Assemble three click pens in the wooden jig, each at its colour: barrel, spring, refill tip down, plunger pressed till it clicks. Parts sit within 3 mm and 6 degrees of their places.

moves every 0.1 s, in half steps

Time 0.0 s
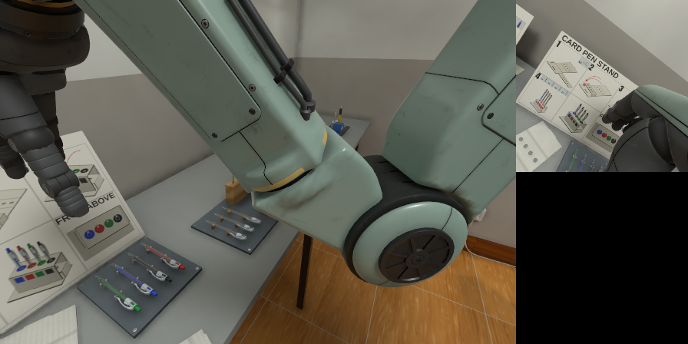C527 R443530307498600500417499556115t519487648i527625649m505626650r484626645e531536297

hold
B495500500
B484500500
B470500500
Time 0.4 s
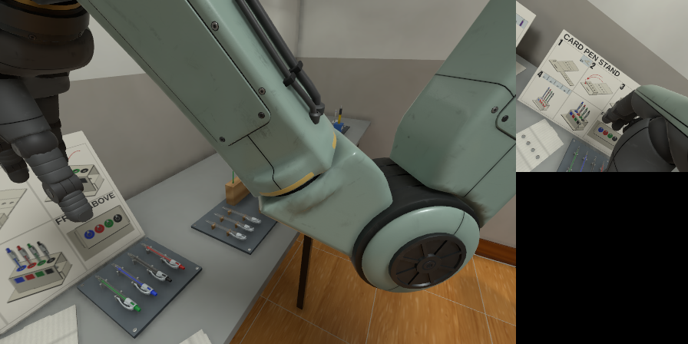C527 R446531305499600499417500556115t519487648i527625649m505626650r484626645e533536296

B460500500
B455500500
B457500500
B464500500
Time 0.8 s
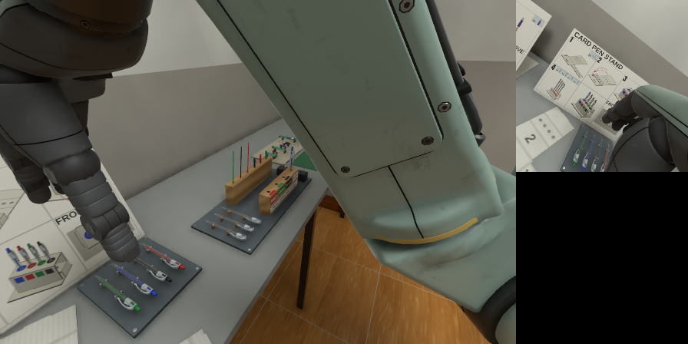C527 R463530292498600500417498556115t519487648i527625649m505626650r484626645e548536284

B477500500
hold
hold
hold
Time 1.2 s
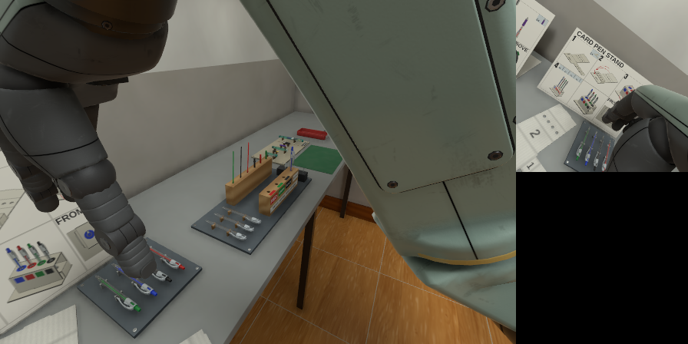C527 R465530291498600500417499556115t519487648i527625649m505626650r484626645e553536281

hold
hold
hold
hold
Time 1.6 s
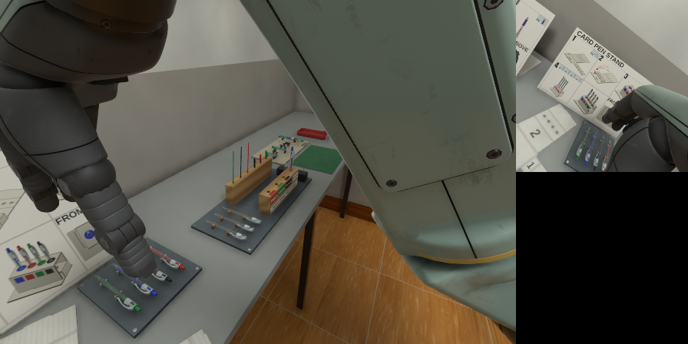C527 R465530290498600500417499556115t519487648i527625649m505626650r484626645e553536281

hold
hold
Ri498500500m500490500r500497500
Ri496500500m500464493r500471500
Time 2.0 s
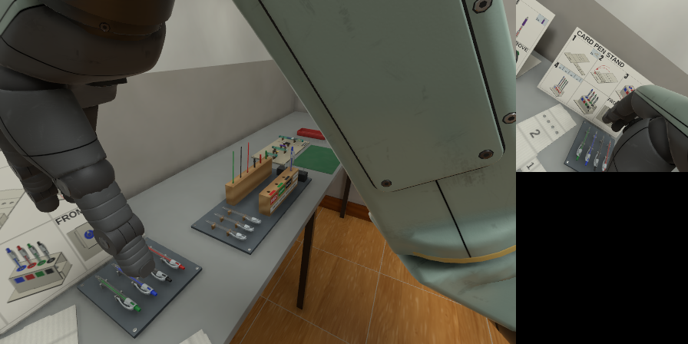C527 R465530290498600500417499556115t519487648i526625649m505619650r484623646e553536281

Ri494500499m501438469r501436480
Ri494500499m502442451r502432450
Rm504467450r503456442
Rr502485460
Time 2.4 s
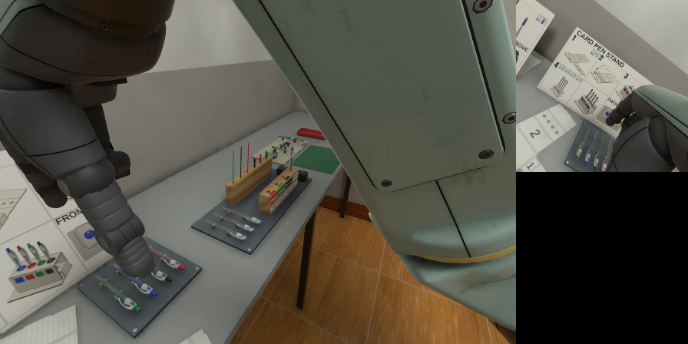C527 R465530291498600500417499556083t519487647i520625648m508554596r486549592e553536281

Rm500498489r501497484
Rm500499497r500499493
Rr500501495
hold
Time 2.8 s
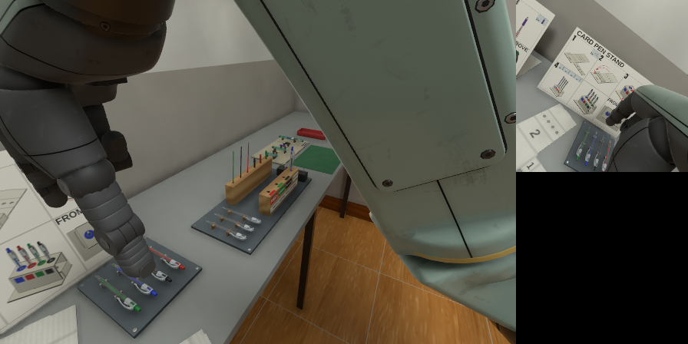C527 R465530290498600500417499556083t519487647i519625648m508552590r487548581e553536281

hold
hold
R505502520504484498500t500501500i500494502
R508506542510468494500t500504501i500489502
R513512567510462494500t500507501i500487501
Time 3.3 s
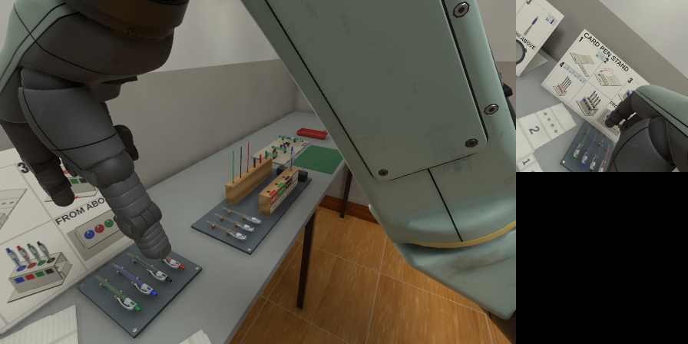C527 R466531295501600503411499546078t520489648i519619650m508552590r487548580e554536284

R518516585510462494500t500510501i500488500
R520516593512462495500t500511500i500490500
R520516593512462497500t500511500i500490500
R522516593512464497500t500510500i500489500
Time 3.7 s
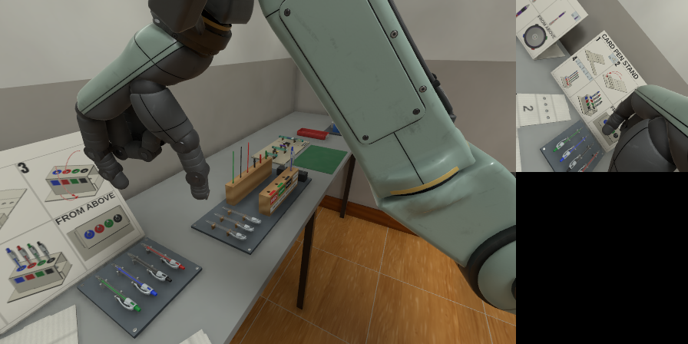C527 R471534315502599512401500517057t520502649i520604650m508552590r487548580e559538293

R522516593512464497500t500510500i500489500
R522518593514462499500t500511500i500489500
R520516593514462501500t500511500i500489500
R522518591512462501500t500511500i501489500
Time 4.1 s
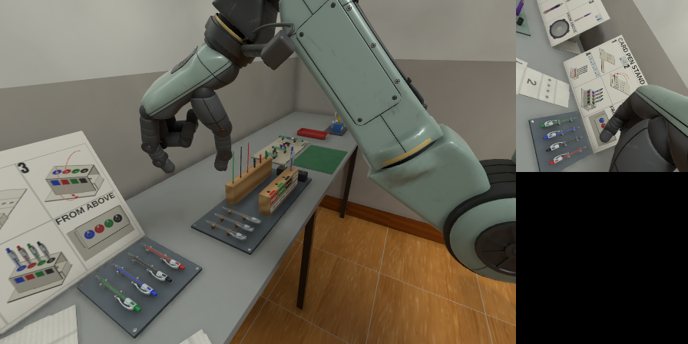C527 R475538334499598521400501492040t520513649i520592650m508552590r487548580e563538301

R522520591512464501500t500510500i501489500
R522530589514464501500t500510500i501489500
R522540585514462503500t500510500i500495500
R522552579512462503500t500510500i500495500
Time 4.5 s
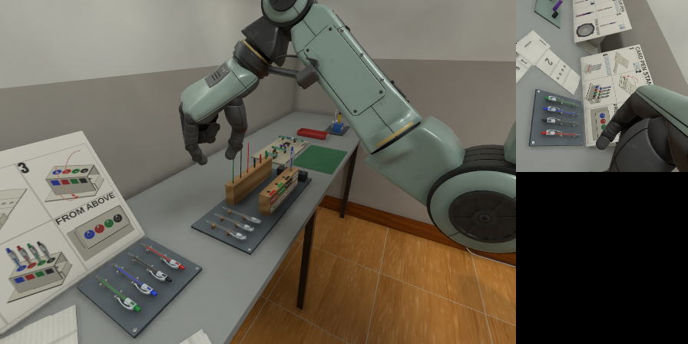C527 R480545357489595529409501460019t520527649i521577650m508552590r487548580e566537310

R519562571512462505500t500511500i500497500
R517570561512462505500t500506498i501491498m500500499r500500499
R517574553512464505500t500500499i500499500m500501500r500501500
R514566543510464508500t500501500r500500501
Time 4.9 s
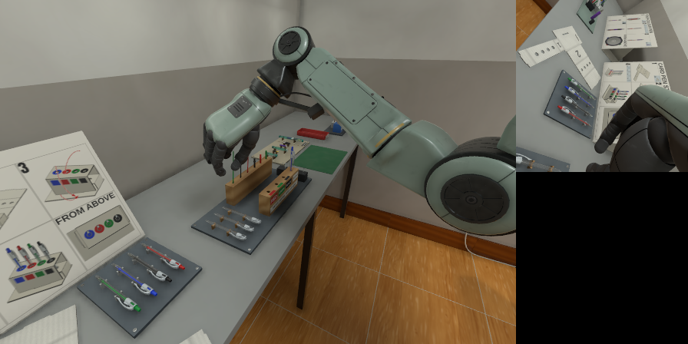C527 R484558370477592532422502438006t520537648i521571649m508552589r487548579e569536315

R514556533510462510500t500504499i500497499m500500499r500500499
R509538524510462510500t502517495i503483494m500500496r500500497
R507522516508464508500t500500501i500501501m500499500r500499500
R504510508504478506500t500498501i500503501m500500501r500500501
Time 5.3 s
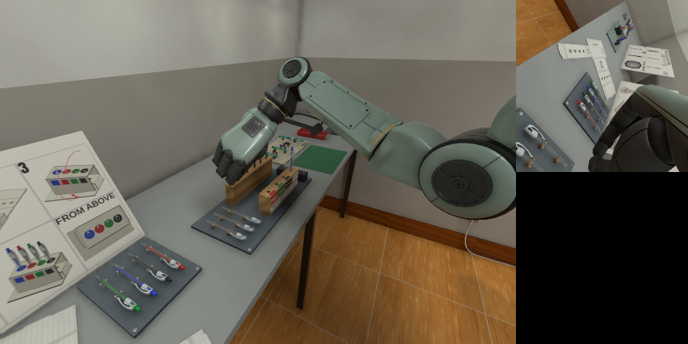C527 R485569377462588530443503418000t521545645i523563647m508553587r487549578e569534320

R502504502502494502500t500505499i500497499m500500499r500500499
R500500500t499497501i499505501m500500501r500500501
Rr500500501
R498502498
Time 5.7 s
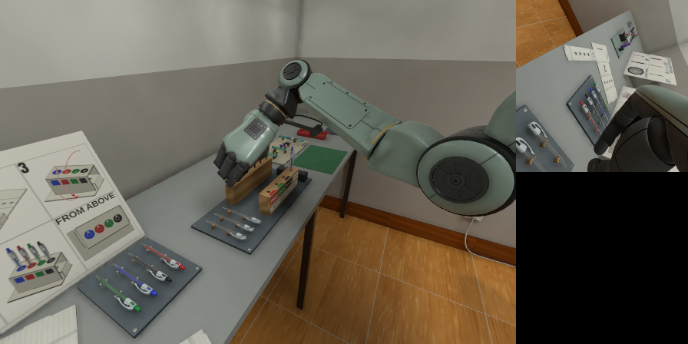C527 R486570377459586529448503415003t519540648i521571650m508552589r487548579e569534320

R492520494t500498501
R483542489
R473564483
R467580480500498500500
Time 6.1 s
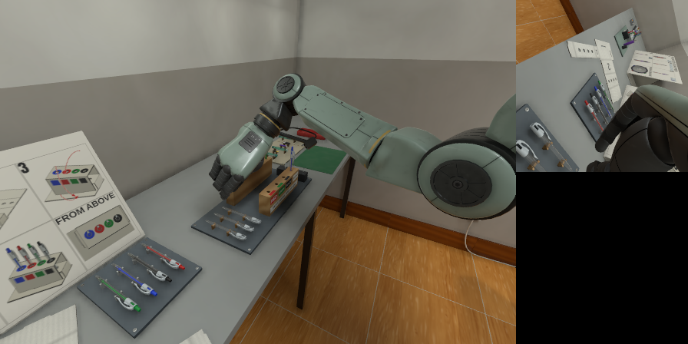C527 R482578375459587529448503415006t519538649i521574650m508552590r487548580e568535319

R475584485
R488580495
R498570500
R502558502
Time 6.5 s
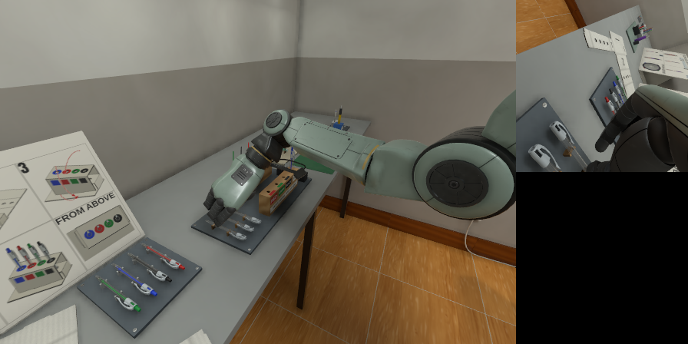C527 R478596373459587528449503414006t519538649i521574650m508552590r487548580e567534319

R502542502
R500526500
R500512500
hold
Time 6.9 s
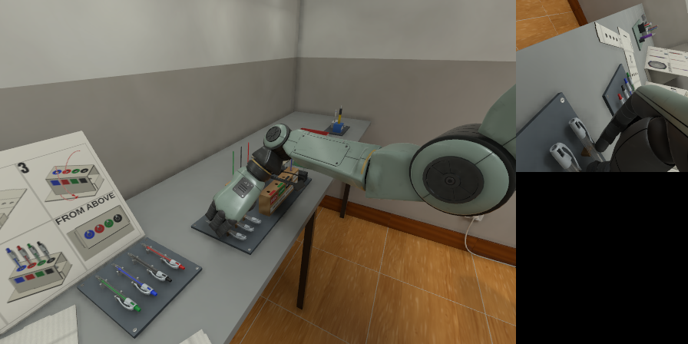C527 R478603373459587528449503414006t519538649i521574650m508552590r487548580e566534320

hold
Rt500503500i500498500
Rt500506500i500495500
Rt500506500i501495500
Rt500506500i501494500
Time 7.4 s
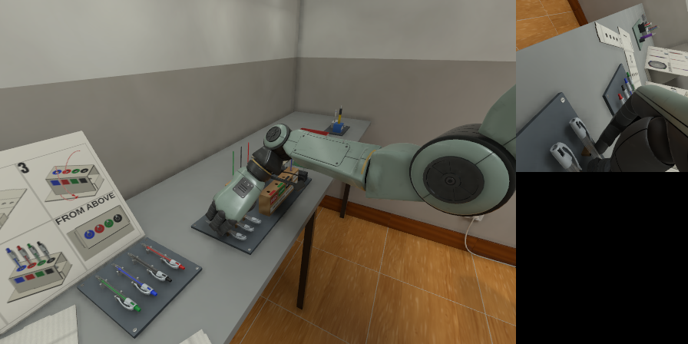C527 R478603374459587528449503414000t519543649i521570650m508552590r487548580e566534320

Rt500503500i501495500
Rt500502499i500498499
Rt501505498i501495498m500500499r500500499
Rt501510497i501492497m500500496r500500496
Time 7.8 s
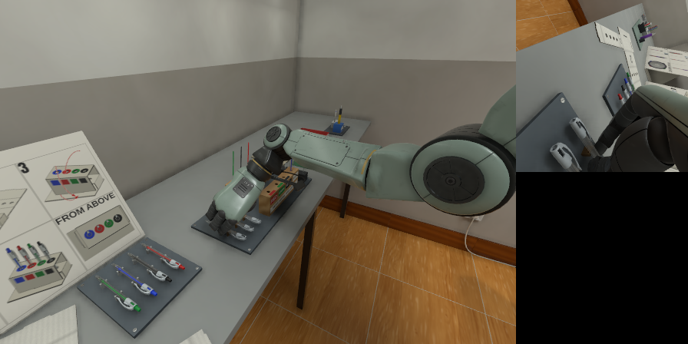C527 R479603373459587528449503414000t519544649i522568650m508552589r487548580e566534320

Rt501511497i501490497
Rm500500496r500500496
Ri502490497m500500496r500500497
Rm500500496r500500497
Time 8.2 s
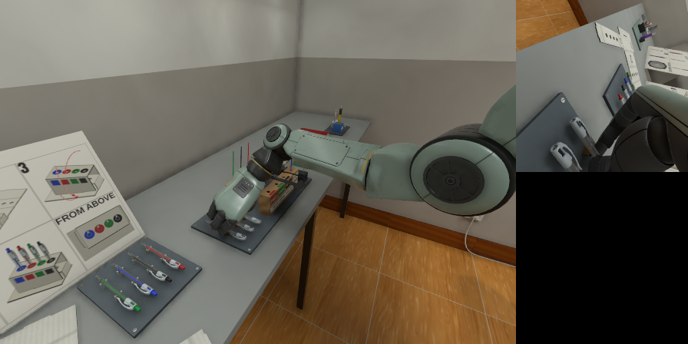C527 R479603374459587528449503414000t519545649i522568650m508552584r487548575e566534320

Rm500500496r500501497
R500496500
R500478500m500500496r500501497
R500458498500502498500
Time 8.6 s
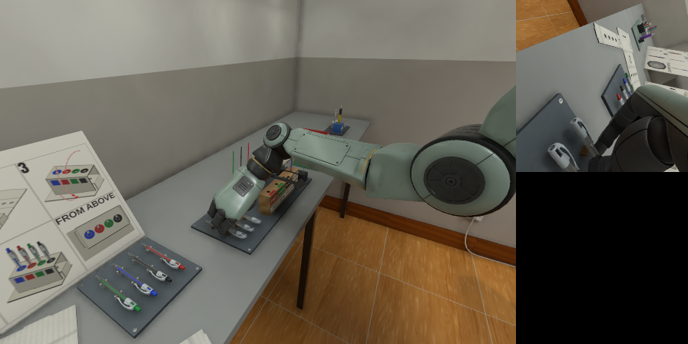C527 R479602373459587528449503414000t519545649i522568650m508553580r487549572e567534319

R500446498496516492500m500500497r500501497
R500442496491532488500t502510497m500501498
R500446496487540485500
R502452496483546485500m500501499r500501499
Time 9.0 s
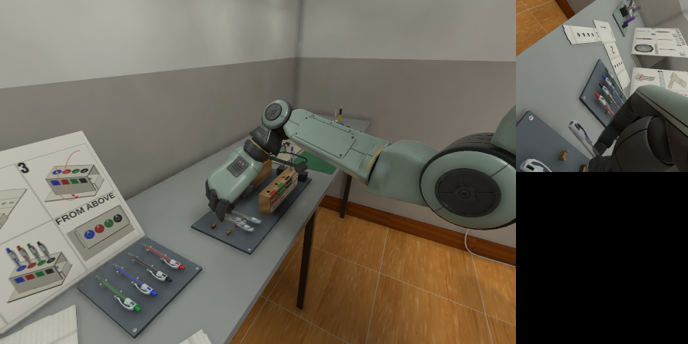C527 R479590373470590530435504424000t519545649i522568650m508553577r487550568e568535316

R502452498481550485500
R504452500479552485500
R508450508477554487500
R515450517473558489500
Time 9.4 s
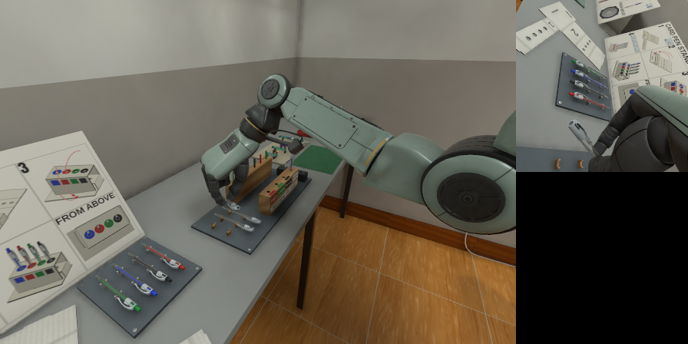C527 R481579373491597523411503454000t519545649i522568650m508554576r487551568e567536315

R526456533470564491500
R534464544468568496500
R539476554466570500500
R541486560466572504500
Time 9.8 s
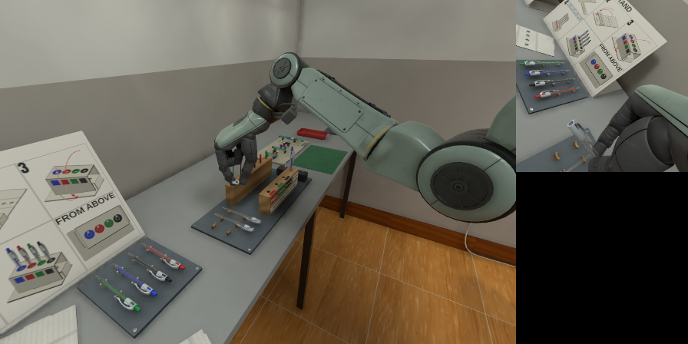C527 R489570381502600497400502509000t519545649i522568650m508554576r487551568e568535319

R545490560466572508500
R547492560469572513500
R549494558471572517500
R549496556473570521500
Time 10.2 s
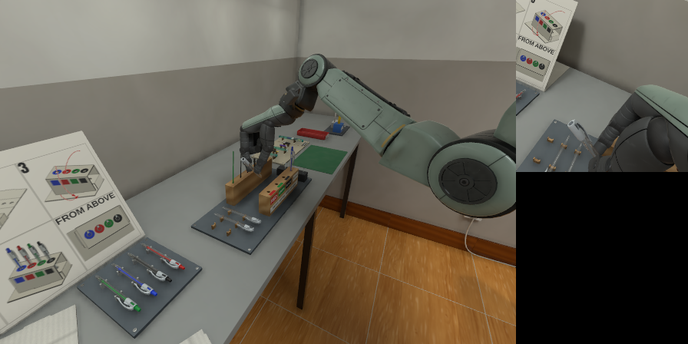C527 R497568392487596477416502554000t519545649i522568650m508554576r487551568e575536320

R549496556477572525500
R550498552481572527500t503510497
R550498550485572531500
R550498546490572533500
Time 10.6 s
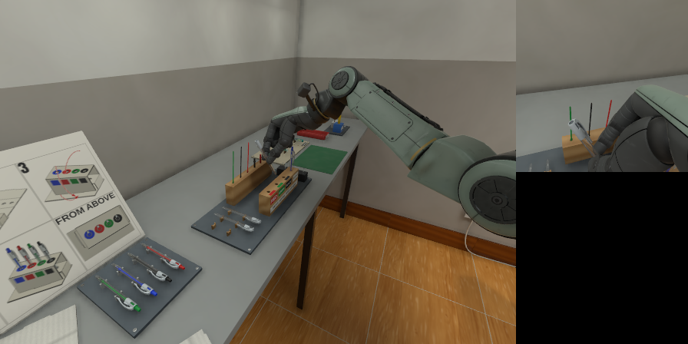C527 R509567406450584479464502593000t520545649i522568650m508554576r487551568e583539313

R548502542496570532500
R544508538500568532500
R537516530503560528500
R529522523505552524500
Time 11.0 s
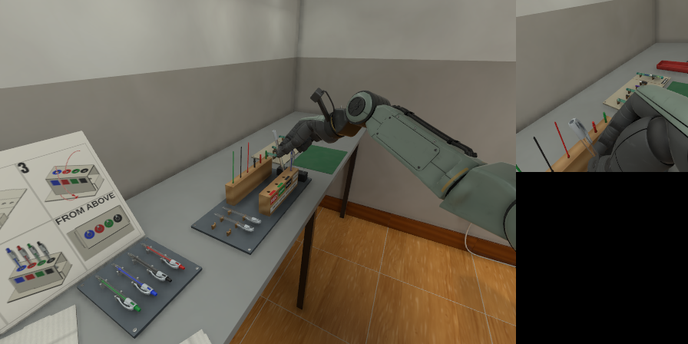C527 R518567416428568509513501599000t520545649i522568650m508554576r487551568e588543300

R521524513507544520500
R512520505507538516500
R506514500507532514500
R504510498507528512500
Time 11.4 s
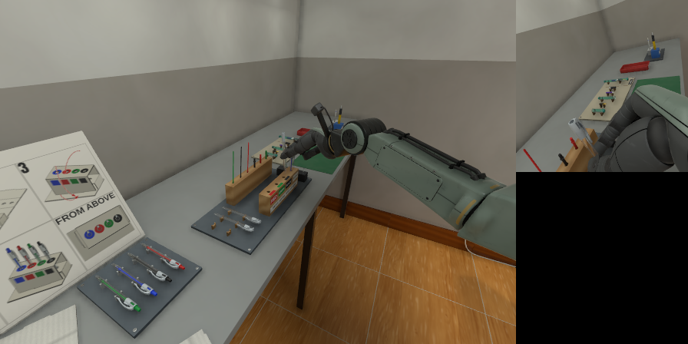C527 R522571419425557534542501591000t520545649i522568650m508554576r487551568e590544293

R502508498506524510500
R500506498506522510500
R498504498504516508500
hold
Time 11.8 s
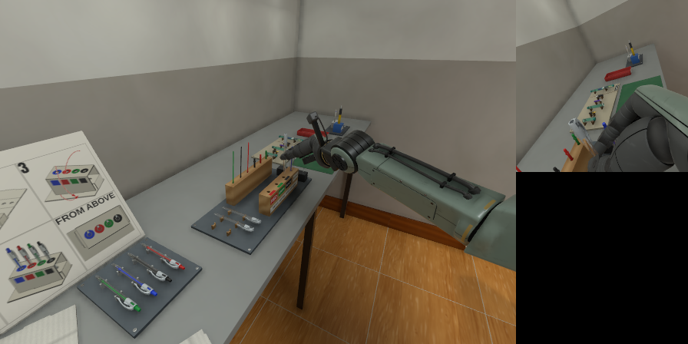C527 R522572419428551547555500584000t520545649i522568650m508554576r487551568e591544290

hold
R500510500496500502500
R500520500490500502500
R500532500492500502500
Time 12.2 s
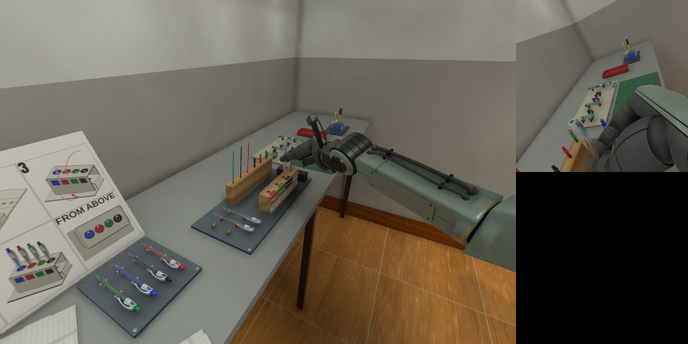C527 R522574419428551547556504583000t520545649i522568650m508554576r487551568e590544291

R500540500
R500548500
R500548498
R500540498
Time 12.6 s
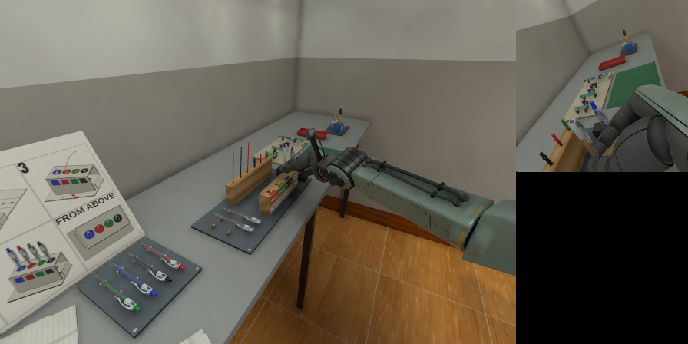C527 R522584419427551546556505583000t520545649i522568650m508554576r487551568e590544292

R500526500
R500512500
R502504500
hold
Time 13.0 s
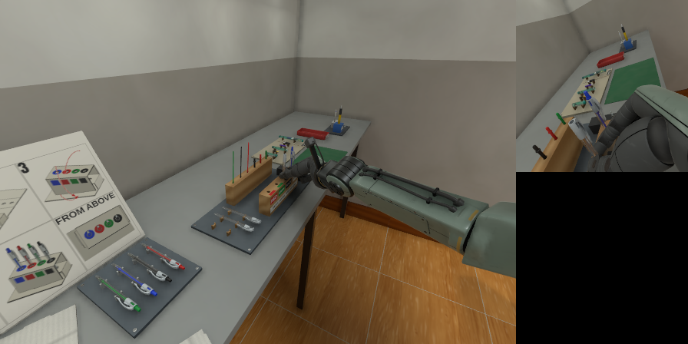C527 R522588419427551546556505583000t520545649i522568650m508554576r487551568e590544293

hold
Rt502508498i501493498
Rt500503499i500497499
Rt500499500i500501500
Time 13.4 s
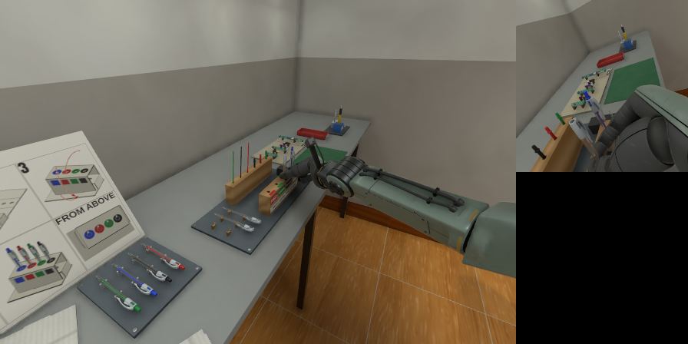C527 R522588419427551546556505583000t520545649i522568651m508554576r487551568e590544293

hold
Rt500499500i500501500
Rt500499500
Rt501497500i500503500
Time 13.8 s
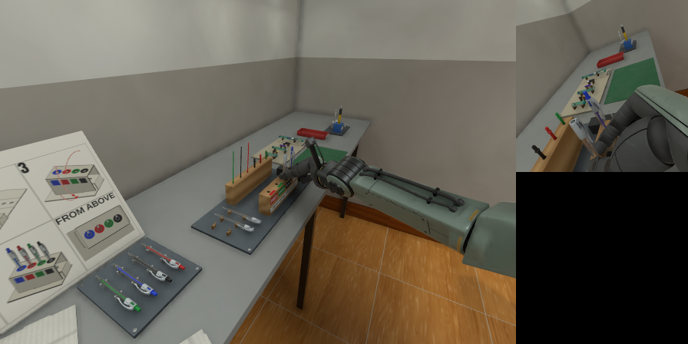C527 R522588419427551546556505583000t519543649i522570651m508554576r487551568e590544293

Rt500494500i499505500m500499503r500499503
Rt500496500i499504500m500497505r500498507
Rm500499509r500497508
Rm500501506r500498507
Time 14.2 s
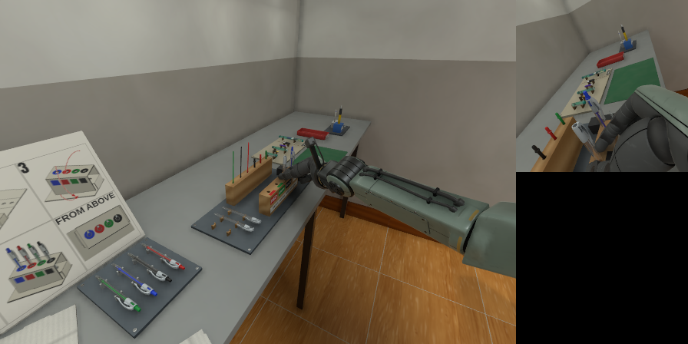C527 R522588419427551546556505583005t520538649i521574651m508551582r487549574e590544293

Rm500500504r500499505
Rm500500503
hold
Rm500500503r500500501
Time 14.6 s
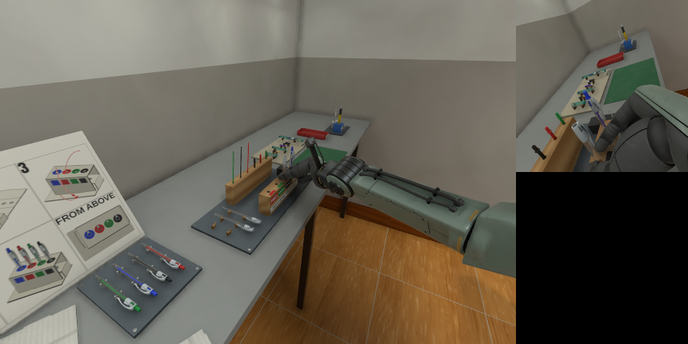C527 R522588419427551546556505583006t520538649i521574651m508552587r487548579e590544293

Rm500500503
hold
R502498498
R514494489
R523488479
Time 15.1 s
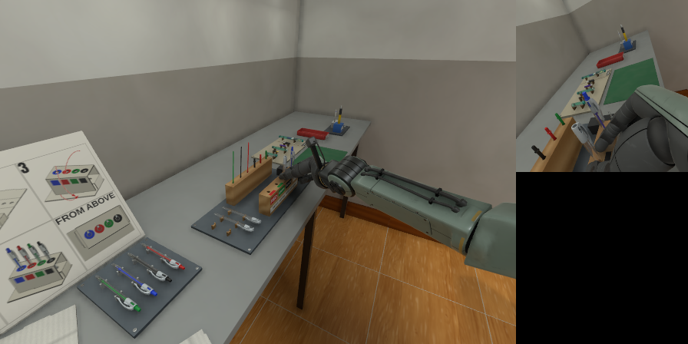C527 R523588418427551546556505583006t520538649i521574651m508552590r487548579e590544291

R508468458
R485448443500498500500
R476456451498490496500
R475472469496480492500
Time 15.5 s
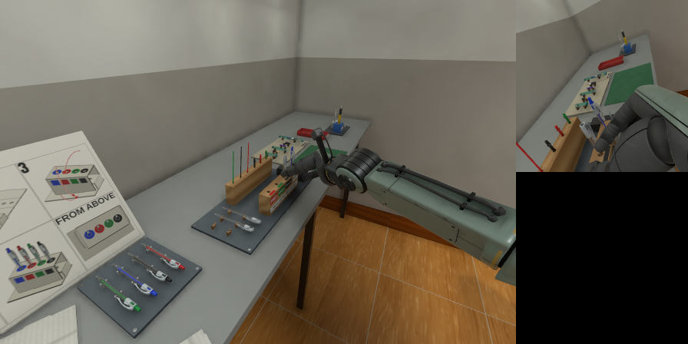C527 R522579408427553544554505584006t520538649i521574651m508552590r487548579e595544283

R481486483494474490500
R488492493493472488500
R488492495495472488500
R488492493495468486500
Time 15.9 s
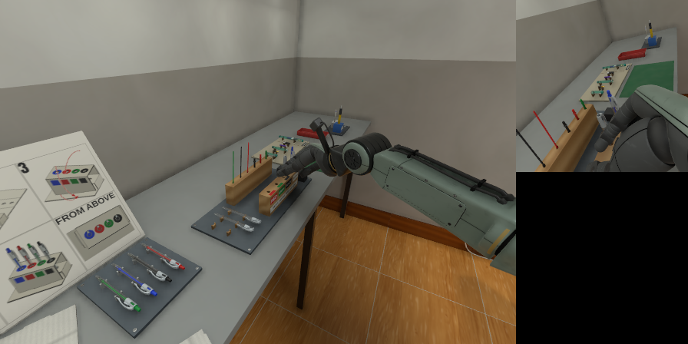C527 R518577404425561526536505593006t520538649i521574651m508552590r487548580e594544284

R486492491495464484500
R480490491497460482500
R475492489499454478500
R473490487499448476500
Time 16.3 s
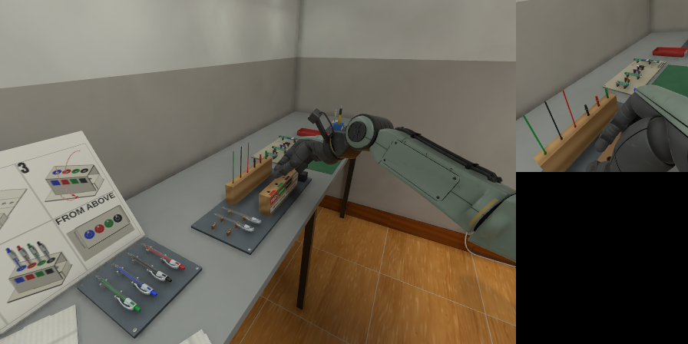C527 R515576401428570505512504599006t520538649i521574651m508552590r487548580e591544291

R469490483503440472500
R463490480506432468500
R461488478510430467500
R459488476515430469500
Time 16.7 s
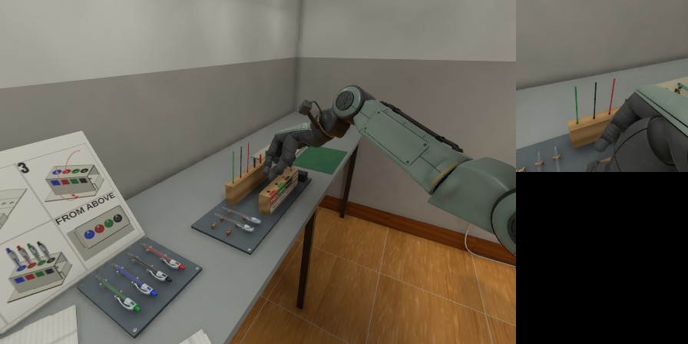C527 R507574395454586476460504591006t520538649i521574651m508552590r487548580e585542306

R459490472519428471500
R459490470521428473500
R458490466525430477500
R460492466527430481500
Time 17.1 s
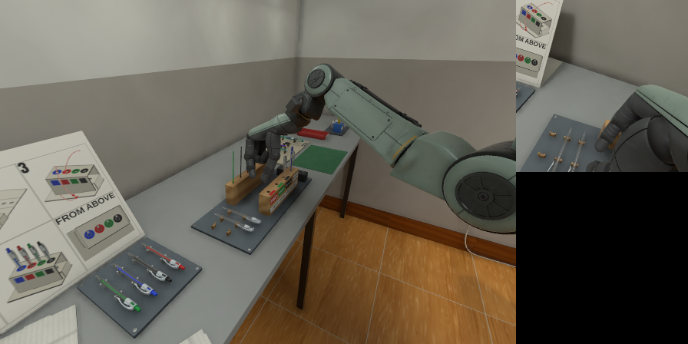C527 R499572389488596476418504557006t520538649i521574651m508552590r487548580e576537316

R462494464529430485500
R462494464532428491500
R464502464532430494500
R464508468532432498500
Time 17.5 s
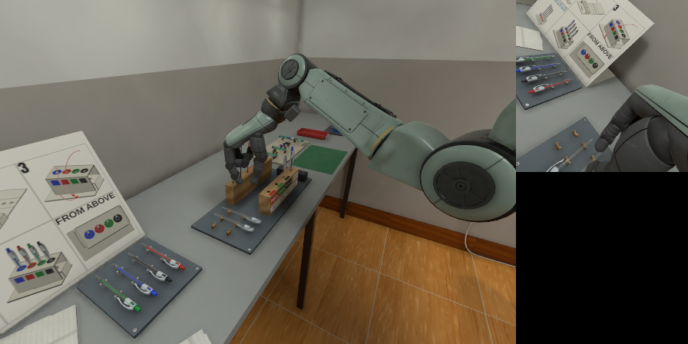C527 R493571382504600495401504514006t520538649i521574651m508552590r487548580e569535318

R471518475530432505500
R477526483528436509500
R484530491527442511500
R490532496525444511500
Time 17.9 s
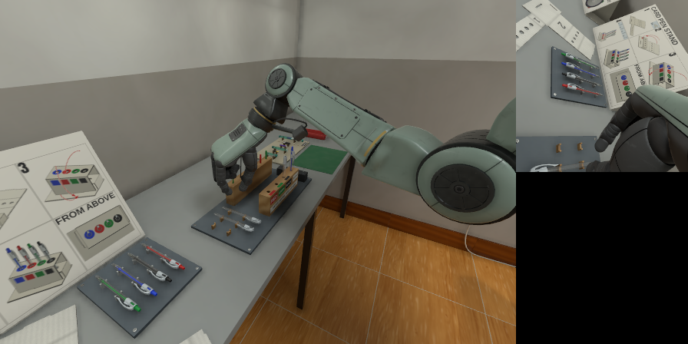C527 R486576379497598519407504465006t520538649i521574651m508552590r487548580e568535317

R494532502521446513500
R496532504519446517500
R498532506517448519500
R500532506515452517500
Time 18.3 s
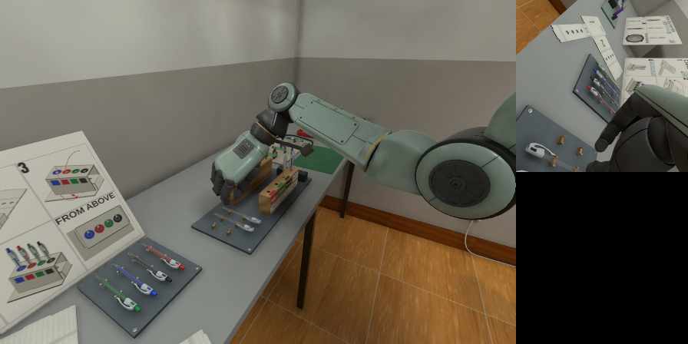C527 R484584380472591530432503426006t520538649i521574651m508552590r487548580e568534319

R500544506513462513500
R500558508508476510500
R500564506502488506500
R500560504500496502500
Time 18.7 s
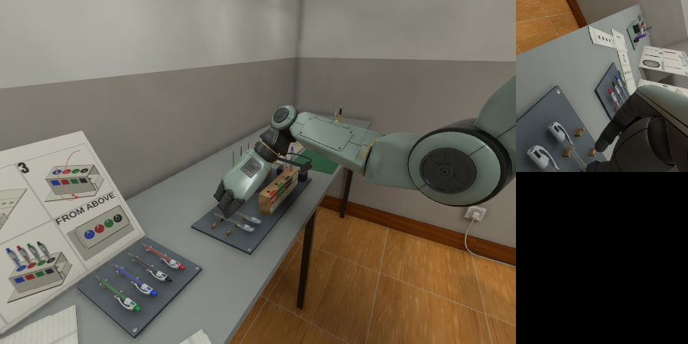C527 R483594381459587528448504415006t520538649i521574651m508552590r487548580e567532323

R502544502
R502528500
R502512500
hold
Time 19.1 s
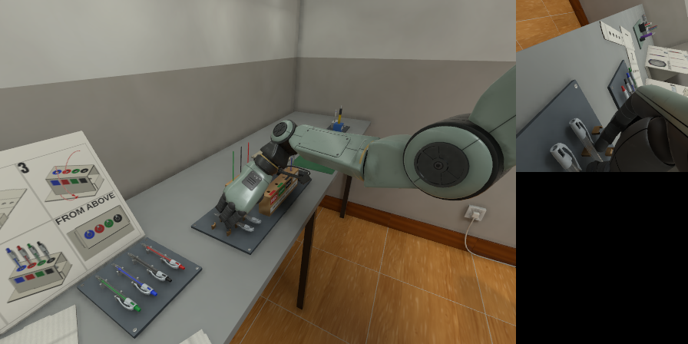C527 R483603381459587528449503414006t520538649i521574651m508552590r487548580e566531325

R500500500
hold
Rt500503500i500497500
Rt500506500i501494500
Rt500506500i501493500
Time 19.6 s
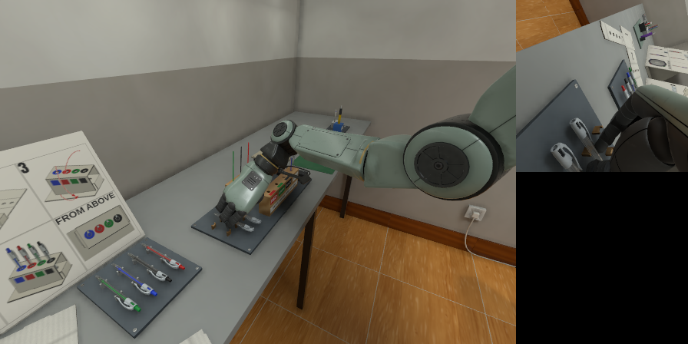C527 R483603381459587528449503414002t520541649i521571651m508552590r487548580e566531325

Rt500506500i501493500
Ri500494500
Rt500504498i500495498m500500499
Rt501508497i501491496m500500497r500501497
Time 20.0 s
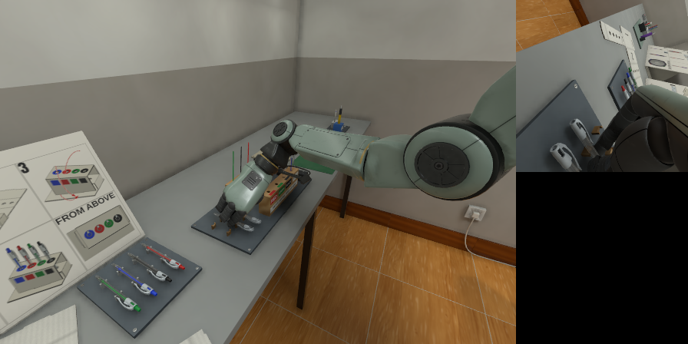C527 R483603381459587528449503414000t519543650i522567651m508552590r487548580e566531325

Rt501511496i502489495m500499496r500500496
Ri502490496m500500496
Rm500500496r500500497
Rm500500496r500500497
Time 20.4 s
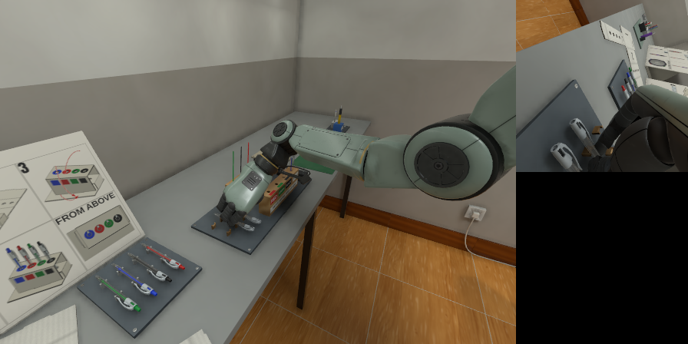C527 R483603381459587528449503414000t519544649i522567650m508552584r487548575e566531325

Rm500500496r500500497
Rm500500496r500501497
R500498500m500500496r500501497
R500482500
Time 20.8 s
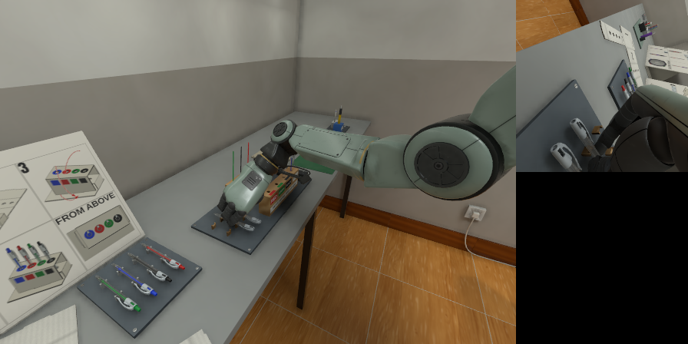C527 R483603381459587528449503414000t519544649i522567650m508552579r487549571e566531325

R500462498m500501497r500501497
R500450498498514494500
R500448498491528488500
R498454496487538485500t502510497m500501499r500502499
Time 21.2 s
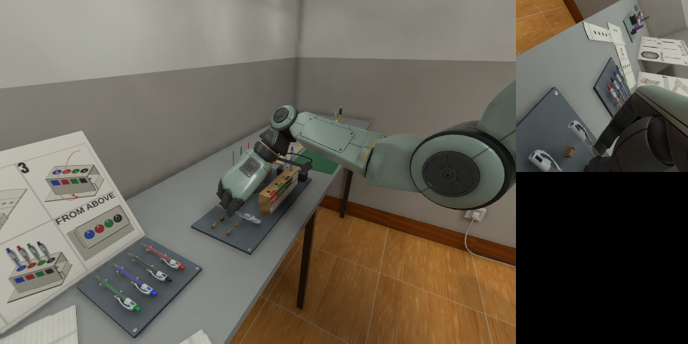C527 R484593381466589530440503420000t519545649i522567650m508553577r487550568e568533322

R498462496485546483500
R500466498483550485500
R500464500479552487500
R500462502477552487500
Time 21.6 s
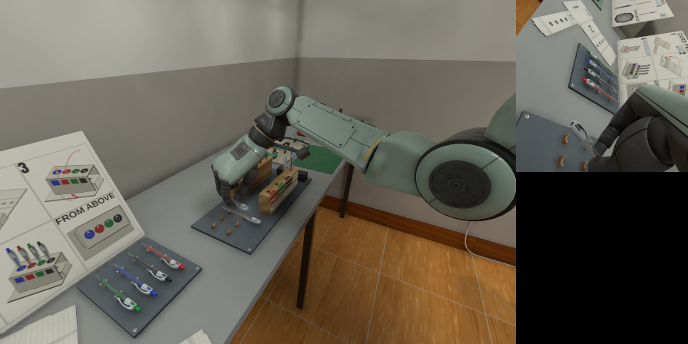C527 R484585380488596525415503447000t519545649i522567650m508554576r487552568e568534318

R502462504475554489500
R506462508474556493500
R513464511474558495500
R519464519470562497500
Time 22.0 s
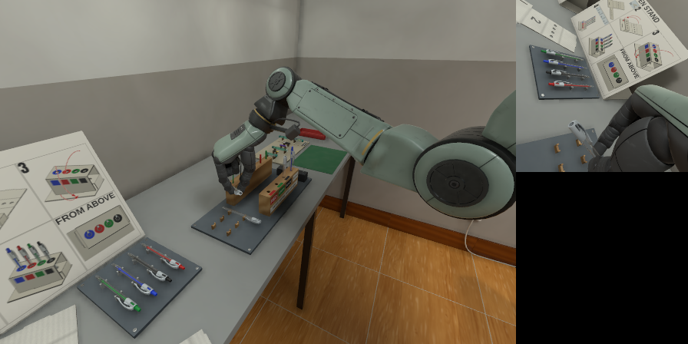C527 R487576381501600508401502487000t519545649i522567650m508554576r487552568e567534319

R523468527468566500500
R530474533468568504500
R534478536468568509500
R536484538469568515500
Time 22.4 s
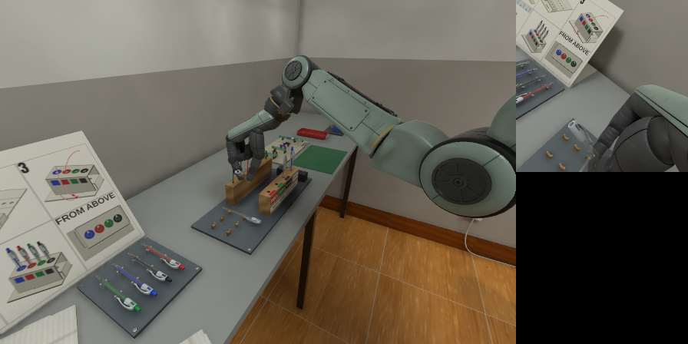C527 R492571386497599486405502532000t519545649i522567650m508554576r487552568e571535320

R538488538471570517500
R540492536475570521500
R542496534479570525500
R542496534481570527500
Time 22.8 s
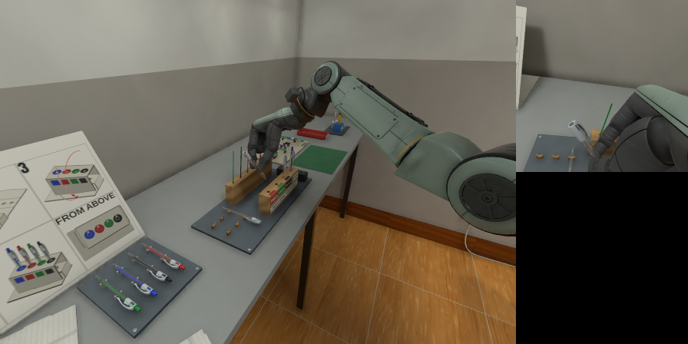C527 R501568395466590474441501580000t519545649i522567650m508554576r487552568e579539314

R540496532485568529500
R537500528489568531500
R537504526494568532500t503510497
R533510520499562530500
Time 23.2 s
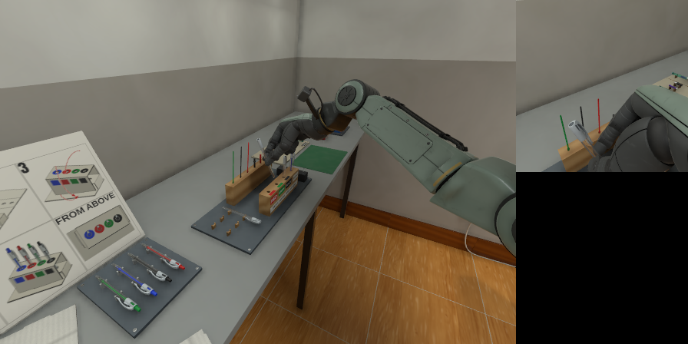C527 R507567402439578488483501598000t519545649i522567650m508554576r487552568e587543301

R529514517501556526500
R523516513503548522500
R516520509505540520500
R510520506507534516500
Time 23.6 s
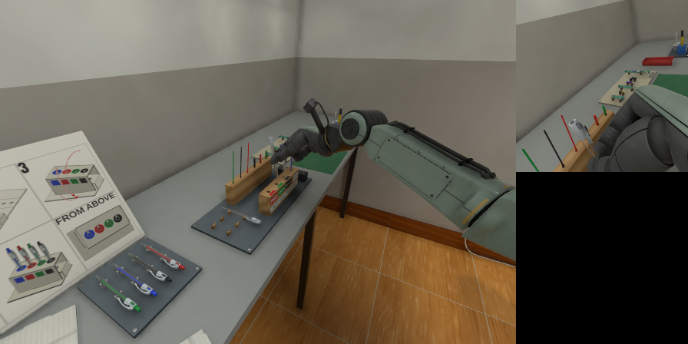C527 R514569407425563520526501597000t520544649i522567650m508554576r487552568e591544290

R508516502507530514500
R506512500507528512500
R504508500506526510500
R502506498504524510500
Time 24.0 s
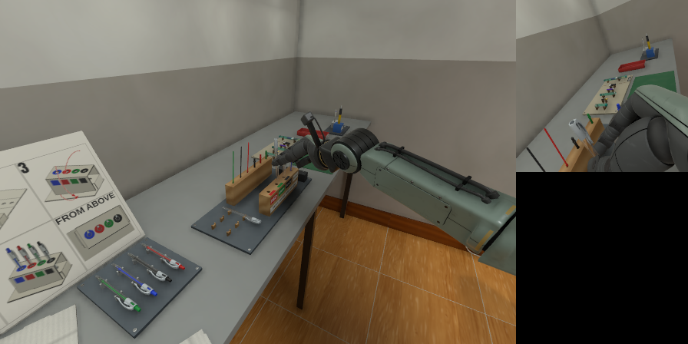C527 R515572408426555539546499589000t520544649i522567650m508554576r487552568e593544286

R502506498504522510500
R500502500504514506500
R500500500
hold
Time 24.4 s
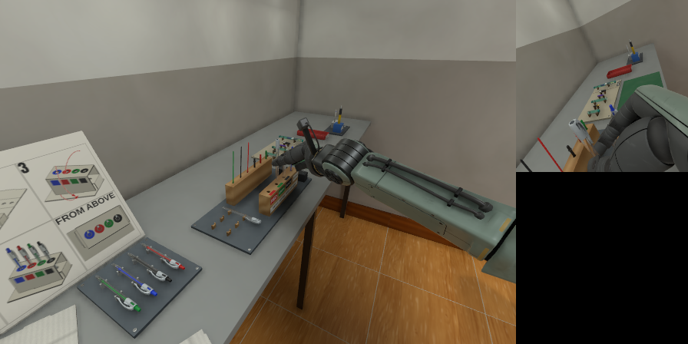C527 R515572409428550548555499583000t520544649i522567650m508554576r487552568e593544286

hold
R500510500494500504500
R500522500488500507500
R502532500
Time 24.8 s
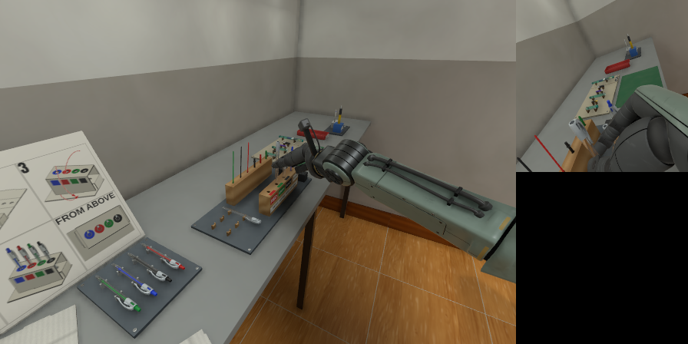C527 R515575408427550546555505583000t520544649i522567650m508554576r487552568e593544286

R502540500
R500548500
R500548500
R500540500
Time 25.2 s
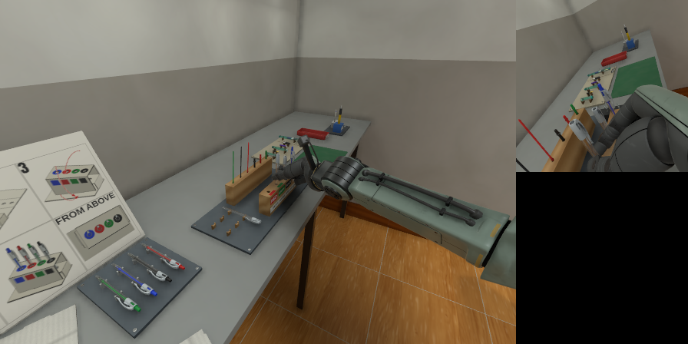C527 R515585408427551545555505583000t520544649i522567650m508554576r487552568e592544287

R500526500
R500512500
hold
hold
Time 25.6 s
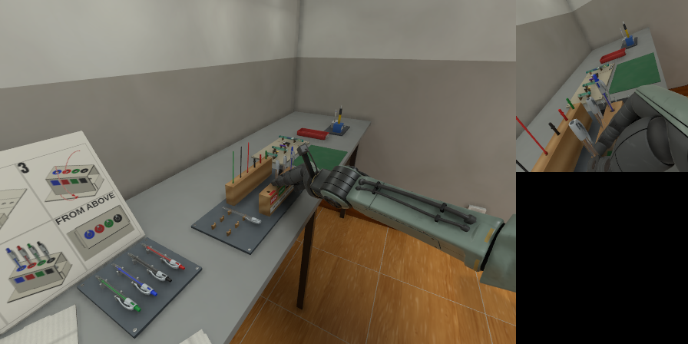C527 R515588408427551545555505583000t520544649i522567650m508554576r487552568e592544287

hold
Rt501505499i501495499
Rt500501500i500499500
Rt500499500i500501500
hold
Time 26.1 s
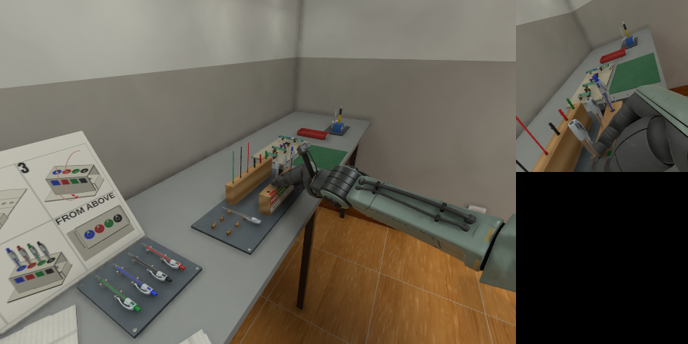C527 R515588408427551545555505583000t520543649i522568651m508554576r487552568e592544288

Rt500499499i500501499
hold
Rt500495500i499505500m500500501r500500501
Ri499505500m500500502r500498505
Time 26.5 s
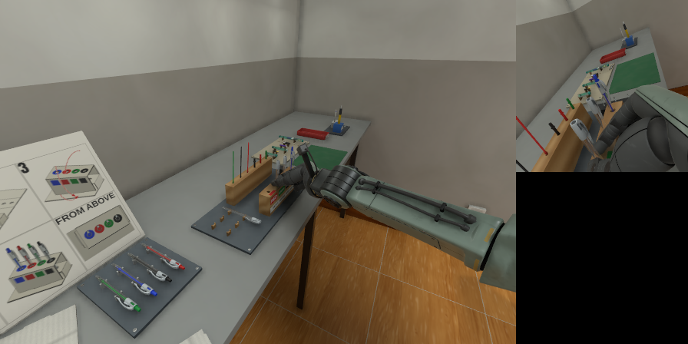C527 R515588408427551545555505583002t520541648i522570650m508554576r487552568e592544288

Rt500497500m500499508r500497508
Rm500499505r500497508
Rm499499508r500499506
Rm499500506r500500504
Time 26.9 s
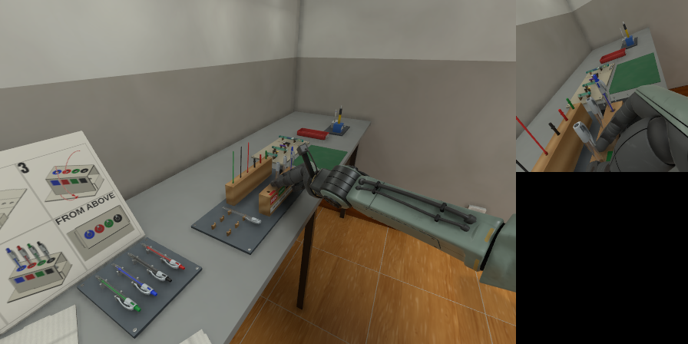C527 R515588408427551545555505583006t520539648i521574650m508553583r487548577e592544288

Rm500500506
hold
Rm500500502
R508498494
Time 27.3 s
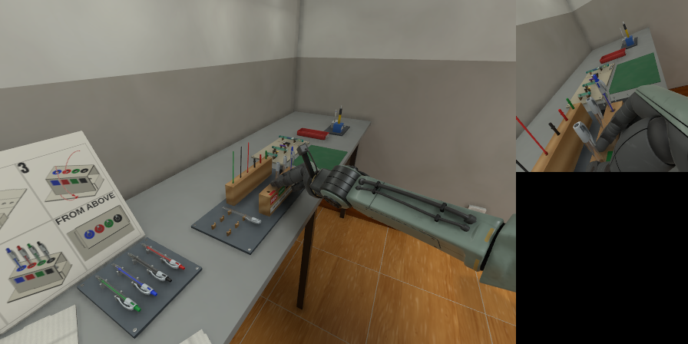C527 R515588408427551545555505583006t520539648i521574650m508552589r487549579e592544288

R521494485
R519478469
R496456450
R480450449498494498500
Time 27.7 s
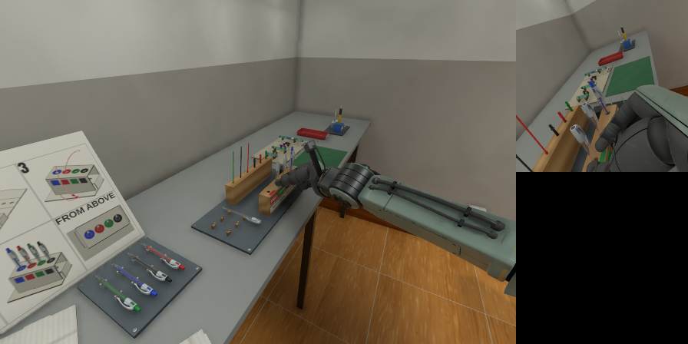C527 R518585403427551545555505583006t520539648i521574650m508552590r487549579e596544281

R474464463496484494500
R479480479494478490500
R488488493494476490500
R490490498496474490500
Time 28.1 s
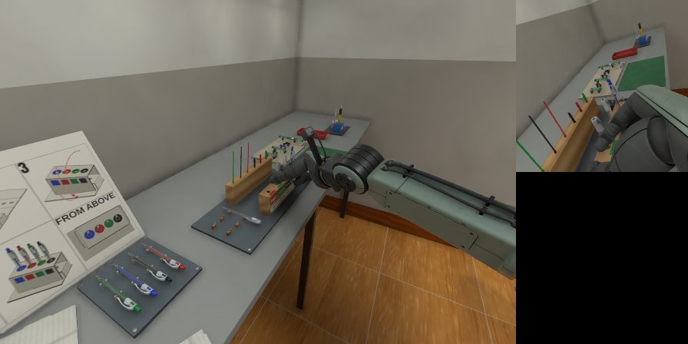C527 R513578395425557532543506590006t520539648i521574650m508552590r487549579e598544280

R492492498495474488500
R490492496495472488500
R488494497495468486500
R488492499495464484500
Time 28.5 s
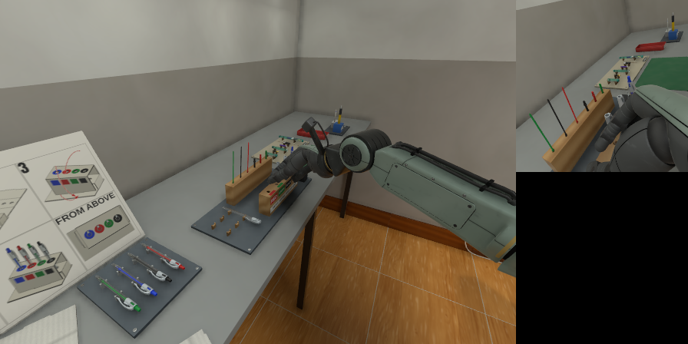C527 R511577394425564516527506596006t520539648i521574650m508552590r487549579e595544283

R484490499497458482500
R480490495499452478500
R476490493501448474500
R474490493503442472500
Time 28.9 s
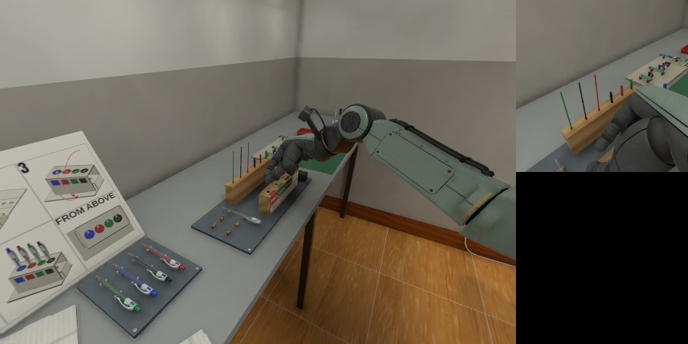C527 R507575392437577488489506599006t520539648i521574650m508552590r487549579e589544293

R470490491507436470500
R467488490511432469500
R465490488515430471500
R463490486519430473500
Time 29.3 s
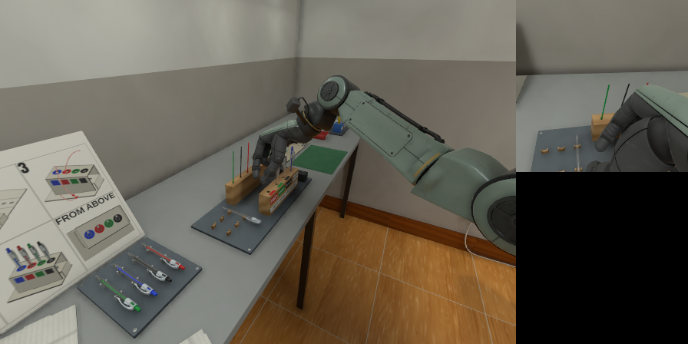C527 R501573389468590470443507582006t520539648i521574650m508552590r487549579e581540310

R463492482521430475500
R465494480525430479500
R465498480527432483500
R467502482529432485500
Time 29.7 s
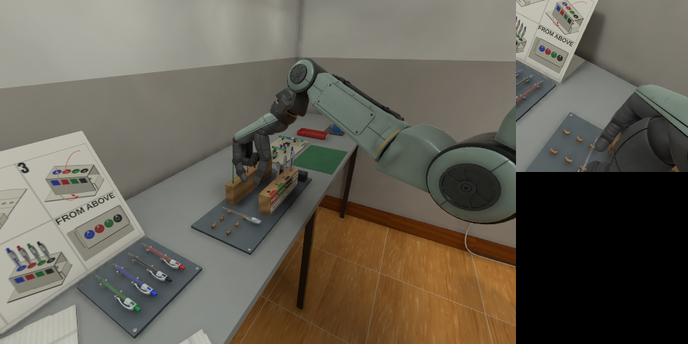C527 R494572385499598479410508543006t520539648i521574650m508552590r487549579e571535319

R469508485530432491500
R473516489530432495500
R482520495530436499500
R490522498528438503500
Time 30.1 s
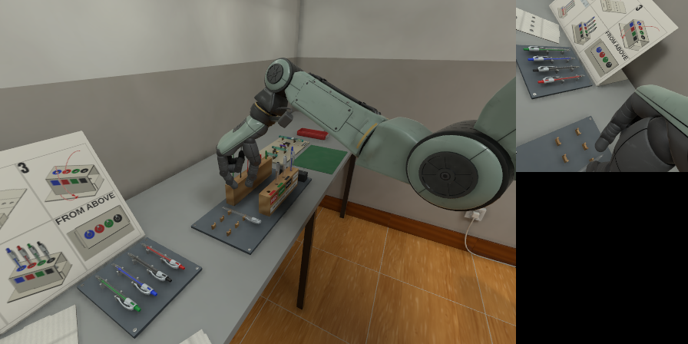C527 R489576384509599505401509494006t520539648i521574650m508552590r487549579e566533321

R494524502528440505500
R498524504526442509500
R500524504525444511500
R502522506523446513500
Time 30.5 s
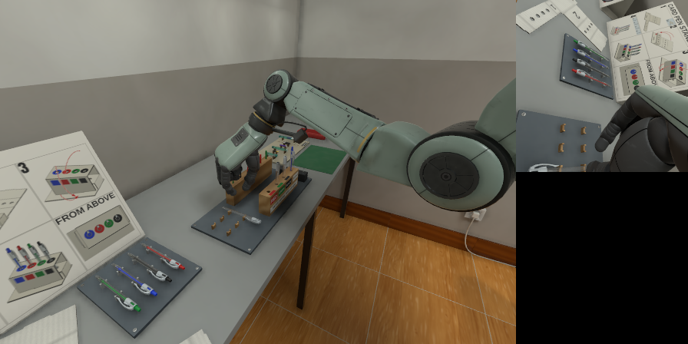C527 R488581385496596527412510453006t520539648i521574650m508552590r487549579e566533321

R502522506521446513500
R504524506519448515500
R504524506515448517500
R504530508513456515500
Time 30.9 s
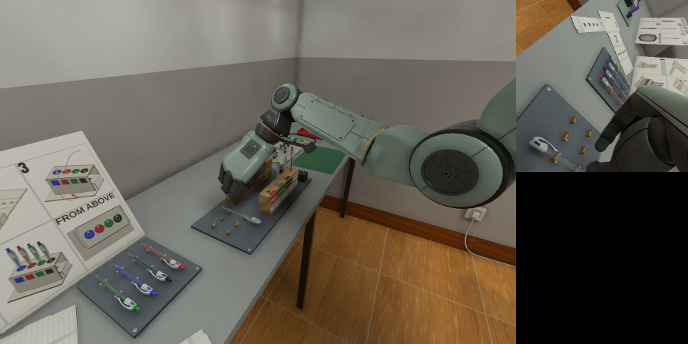C527 R488585387475591535434510426006t520539648i521574650m508552590r487549579e568533323

R502546510509470512500
R502560508504484506500
R502560506502494502500
R502550504
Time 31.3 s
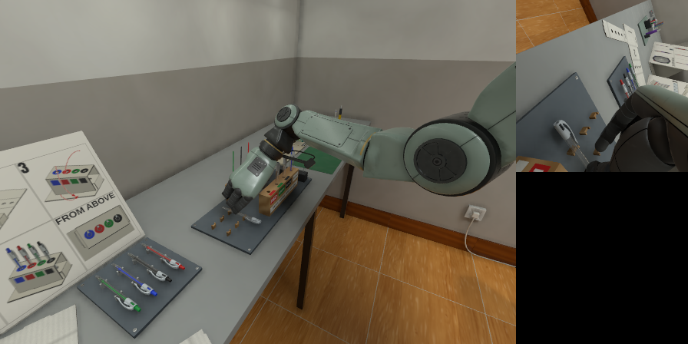C527 R487598389462586533449510414006t520539648i521574650m508552590r487549579e567531327

R502534500
R502520500
hold
R500500500
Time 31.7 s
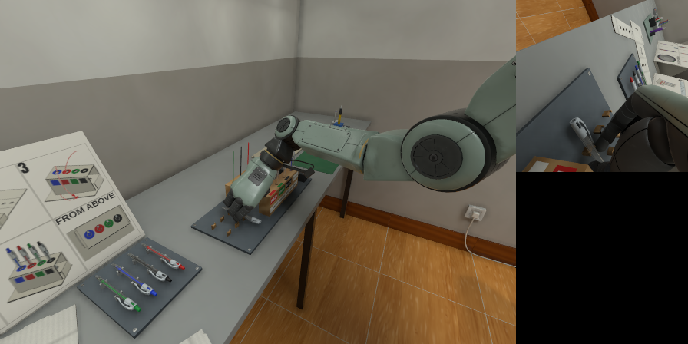C527 R488603389462586533449510415006t520539648i521574650m508552590r487549579e567530327

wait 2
Rt500502500i500498500
Rt500504500i500496500
hold
Rt499503500i500496500
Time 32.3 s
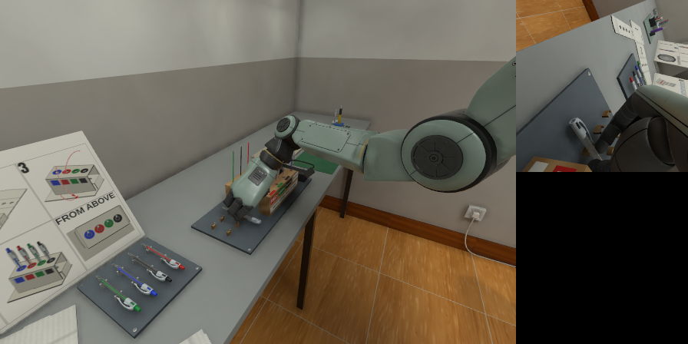C527 R488603389462586533449510415001t520542648i521571650m508552590r487549579e567530327

Rt500503500i501496500
Rt500503500i501496500
Rt500499500i500499500
Rt500502499i500496499m500500499
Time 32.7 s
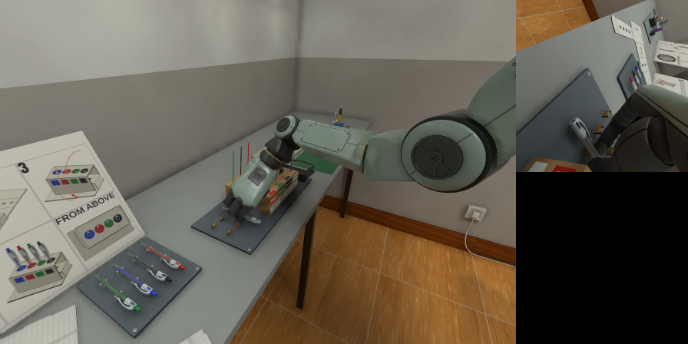C527 R488603389462586533449510415000t519543649i522569651m508552590r487549579e567530327

Rt501507498i501493497m500500496r500500497
Rt501510497i501491497
Rm500500496r500500496
Rm500500496r500500497
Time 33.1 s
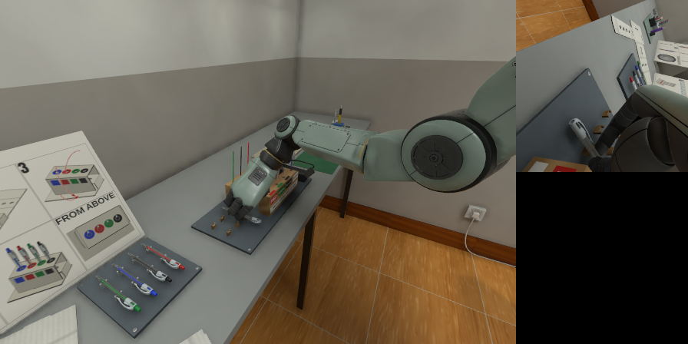C527 R488603389462586533449510415000t519544648i522567650m508553586r487549576e567530327

Ri501491497m500500496r500500497
Rm500500496r500500497
Rm500500496r500501497
R500492500
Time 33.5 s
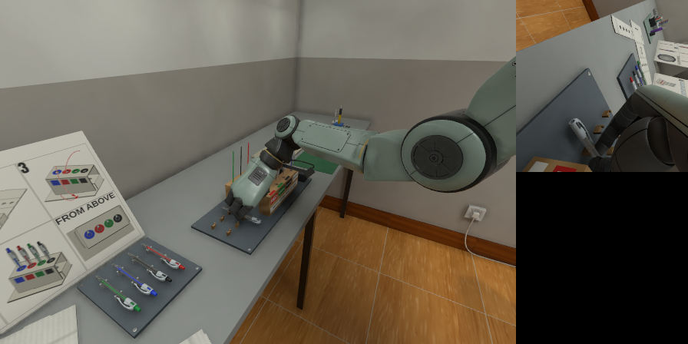C527 R488603389462586533449510415000t519544648i522567650m508553580r487549572e567530327

R500472500m500500497r500501497
R500456498498506496500m500501497r500501497
R498452496494520492500
R496458494489534488500m500501498r500501498
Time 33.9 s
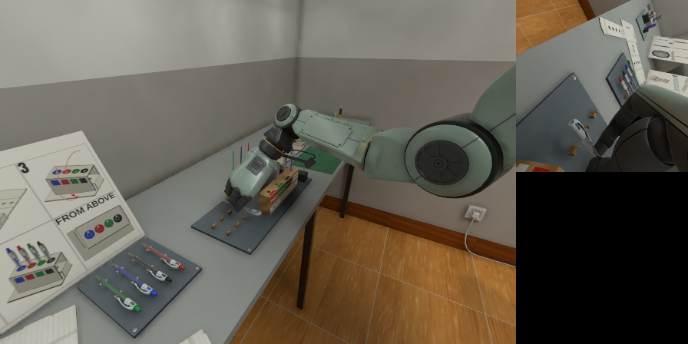C527 R488595389467588534443510418000t519544648i522567650m508554577r487551569e567532325

R494466494485544485500
R494472494483548485500
R494474496481550487500
R496474496479552487500
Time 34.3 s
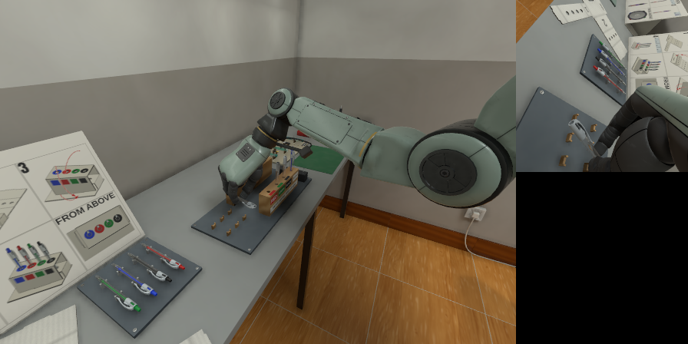C527 R488589387486594531422509438000t519544648i522567650m508554576r487551568e567533322

R498472498477554489500
R498472498476554491500
R498472498476554493500
R500472500474556497500
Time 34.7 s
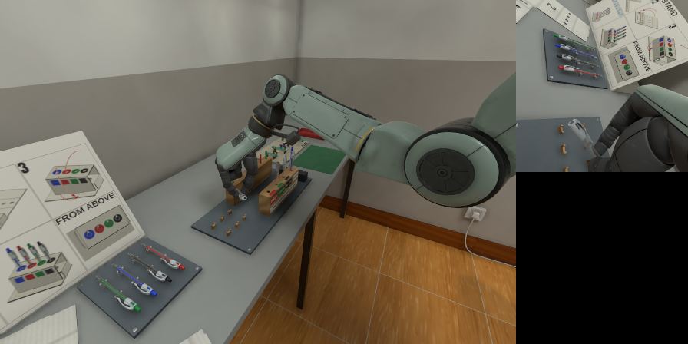C527 R488582386505599513403508479000t519544648i522567650m508554576r487551567e565532322

R504472500472560499500
R510470502472560501500
R512470503472562505500
R514470507471564511500
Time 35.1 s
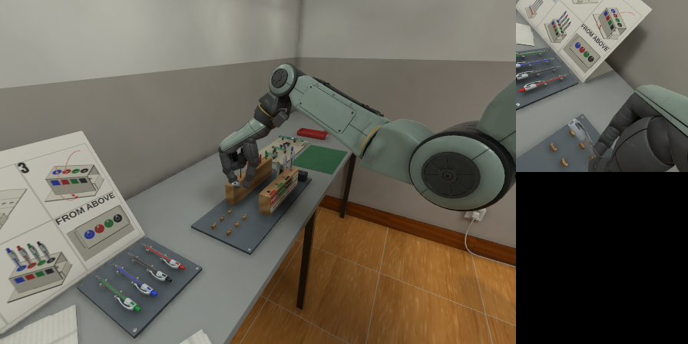C527 R489575385504599489403506524000t519544648i522567650m508554576r487551567e568533321

R521474511471564513500
R527476513473566517500
R531480515475568521500
R533484516479566523500
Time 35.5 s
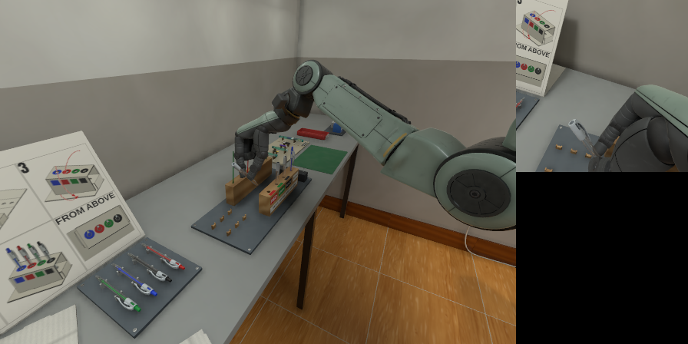C527 R493570387483595473423504563000t519544648i522567650m508554576r487551567e575537315

R535488518481566525500
R535494516483566529500
R535498516489566531500
R533502514493564530500
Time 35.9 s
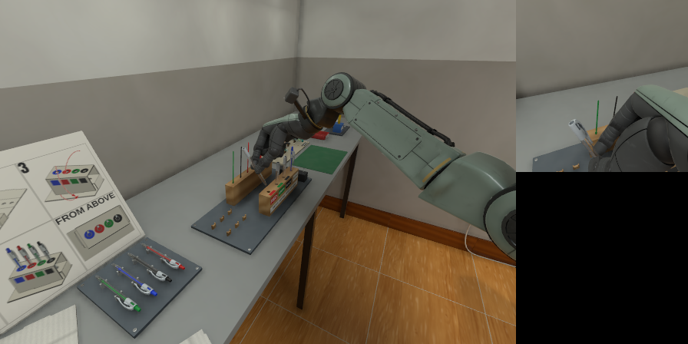C527 R500567391450584477463503593000t519544648i522567650m508554576r487551567e584542302

R529506511497560528500
R524510509499554526500
R520512507501548522500t502508498
R514514505503542520500
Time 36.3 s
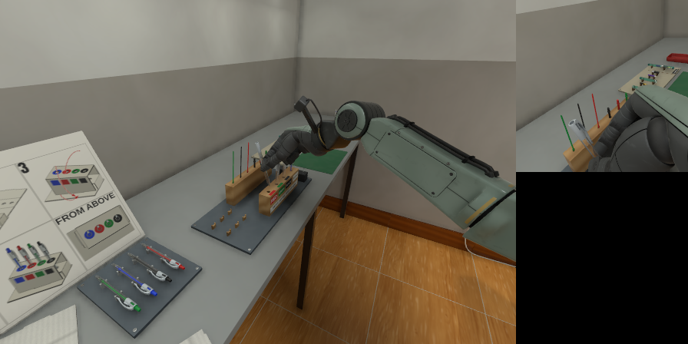C527 R505568395429570503506502600000t519544648i522567650m508554576r487551567e591544289

R510514504505536516500
R510514504507532514500
R508514502507530514500
R506512502505526512500
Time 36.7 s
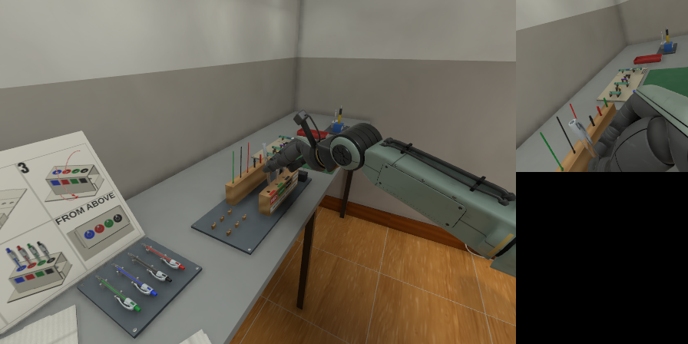C527 R508571397425560528535500594000t519544648i522567650m508554576r487551567e595544283

R504510500505524512500
R504508500506526510500
R502506500506526510500
R500502500506520510500
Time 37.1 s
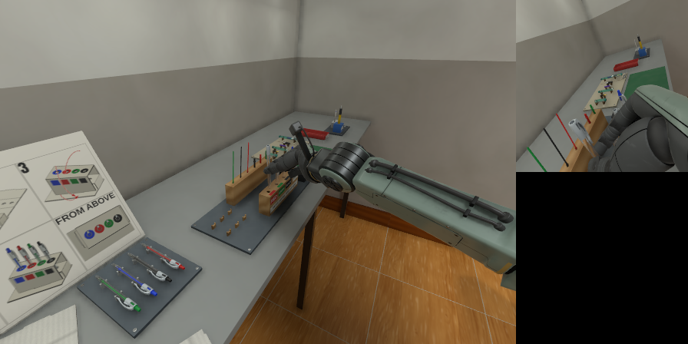C527 R509572398427552545552500585000t520544648i522567650m508554576r487551567e596544282

hold
R500500500
hold
hold
R500510500494500500500
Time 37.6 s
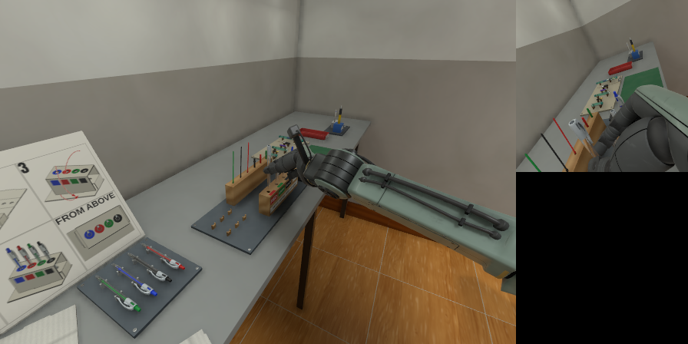C527 R509572398428550548555500583000t520544648i522567650m508554576r487551567e596544282

R502522500490500502500
R502532500
R500540500
R500546500
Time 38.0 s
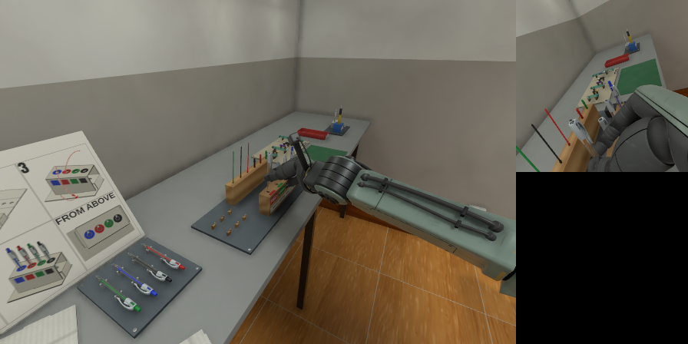C527 R509579398427551546555504583000t520544648i522567650m508554576r487551567e595544283

R500550498
R500540498498500500500
R500526500
R500512500
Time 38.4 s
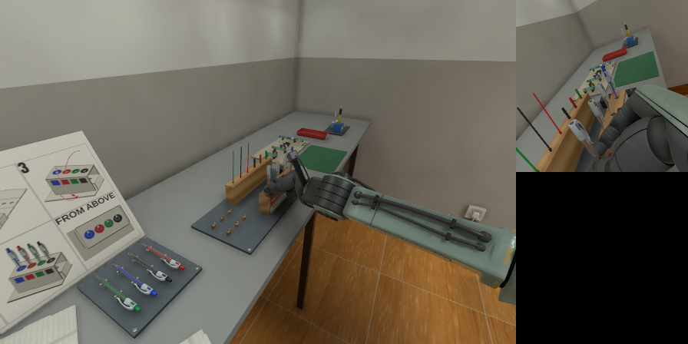C527 R509588398427551546555505583000t520544648i522567650m508554576r487551567e594544284

hold
hold
R500500500t501504499i501496499
Rt500499500i500499500
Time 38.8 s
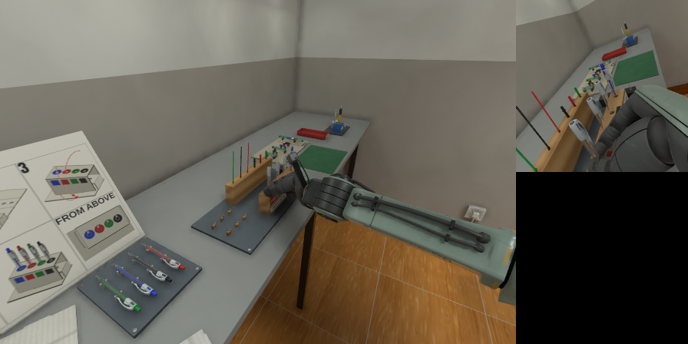C527 R509588398427551546555505583000t520544648i522567650m508554576r487551567e594544284

Ri500501500
Rt500499500
Rt500499500i500501500
Rt500499500i500501500
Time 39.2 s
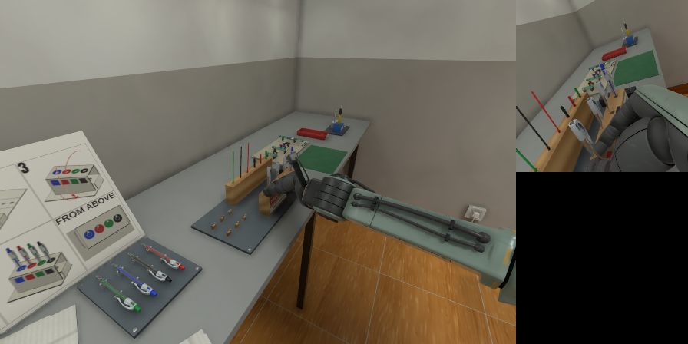C527 R509588398427551546555505583000t520543648i522569650m508554576r487551567e594544284

Rt500496500i499504500
hold
Ri500502500
Rt500499500
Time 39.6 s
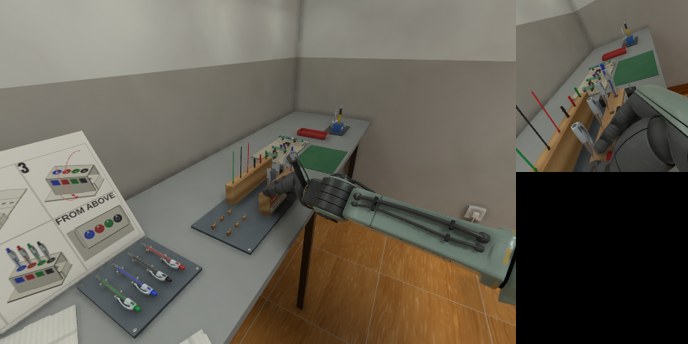C527 R509588398427551546555505583005t520539648i521572650m508554576r487551567e594544284

hold
Rt500501500
Ri499501500m500500502r500499502
hold
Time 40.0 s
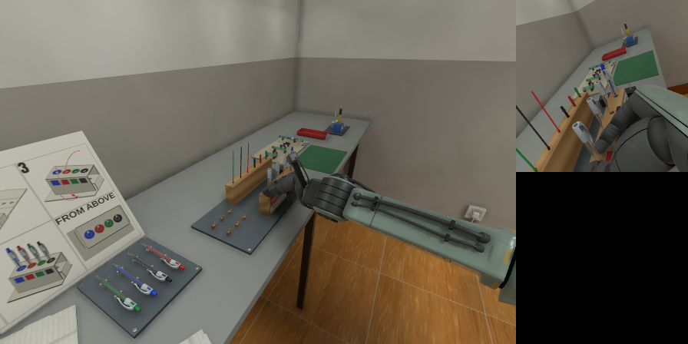C527 R509588398427551546555505583005t520539648i522572650m508554576r487551568e594544284

Rm500501504r500499504
R508498496m500498512r500498511
R523492487
R527468485i500499500m500497506
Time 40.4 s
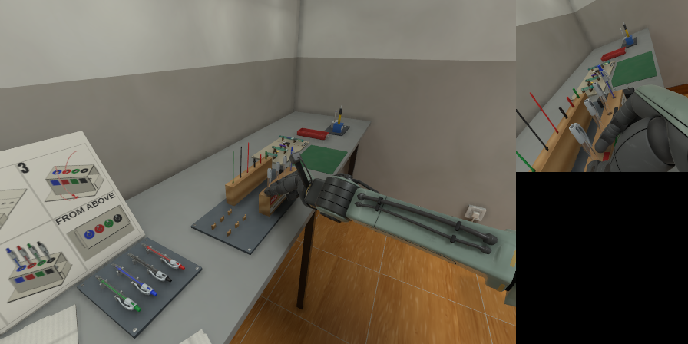C527 R510588397427551546555505583004t520540648i521573650m508553585r487549576e596544282

R520432491m500500503
R510424500500496498500
R500444508498488492500
R497466514495482488500
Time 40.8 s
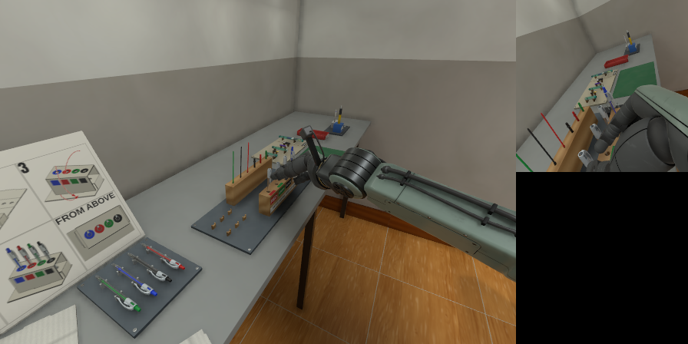C527 R514574395427554542552504585004t520540648i521572650m508552590r487548580e598544279

R499472516493480488500
R499472516495478486500
R497472518495474484500
R497472522495472482500
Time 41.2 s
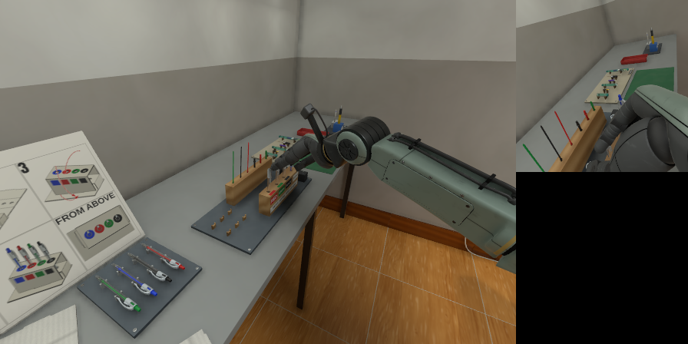C527 R514568398427563526537504593004t520540648i521572650m508552590r487548580e595544283

R497468526497468480500
R502470532497464476500
R506472538499462472500
R512476543501458470500
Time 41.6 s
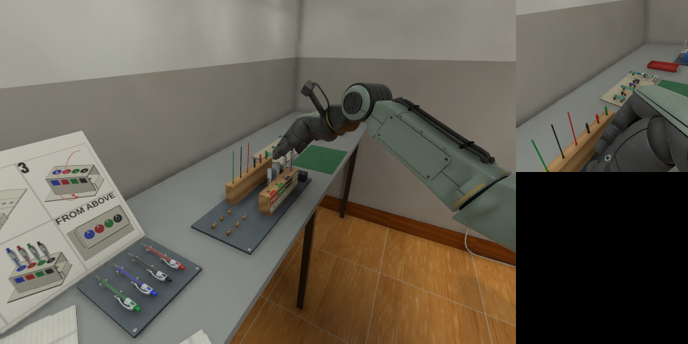C527 R514563404433574509515502599004t520540648i521572650m508552590r487548580e588544296

R516480547502454468500
R520486551506452468500
R522492551508450466500
R524496551512450465500
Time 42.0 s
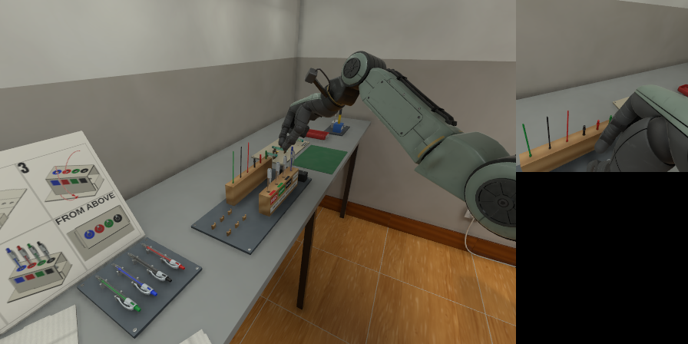C527 R520560415457590489475500597004t520540648i521572650m508552590r487548580e583539316

R526496551516448467500
R526498547521448469500
R526498545525448471500
R528498543527448473500
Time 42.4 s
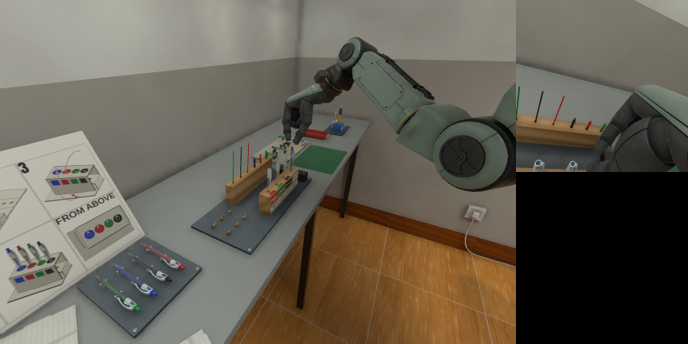C527 R526560424482598490442497582004t520540648i521572650m508552590r487548580e581532331

R528498543529450477500
R528500543531450481500
R530502541531450485500
R530508537531452487500
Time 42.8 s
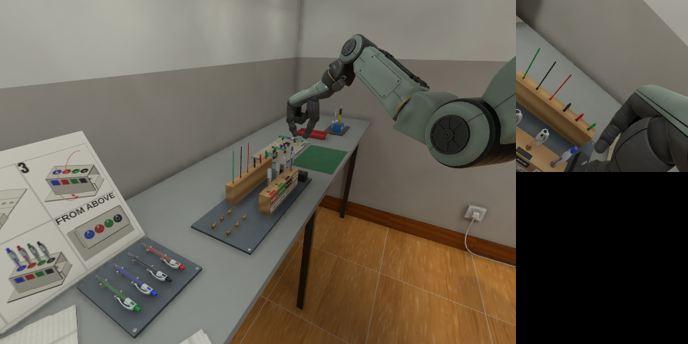C527 R533560435499600509415495552004t520540648i521572650m508552590r487548580e582527339

R528516533534454490500
R525540529526466495500
R521572525512482497500
R513592517
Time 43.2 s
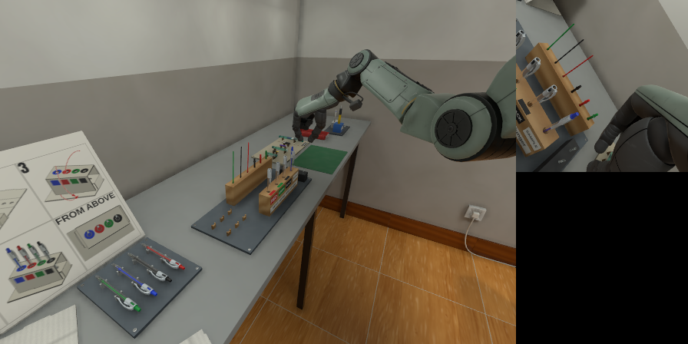C527 R540569443500596529403493522004t520540648i521572650m508552590r487548580e585526341

R504598506502500500500
R502592500
R500578498
R500556498
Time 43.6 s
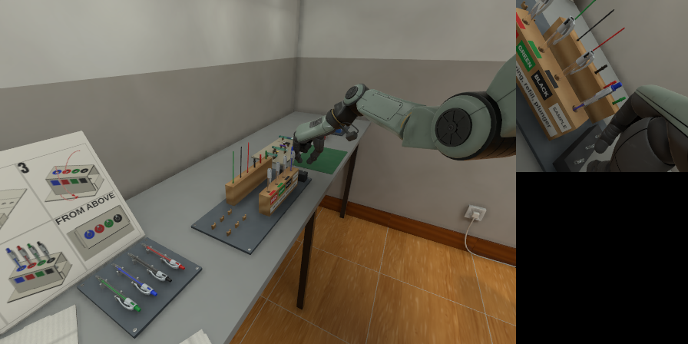C527 R541587444500596530403493522004t520540648i521572650m508552590r487548580e585526341

R500536498
R500520500
R500508500
hold
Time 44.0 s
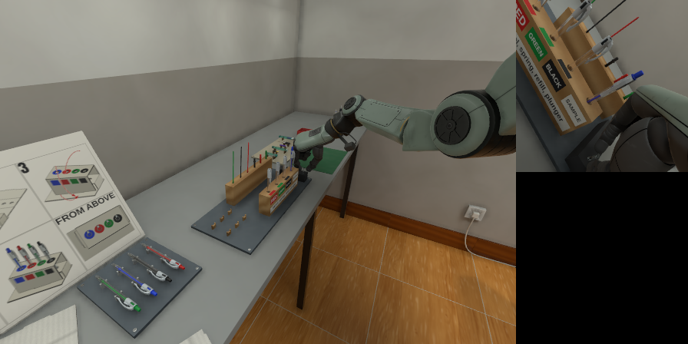C527 R541595444500595530403493522004t520540648i521572650m508552590r487548580e585526342

hold
Rt500501500i500498500
Rt500504500i501495500
hold
Rt500504500
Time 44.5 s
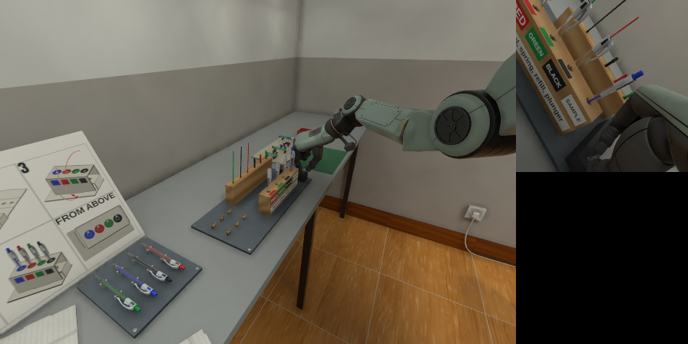C527 R541595444500595530403493522000t520542648i522569650m508552590r487548580e585526342

Rt500501500i500497499m500500499r500500499
Rt500502499i500496499m500500497r500500497
Rt500501500i500501500m500501500r500499500
Rt500503499i500498499m500500499r500500499
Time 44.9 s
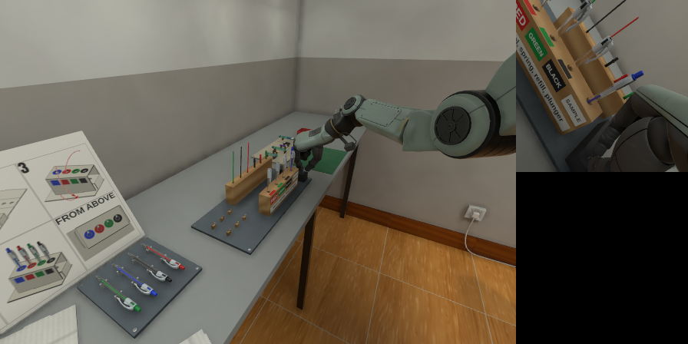C527 R541595444500595530403493522000t520544648i522566650m508552588r487548578e585526342

Rm500500498r500501498
Rm500500496r500501497
Rr500501497
Rm500500497
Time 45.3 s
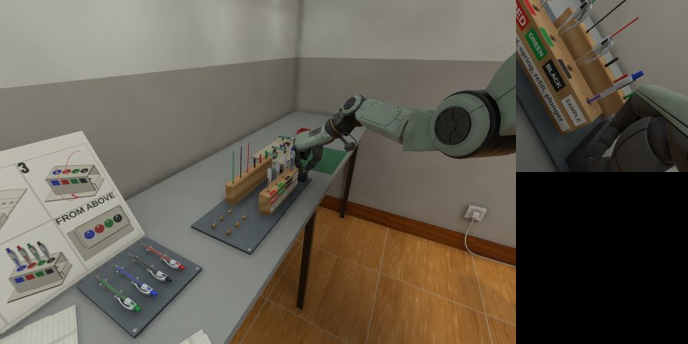C527 R541595444500595530403493522000t520545648i522566649m508553585r487549575e585526342

Rr500500498
R500496500t500501500i500498500
R500478500
R500454500500498500500
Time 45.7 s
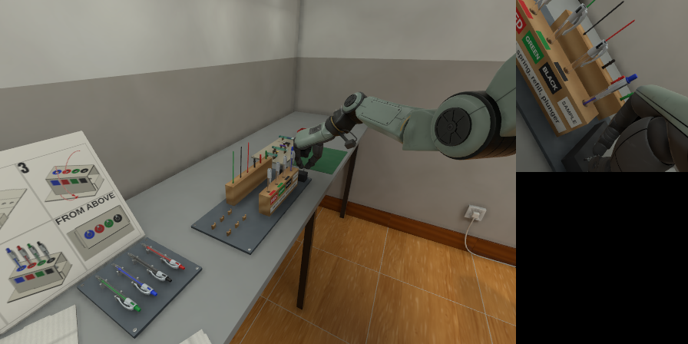C527 R541591444500595530403493522000t519545648i522566650m508552583r487549574e585526341

R498426500
R498406498500496500500r500500501
R498398494m500500501
R491404488498496500500
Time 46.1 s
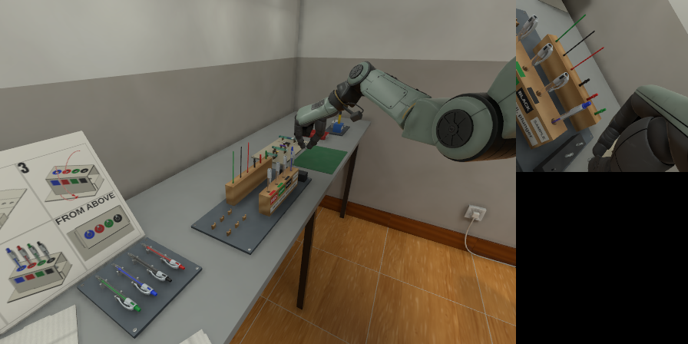C527 R540570444499595531402493520000t519544648i522566650m508552584r487549575e585527341

R470428465498494502500i500499500
R451454440
R440480425498496500500
R436494425500494500500t501502500
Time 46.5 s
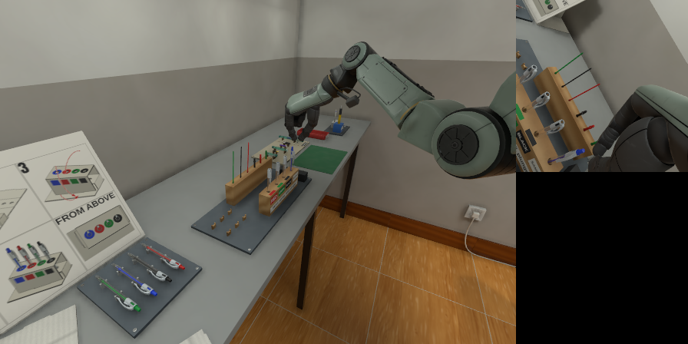C527 R529562430497595530402492516000t519545648i522566650m508552584r487549575e583530334

R445502435500494500500
R457506448
R474510467498496502500i500497499
R487514485498494502500
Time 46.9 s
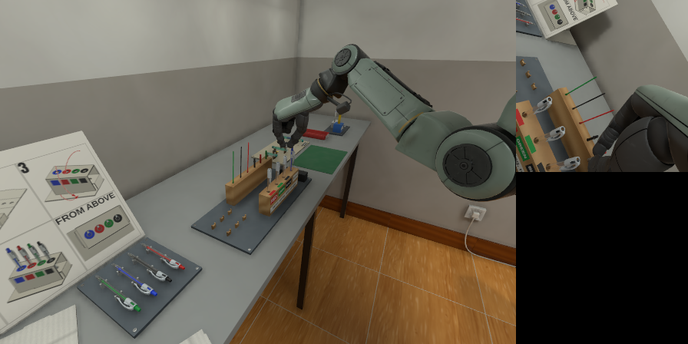C527 R521563421496595530401492513000t520545649i522566650m508552584r487549575e580534326

Rt500502499
R500502500
R500500500
hold
R500502498
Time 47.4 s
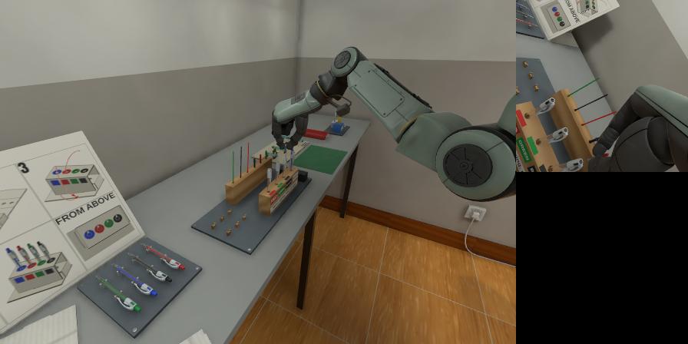C527 R520564420495595530401492512000t520545648i522565650m508552584r487549575e580534326

R500510498
R498518498
R498516500
R500510500
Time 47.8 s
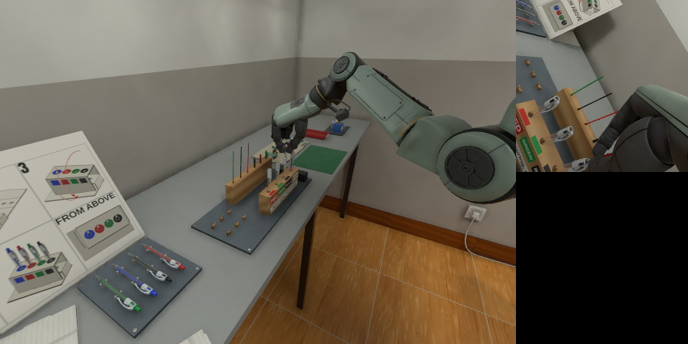C527 R520567420495595530401492512000t520545648i522565650m508552584r487549575e580534326

R500504500
R500502500
R500502500
R498504500
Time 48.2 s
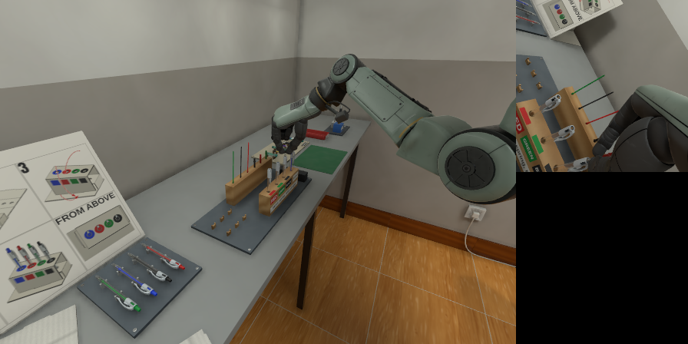C527 R520568420495595530401492512000t520545648i522565650m508552584r487549575e581534325

R498508500
R500512500
hold
hold
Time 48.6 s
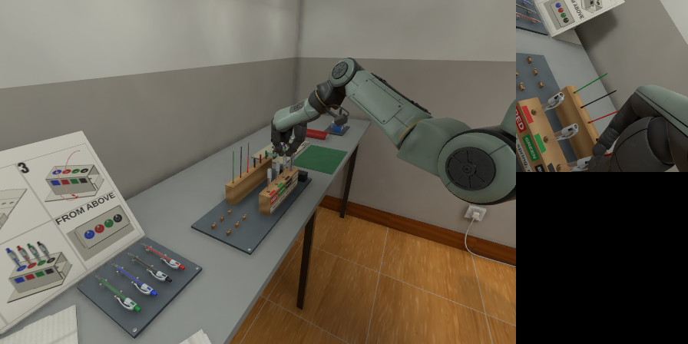C527 R520570420495595530401492512000t520545648i522565650m508552584r487549575e581535325

hold
Rt500501500i500499500
Rt501500500i500499500
Rt500499500i500501500
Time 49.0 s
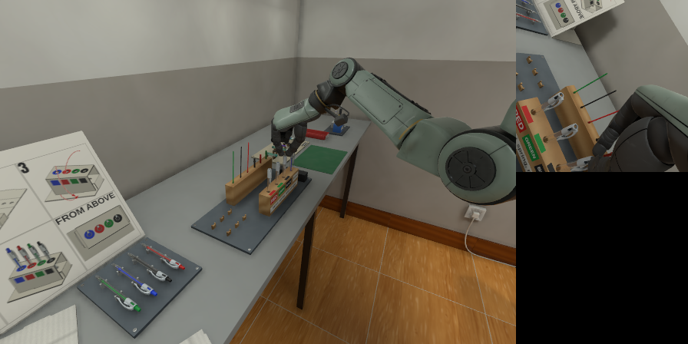C527 R520570420495595530401492512000t520544648i522566650m508552584r487549575e581535325

hold
Rt500499500i500502500
Rt500498500
Rt500496500i499504500
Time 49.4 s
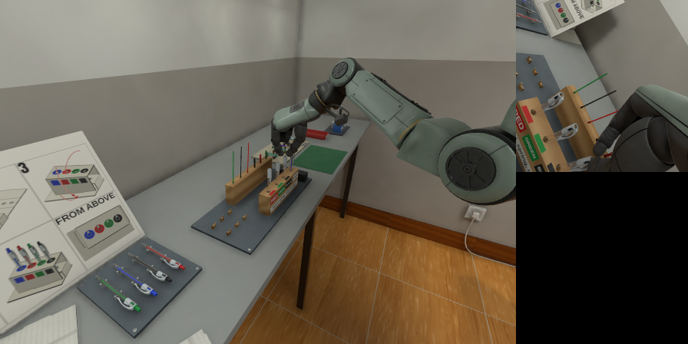C527 R520570420495595530401492512000t520542648i522568650m508552584r487549575e581535325

Ri499505500m500500503r500500502
Rt500498500r500499504
Rm500500503
Rm500500502r500500503
Ri500501500m500500502
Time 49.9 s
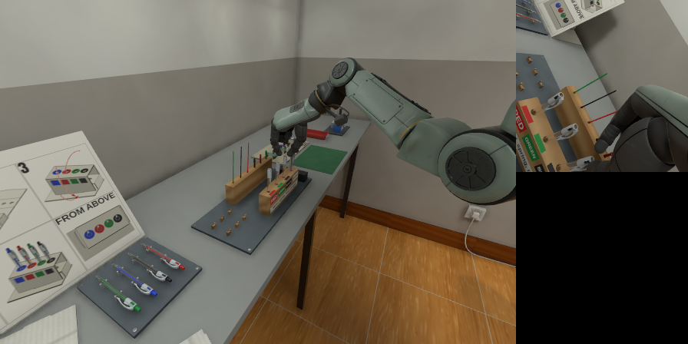C527 R520570420495595530401492512003t519540648i521572650m508552588r487548578e581535325

Rr500500501
hold
hold
R500482502500504500500
R504464510500506500500
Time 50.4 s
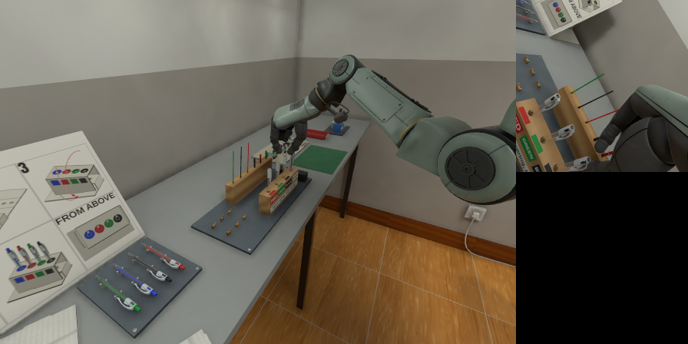C527 R520567421496595530401491513004t520540648i521573650m508552589r487548580e580535325

R516466537500506498500
R527476567500508498500
R534488582500508498500
R536498586500506498500
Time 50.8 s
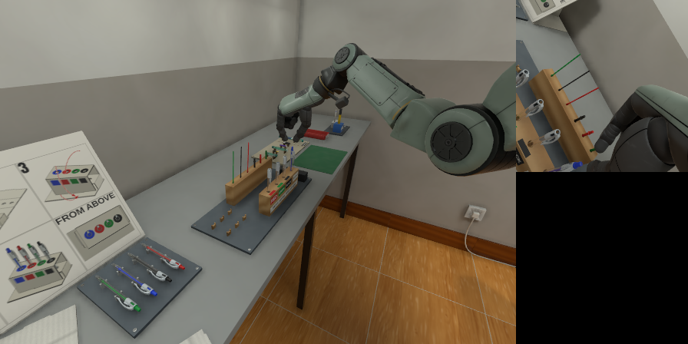C527 R527563436499596530402493519004t520540648i521573650m508552589r487548580e580529335

R536514582500506500500
R529532571502506500500
R518560545502504500500
R509582520
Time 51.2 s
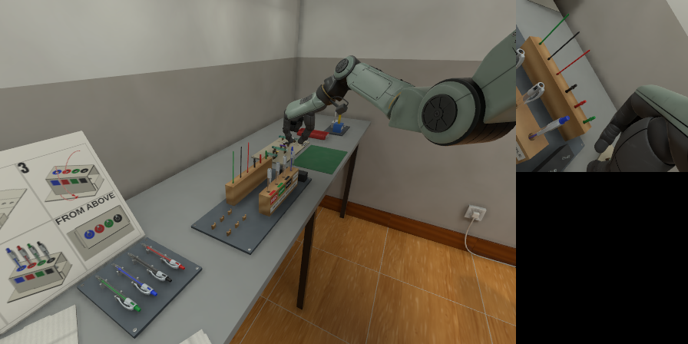C527 R533573449500596529403493522004t520540648i521573650m508552589r487548580e581522346

R504590504
R500584500
R500572498
R498556496
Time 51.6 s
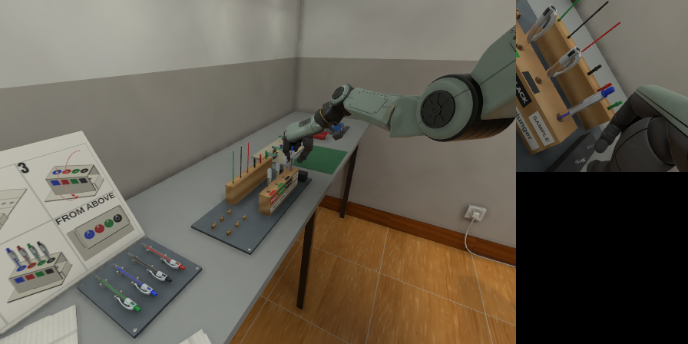C527 R533590449500596530403493522004t520540648i521573650m508552589r487548580e581521347

R500540498
R500524498
R500510498
hold
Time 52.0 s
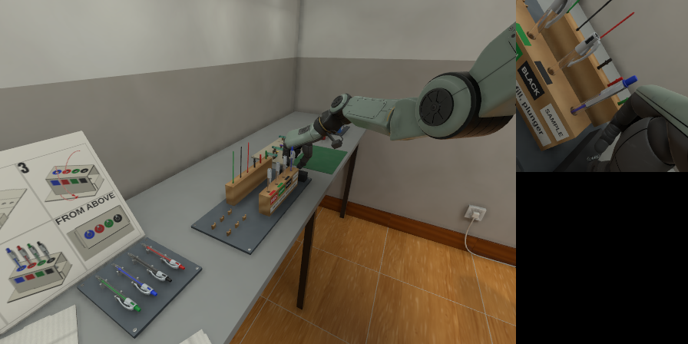C527 R533595449500595530403493522004t520540648i521573650m508552589r487548580e581520348

hold
R500500500t500503500i500496500
Rt500504500i501495500
hold
Rt500501500
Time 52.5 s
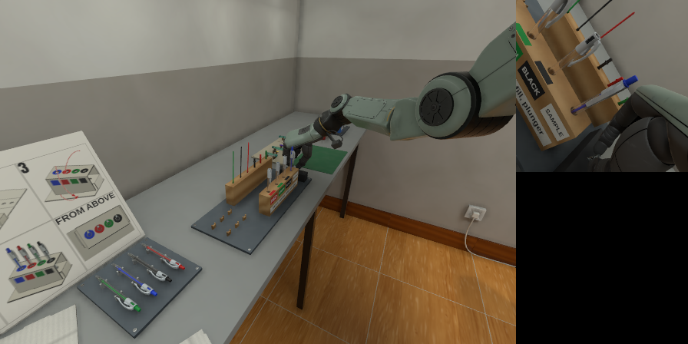C527 R533595449500595530403493522000t520543648i522569650m508552589r487548580e581520348

Rt500502500i500496499m500500498r500500498
Ri500499500m500500501r500500501
Ri500497499m499500500r500500499
Rt500502499m500500498r500500498
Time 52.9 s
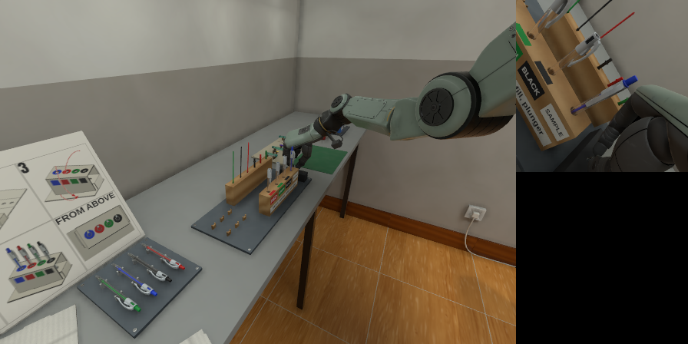C527 R533595449500595530403493522000t520544648i522567650m508552589r487548580e581520348

Rt500502499i500496499m500500496r500500496
Rt500503499m500500496
Ri500498500m500500497r500501497
R500488500t500502500m500500498
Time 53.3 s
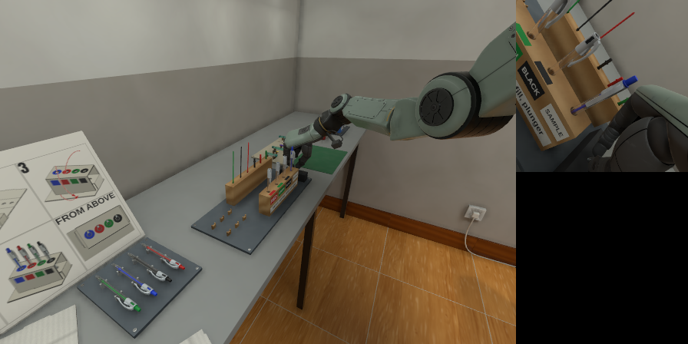C527 R533595449500595530403493522000t520545648i522566650m508553585r487549575e581520348

R500466500
R500438500500498500500
R500414498i500497499
R498400498500496500500t501503499
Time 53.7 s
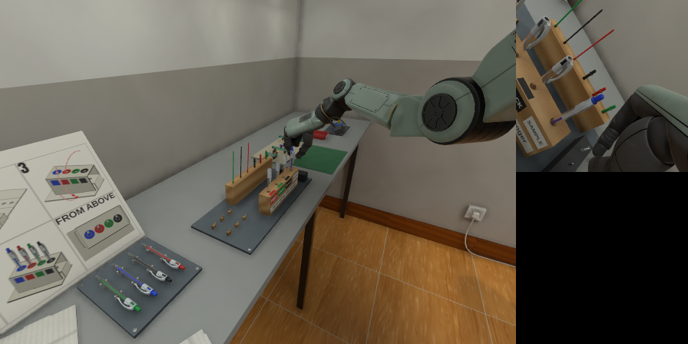C527 R533584449499595530403493521000t519545649i522565650m508553584r487549574e582522346

R496398492r500500501
R487414473500496500500m500500501
R473442441498496500500
R462470418498496500500
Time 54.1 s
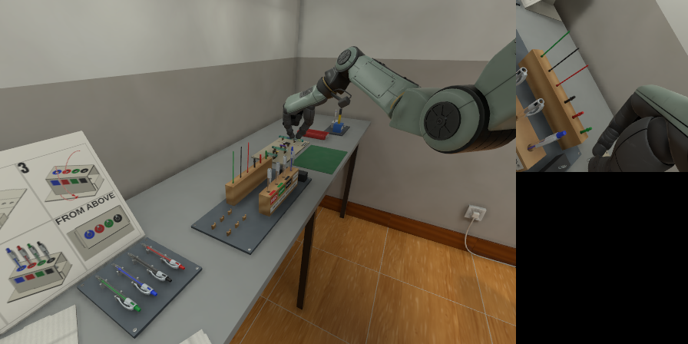C527 R530563442498595530402493518000t519545648i522565650m508552584r487549575e581525342

R458490408500496500500
R457500404498496502500
R458502406498496502500
R462502414498496500500
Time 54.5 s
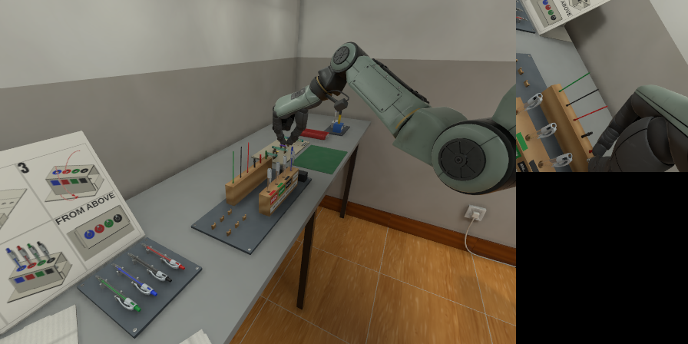C527 R520562422497595531402492515000t520545648i522565650m508553585r487549575e580534327

R467504427498496500500
R476506449500496500500
R487512473500496502500
R495512488498496502500
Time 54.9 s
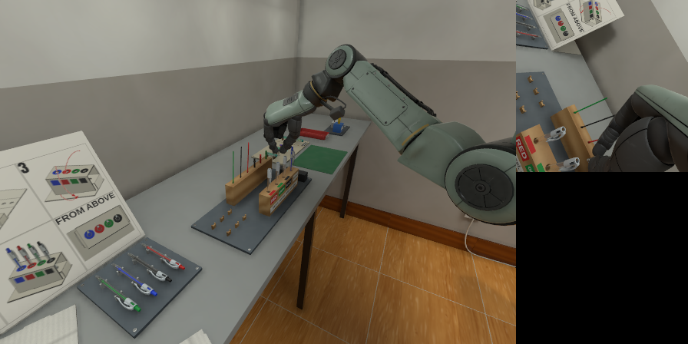C527 R515563410496595531401492513000t520545648i522565650m508553585r487549575e580537318

hold
R500502500
hold
hold
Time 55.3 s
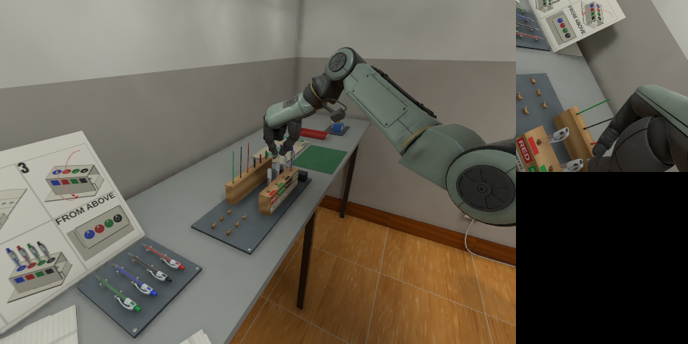C527 R514564409495595530401491512000t520545648i522565650m508553585r487549575e580537318

R500510500
R500520500
R500518500
R498508500
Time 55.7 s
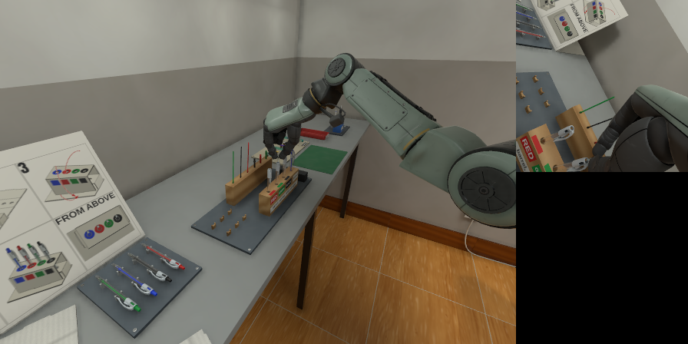C527 R514567409495595530401491512000t520545648i522565650m508553585r487549575e580538318

R498504500
hold
R500502500
R500504500
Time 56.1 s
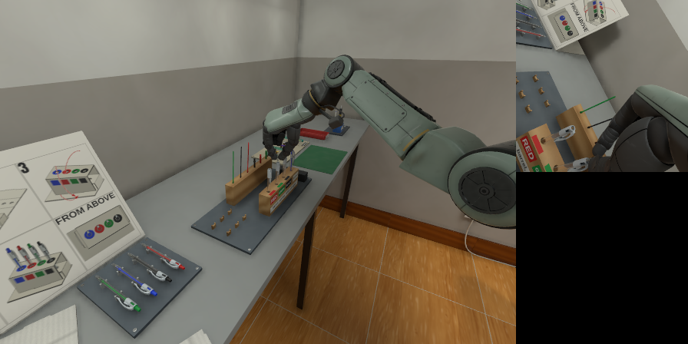C527 R514568409495595530401491512000t520545648i522565650m508553585r487549575e580538318

R500508500
R500510500
R500508500
hold
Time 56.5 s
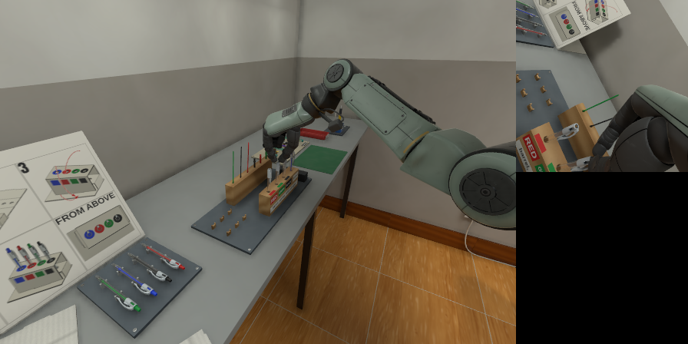C527 R514570409495595530401491512000t520545648i522565650m508553585r487549575e580538317

hold
hold
Rt500501500i500499500
Rt500501500i500499500
Rt500499500i500501500
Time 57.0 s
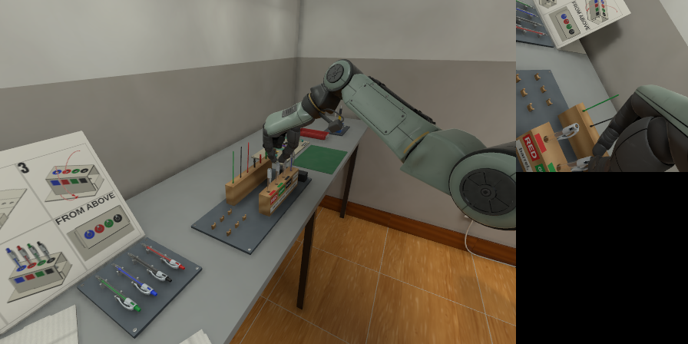C527 R514570409495595530401491512000t519544649i522566651m508553585r487549575e580538317

hold
Rt500499500i500501500
Rt500498500i500502500
Rt500496500i499504500
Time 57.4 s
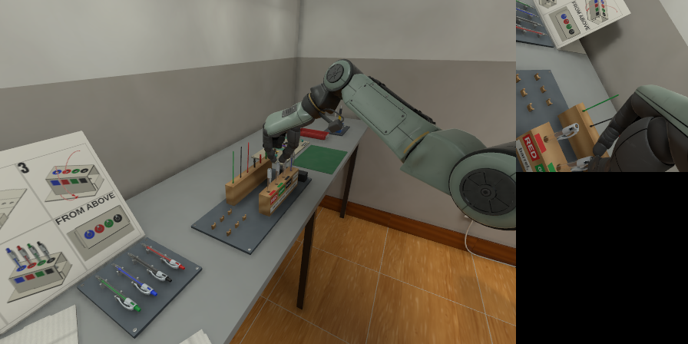C527 R514570409495595530401491512000t519543648i522567650m508553585r487549575e580538317

Ri499506500m500500501r500500501
Rm500500503r500499503
Rr500499504
Rm500500503
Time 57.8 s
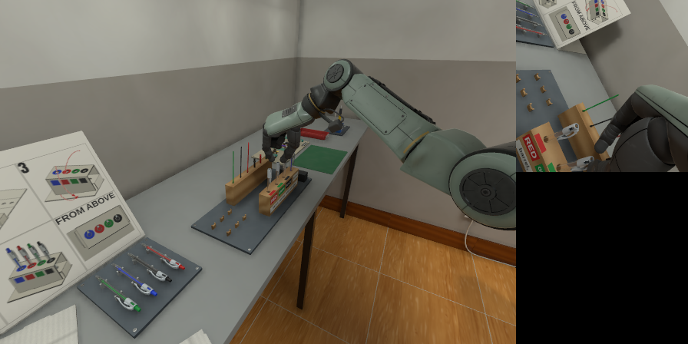C527 R514570409495595530401491512004t519540648i521572650m508553587r487548578e580538317

Rm500500502
Rr500500501
Rm500500501
hold
R500488502
R500470504502502500500
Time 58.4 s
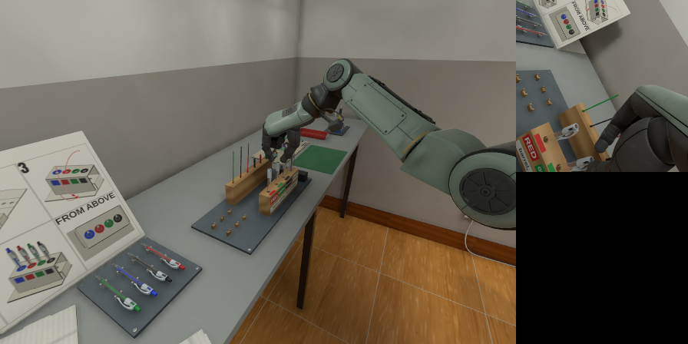C527 R514569410495595530401491512004t519540648i521573650m508552589r487548580e580538318

R505464526502504498500
R515476559502504498500
R520486587502504498500
R523494595502504498500
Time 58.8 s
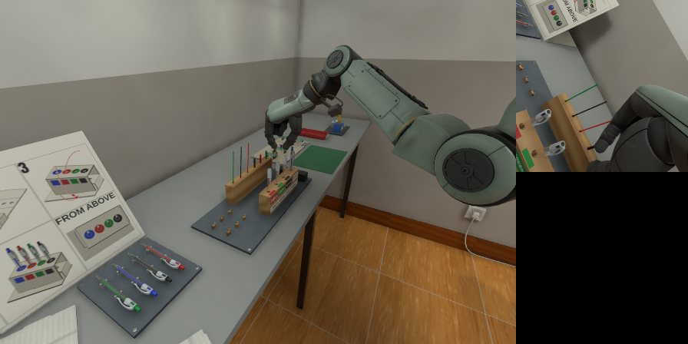C527 R517563421497595531401492515004t519540648i521573650m508552589r487548580e578533327

R523496595502504500500
R522496593502504500500
R520502591502504500500
R520516587504504498500
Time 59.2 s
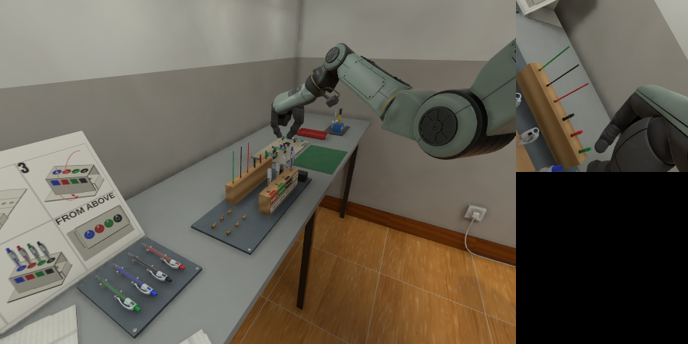C527 R521562440498595532402493517004t519540648i521573650m508552589r487548580e577524343

R517542571
R510572544
R505588518
R502592504
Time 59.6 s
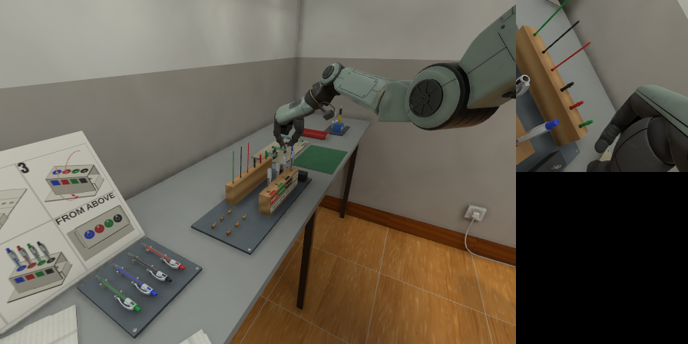C527 R525577454500595533402494518004t519540648i521573650m508552589r487548580e577517351

R500584498
R500570496
R500552498
R500534498
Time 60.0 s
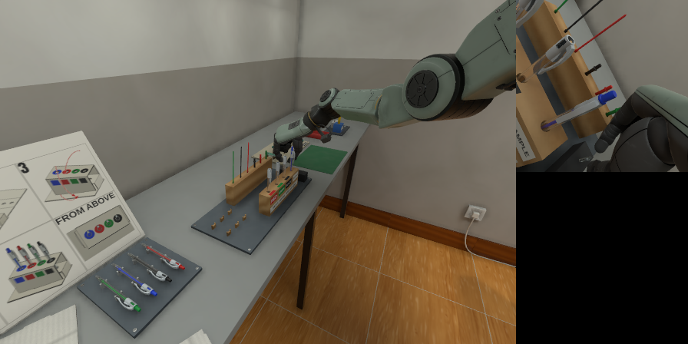C527 R525591454500594533402493518004t519540648i521573650m508552589r487548580e577514354

R500520498
hold
hold
hold
hold
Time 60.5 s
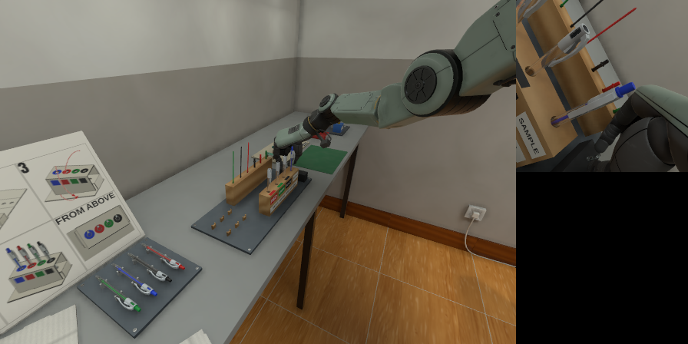C527 R525595454500594533402493518004t519540648i521573650m508552589r487548580e576513355

Rt500503500i500496500
Rt500504500i501495500
Rt500504500
Rt500501500i500497499
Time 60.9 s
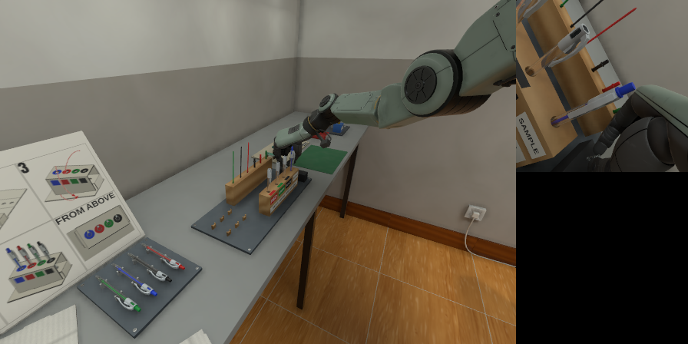C527 R525595454500594533402493518000t519544648i522568650m508552589r487548580e576513355

Rt500503499i500496498m500500498r500500498
Rt500501500i500499500m500500501r500500501
Rt500502500i500498500m500500499r500500499
Rm500500498r500500498
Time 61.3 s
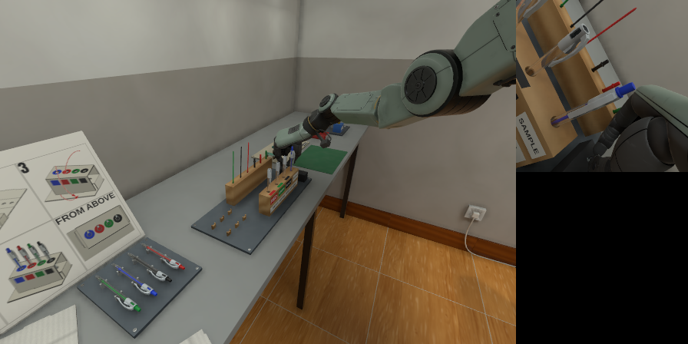C527 R525595454500594533402493518000t519544648i522567650m508552589r487548580e576513355

Rt500503499i500497499m500500496r500500496
Rm500500496
Rm500500497r500501497
R500486500m500500498
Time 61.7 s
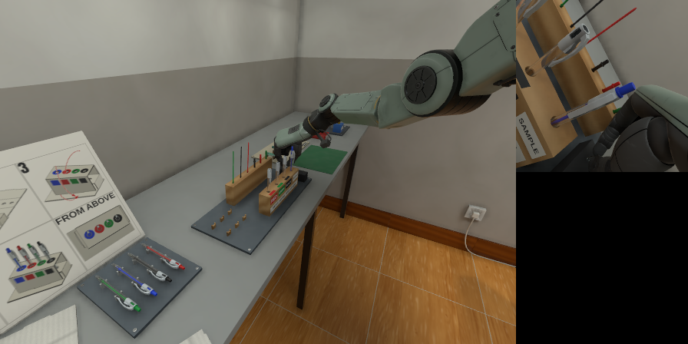C527 R525594454500594533402493518000t519545648i522566650m508553584r487549575e576513355

R500464500
R500440498
R500418498
R498406498500498500500t500501500i500498500
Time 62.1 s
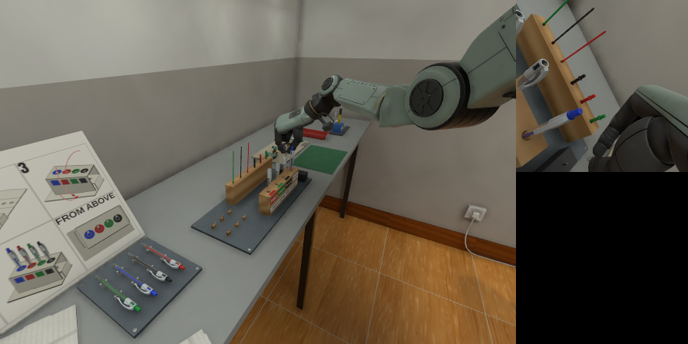C527 R525579453500594534402493518000t519545648i522566650m508553584r487549574e577517351

R498402492r500500501
R493410474498498502500m500500501
R483440445
R476470421498498500500t501503499
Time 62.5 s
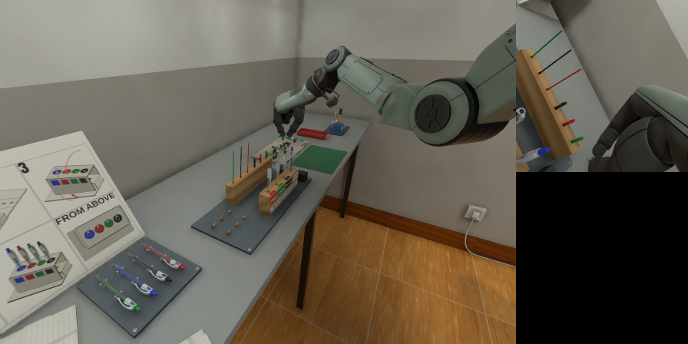C527 R523563445498594534402492517000t519544648i522566650m508553584r487549575e578522345

R470488405500496500500
R467498399
R467504397498498500500
R467502397498496500500
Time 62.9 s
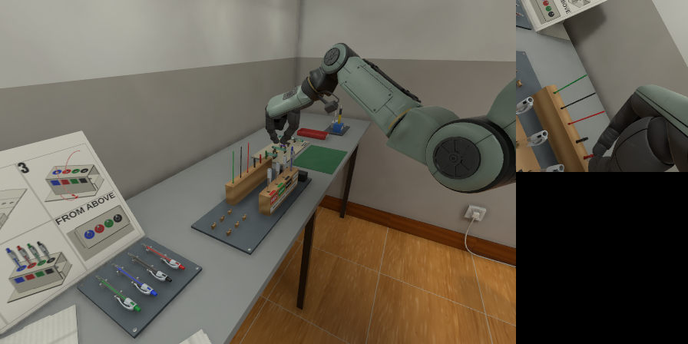C527 R515562423498594534401492515000t519545648i522566650m508553584r487549575e578532329

R469502399
R469504401498498500500
R474504415498498500500
R479504435498496500500
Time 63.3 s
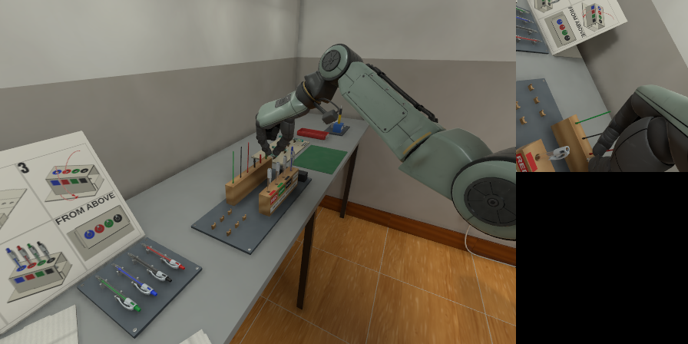C527 R509562403497594534401492513000t520545648i522566650m508553584r487549575e579539314

R486510461
R493514480500498502500
R500510494
hold
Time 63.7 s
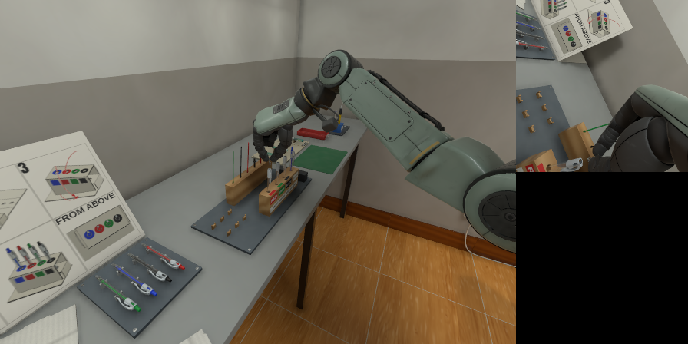C527 R508564399496594534401491512000t520545648i522566650m508553584r487549575e580540310

R500500500
hold
R498502500
R498512500
R498518500
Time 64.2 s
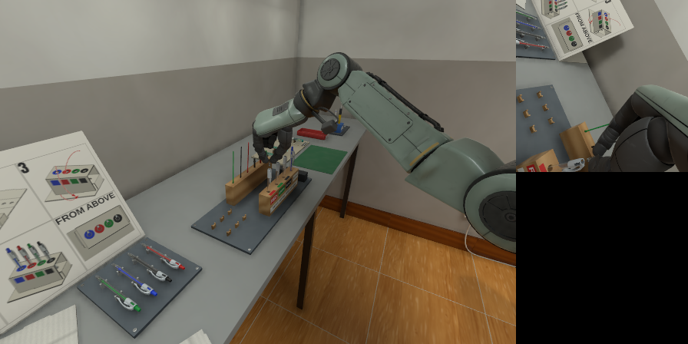C527 R507566399496594534401491512000t520545648i522566650m508553584r487549575e580540309

R500514500
R500508500
R500504500
R500504502
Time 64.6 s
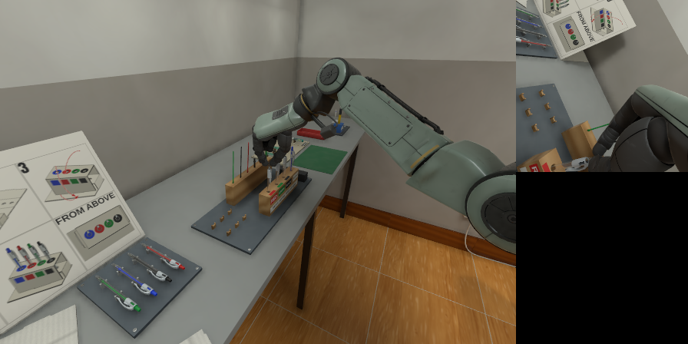C527 R507568399496594534401491512000t520545648i522566650m508553584r487549575e581540309

hold
R498504500
R498508500
R500512500
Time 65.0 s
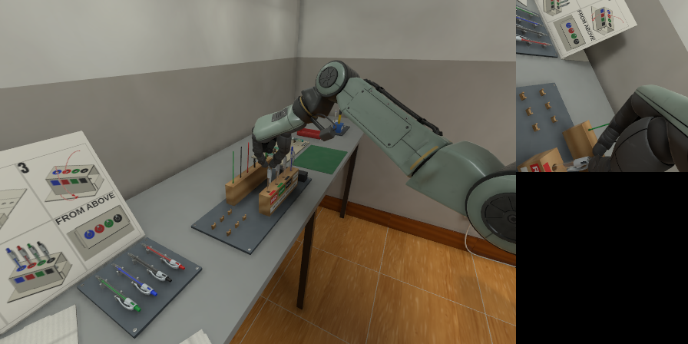C527 R507569399496594534401491512000t520545648i522566650m508553584r487549575e580540309

hold
hold
Rt500501500i500497499
Ri500499500
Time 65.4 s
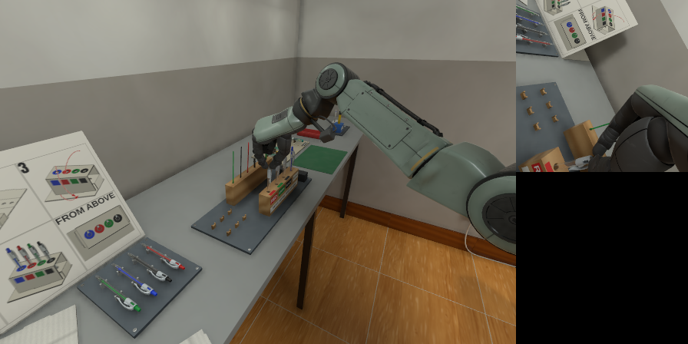C527 R507570399496594534401491512000t519545648i522565650m508553584r487549575e581540309

Rt500501500i500501500
Rt500500499
Rt500499500i500501500
Rt500498500i500501500
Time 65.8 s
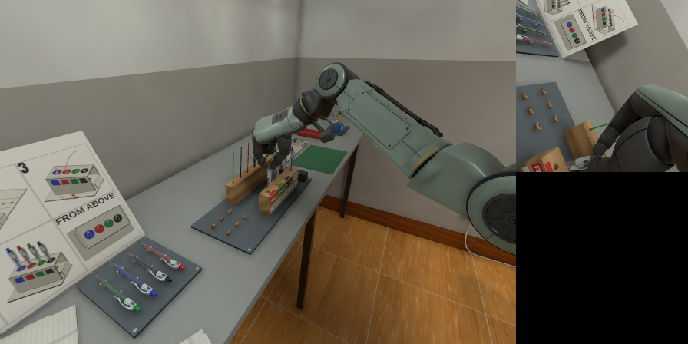C527 R507570399496594534401491512000t519544648i522567650m508553584r487549575e581540309

Rt500498500i500502500
Rt500496500i499505500m500500501r500500501
Ri499505500m500500503r500499503
Rr500499503
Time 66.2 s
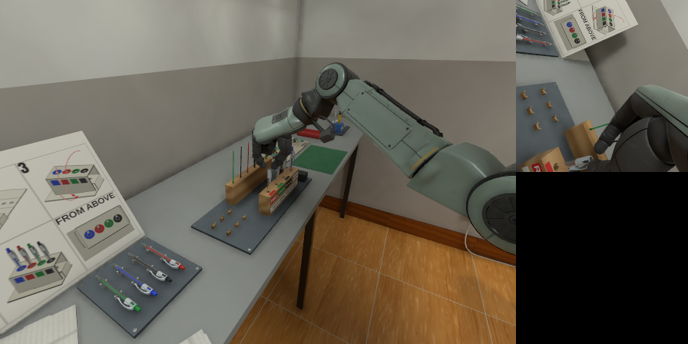C527 R507570399496594534401491512003t519540648i521572650m508553587r487549577e581540309

Rm500500503r500499503
Rm500500502r500500502
Rm500500502
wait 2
R494478502498500502500
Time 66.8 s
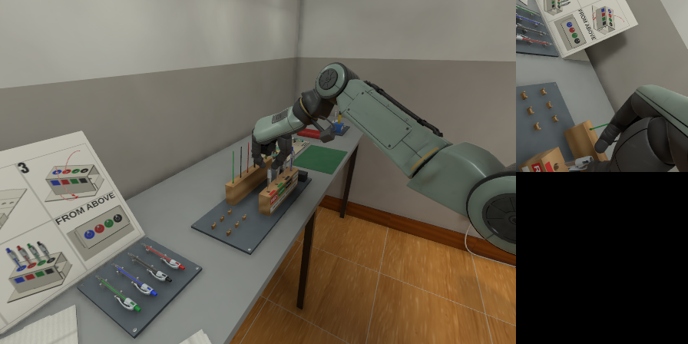C527 R507570399496594534401491512004t519540648i521573650m508553590r487548579e581540309

R484458507498500504500
R457450520498502506500
R429452533498502506500
R414466540498500504500
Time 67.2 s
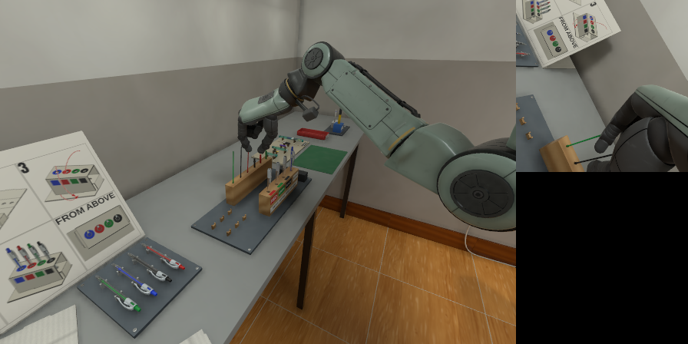C527 R498560403492594532402487513004t519540648i521573650m508553590r487548579e575537316

R412486538498500506500
R433510529
R459530518500502504500
R482532507
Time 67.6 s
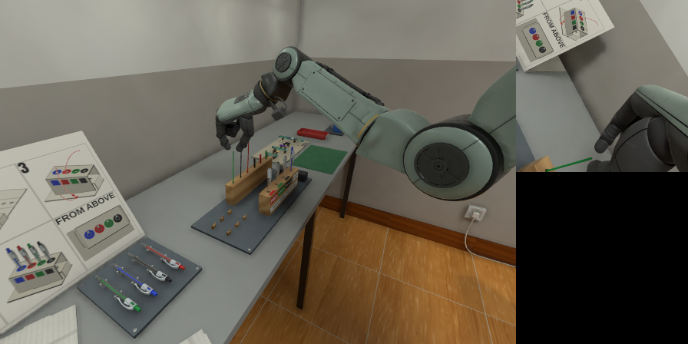C527 R482562410490595531402485514004t519540648i521573650m508553590r487549579e566532325

R496528500502500502500
R502516498
R502506498
hold
hold
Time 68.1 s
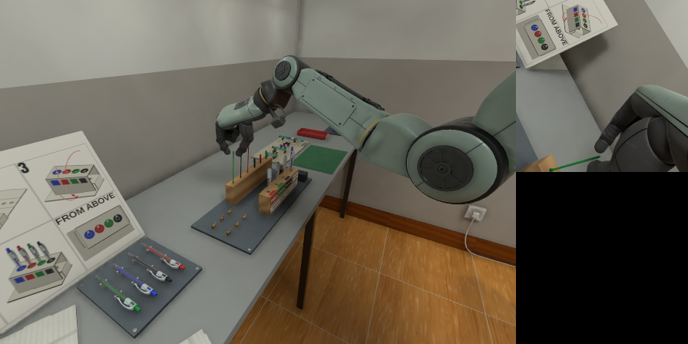C527 R482565410489594532402484514004t519540648i521573650m508553590r487549579e567532324

Rt500502501i500496500
Rt500504501i501494500
Rt500504500i501494500
Rt500506500i501494500
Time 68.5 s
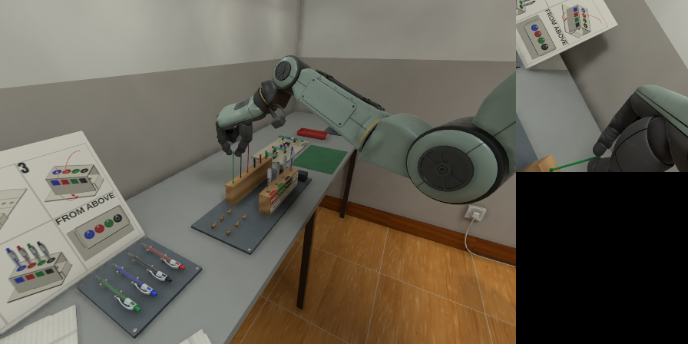C527 R482565410489594532402484514000t519543649i522567651m508553590r487549579e567532324

Rt500506500i501494500
Rt500505500
Rt500502499
Rt501504498i500496499m500500498r500500498
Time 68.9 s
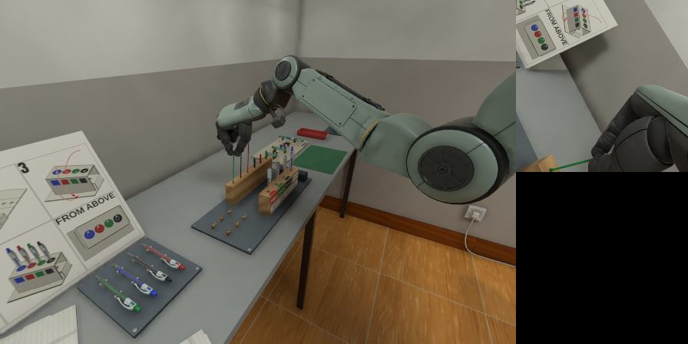C527 R482565410489594532402484514000t519545650i523563651m508553590r487549579e567532324

Rm500500496r500500497
Rr500500496
Rm500500496
R500492500
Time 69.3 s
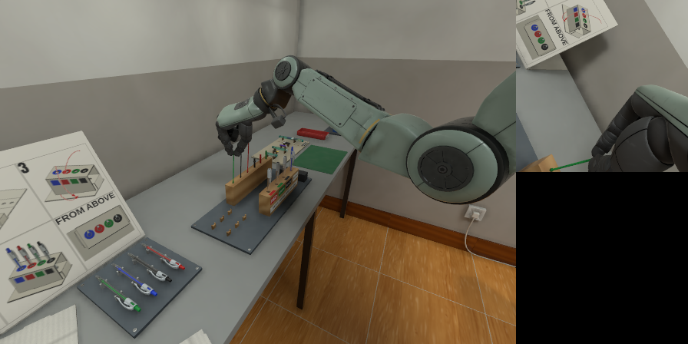C527 R482565410489594532402484514000t519545649i522563651m508553585r487549575e567532324

R502474502
R504452502500500498500r500501499
R508434500500500496500
R522426499500500492500
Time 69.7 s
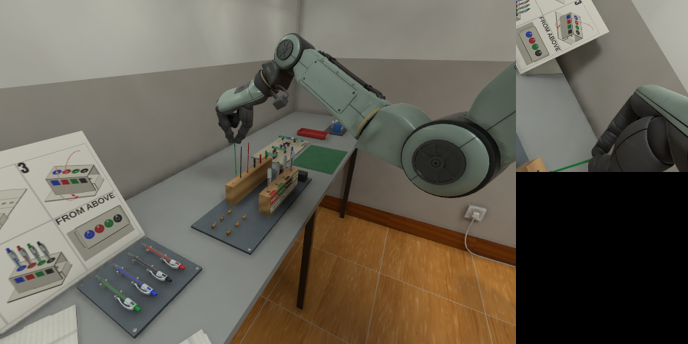C527 R484553410491594532402486513000t519546649i522563651m508553584r487549574e566531325

R542426502499500488500
R558436501499500488500
R572454501497500486500
R574472501497500486500
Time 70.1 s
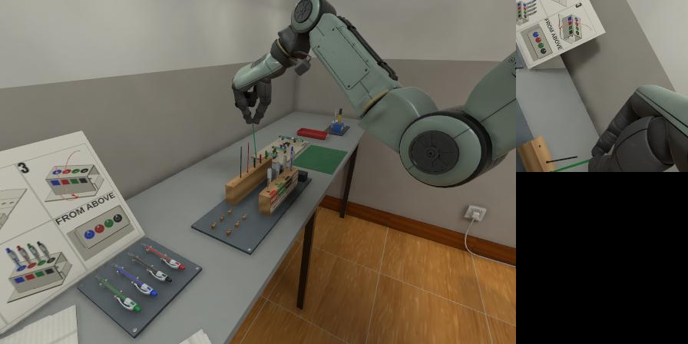C527 R498540410500595532401495514000t519546649i522563651m508553584r487550574e567529329

R564486501499500486500
R548496500499500486500
R530500501499500486500
R516502501499500488500
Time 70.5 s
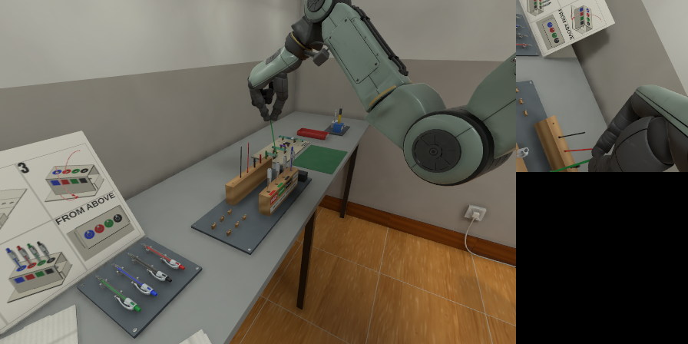C527 R508539410509595532401505513000t519546649i522563651m508553584r487550574e569530330

R506502500
hold
hold
hold
R504510500500500506500
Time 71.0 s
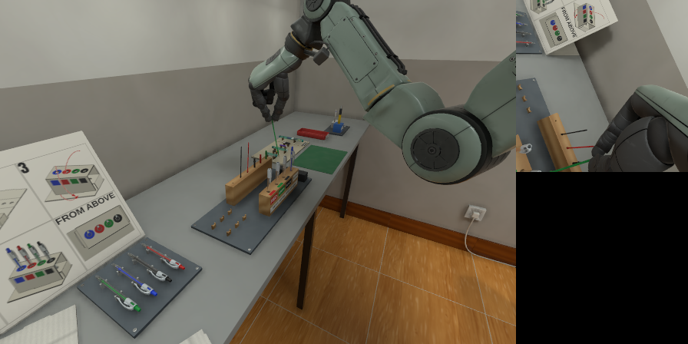C527 R508540410510594531401506513000t519546649i522563651m508553584r487550574e568529330

R510520500501500512500
R512524499500500510500
R510522498
R508522498
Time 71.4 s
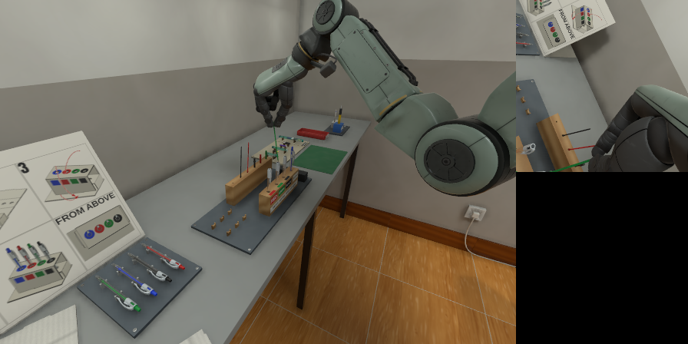C527 R510544410504595532401500513000t519546649i522563651m508553584r487550574e572532327

R508524500500500502500
R510526500500500506500
R514528497500500510500
R516530497503500518500
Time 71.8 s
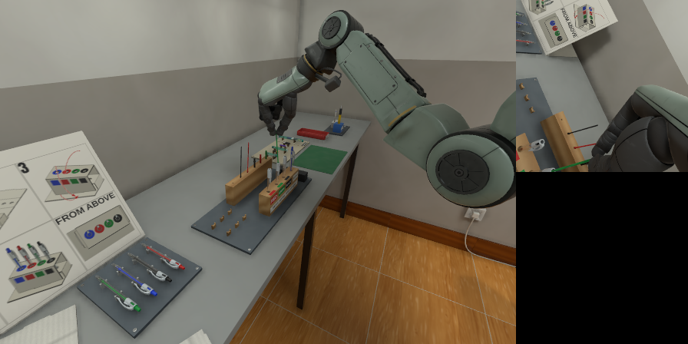C527 R512550410500595532401496513000t519546649i522563651m508553584r487550574e576535323

R518534497503500524500
R514548497503500516500
R506562500502500506500
R498564500
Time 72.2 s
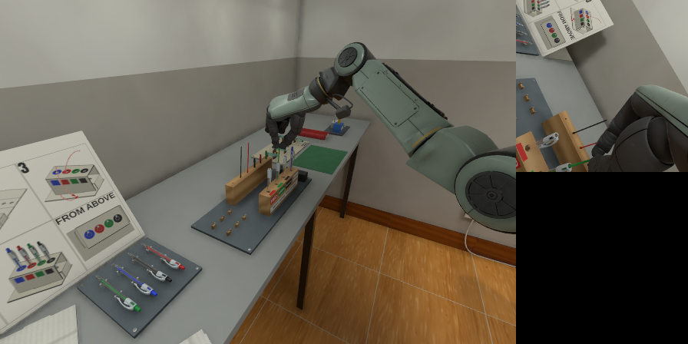C527 R515559409489594533402484513000t519546649i522563651m508553584r487550574e582538316

R498554498
R500538498
R500522500
R500510500
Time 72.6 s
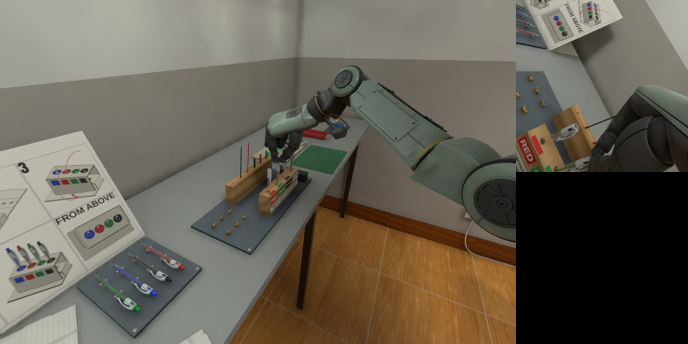C527 R514570409489593534402484513000t519546649i522563651m508553584r487550574e583539313

hold
hold
Rt500503499i500498499
Rt500501500i500499500
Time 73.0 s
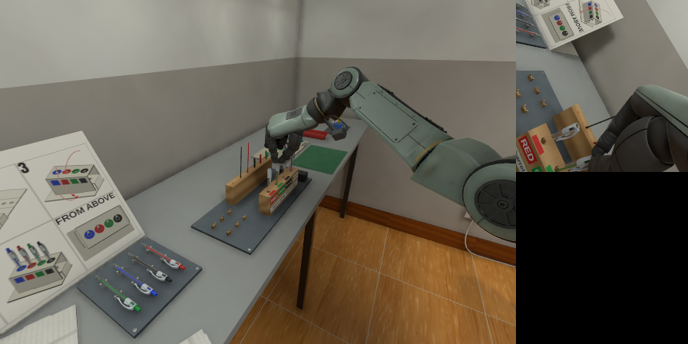C527 R514570409489593534402484513000t519545649i522563651m508553584r487550574e583539313

Rt500499500i500501500
hold
Ri499503501
Rt500500499
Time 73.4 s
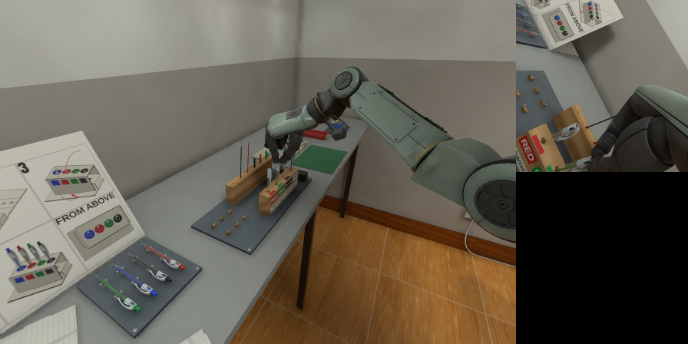C527 R514570409489593534402484513000t519543649i522562650m508553584r487550574e583539313

Rt500498499i499506500
Rt501493500i499511499m500500502r500500502
Ri498516498m500500504r500499503
Rt501497500i499512499m500500504r500499504
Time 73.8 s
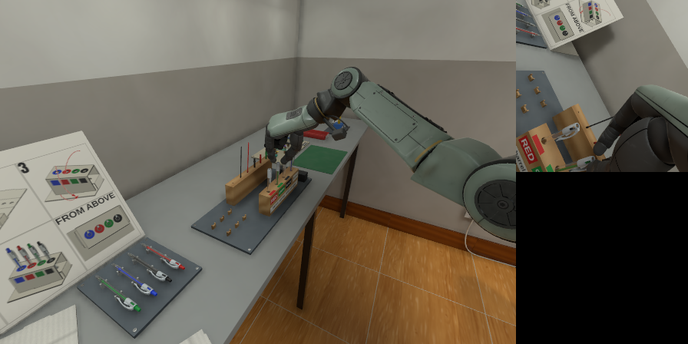C527 R514570409489593534402484513005t520538649i521572650m508553586r487549576e583539313

Rt500501500i500502500r500499503
Rm500500502r500500502
hold
Rt500501500i500498500r500500501
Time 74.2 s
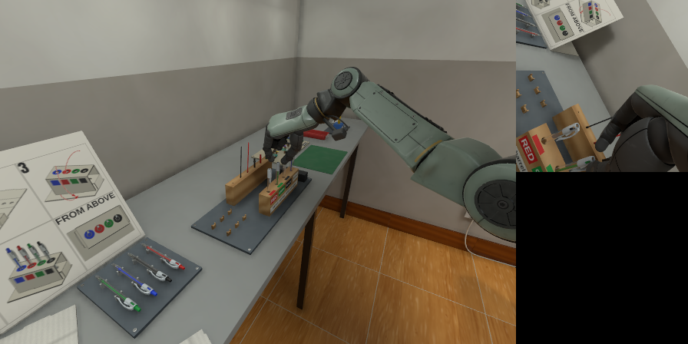C527 R514570409489593534402484513005t520539649i521574650m508553589r487548580e583539313

hold
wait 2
R498482502
R492466506498500500500
R473456521
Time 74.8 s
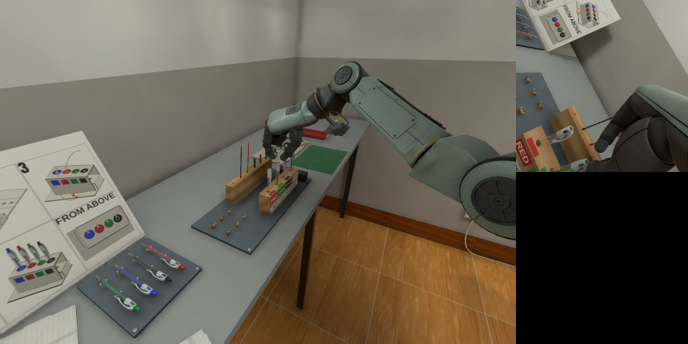C527 R514566410489594533402484513005t520539649i521573650m508553589r487548580e582539315

R454452538498500500500
R440460549
R435472555
R436486553
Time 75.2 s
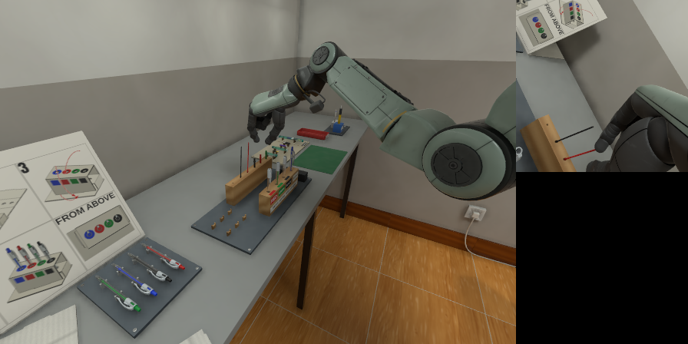C527 R503559418489594532402484513005t520539649i521573650m508553589r487548580e574532328

R442498547498500500500
R461520530
R483536515
R496534504
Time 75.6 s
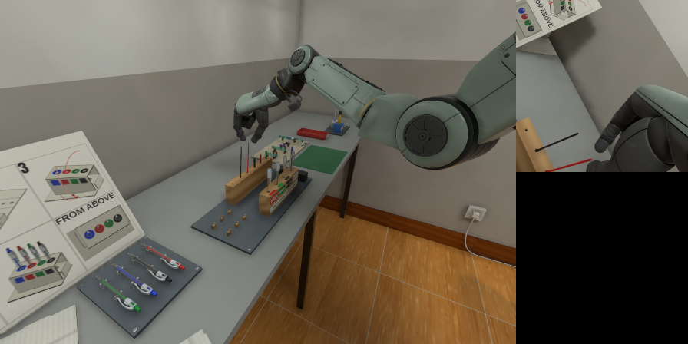C527 R493562427490595531402485513005t520539649i521573650m508553589r487548580e568526335

R500522500
R502512498
hold
hold
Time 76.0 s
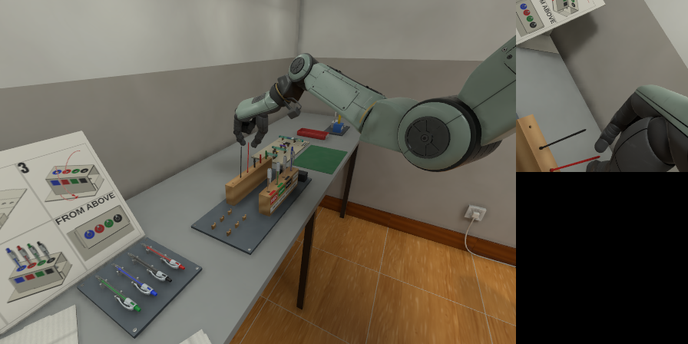C527 R493565427489594531402484513005t520539649i521573650m508553589r487548580e568527335

Rt500502500i500498500
Rt500505500i501495500
hold
Rt500505500i501495500
Rt499505500i500495500
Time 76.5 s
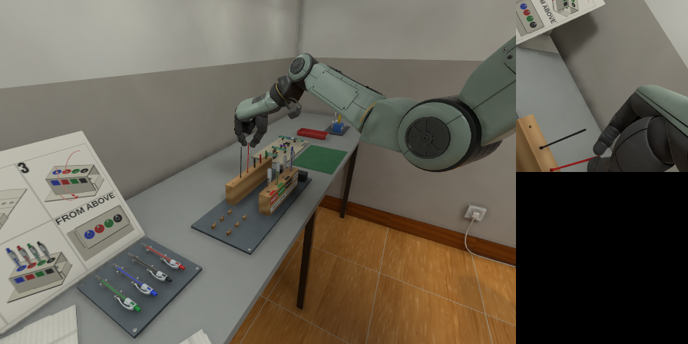C527 R493565427489594531402484513000t520544649i522568650m508553589r487548580e568527335

Rt499505500i500495500
Rt500505500i500495500
Rt501503499i501496499m500500499r500500499
Ri501496498m500500497r500500497
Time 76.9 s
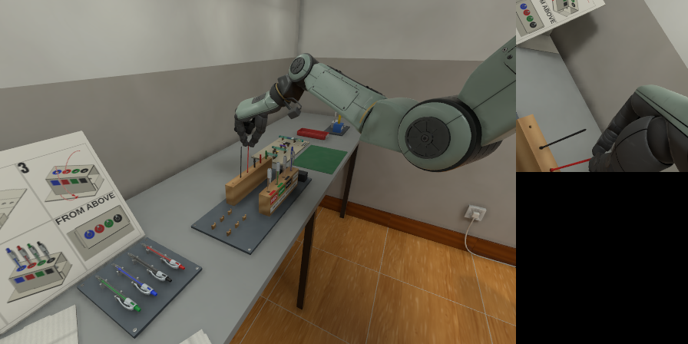C527 R493564427489594531402484513000t519547649i522565651m508553589r487548580e568527335

Rm500500496r500500496
Ri500498499m500500496
R500498500r500501497
R502482500
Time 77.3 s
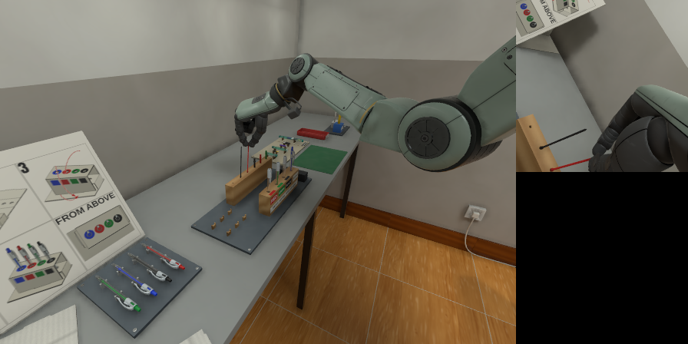C527 R493565427489594531402484513000t519547649i522565650m508553584r487549575e568527335

R502460500
R502438494500500498500
R505424482500500494500
R510424459500500490500
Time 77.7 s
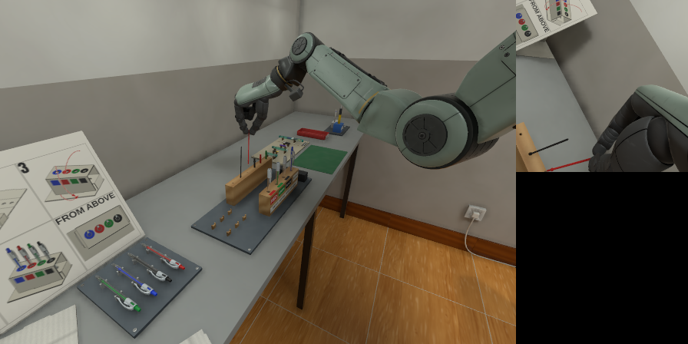C527 R494552426491594532402486513000t520547649i522565650m508553584r487549574e568526335

R517432439499500488500
R522448425499500486500
R524464419499500486500
R523480427497500486500
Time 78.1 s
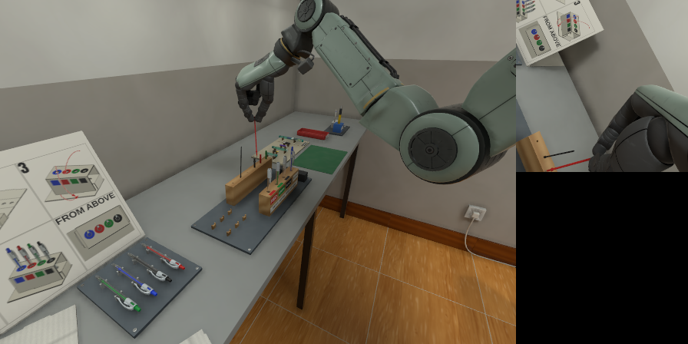C527 R498541412499595532401494514000t520547649i522565650m508553584r487549574e567530329

R519494439497500486500
R512502455497500486500
R507502472497500488500
R503502486
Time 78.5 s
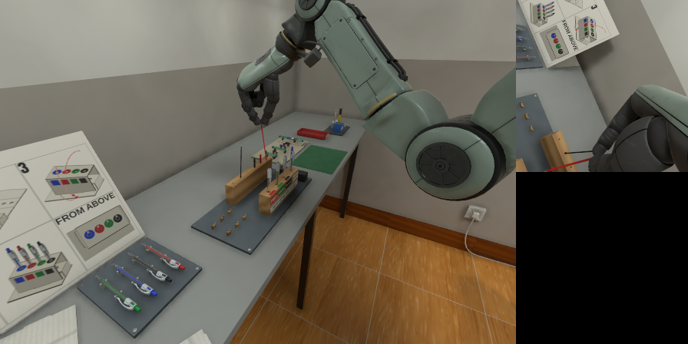C527 R502539400509595531401504514000t520547649i522565650m508553584r487549574e567532325

hold
R500500500500500498500
hold
hold
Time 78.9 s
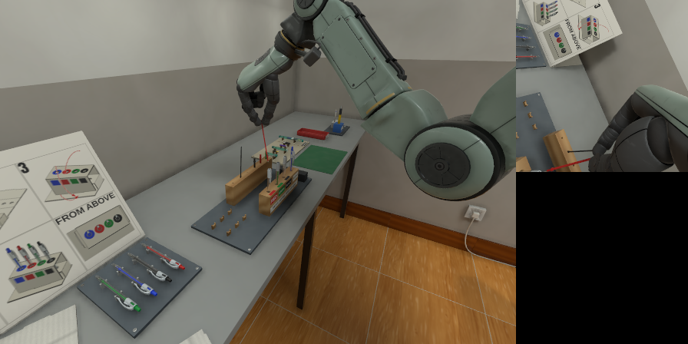C527 R502539399510595531401506514000t520547649i522565650m508553584r487549574e567532325

R502510500500500502500
R506520500
R508524500502498502500
R508524500
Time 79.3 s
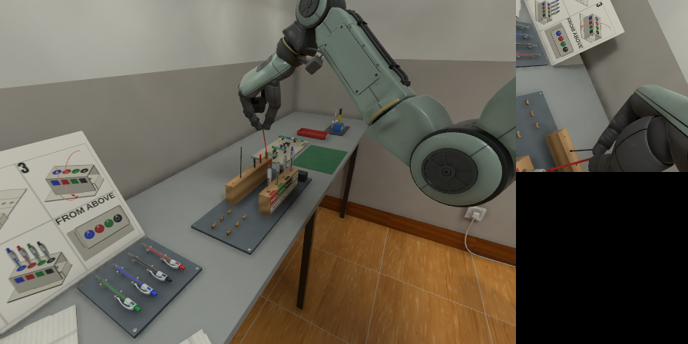C527 R503543399509595532401505513000t520547649i522565650m508553584r487549574e569533323

R508524498
R510524498
R510524500500500504500
R512526499500502510500
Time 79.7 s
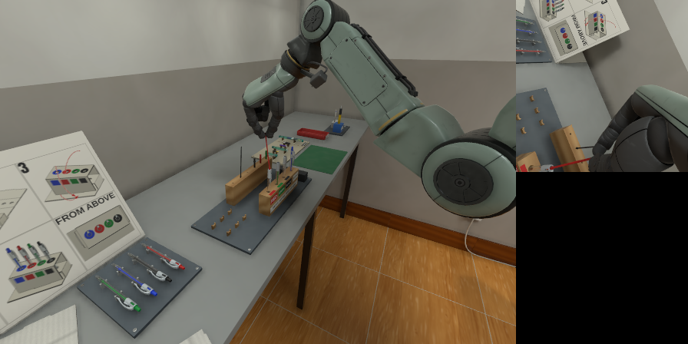C527 R505548399507595532401503513000t520547649i522565650m508553584r487549574e572535319

R518530497503502518500
R520534495503500524500
R514548495503500518500
R506564498
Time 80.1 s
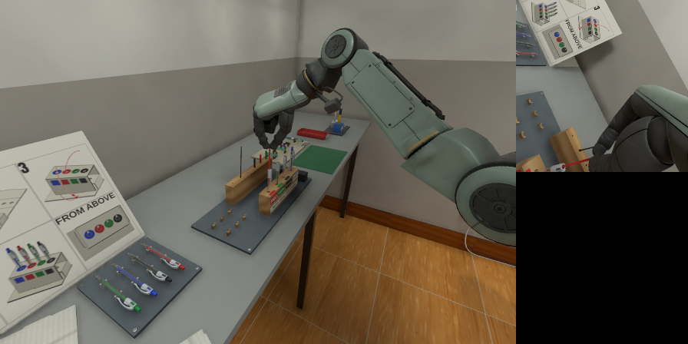C527 R508557398494594534402489514000t520547649i522565650m508553584r487549574e580540311

R500564500500500502500
R498554500
R500538500
R500522500
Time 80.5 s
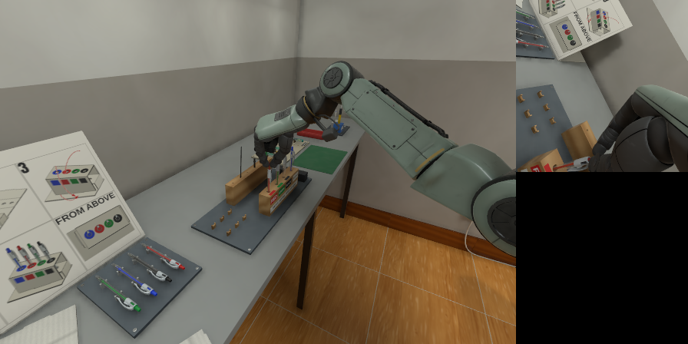C527 R508569398494594533402488514000t520547649i522565650m508553584r487549574e582541307

R500510500
hold
hold
hold
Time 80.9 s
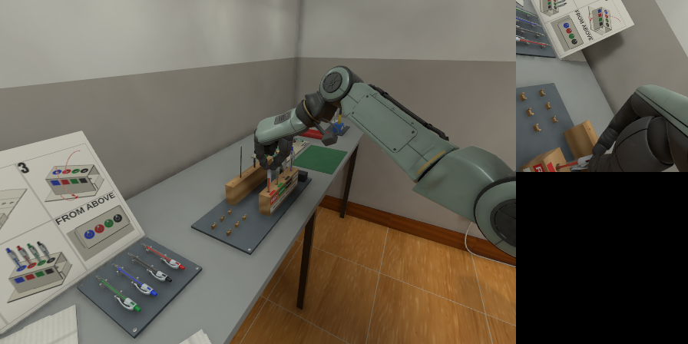C527 R508570398493594534402488514000t520547649i522565650m508553584r487549574e582541307

Rt500502499m500500499
Rt500501500i500499500m500500499
Rt500499500i500501500m500500501
Rm500500501
Rt500499500i500501500
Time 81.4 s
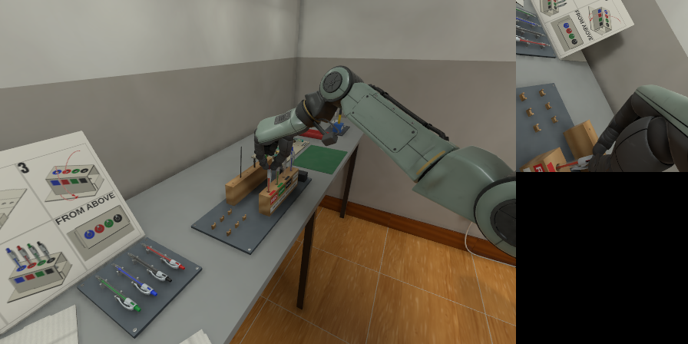C527 R508570398493594534402488514000t519546649i522566651m508553584r487549574e582541307

Rt500499500i500501500
Rt500497500i499503500
Rt500494500i499506500m500500501r500500502
Rm500500503r500499503
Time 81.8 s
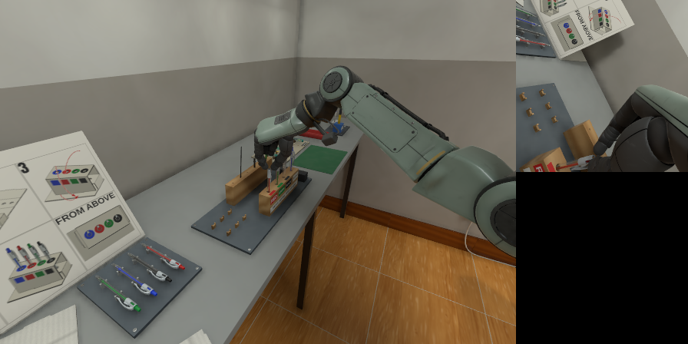C527 R508570398493594534402488514000t519543649i521569650m508553585r487549575e582541307

Rr500499504
Rm500500503r500499503
Rr500500502
Rm500500502
Rr500500501
hold
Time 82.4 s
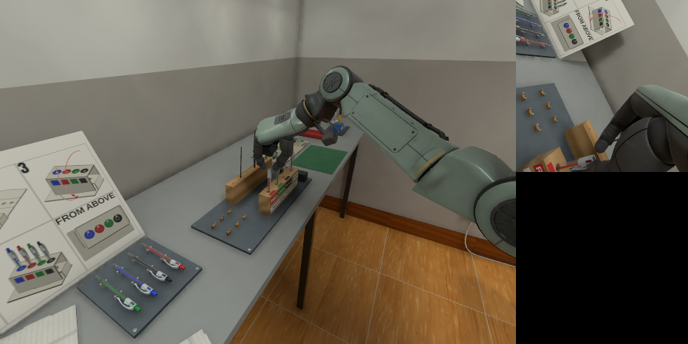C527 R508570398493594534402488514004t519540649i521573651m508553589r487548579e582541307

hold
R498484502500500502500
R492466506
R475454525498500502500
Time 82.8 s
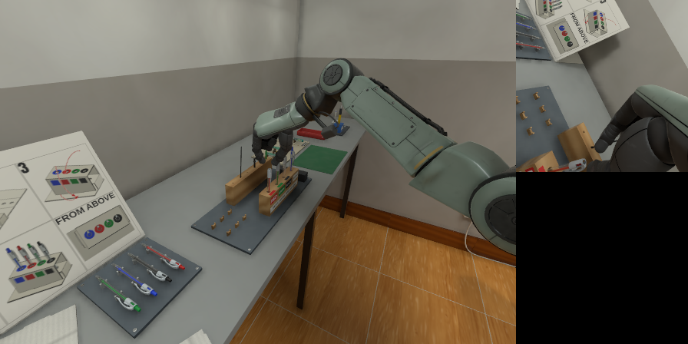C527 R507566399493594534402487514004t519540649i521573651m508553589r487548580e581541308

R456452544498500502500
R445462555498500502500
R441474559498500504500
R441486559
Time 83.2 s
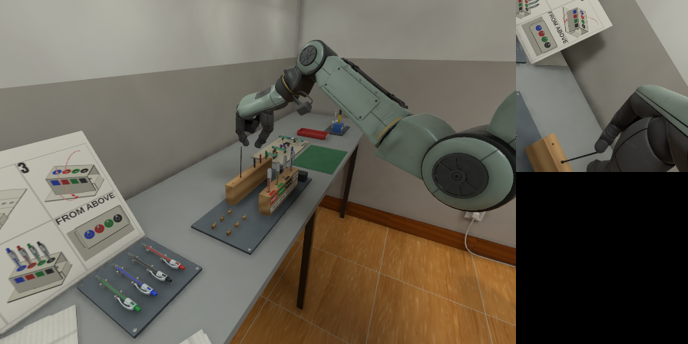C527 R494558412490594532402485514004t519540649i521573651m508553589r487548580e573534322

R446498553500500504500
R466518534
R485536517
R494534504
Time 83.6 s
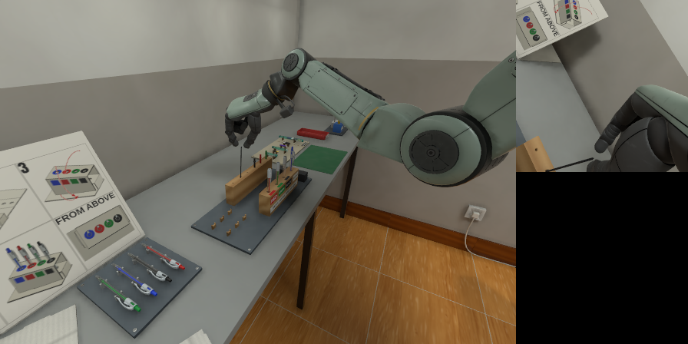C527 R488562419490594531402485514004t519540649i521573651m508553589r487548580e567529329

R500522500
R502512498
hold
R500500500
hold
Rt500502500i500497500
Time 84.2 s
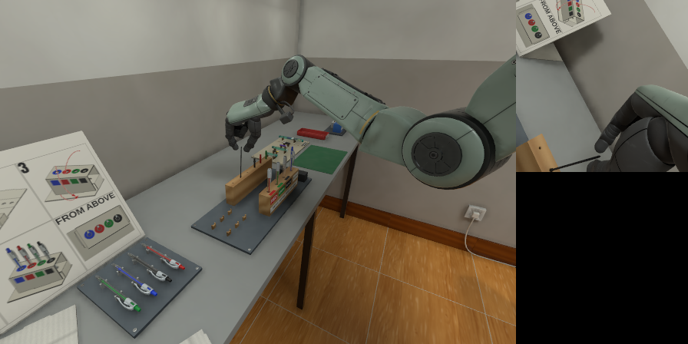C527 R487565419489594532402484514004t519540649i521573651m508553589r487548580e568530329

R500500500t500506500i501494500
Ri501493500
Rt500505500i501493500
Rt500505500i501494500
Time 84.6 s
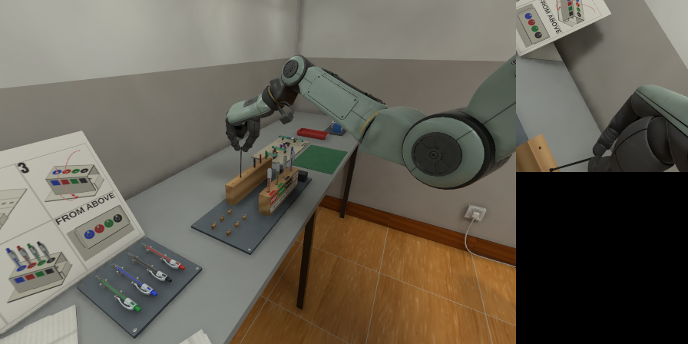C527 R487565419489594532402484514000t519545649i522566651m508553589r487548580e568530329

Rt500505500
Rt500503499i500495499
Rt501503498m500500497r500501497
Ri501494498m500500496r500500497
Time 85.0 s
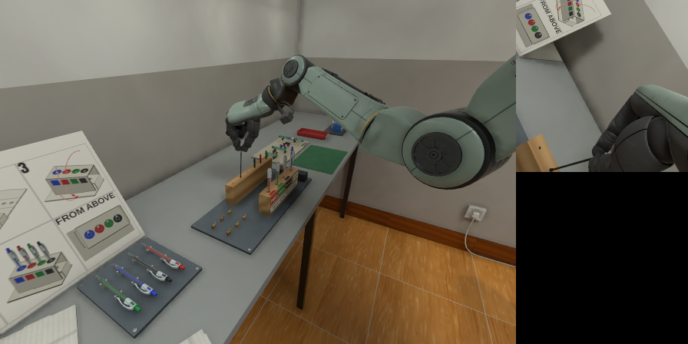C527 R487565419489594532402484514000t519546649i522564651m508553589r487548579e568530329

R500498500i501497499r500500496
R500482500m500500497r500500497
R502462500
R508442502500500496500
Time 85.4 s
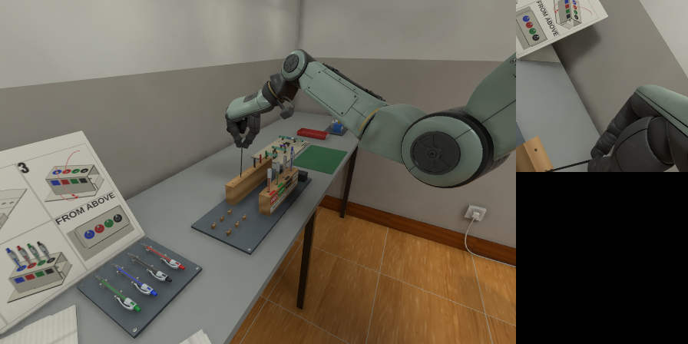C527 R488561419489594532402484514000t519544649i523561650m508553584r487549575e567530329

R516426503500500494500
R534424504500500492500
R554432505499500488500
R570446507499500488500
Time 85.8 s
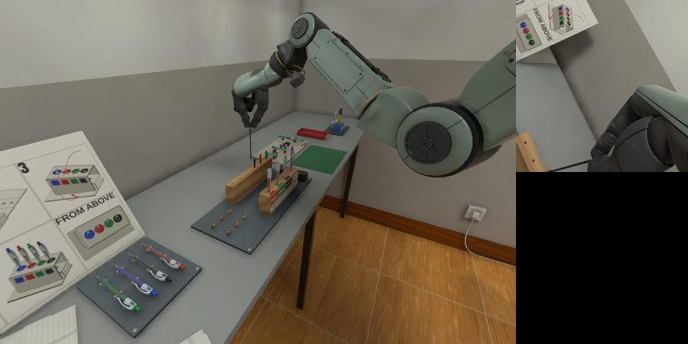C527 R494547420494594532402489514000t519544649i523561650m508553584r487549574e567527333

R578462506497500488500
R572480507497500486500
R558492505499500486500
R540500504499500486500
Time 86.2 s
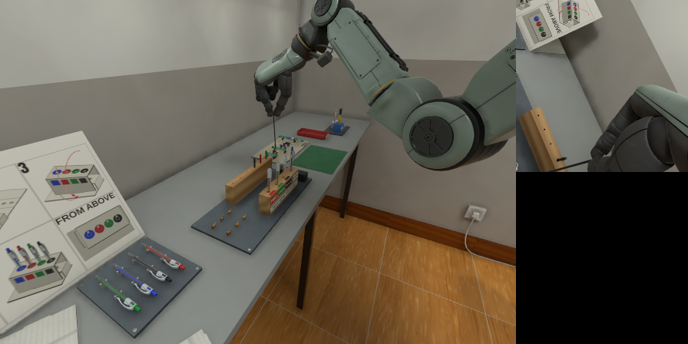C527 R511539421503595532401499514000t519544649i523561650m508553584r487549574e571527336

R526502503497500488500
hold
R504502500500500496500
hold
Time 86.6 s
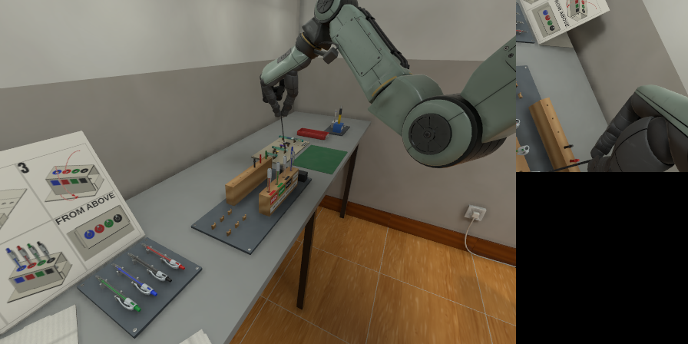C527 R515539421508595531401504514000t519544649i523561650m508553584r487549574e571526337

hold
R498510500500500502500
R500520500502498504500
R504524498
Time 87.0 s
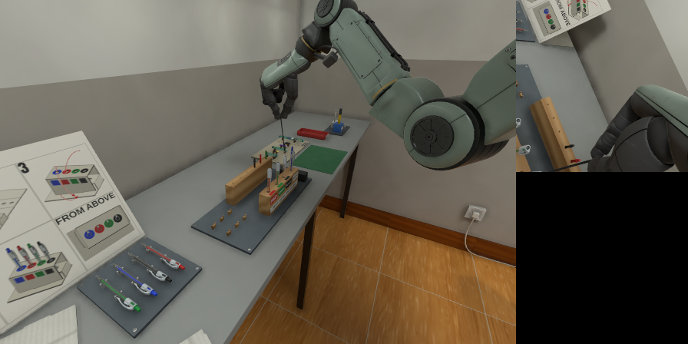C527 R515542421508594532401504513000t519544649i523561650m508553584r487549574e572527335

R506524498500500500500
R508522498
R510522500
R510526500500500506500
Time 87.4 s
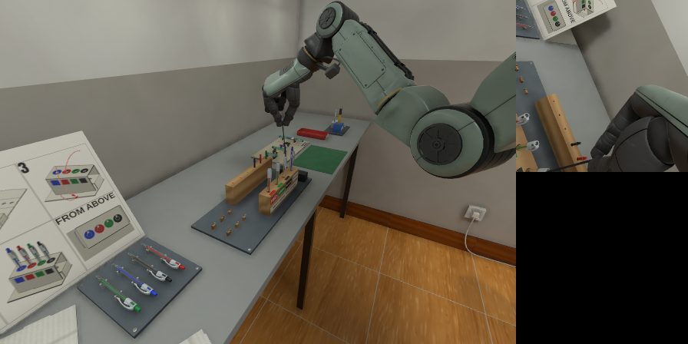C527 R517547421508594532401504513000t519544649i523561650m508553584r487549574e573529333

R512528497501500512500
R518530497503500520500
R520534497503500524500
R514548497503502516500
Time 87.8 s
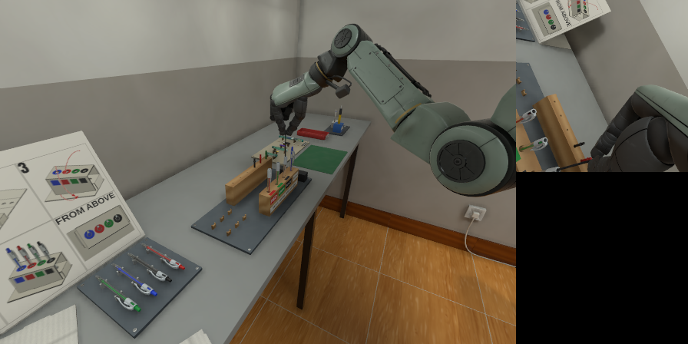C527 R520554420495594533401490513000t519544649i523561650m508553584r487549574e580534327

R506562498
R500564498500500502500
R498554498
R500538500
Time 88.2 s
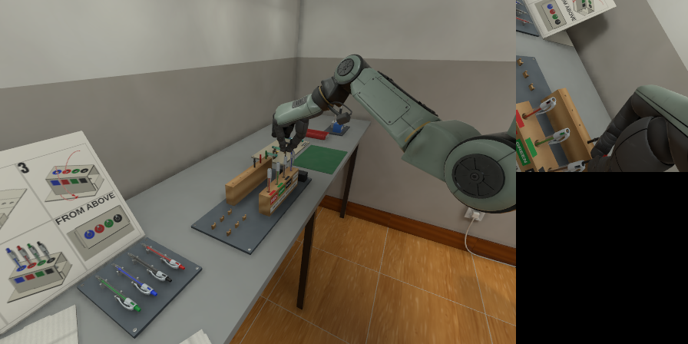C527 R520566420492594534402487514000t519544649i523561650m508553584r487549574e582536322

R500522498
R500510498
hold
hold
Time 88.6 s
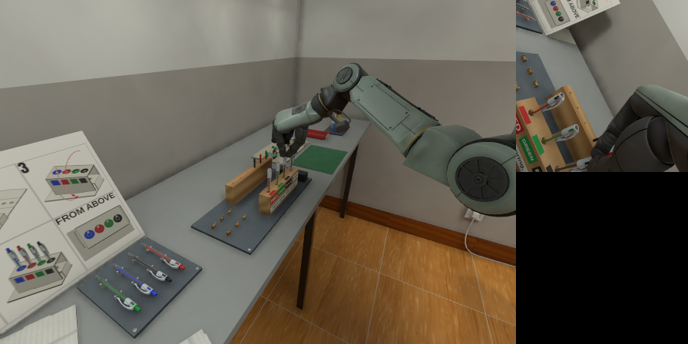C527 R520570420492594534402487514000t519544649i523561650m508553584r487549574e582536321

Rt501505499
Rt501502500
Rt500499500i500501500
hold
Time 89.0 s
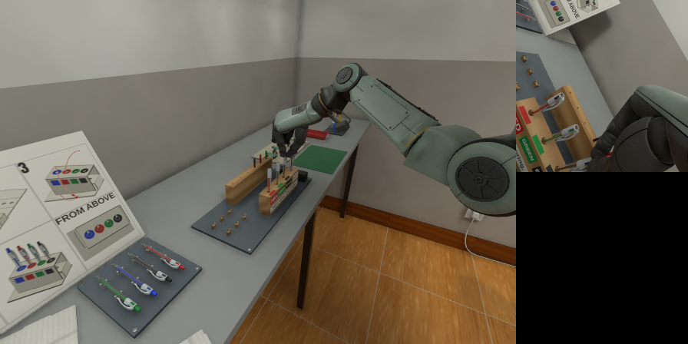C527 R520570420492594534402487514000t519541650i523560650m508553584r487549574e582536321

Ri500502501
Rt500500499i499504501
Rt500498500i499506502
Rt501494499i498514502m500500502r500500502
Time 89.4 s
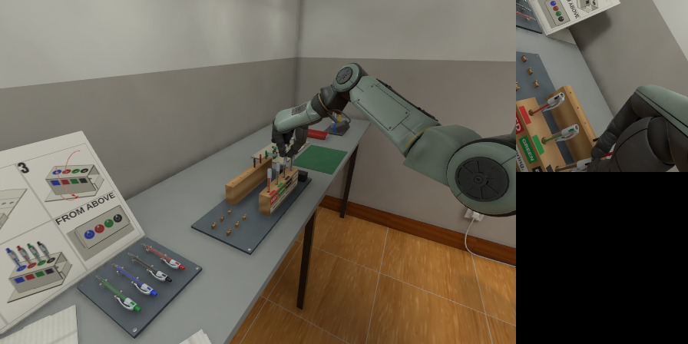C527 R520570420492594534402487514000t519540649i523563651m508553584r487549574e582536321

Rt501493500i498517500m500500504r500500503
Rt501496500i499509499m500500504r500500504
Rt500501500i500502499m500500503
Ri500498500r500500502
Rt500503500
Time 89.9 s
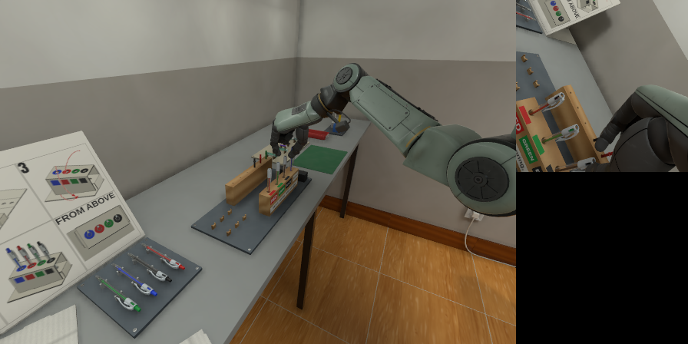C527 R520570420492594534402487514008t520537649i521574650m508553589r487549579e582536321

Rt500503500m500500501
hold
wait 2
R500480502
R496464508500500498500
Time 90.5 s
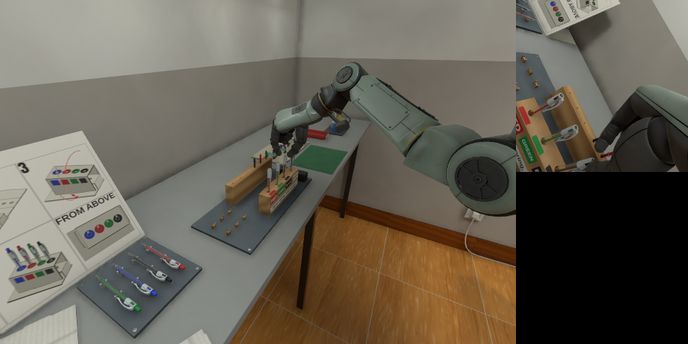C527 R520570420492594534402487514005t520539649i521573650m508553590r487549579e582536322

R486466537
R473476567500500498500
R466492582
R466508584
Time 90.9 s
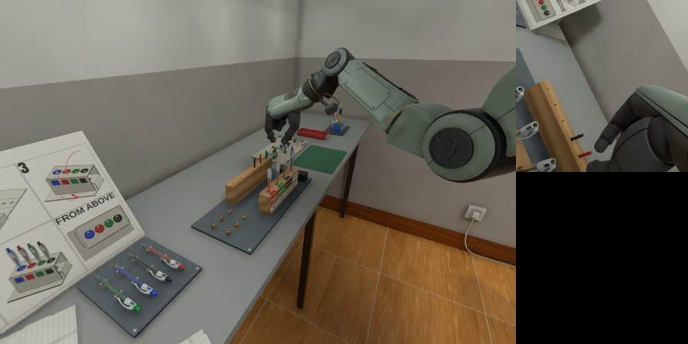C527 R515563433494594533402488514005t520539649i521573650m508553590r487549579e577529335

R470518576500500498500
R473524565
R477532555
R482538547
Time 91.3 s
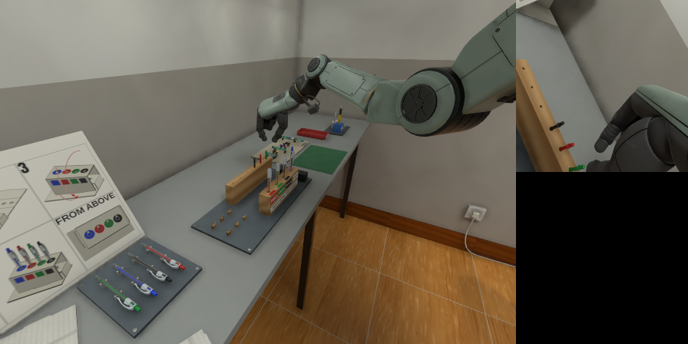C527 R510568447495594533401490514005t520539649i521573650m508553590r487549579e572517349

R484540539502500500500
R491544524
R496550508
R500542500
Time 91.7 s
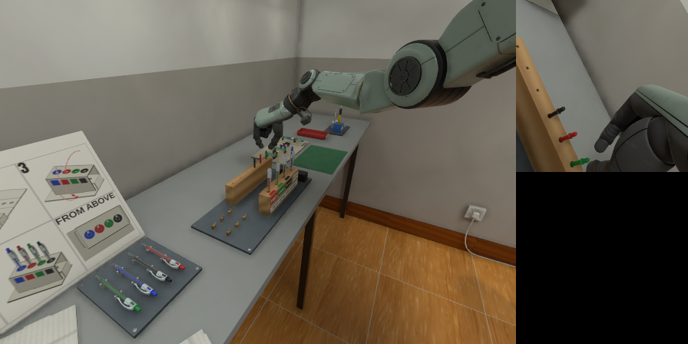C527 R507579454495594533401490513005t520539649i521573650m508553590r487549579e569509356

R502528498
R502512500
hold
R500500500
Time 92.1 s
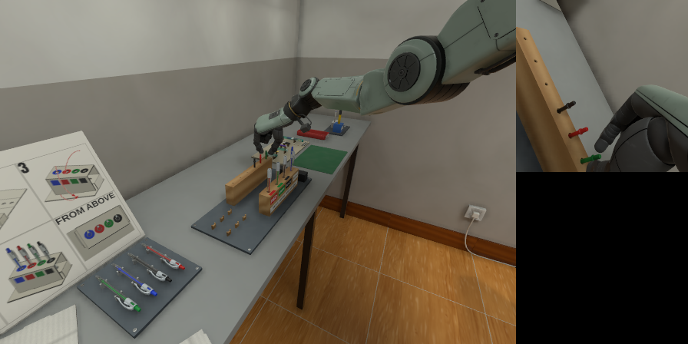C527 R507583454495594533401490514005t520539649i521573650m508553590r487549579e569508357

hold
Rt500501500i500498500
Rt500505500i501494500
hold
Rt500505500i501494500
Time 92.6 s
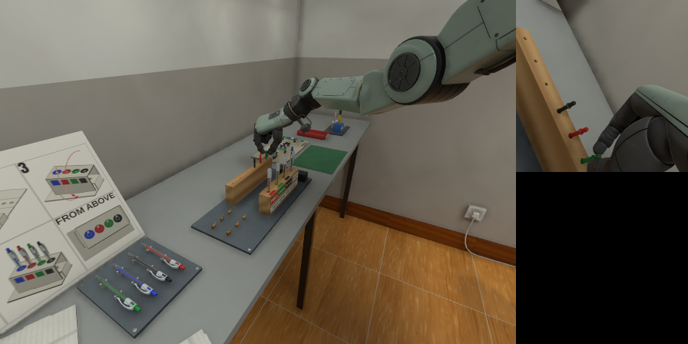C527 R507583454495594533401490514000t520544649i522568651m508553590r487549579e569508357

Rt499505500i500494500
Rt500503500
Rt500504499i500495498m500500499
Rt501506497i501493497m500499496r500500496
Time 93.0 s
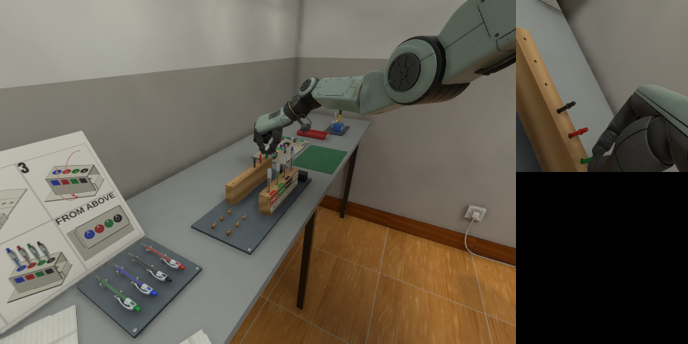C527 R507582454495594533401490514000t519544649i522566651m508553589r487549579e569508357

Rt501507497
Rt501509498i501491498m500500496
Rt501509498m500500496r500500497
Rm500500496r500500497
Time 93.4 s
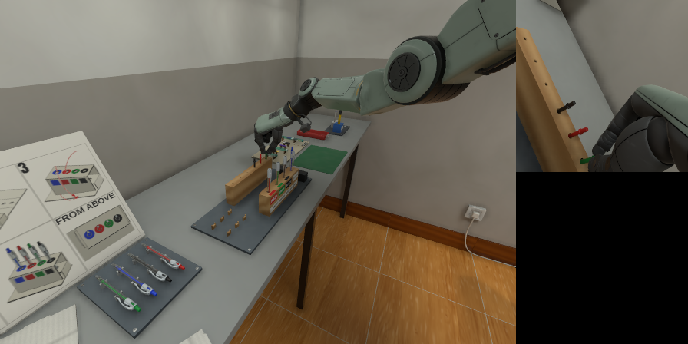C527 R507582454495594533401490514000t519546649i522566651m508552584r487549575e569508357

hold
Rt501507498i501493498m500500498r500500498
Rt500503499i500498499m500500501r500501500
Rt500499500i500501500r500500501
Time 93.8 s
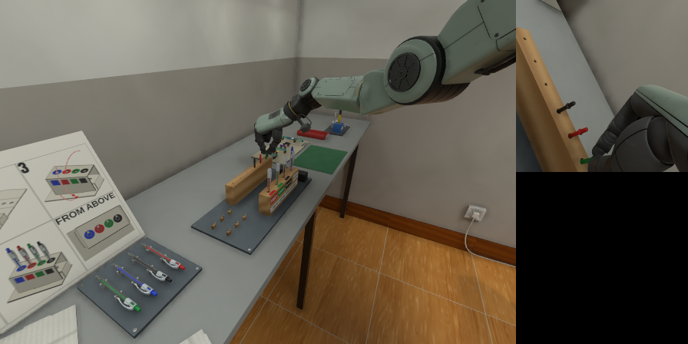C527 R507582454495594533401490514000t519545649i522565651m508552581r487549572e569508357

Rr500500502
Ri499503501
Rt500501500
Rt500499500i499507501
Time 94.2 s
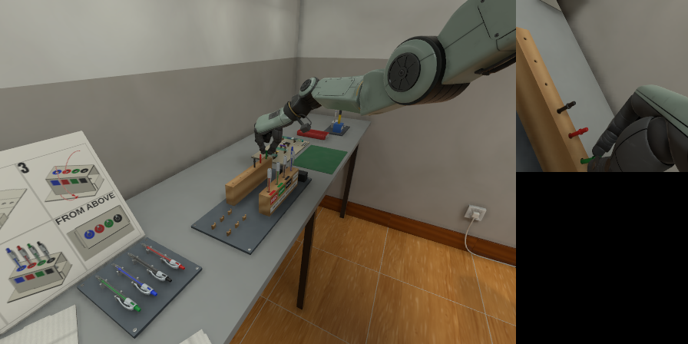C527 R507582454495594533401490514000t519543649i522566651m508552583r487549574e569508357

Rt501494499i499511499m500500502r500500501
Rt500494499i498514499m500500504r500499503
Rt500497500i499506499m500500505r500499504
Rt500501500i500499499m500500503r500500504
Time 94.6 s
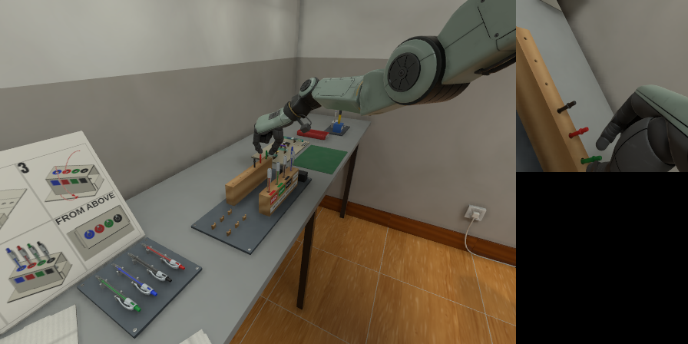C527 R507583454495594533401490514008t519538649i520577651m508552587r487548577e569508357

Rm500500503
hold
Rt500501500r500500501
Ri500499500
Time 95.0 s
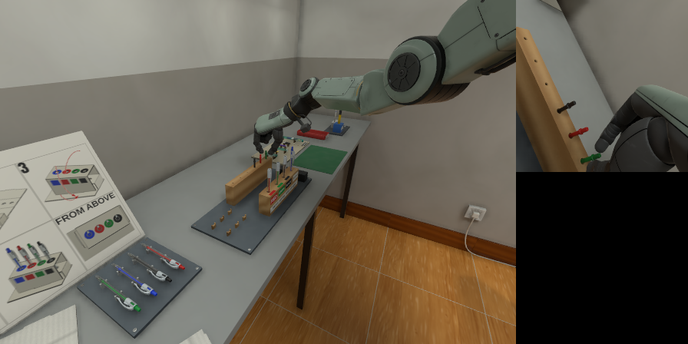C527 R507583454495594533401490514004t520540649i521573650m508552589r487549579e569508357

hold
hold
hold
hold
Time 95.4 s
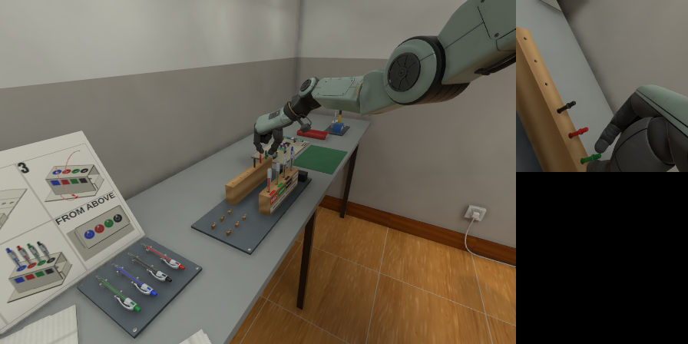C527 R507582454495594533401490514003t520540649i521572650m508552589r487549580e569508357

hold
hold
Rt500501500
Rt500505500i501496500
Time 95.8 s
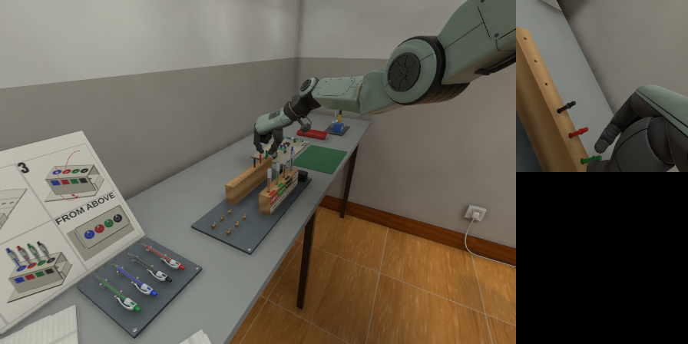C527 R507582454495594533401490514003t520540649i521572650m508552589r487549580e569508357

hold
Rt500505500i501495500
Rt500505500i500496500
Rt500505500i500496500
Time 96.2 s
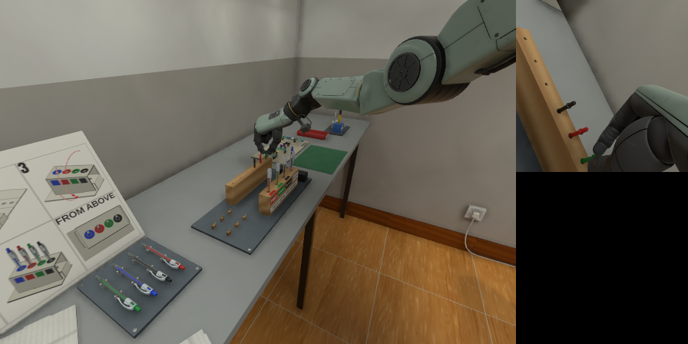C527 R507582454495594533401490514000t520546649i522568651m508552589r487549580e569508357

Rt500502499i500498499
Rt501506497i501494497m500500497r500500497
Rm500499496r500500496
Rt500507498i501493498
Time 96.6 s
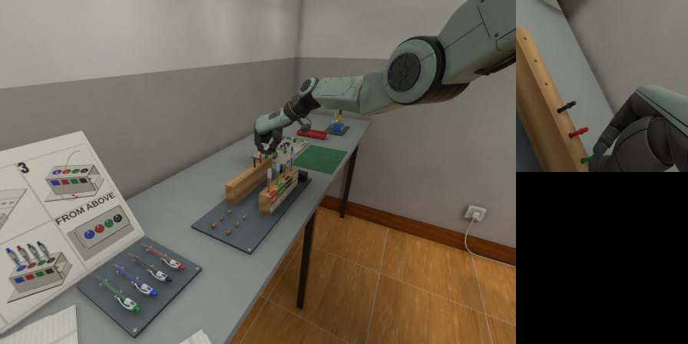C527 R507583454495594533401490514000t520546648i522567650m508551586r487549576e569508357

Rm500500496r500500497
Rm500500496r500500497
Rm500500496r500500497
R500498500t501507498m500500496r500501497
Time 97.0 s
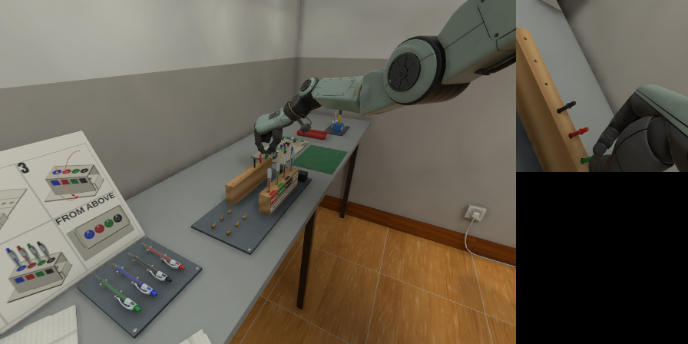C527 R507582454495594533401490514000t519546649i522567650m508551582r487549573e569508357

R500484500
R500464498m500501498r500501497
R502450490
R503444478m500502498r500501498
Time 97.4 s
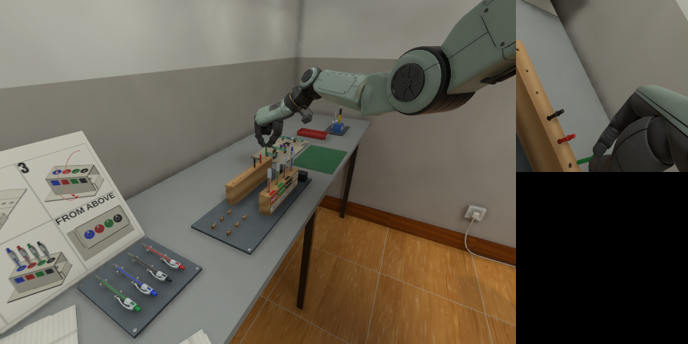C527 R507574452495594534401490514000t519546649i522567650m508552579r487550570e570512354

R505442470
R506448460
R510456447
R511462437
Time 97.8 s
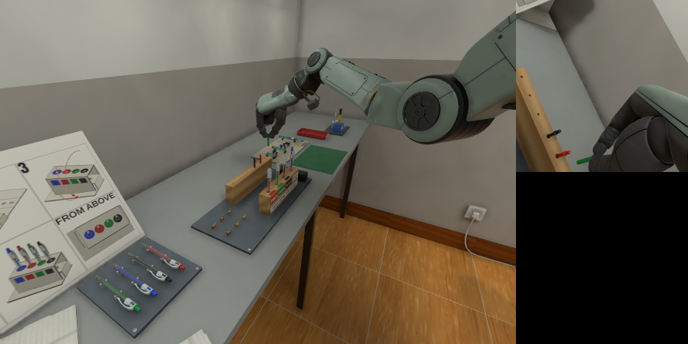C527 R509563442495594534402489514000t519546649i522567650m508554578r487551569e572521345

R512470425
R514478413
R514486411
R514492415
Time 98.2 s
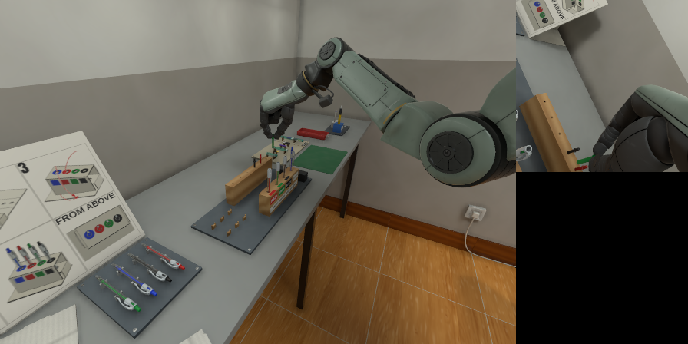C527 R512558424495594534402489514000t519546649i522567650m508554578r487551569e576531331

R512502423
R511508433
R508508450
R504506466
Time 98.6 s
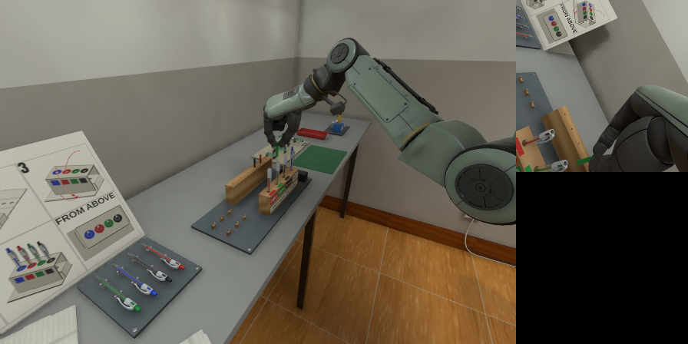C527 R514559410495594534401489514000t519546649i522567650m508554578r487551569e580537319

R503504484
hold
R500500500
hold
R500500500
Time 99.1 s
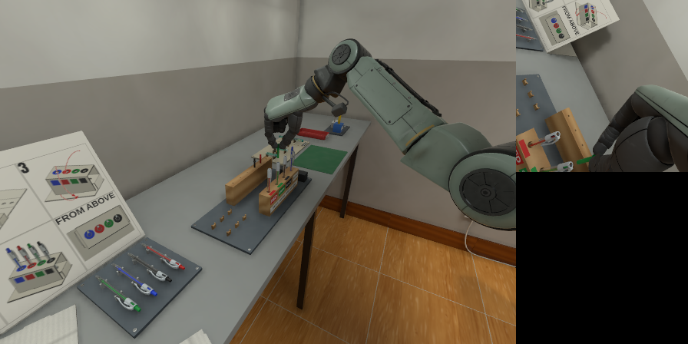C527 R514559409495594533401490514000t519546649i522567650m508554578r487551569e580538317

R502508500498500502500
R504516500496500504500
R504516500
R502510500
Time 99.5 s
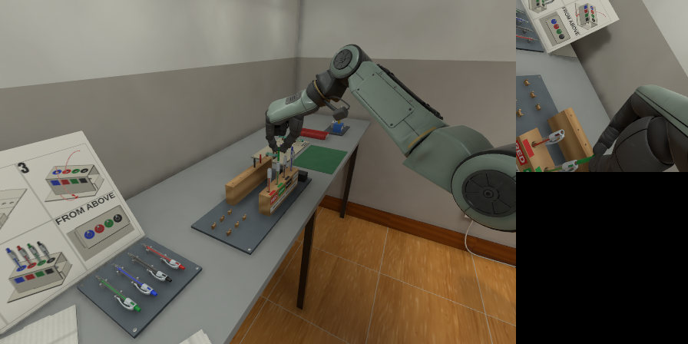C527 R515562409493595532402488514000t519546649i522567650m508554578r487551569e581538317

R500504500
R498502500
R498504502
hold
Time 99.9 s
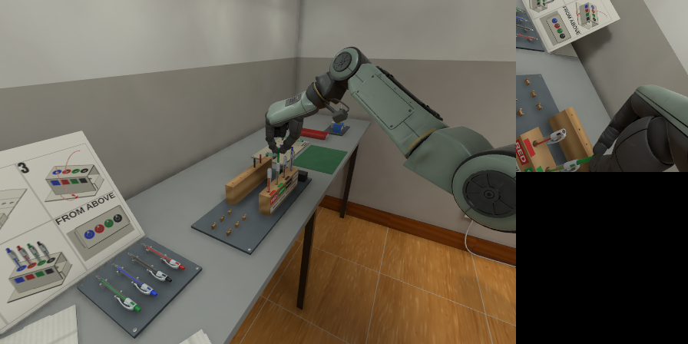C527 R515562409493595532402488514000t519546649i522567650m508554578r487551569e581538316

R500504500
R500504498
R500504498
hold
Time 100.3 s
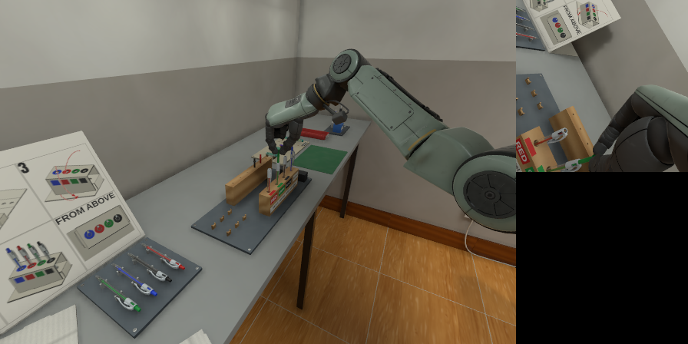C527 R515563409493595532402488514000t519546649i522567650m508554578r487551569e581538316

hold
R500510500t502506498i501495498
R500520500t500502499i500498499
R500522500t499500500i500501500
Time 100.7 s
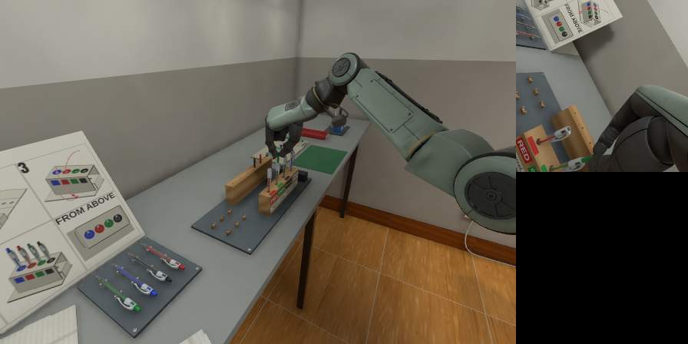C527 R515566409493595532402488514000t520546649i522567650m508554578r487551569e581538316

R500518500t500499500
R500514498t500499500i500501500
R500510498t500499500i500501500
R498506500t500498500i500502500
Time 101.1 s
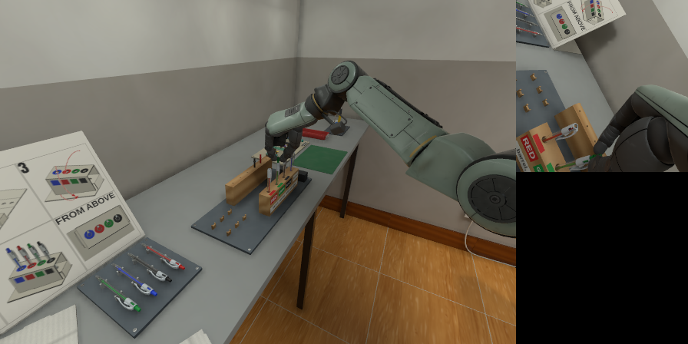C527 R515569409493595532402488514000t519545649i522569650m508554578r487551569e582539315

Rt500495500i499505500m500500502r500499502
Ri499504500r500498506
Rm500497506r500499507
Rm500499504r500499507
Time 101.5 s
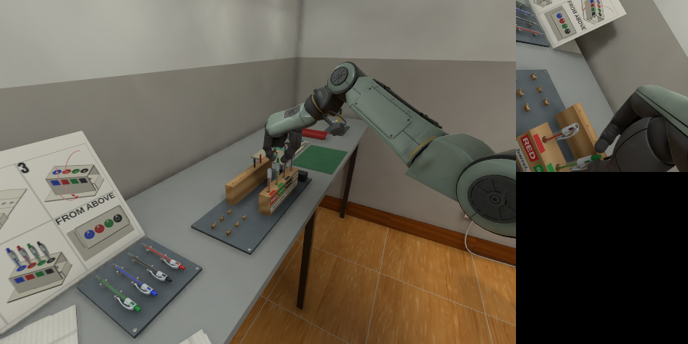C527 R514569409493595532402488514004t519540649i521573650m508554580r487549573e582539315

Rr500500505
Rm500500503
Rm499500503
R502498500t500499500
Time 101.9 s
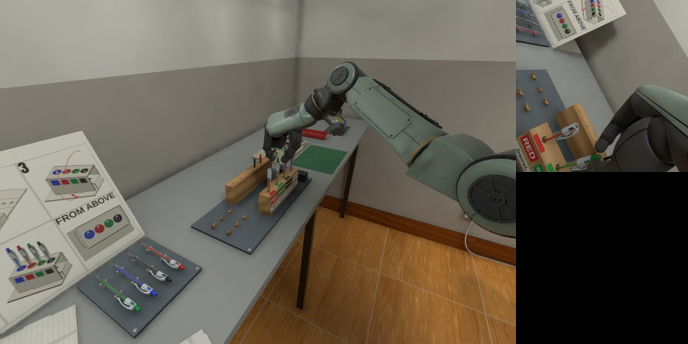C527 R515569409493595532402488514004t519540649i521573650m508552586r487549579e582539315

R504486500m500500503
R506476500m500500503
R514482499
R522498499m500501502
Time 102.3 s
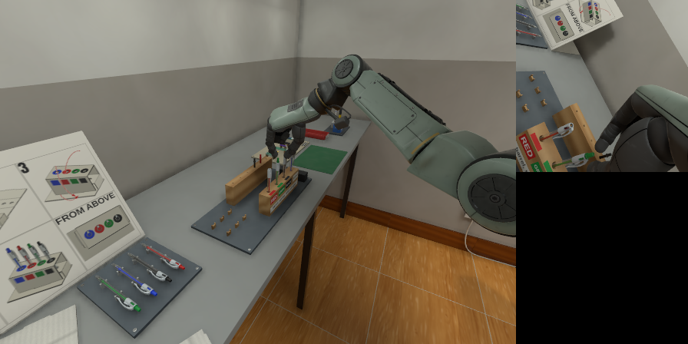C527 R516566409493594532402488514005t519539649i521573650m508552588r487549579e582539315

R516508499
R504510498m500500501
R498510496
R496510494
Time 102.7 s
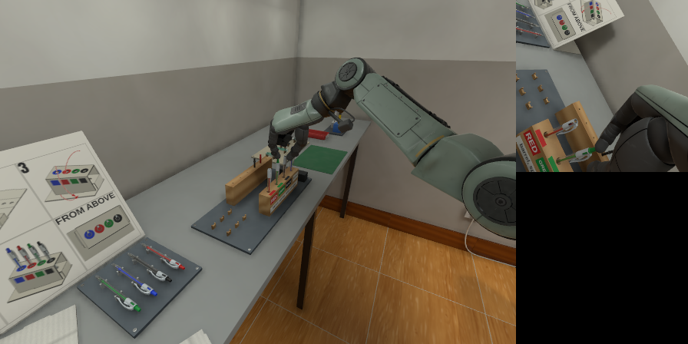C527 R518567408493594532402488514005t519539649i521573650m508552590r487549579e583539314

Ri500501500
hold
R500508498
R500508498i500501501
R498506500
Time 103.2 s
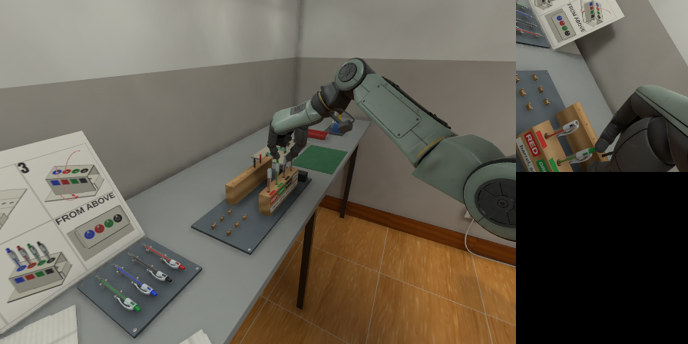C527 R518567408492594532402487514005t519539649i521573650m508552590r487549579e583539313

R494490506
R487474519
R464474548500500498500
R445488571502500498500
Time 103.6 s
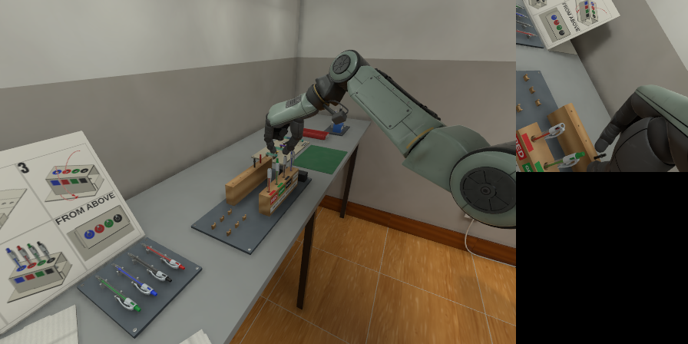C527 R514563413493595532402488514005t519539649i521574651m508552590r487549579e580537320

R440508579
R442524579502500498500
R447536569
R455542558
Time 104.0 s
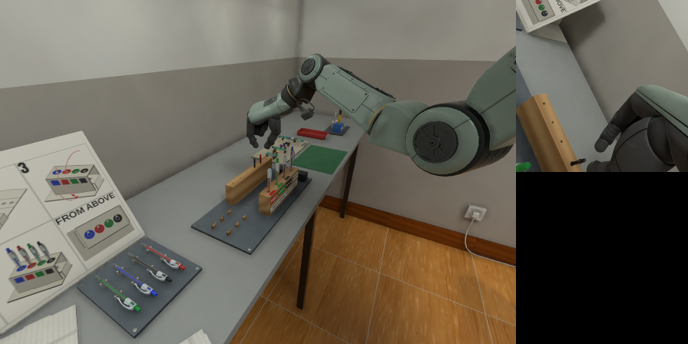C527 R501568431495595532401490514005t519539649i521574651m508552590r487549579e571527335

R468552542
R483558523
R494554506
R500538500
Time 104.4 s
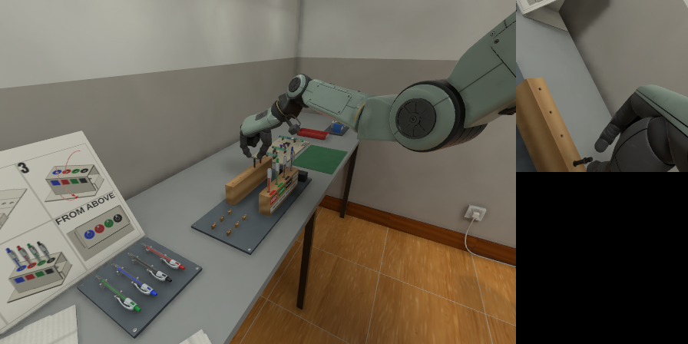C527 R497579437495595532401490514005t519539649i521574651m508552590r487549579e567522341

R500520498
R500508500502500500500
R500502500
hold
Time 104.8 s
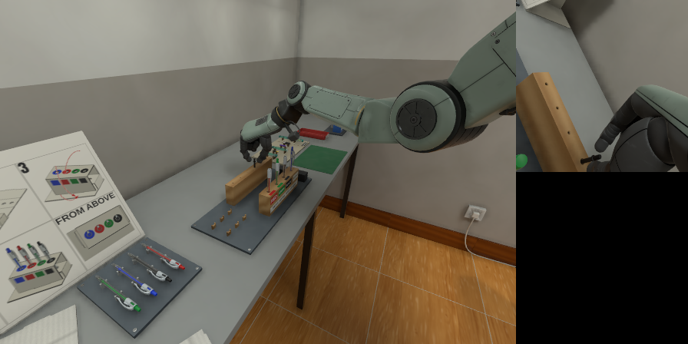C527 R497583437495594533401490513005t519539649i521574651m508552590r487549579e567522341

Ri500498500
Rt500504500i500494500
Rt501505500i501493500
Rt500505500i501493499
Rt500505500i501493499
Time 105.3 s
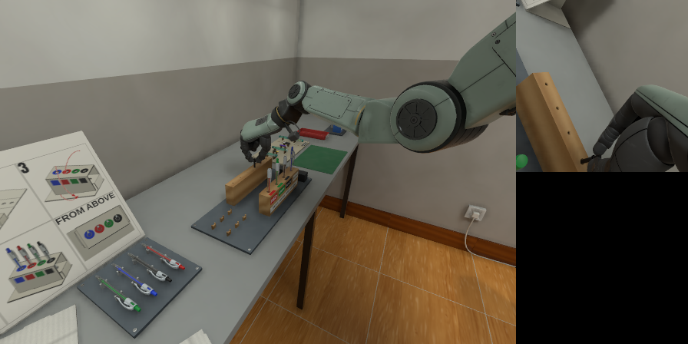C527 R497583437495594533401490513000t520543649i522567651m508552590r487549579e567522341

Rt500504500
Rt501503499m500500499
Rt501506497i501493497m500500496r500500497
hold
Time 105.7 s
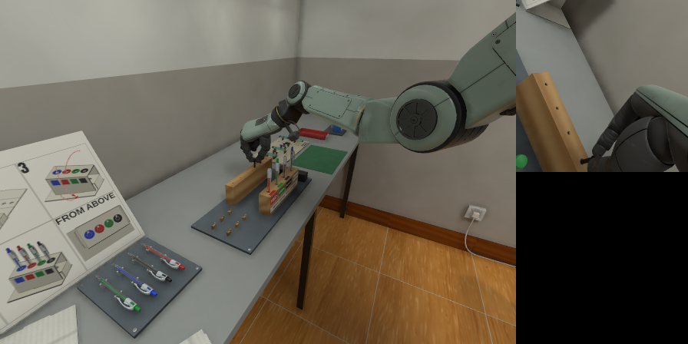C527 R497582437495594533401490513000t520544649i522565651m508552588r487549579e567522341

Rt500508498i501492498m500500496r500500496
Rt501508498m500500496r500500497
Rm500500496r500500497
Rm500500496r500500497
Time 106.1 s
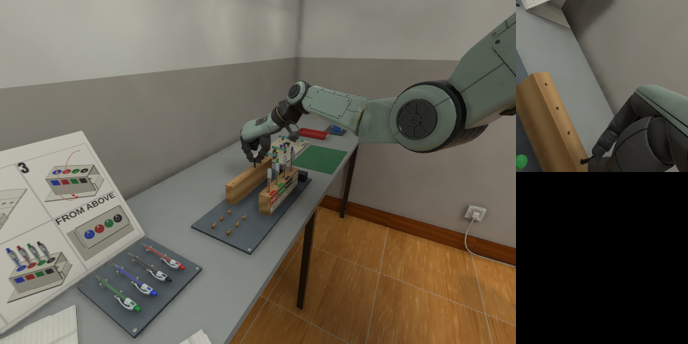C527 R497582437495594533401490513000t519544649i522565651m508552583r487549574e567522341

Rm500500496r500501497
R500490500
R500472500m500501498r500501498
R506446496
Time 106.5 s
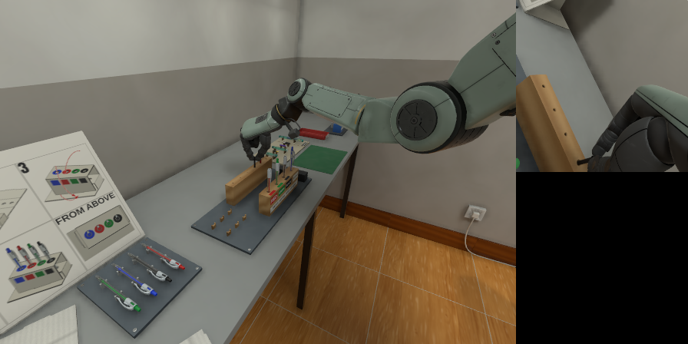C527 R497580437495594534401490513000t520544648i522565651m508553579r487550571e567523341

R516424489t500507498m500501499r500501498
R531420481
R545428470
R558444461
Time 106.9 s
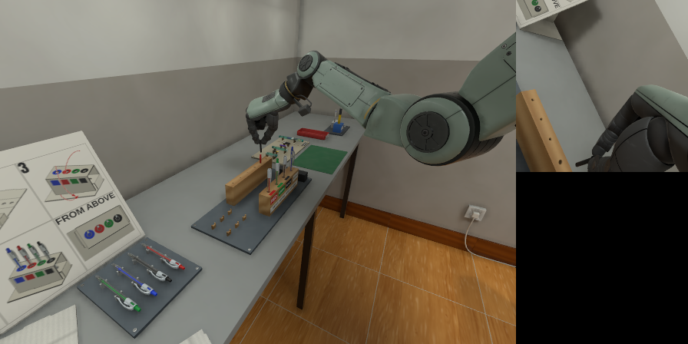C527 R503563432495594534401489513000t520544648i522565651m508554578r487551569e571527336

R566464455
R564484457
R556498463
R541506472
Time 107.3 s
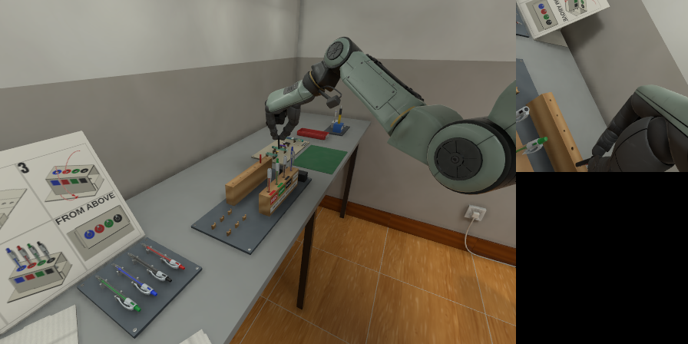C527 R515558424494594534401489513000t520544648i522565651m508554578r487551569e579533328

R527508481
R516506491
hold
R500500498
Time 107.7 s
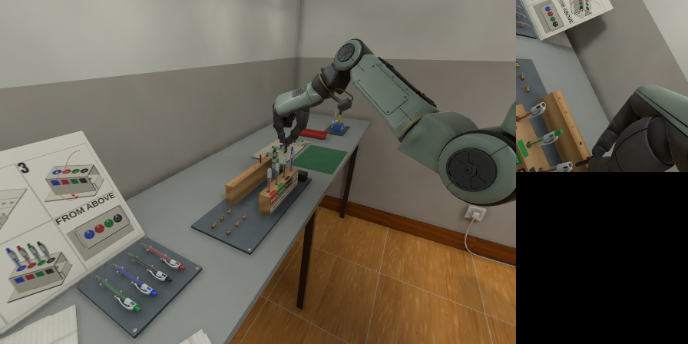C527 R520559420495594534401490513000t520544648i522565651m508554578r487551569e581535325

hold
R500500500
R500506500498500504500
R502516500496500510500
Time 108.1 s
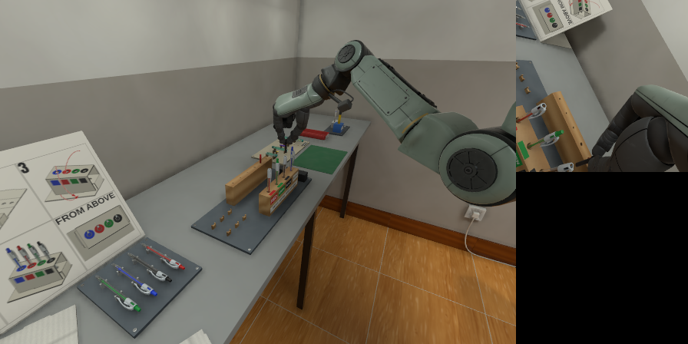C527 R520560420493594533402488514000t520544648i522565651m508554578r487551569e581535325

R504516500498500510500
R504510502500500506500
R500504502
R498504500
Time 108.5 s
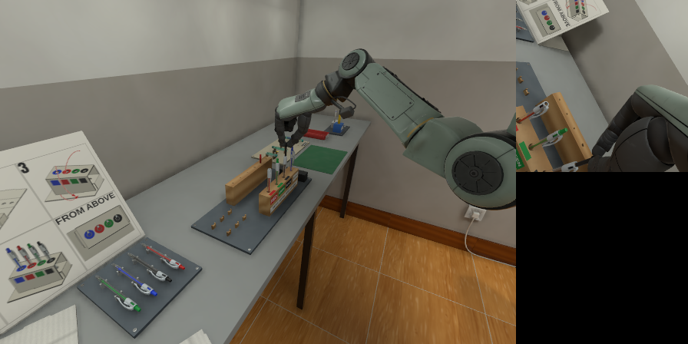C527 R521562420489594532402484514000t520544648i522565651m508554578r487551569e582535324

hold
R500502500
R500504500
R500506500
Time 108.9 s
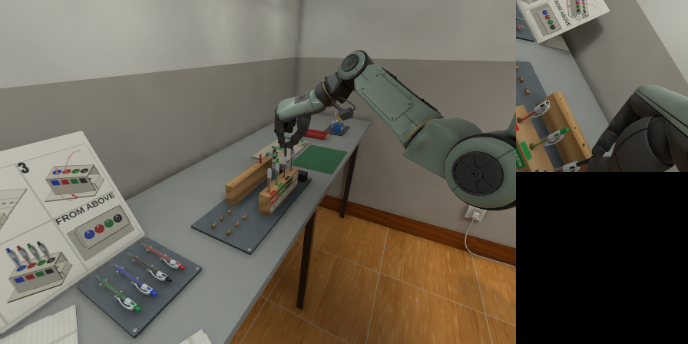C527 R521563420489594532402484513000t520544648i522565651m508554578r487551569e582536323

hold
hold
R500502500
R500510500t500503499i500496499
R500518498t500499500i500501500
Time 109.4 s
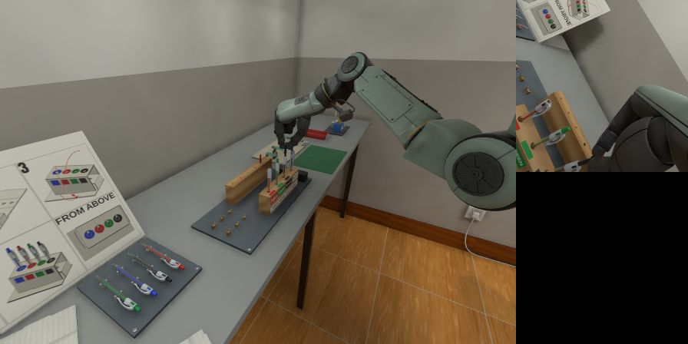C527 R521564420489594532402484514000t520544648i522565651m508554578r487551569e582536323

R500522498
R500520500i500501500
R500514500t500500499i499503500
R500510498t500500499i499505500
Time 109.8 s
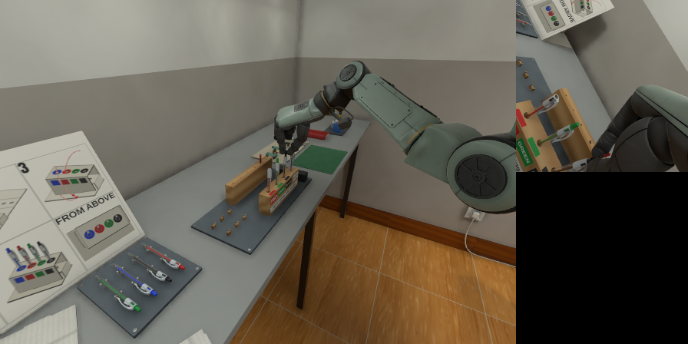C527 R520568420489594532402484513000t520541649i522563651m508554578r487551569e583536322

R500506498t500496500i499510500m500500501r500500501
R500502500t500494500i498519500m500499506r500498505
Rt500495500i498514499m500500507r500498507
Rt500499500i500503499m500500503r500498508
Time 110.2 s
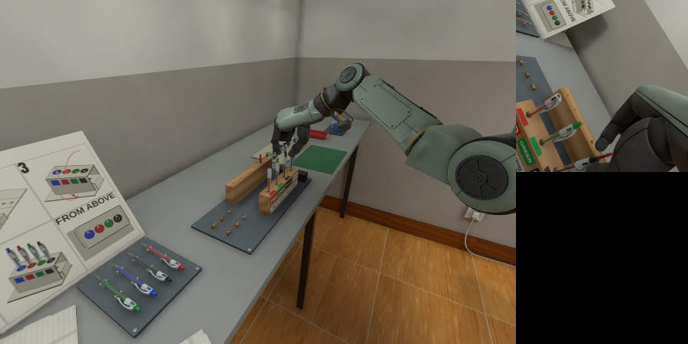C527 R520569420489594532402484513009t519537649i521576651m508553582r487550572e583536322

R500500500t500502500i500496500m500500503
Rt500503500i501495500m500500503r500500503
Ri500497500
Rm500500503r500500501
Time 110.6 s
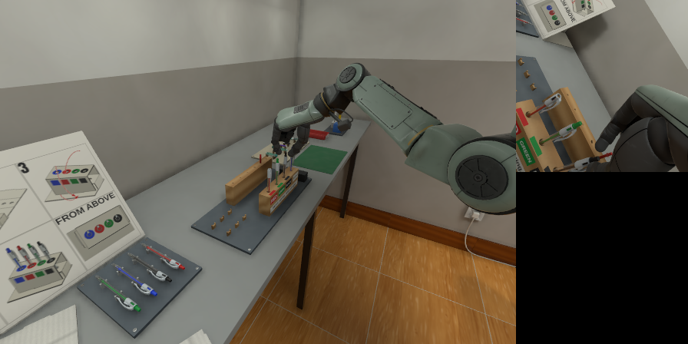C527 R520569420489594532402484513006t519538648i521574650m508553587r487549579e583536322

R500498500
R502488500m500500502
R506478500m500499502
R516482497
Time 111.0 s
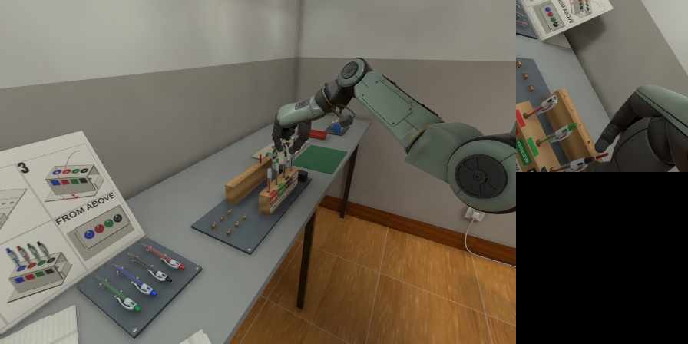C527 R521566420489594533402484514005t519539649i521573650m508552590r487548579e583536322

R524490497
R520502497
R512510497
R504512498
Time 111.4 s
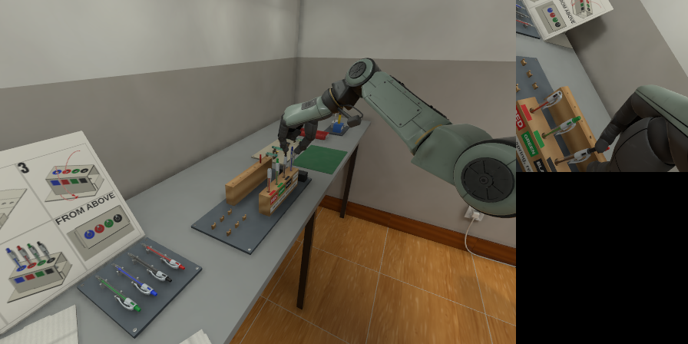C527 R525567419489594532402484513005t519539649i521573650m508552590r487548579e584537321

R498508498
R494508496
R494508494
hold
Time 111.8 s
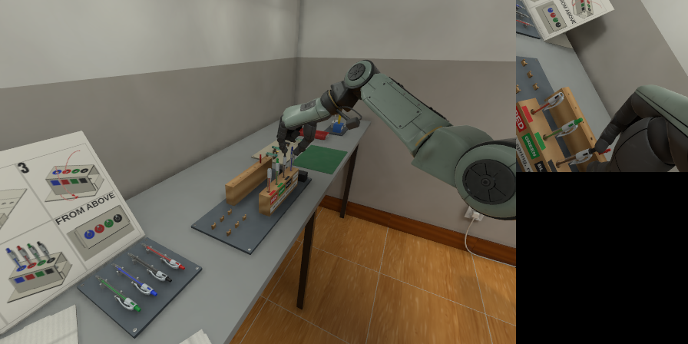C527 R524567419489594533402483513005t519539649i521573650m508552590r487548579e584537320

hold
R500508500
hold
R498504500i500501500
R494488504
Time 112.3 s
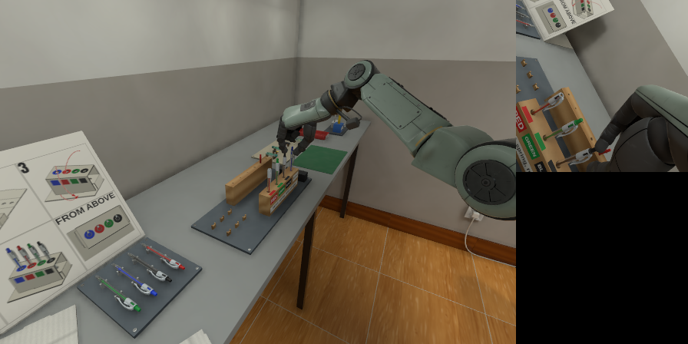C527 R524567419489594533402483513005t519539649i521573650m508552590r487548579e584537320

R485472517500500496500
R462474544500500494500
R443488567500500496500
R435508573502500496500
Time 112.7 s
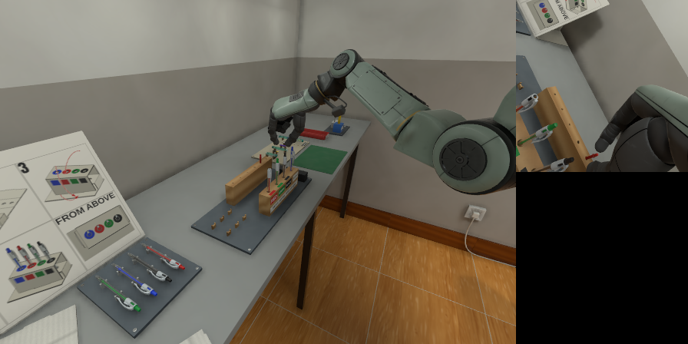C527 R517563428491594532402486513005t519539649i521574650m508552590r487548579e579532331

R437524571502500496500
R445532561502500498500
R456538550504500498500
R466546540
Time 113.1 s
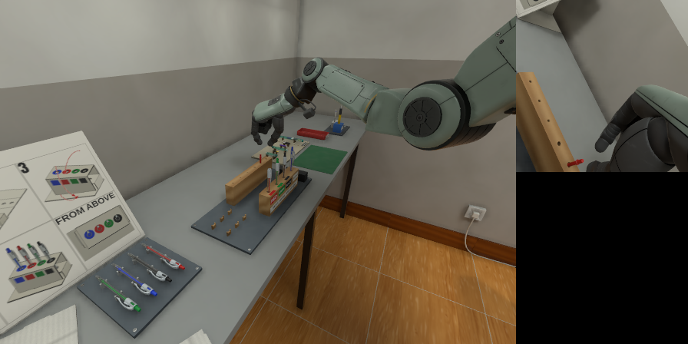C527 R505570442494594533401490513005t519539648i521574650m508552590r487548579e571521344

R479554523
R490556510
R498542502
R500524498
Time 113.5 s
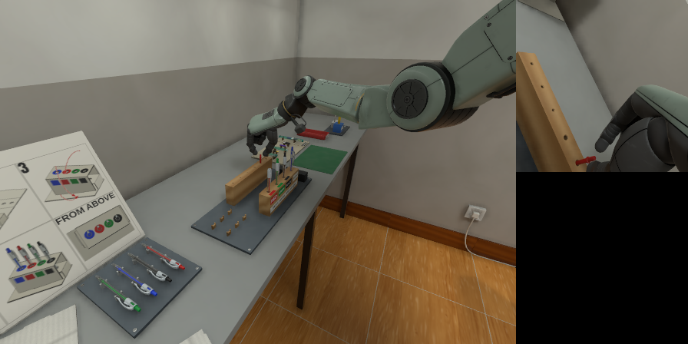C527 R502581445494594533401490513005t519539648i521574650m508552590r487548579e568517348

R502512498
hold
hold
hold
Rt500502500i500497500
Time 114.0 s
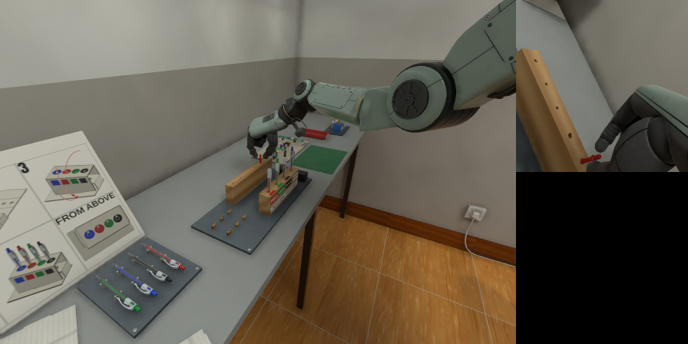C527 R502583445494594534401489513005t519539648i521574650m508552590r487548579e568517348

Rt500504500i500495500
Rt500504500
Rt500504500i501495500
Rt500504500i501495500
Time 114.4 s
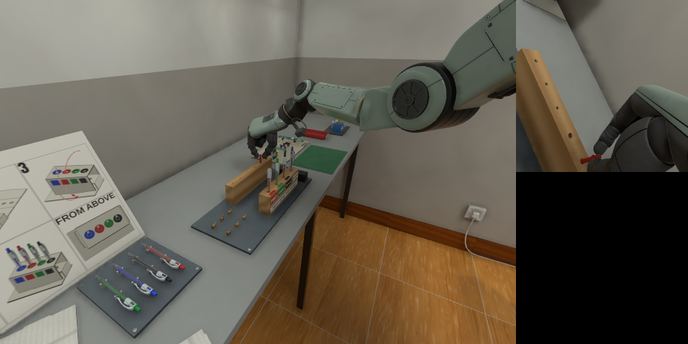C527 R502583445494594534401489513000t520542649i521569650m508552590r487548579e568517348

Rt500504500i501495500
Rt499500500
Rt500503499i500496498m500500498r500500499
Rt501506498i501494497m500499496r500500496
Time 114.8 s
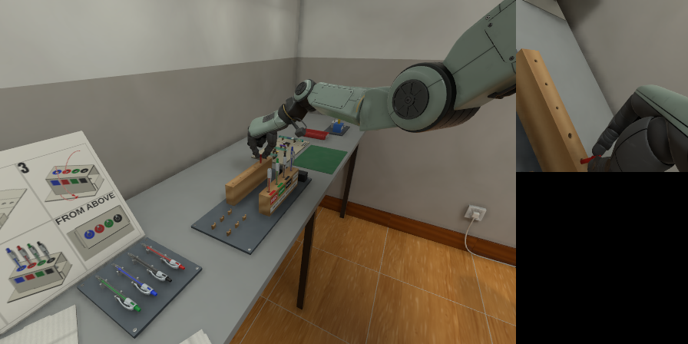C527 R502582445494594534401489513000t519543649i522565651m508552590r487548579e568517348

hold
Rt501508498i501494499m500500496r500500496
Rt501507498m500500496r500500497
Ri501493498m500500496r500500497
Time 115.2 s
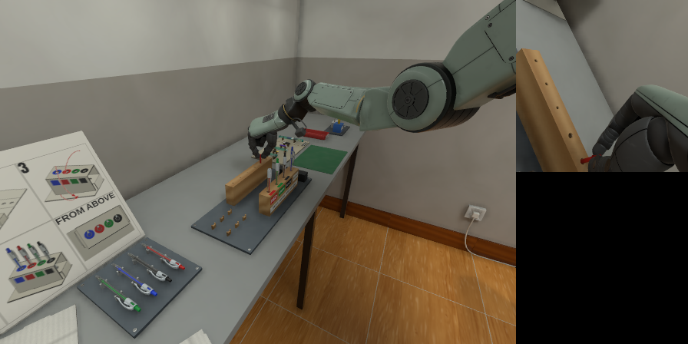C527 R502583445494594534401489513000t519545648i522566651m508552584r487548574e568517348

Rm500500496r500501497
hold
R500492500m500501497r500501498
R500472498
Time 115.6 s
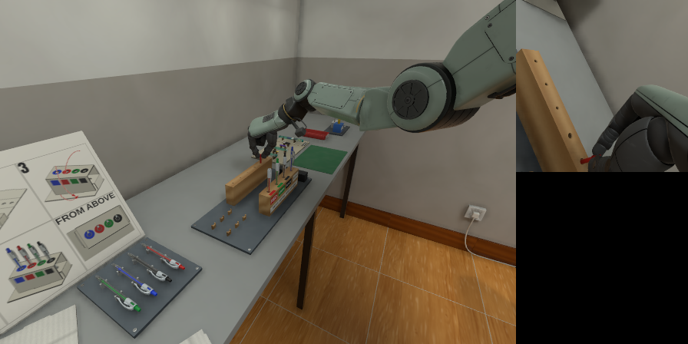C527 R502582445494594534401489513000t519545648i522565650m508552580r487549571e568517348

R500452492m500501498r500501498
R501440480
R504434468
R506438454
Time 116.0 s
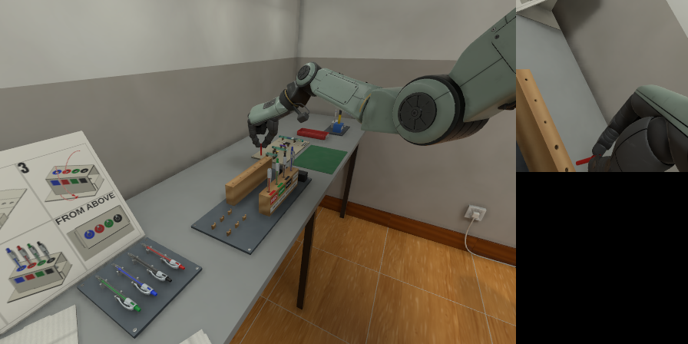C527 R502571442494594534401489513000t519545648i522565650m508553578r487550569e570522343

R507450440
R509460428
R512468413
R513478403
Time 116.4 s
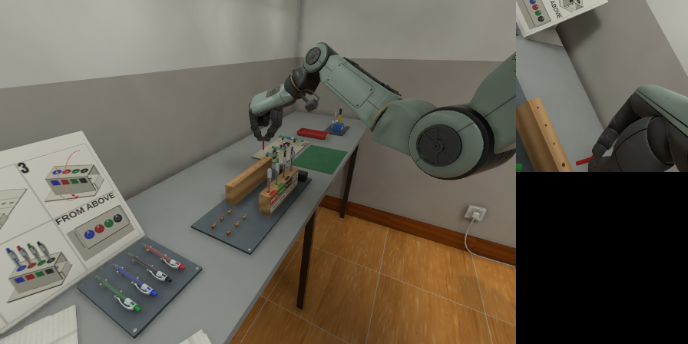C527 R504559425494594534402489513000t519545648i522565650m508553578r487550569e573530331

R512488405
R512494413
R510502425
R507508438
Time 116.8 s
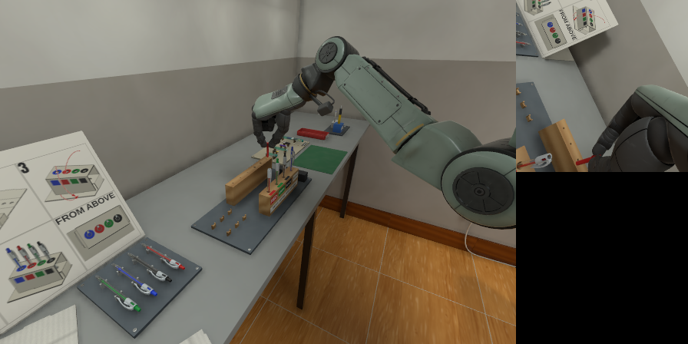C527 R507558406494594534402489513000t519545648i522565650m508553578r487550569e578538316

R506508456
R505506470
hold
R500502496
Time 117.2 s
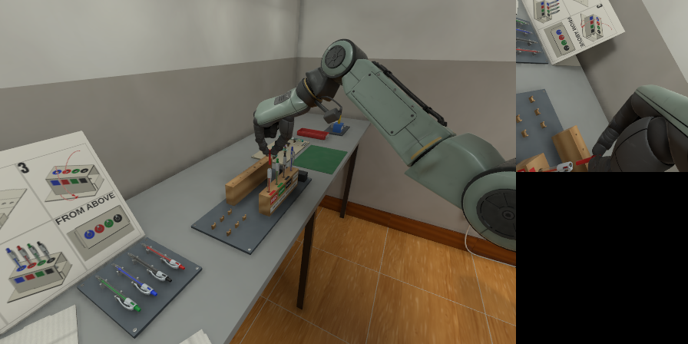C527 R508559398494594534401489513000t519545648i522565650m508553578r487550569e580540310

hold
hold
R500510502498500502500
R502518502496500504500
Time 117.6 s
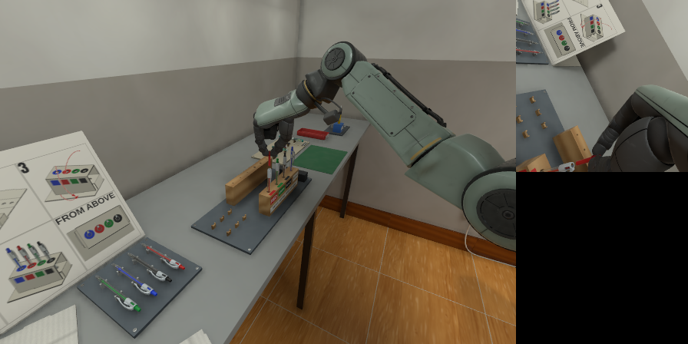C527 R508561399493594533402488513000t519545648i522565650m508553578r487550569e580540310

R502514502
R500508500
R500506500
hold
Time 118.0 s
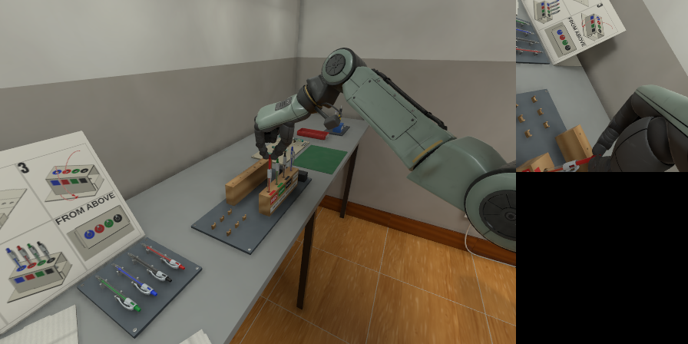C527 R508562399493594532402488513000t519545648i522565650m508553578r487550569e581540310

R498502500
R498502500
R500504500
R500506500
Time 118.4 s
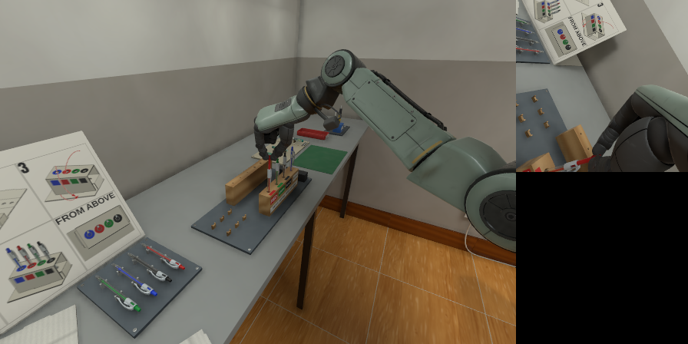C527 R508563399493594532402488513000t519545648i522565650m508553578r487550569e581540310

hold
hold
hold
R500510500t501503499i500497499
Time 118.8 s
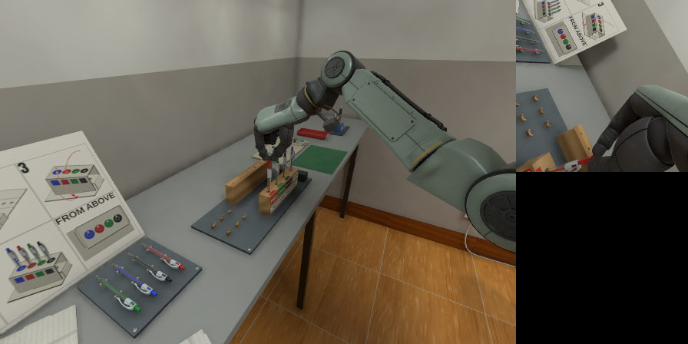C527 R508564399492594532402488513000t519545648i522565650m508553578r487550569e581540309

R500518500t500501500i500499500
R500522498t500499500i500501500
R500520498
R500516500t500499500i500501500
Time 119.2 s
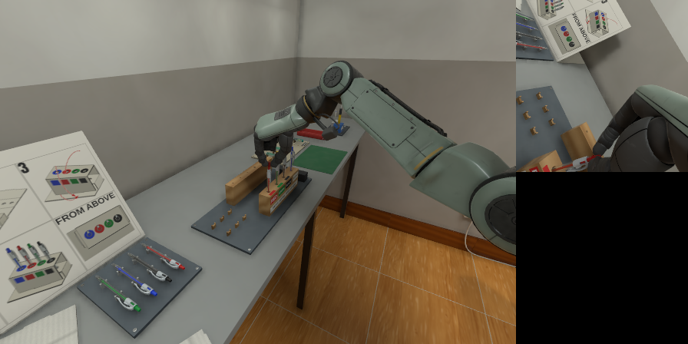C527 R507568399492594532402488513000t519543649i522567651m508553578r487550569e581541308

R500510500t500499500i500501500
Rt500495500i499506500m500500501r500500501
R500502500t500495500m500501504r500499505
Rm500500505r500499507
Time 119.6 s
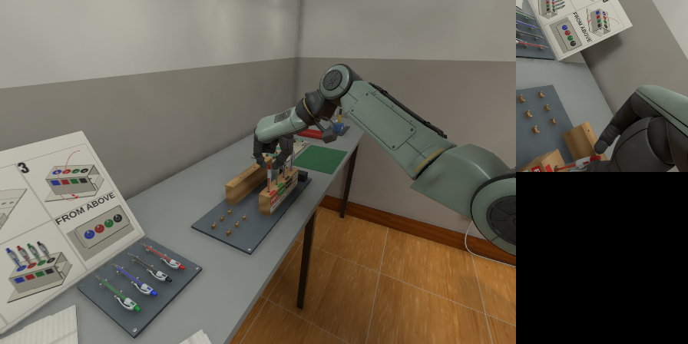C527 R507569399492594532402488513005t519539649i521572651m508553581r487550572e582541308

Rt500499500m500500505r500499507
Rt500501500m500501504r500499505
Rm500500503r500499503
Rm500500503
Rr500500501
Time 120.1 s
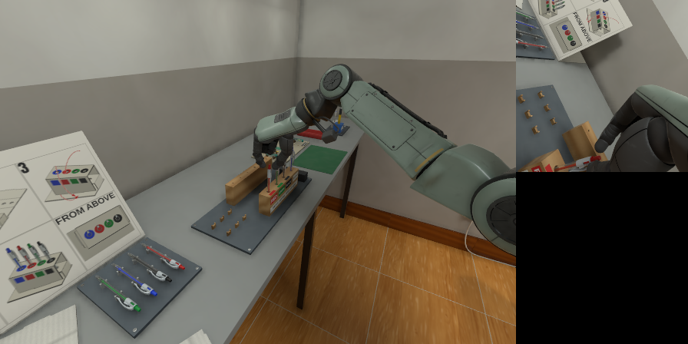C527 R507569399492594532402488513005t519539649i521573651m508553587r487548579e582541308

R500498500m500500502
R502488500m500500502
R506478500
R514480499m500499501
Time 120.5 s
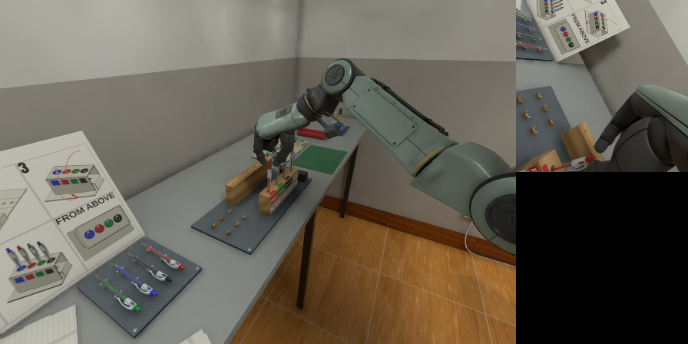C527 R508566399492594532402487513005t519539649i521573651m508553589r487548579e582541308

R522488499
R520502499
R512510499
R502510496
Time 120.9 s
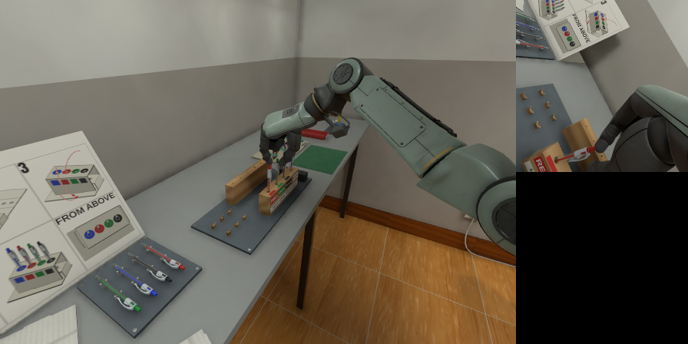C527 R512567398492594532402487513005t519539649i521573651m508552589r487548579e583541307

R498508494
R498508494
R498508494
R498508496i500501499
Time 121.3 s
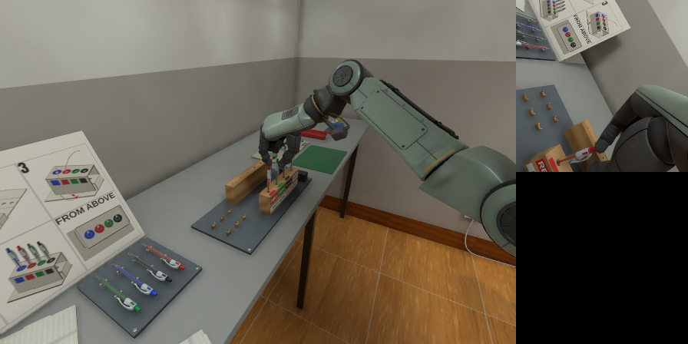C527 R511567397492594533402487513004t519539649i521573650m508552589r487548579e583541306

hold
hold
hold
R500490500t500497500i499504501
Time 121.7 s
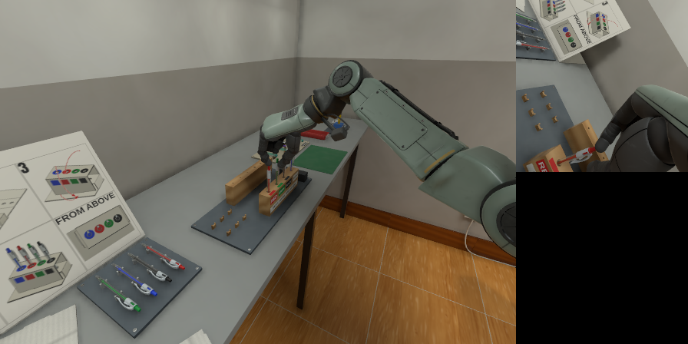C527 R511567397492594533402487513004t519539649i521573649m508552589r487548579e583541306

R502472502t500493500i499509501
R510450510t500490500i498511500
R519434517498500498500t500489500i499510500
R525428525498500496500t500491500i499508500
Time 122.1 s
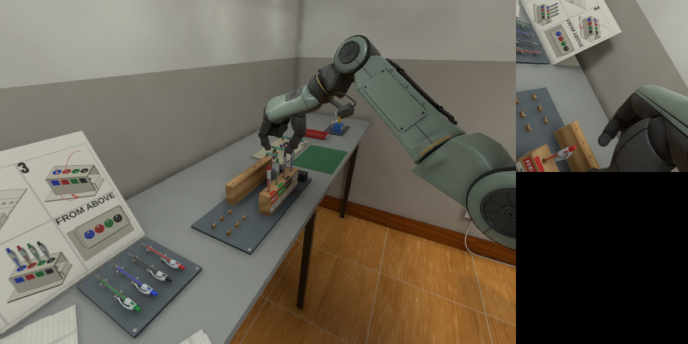C527 R514555400493595532402488513022t519528649i520585650m508552589r487548579e582540310

R531430529498502496500i500504500
R527440527498502496500
R521452521498502494500
R515464513
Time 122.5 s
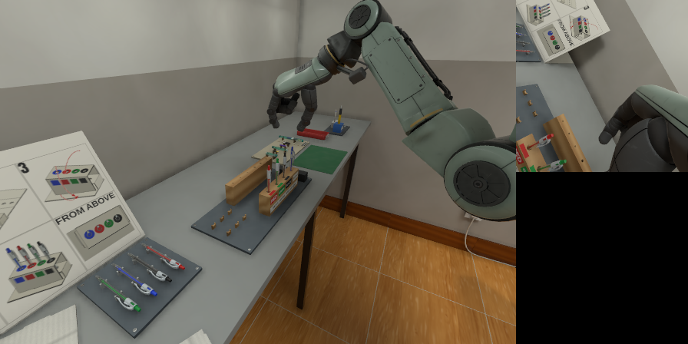C527 R520544404496595531401491515027t519524649i520588650m508552589r487548579e580537320

R508478508498500496500
R504490504
hold
hold
hold
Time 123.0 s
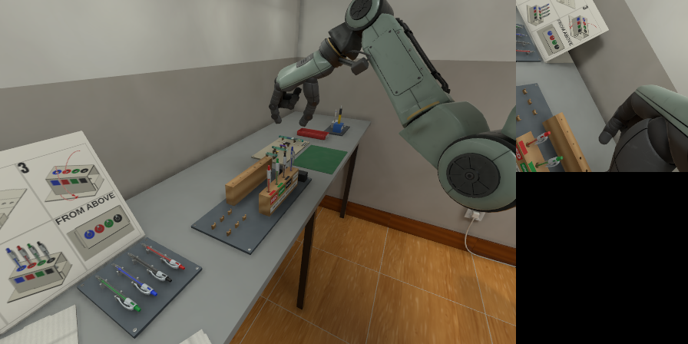C527 R521541406498595530401493515027t519524649i520588650m508552589r487548579e579535323

R494516490
R487534479
R480554463
R476568453
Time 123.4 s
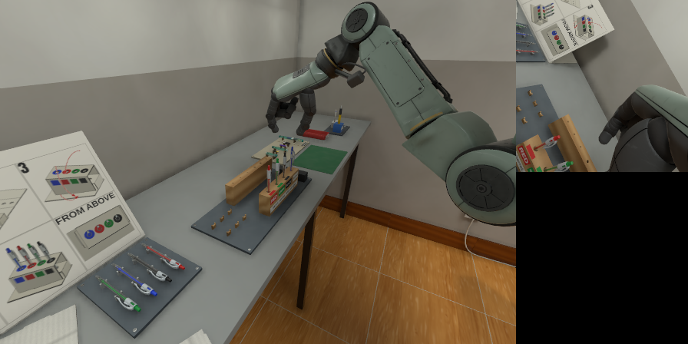C527 R518548401498595530401493515027t519524649i520588650m508552589r487548579e580538317

R476574449
R478572455
R487564471
R495554488
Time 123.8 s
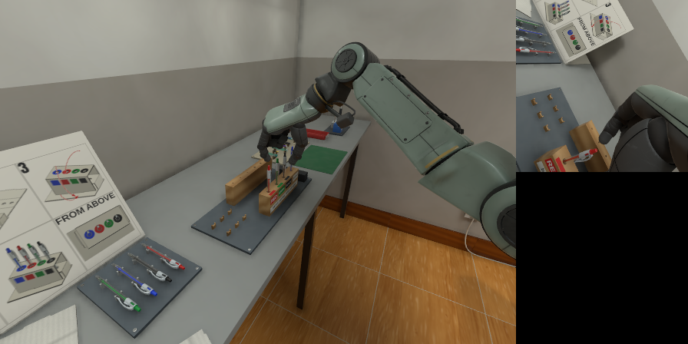C527 R514564392498595530401493515027t519524649i520588650m508552589r487548579e583542305

R498540498
R500526502
R500512502
hold
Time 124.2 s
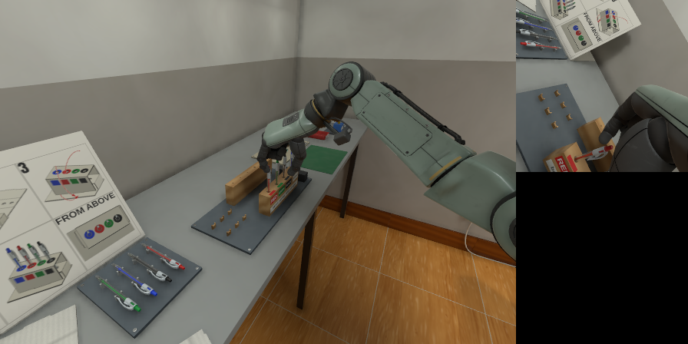C527 R514570392498595530401493515027t519524649i520588650m508552589r487548579e584542303

hold
R502498502
R502500506
R502500508
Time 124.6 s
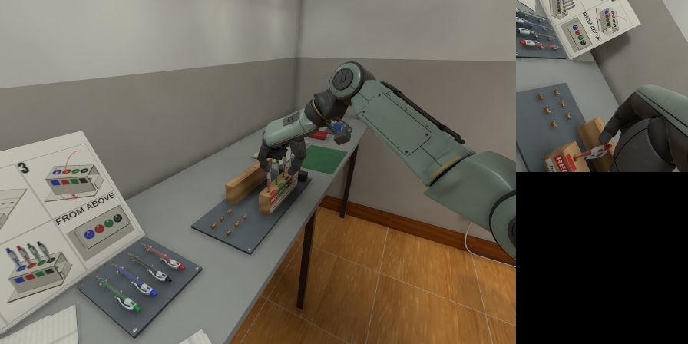C527 R514570393498595530401493515027t519524649i520588650m508552589r487548579e584542303

R502500506
R502500506
R500500506
R500498504
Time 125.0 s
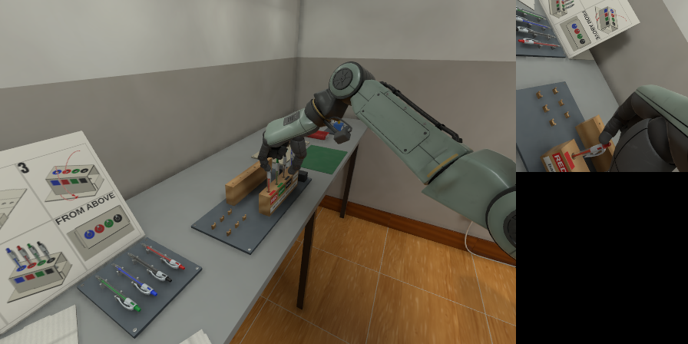C527 R514570394498595530401493515027t519524649i520588650m508552589r487548579e584542304

hold
hold
hold
R498482494
R497458488
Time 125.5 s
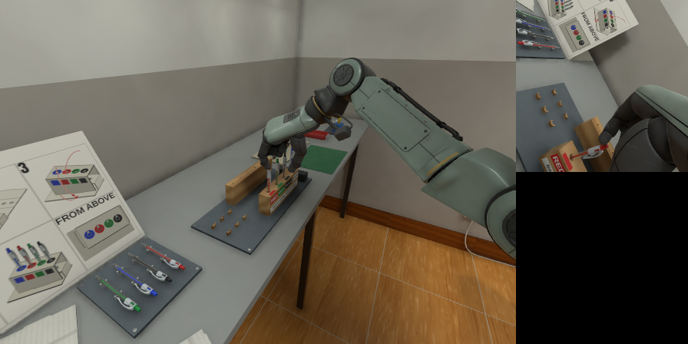C527 R514567393498595530401493515027t519524649i520588650m508552589r487548579e584542304

R500430498
R505412512
R507414518
R507430520
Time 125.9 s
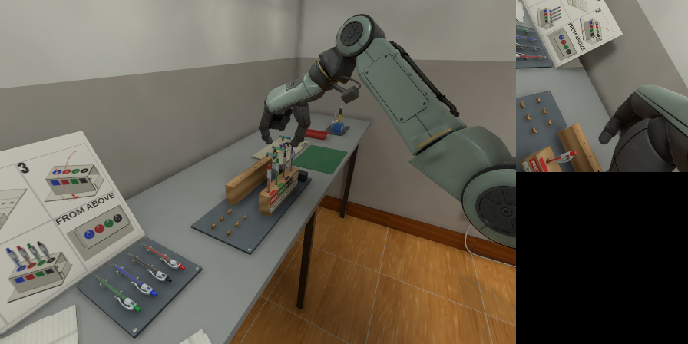C527 R515549395498595530401493515027t519524649i520588650m508552589r487548579e581540311

R507450516
R504468508
R502484502
hold
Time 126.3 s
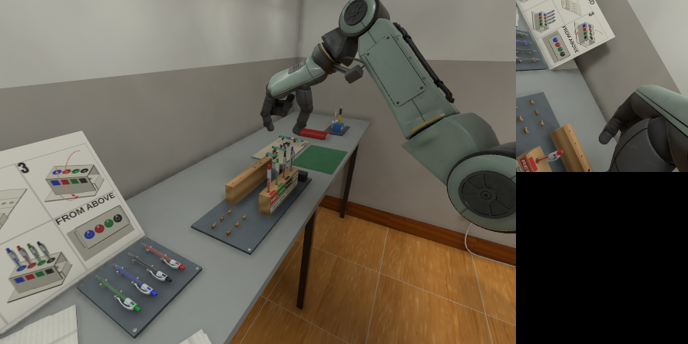C527 R516543397498595530401493515027t519524649i520588650m508552589r487548579e579538316

hold
hold
hold
hold
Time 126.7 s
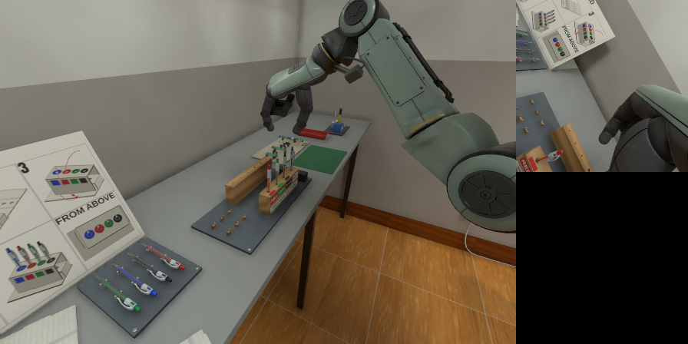C527 R516543397498595530401493515027t519524649i520588650m508552589r487548579e579538316

hold
hold
hold
hold
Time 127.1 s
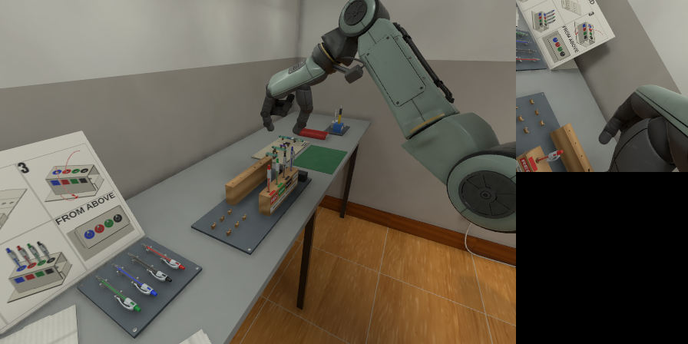C527 R516543397498595530401493515027t519524649i520588650m508552589r487548579e579538316

done
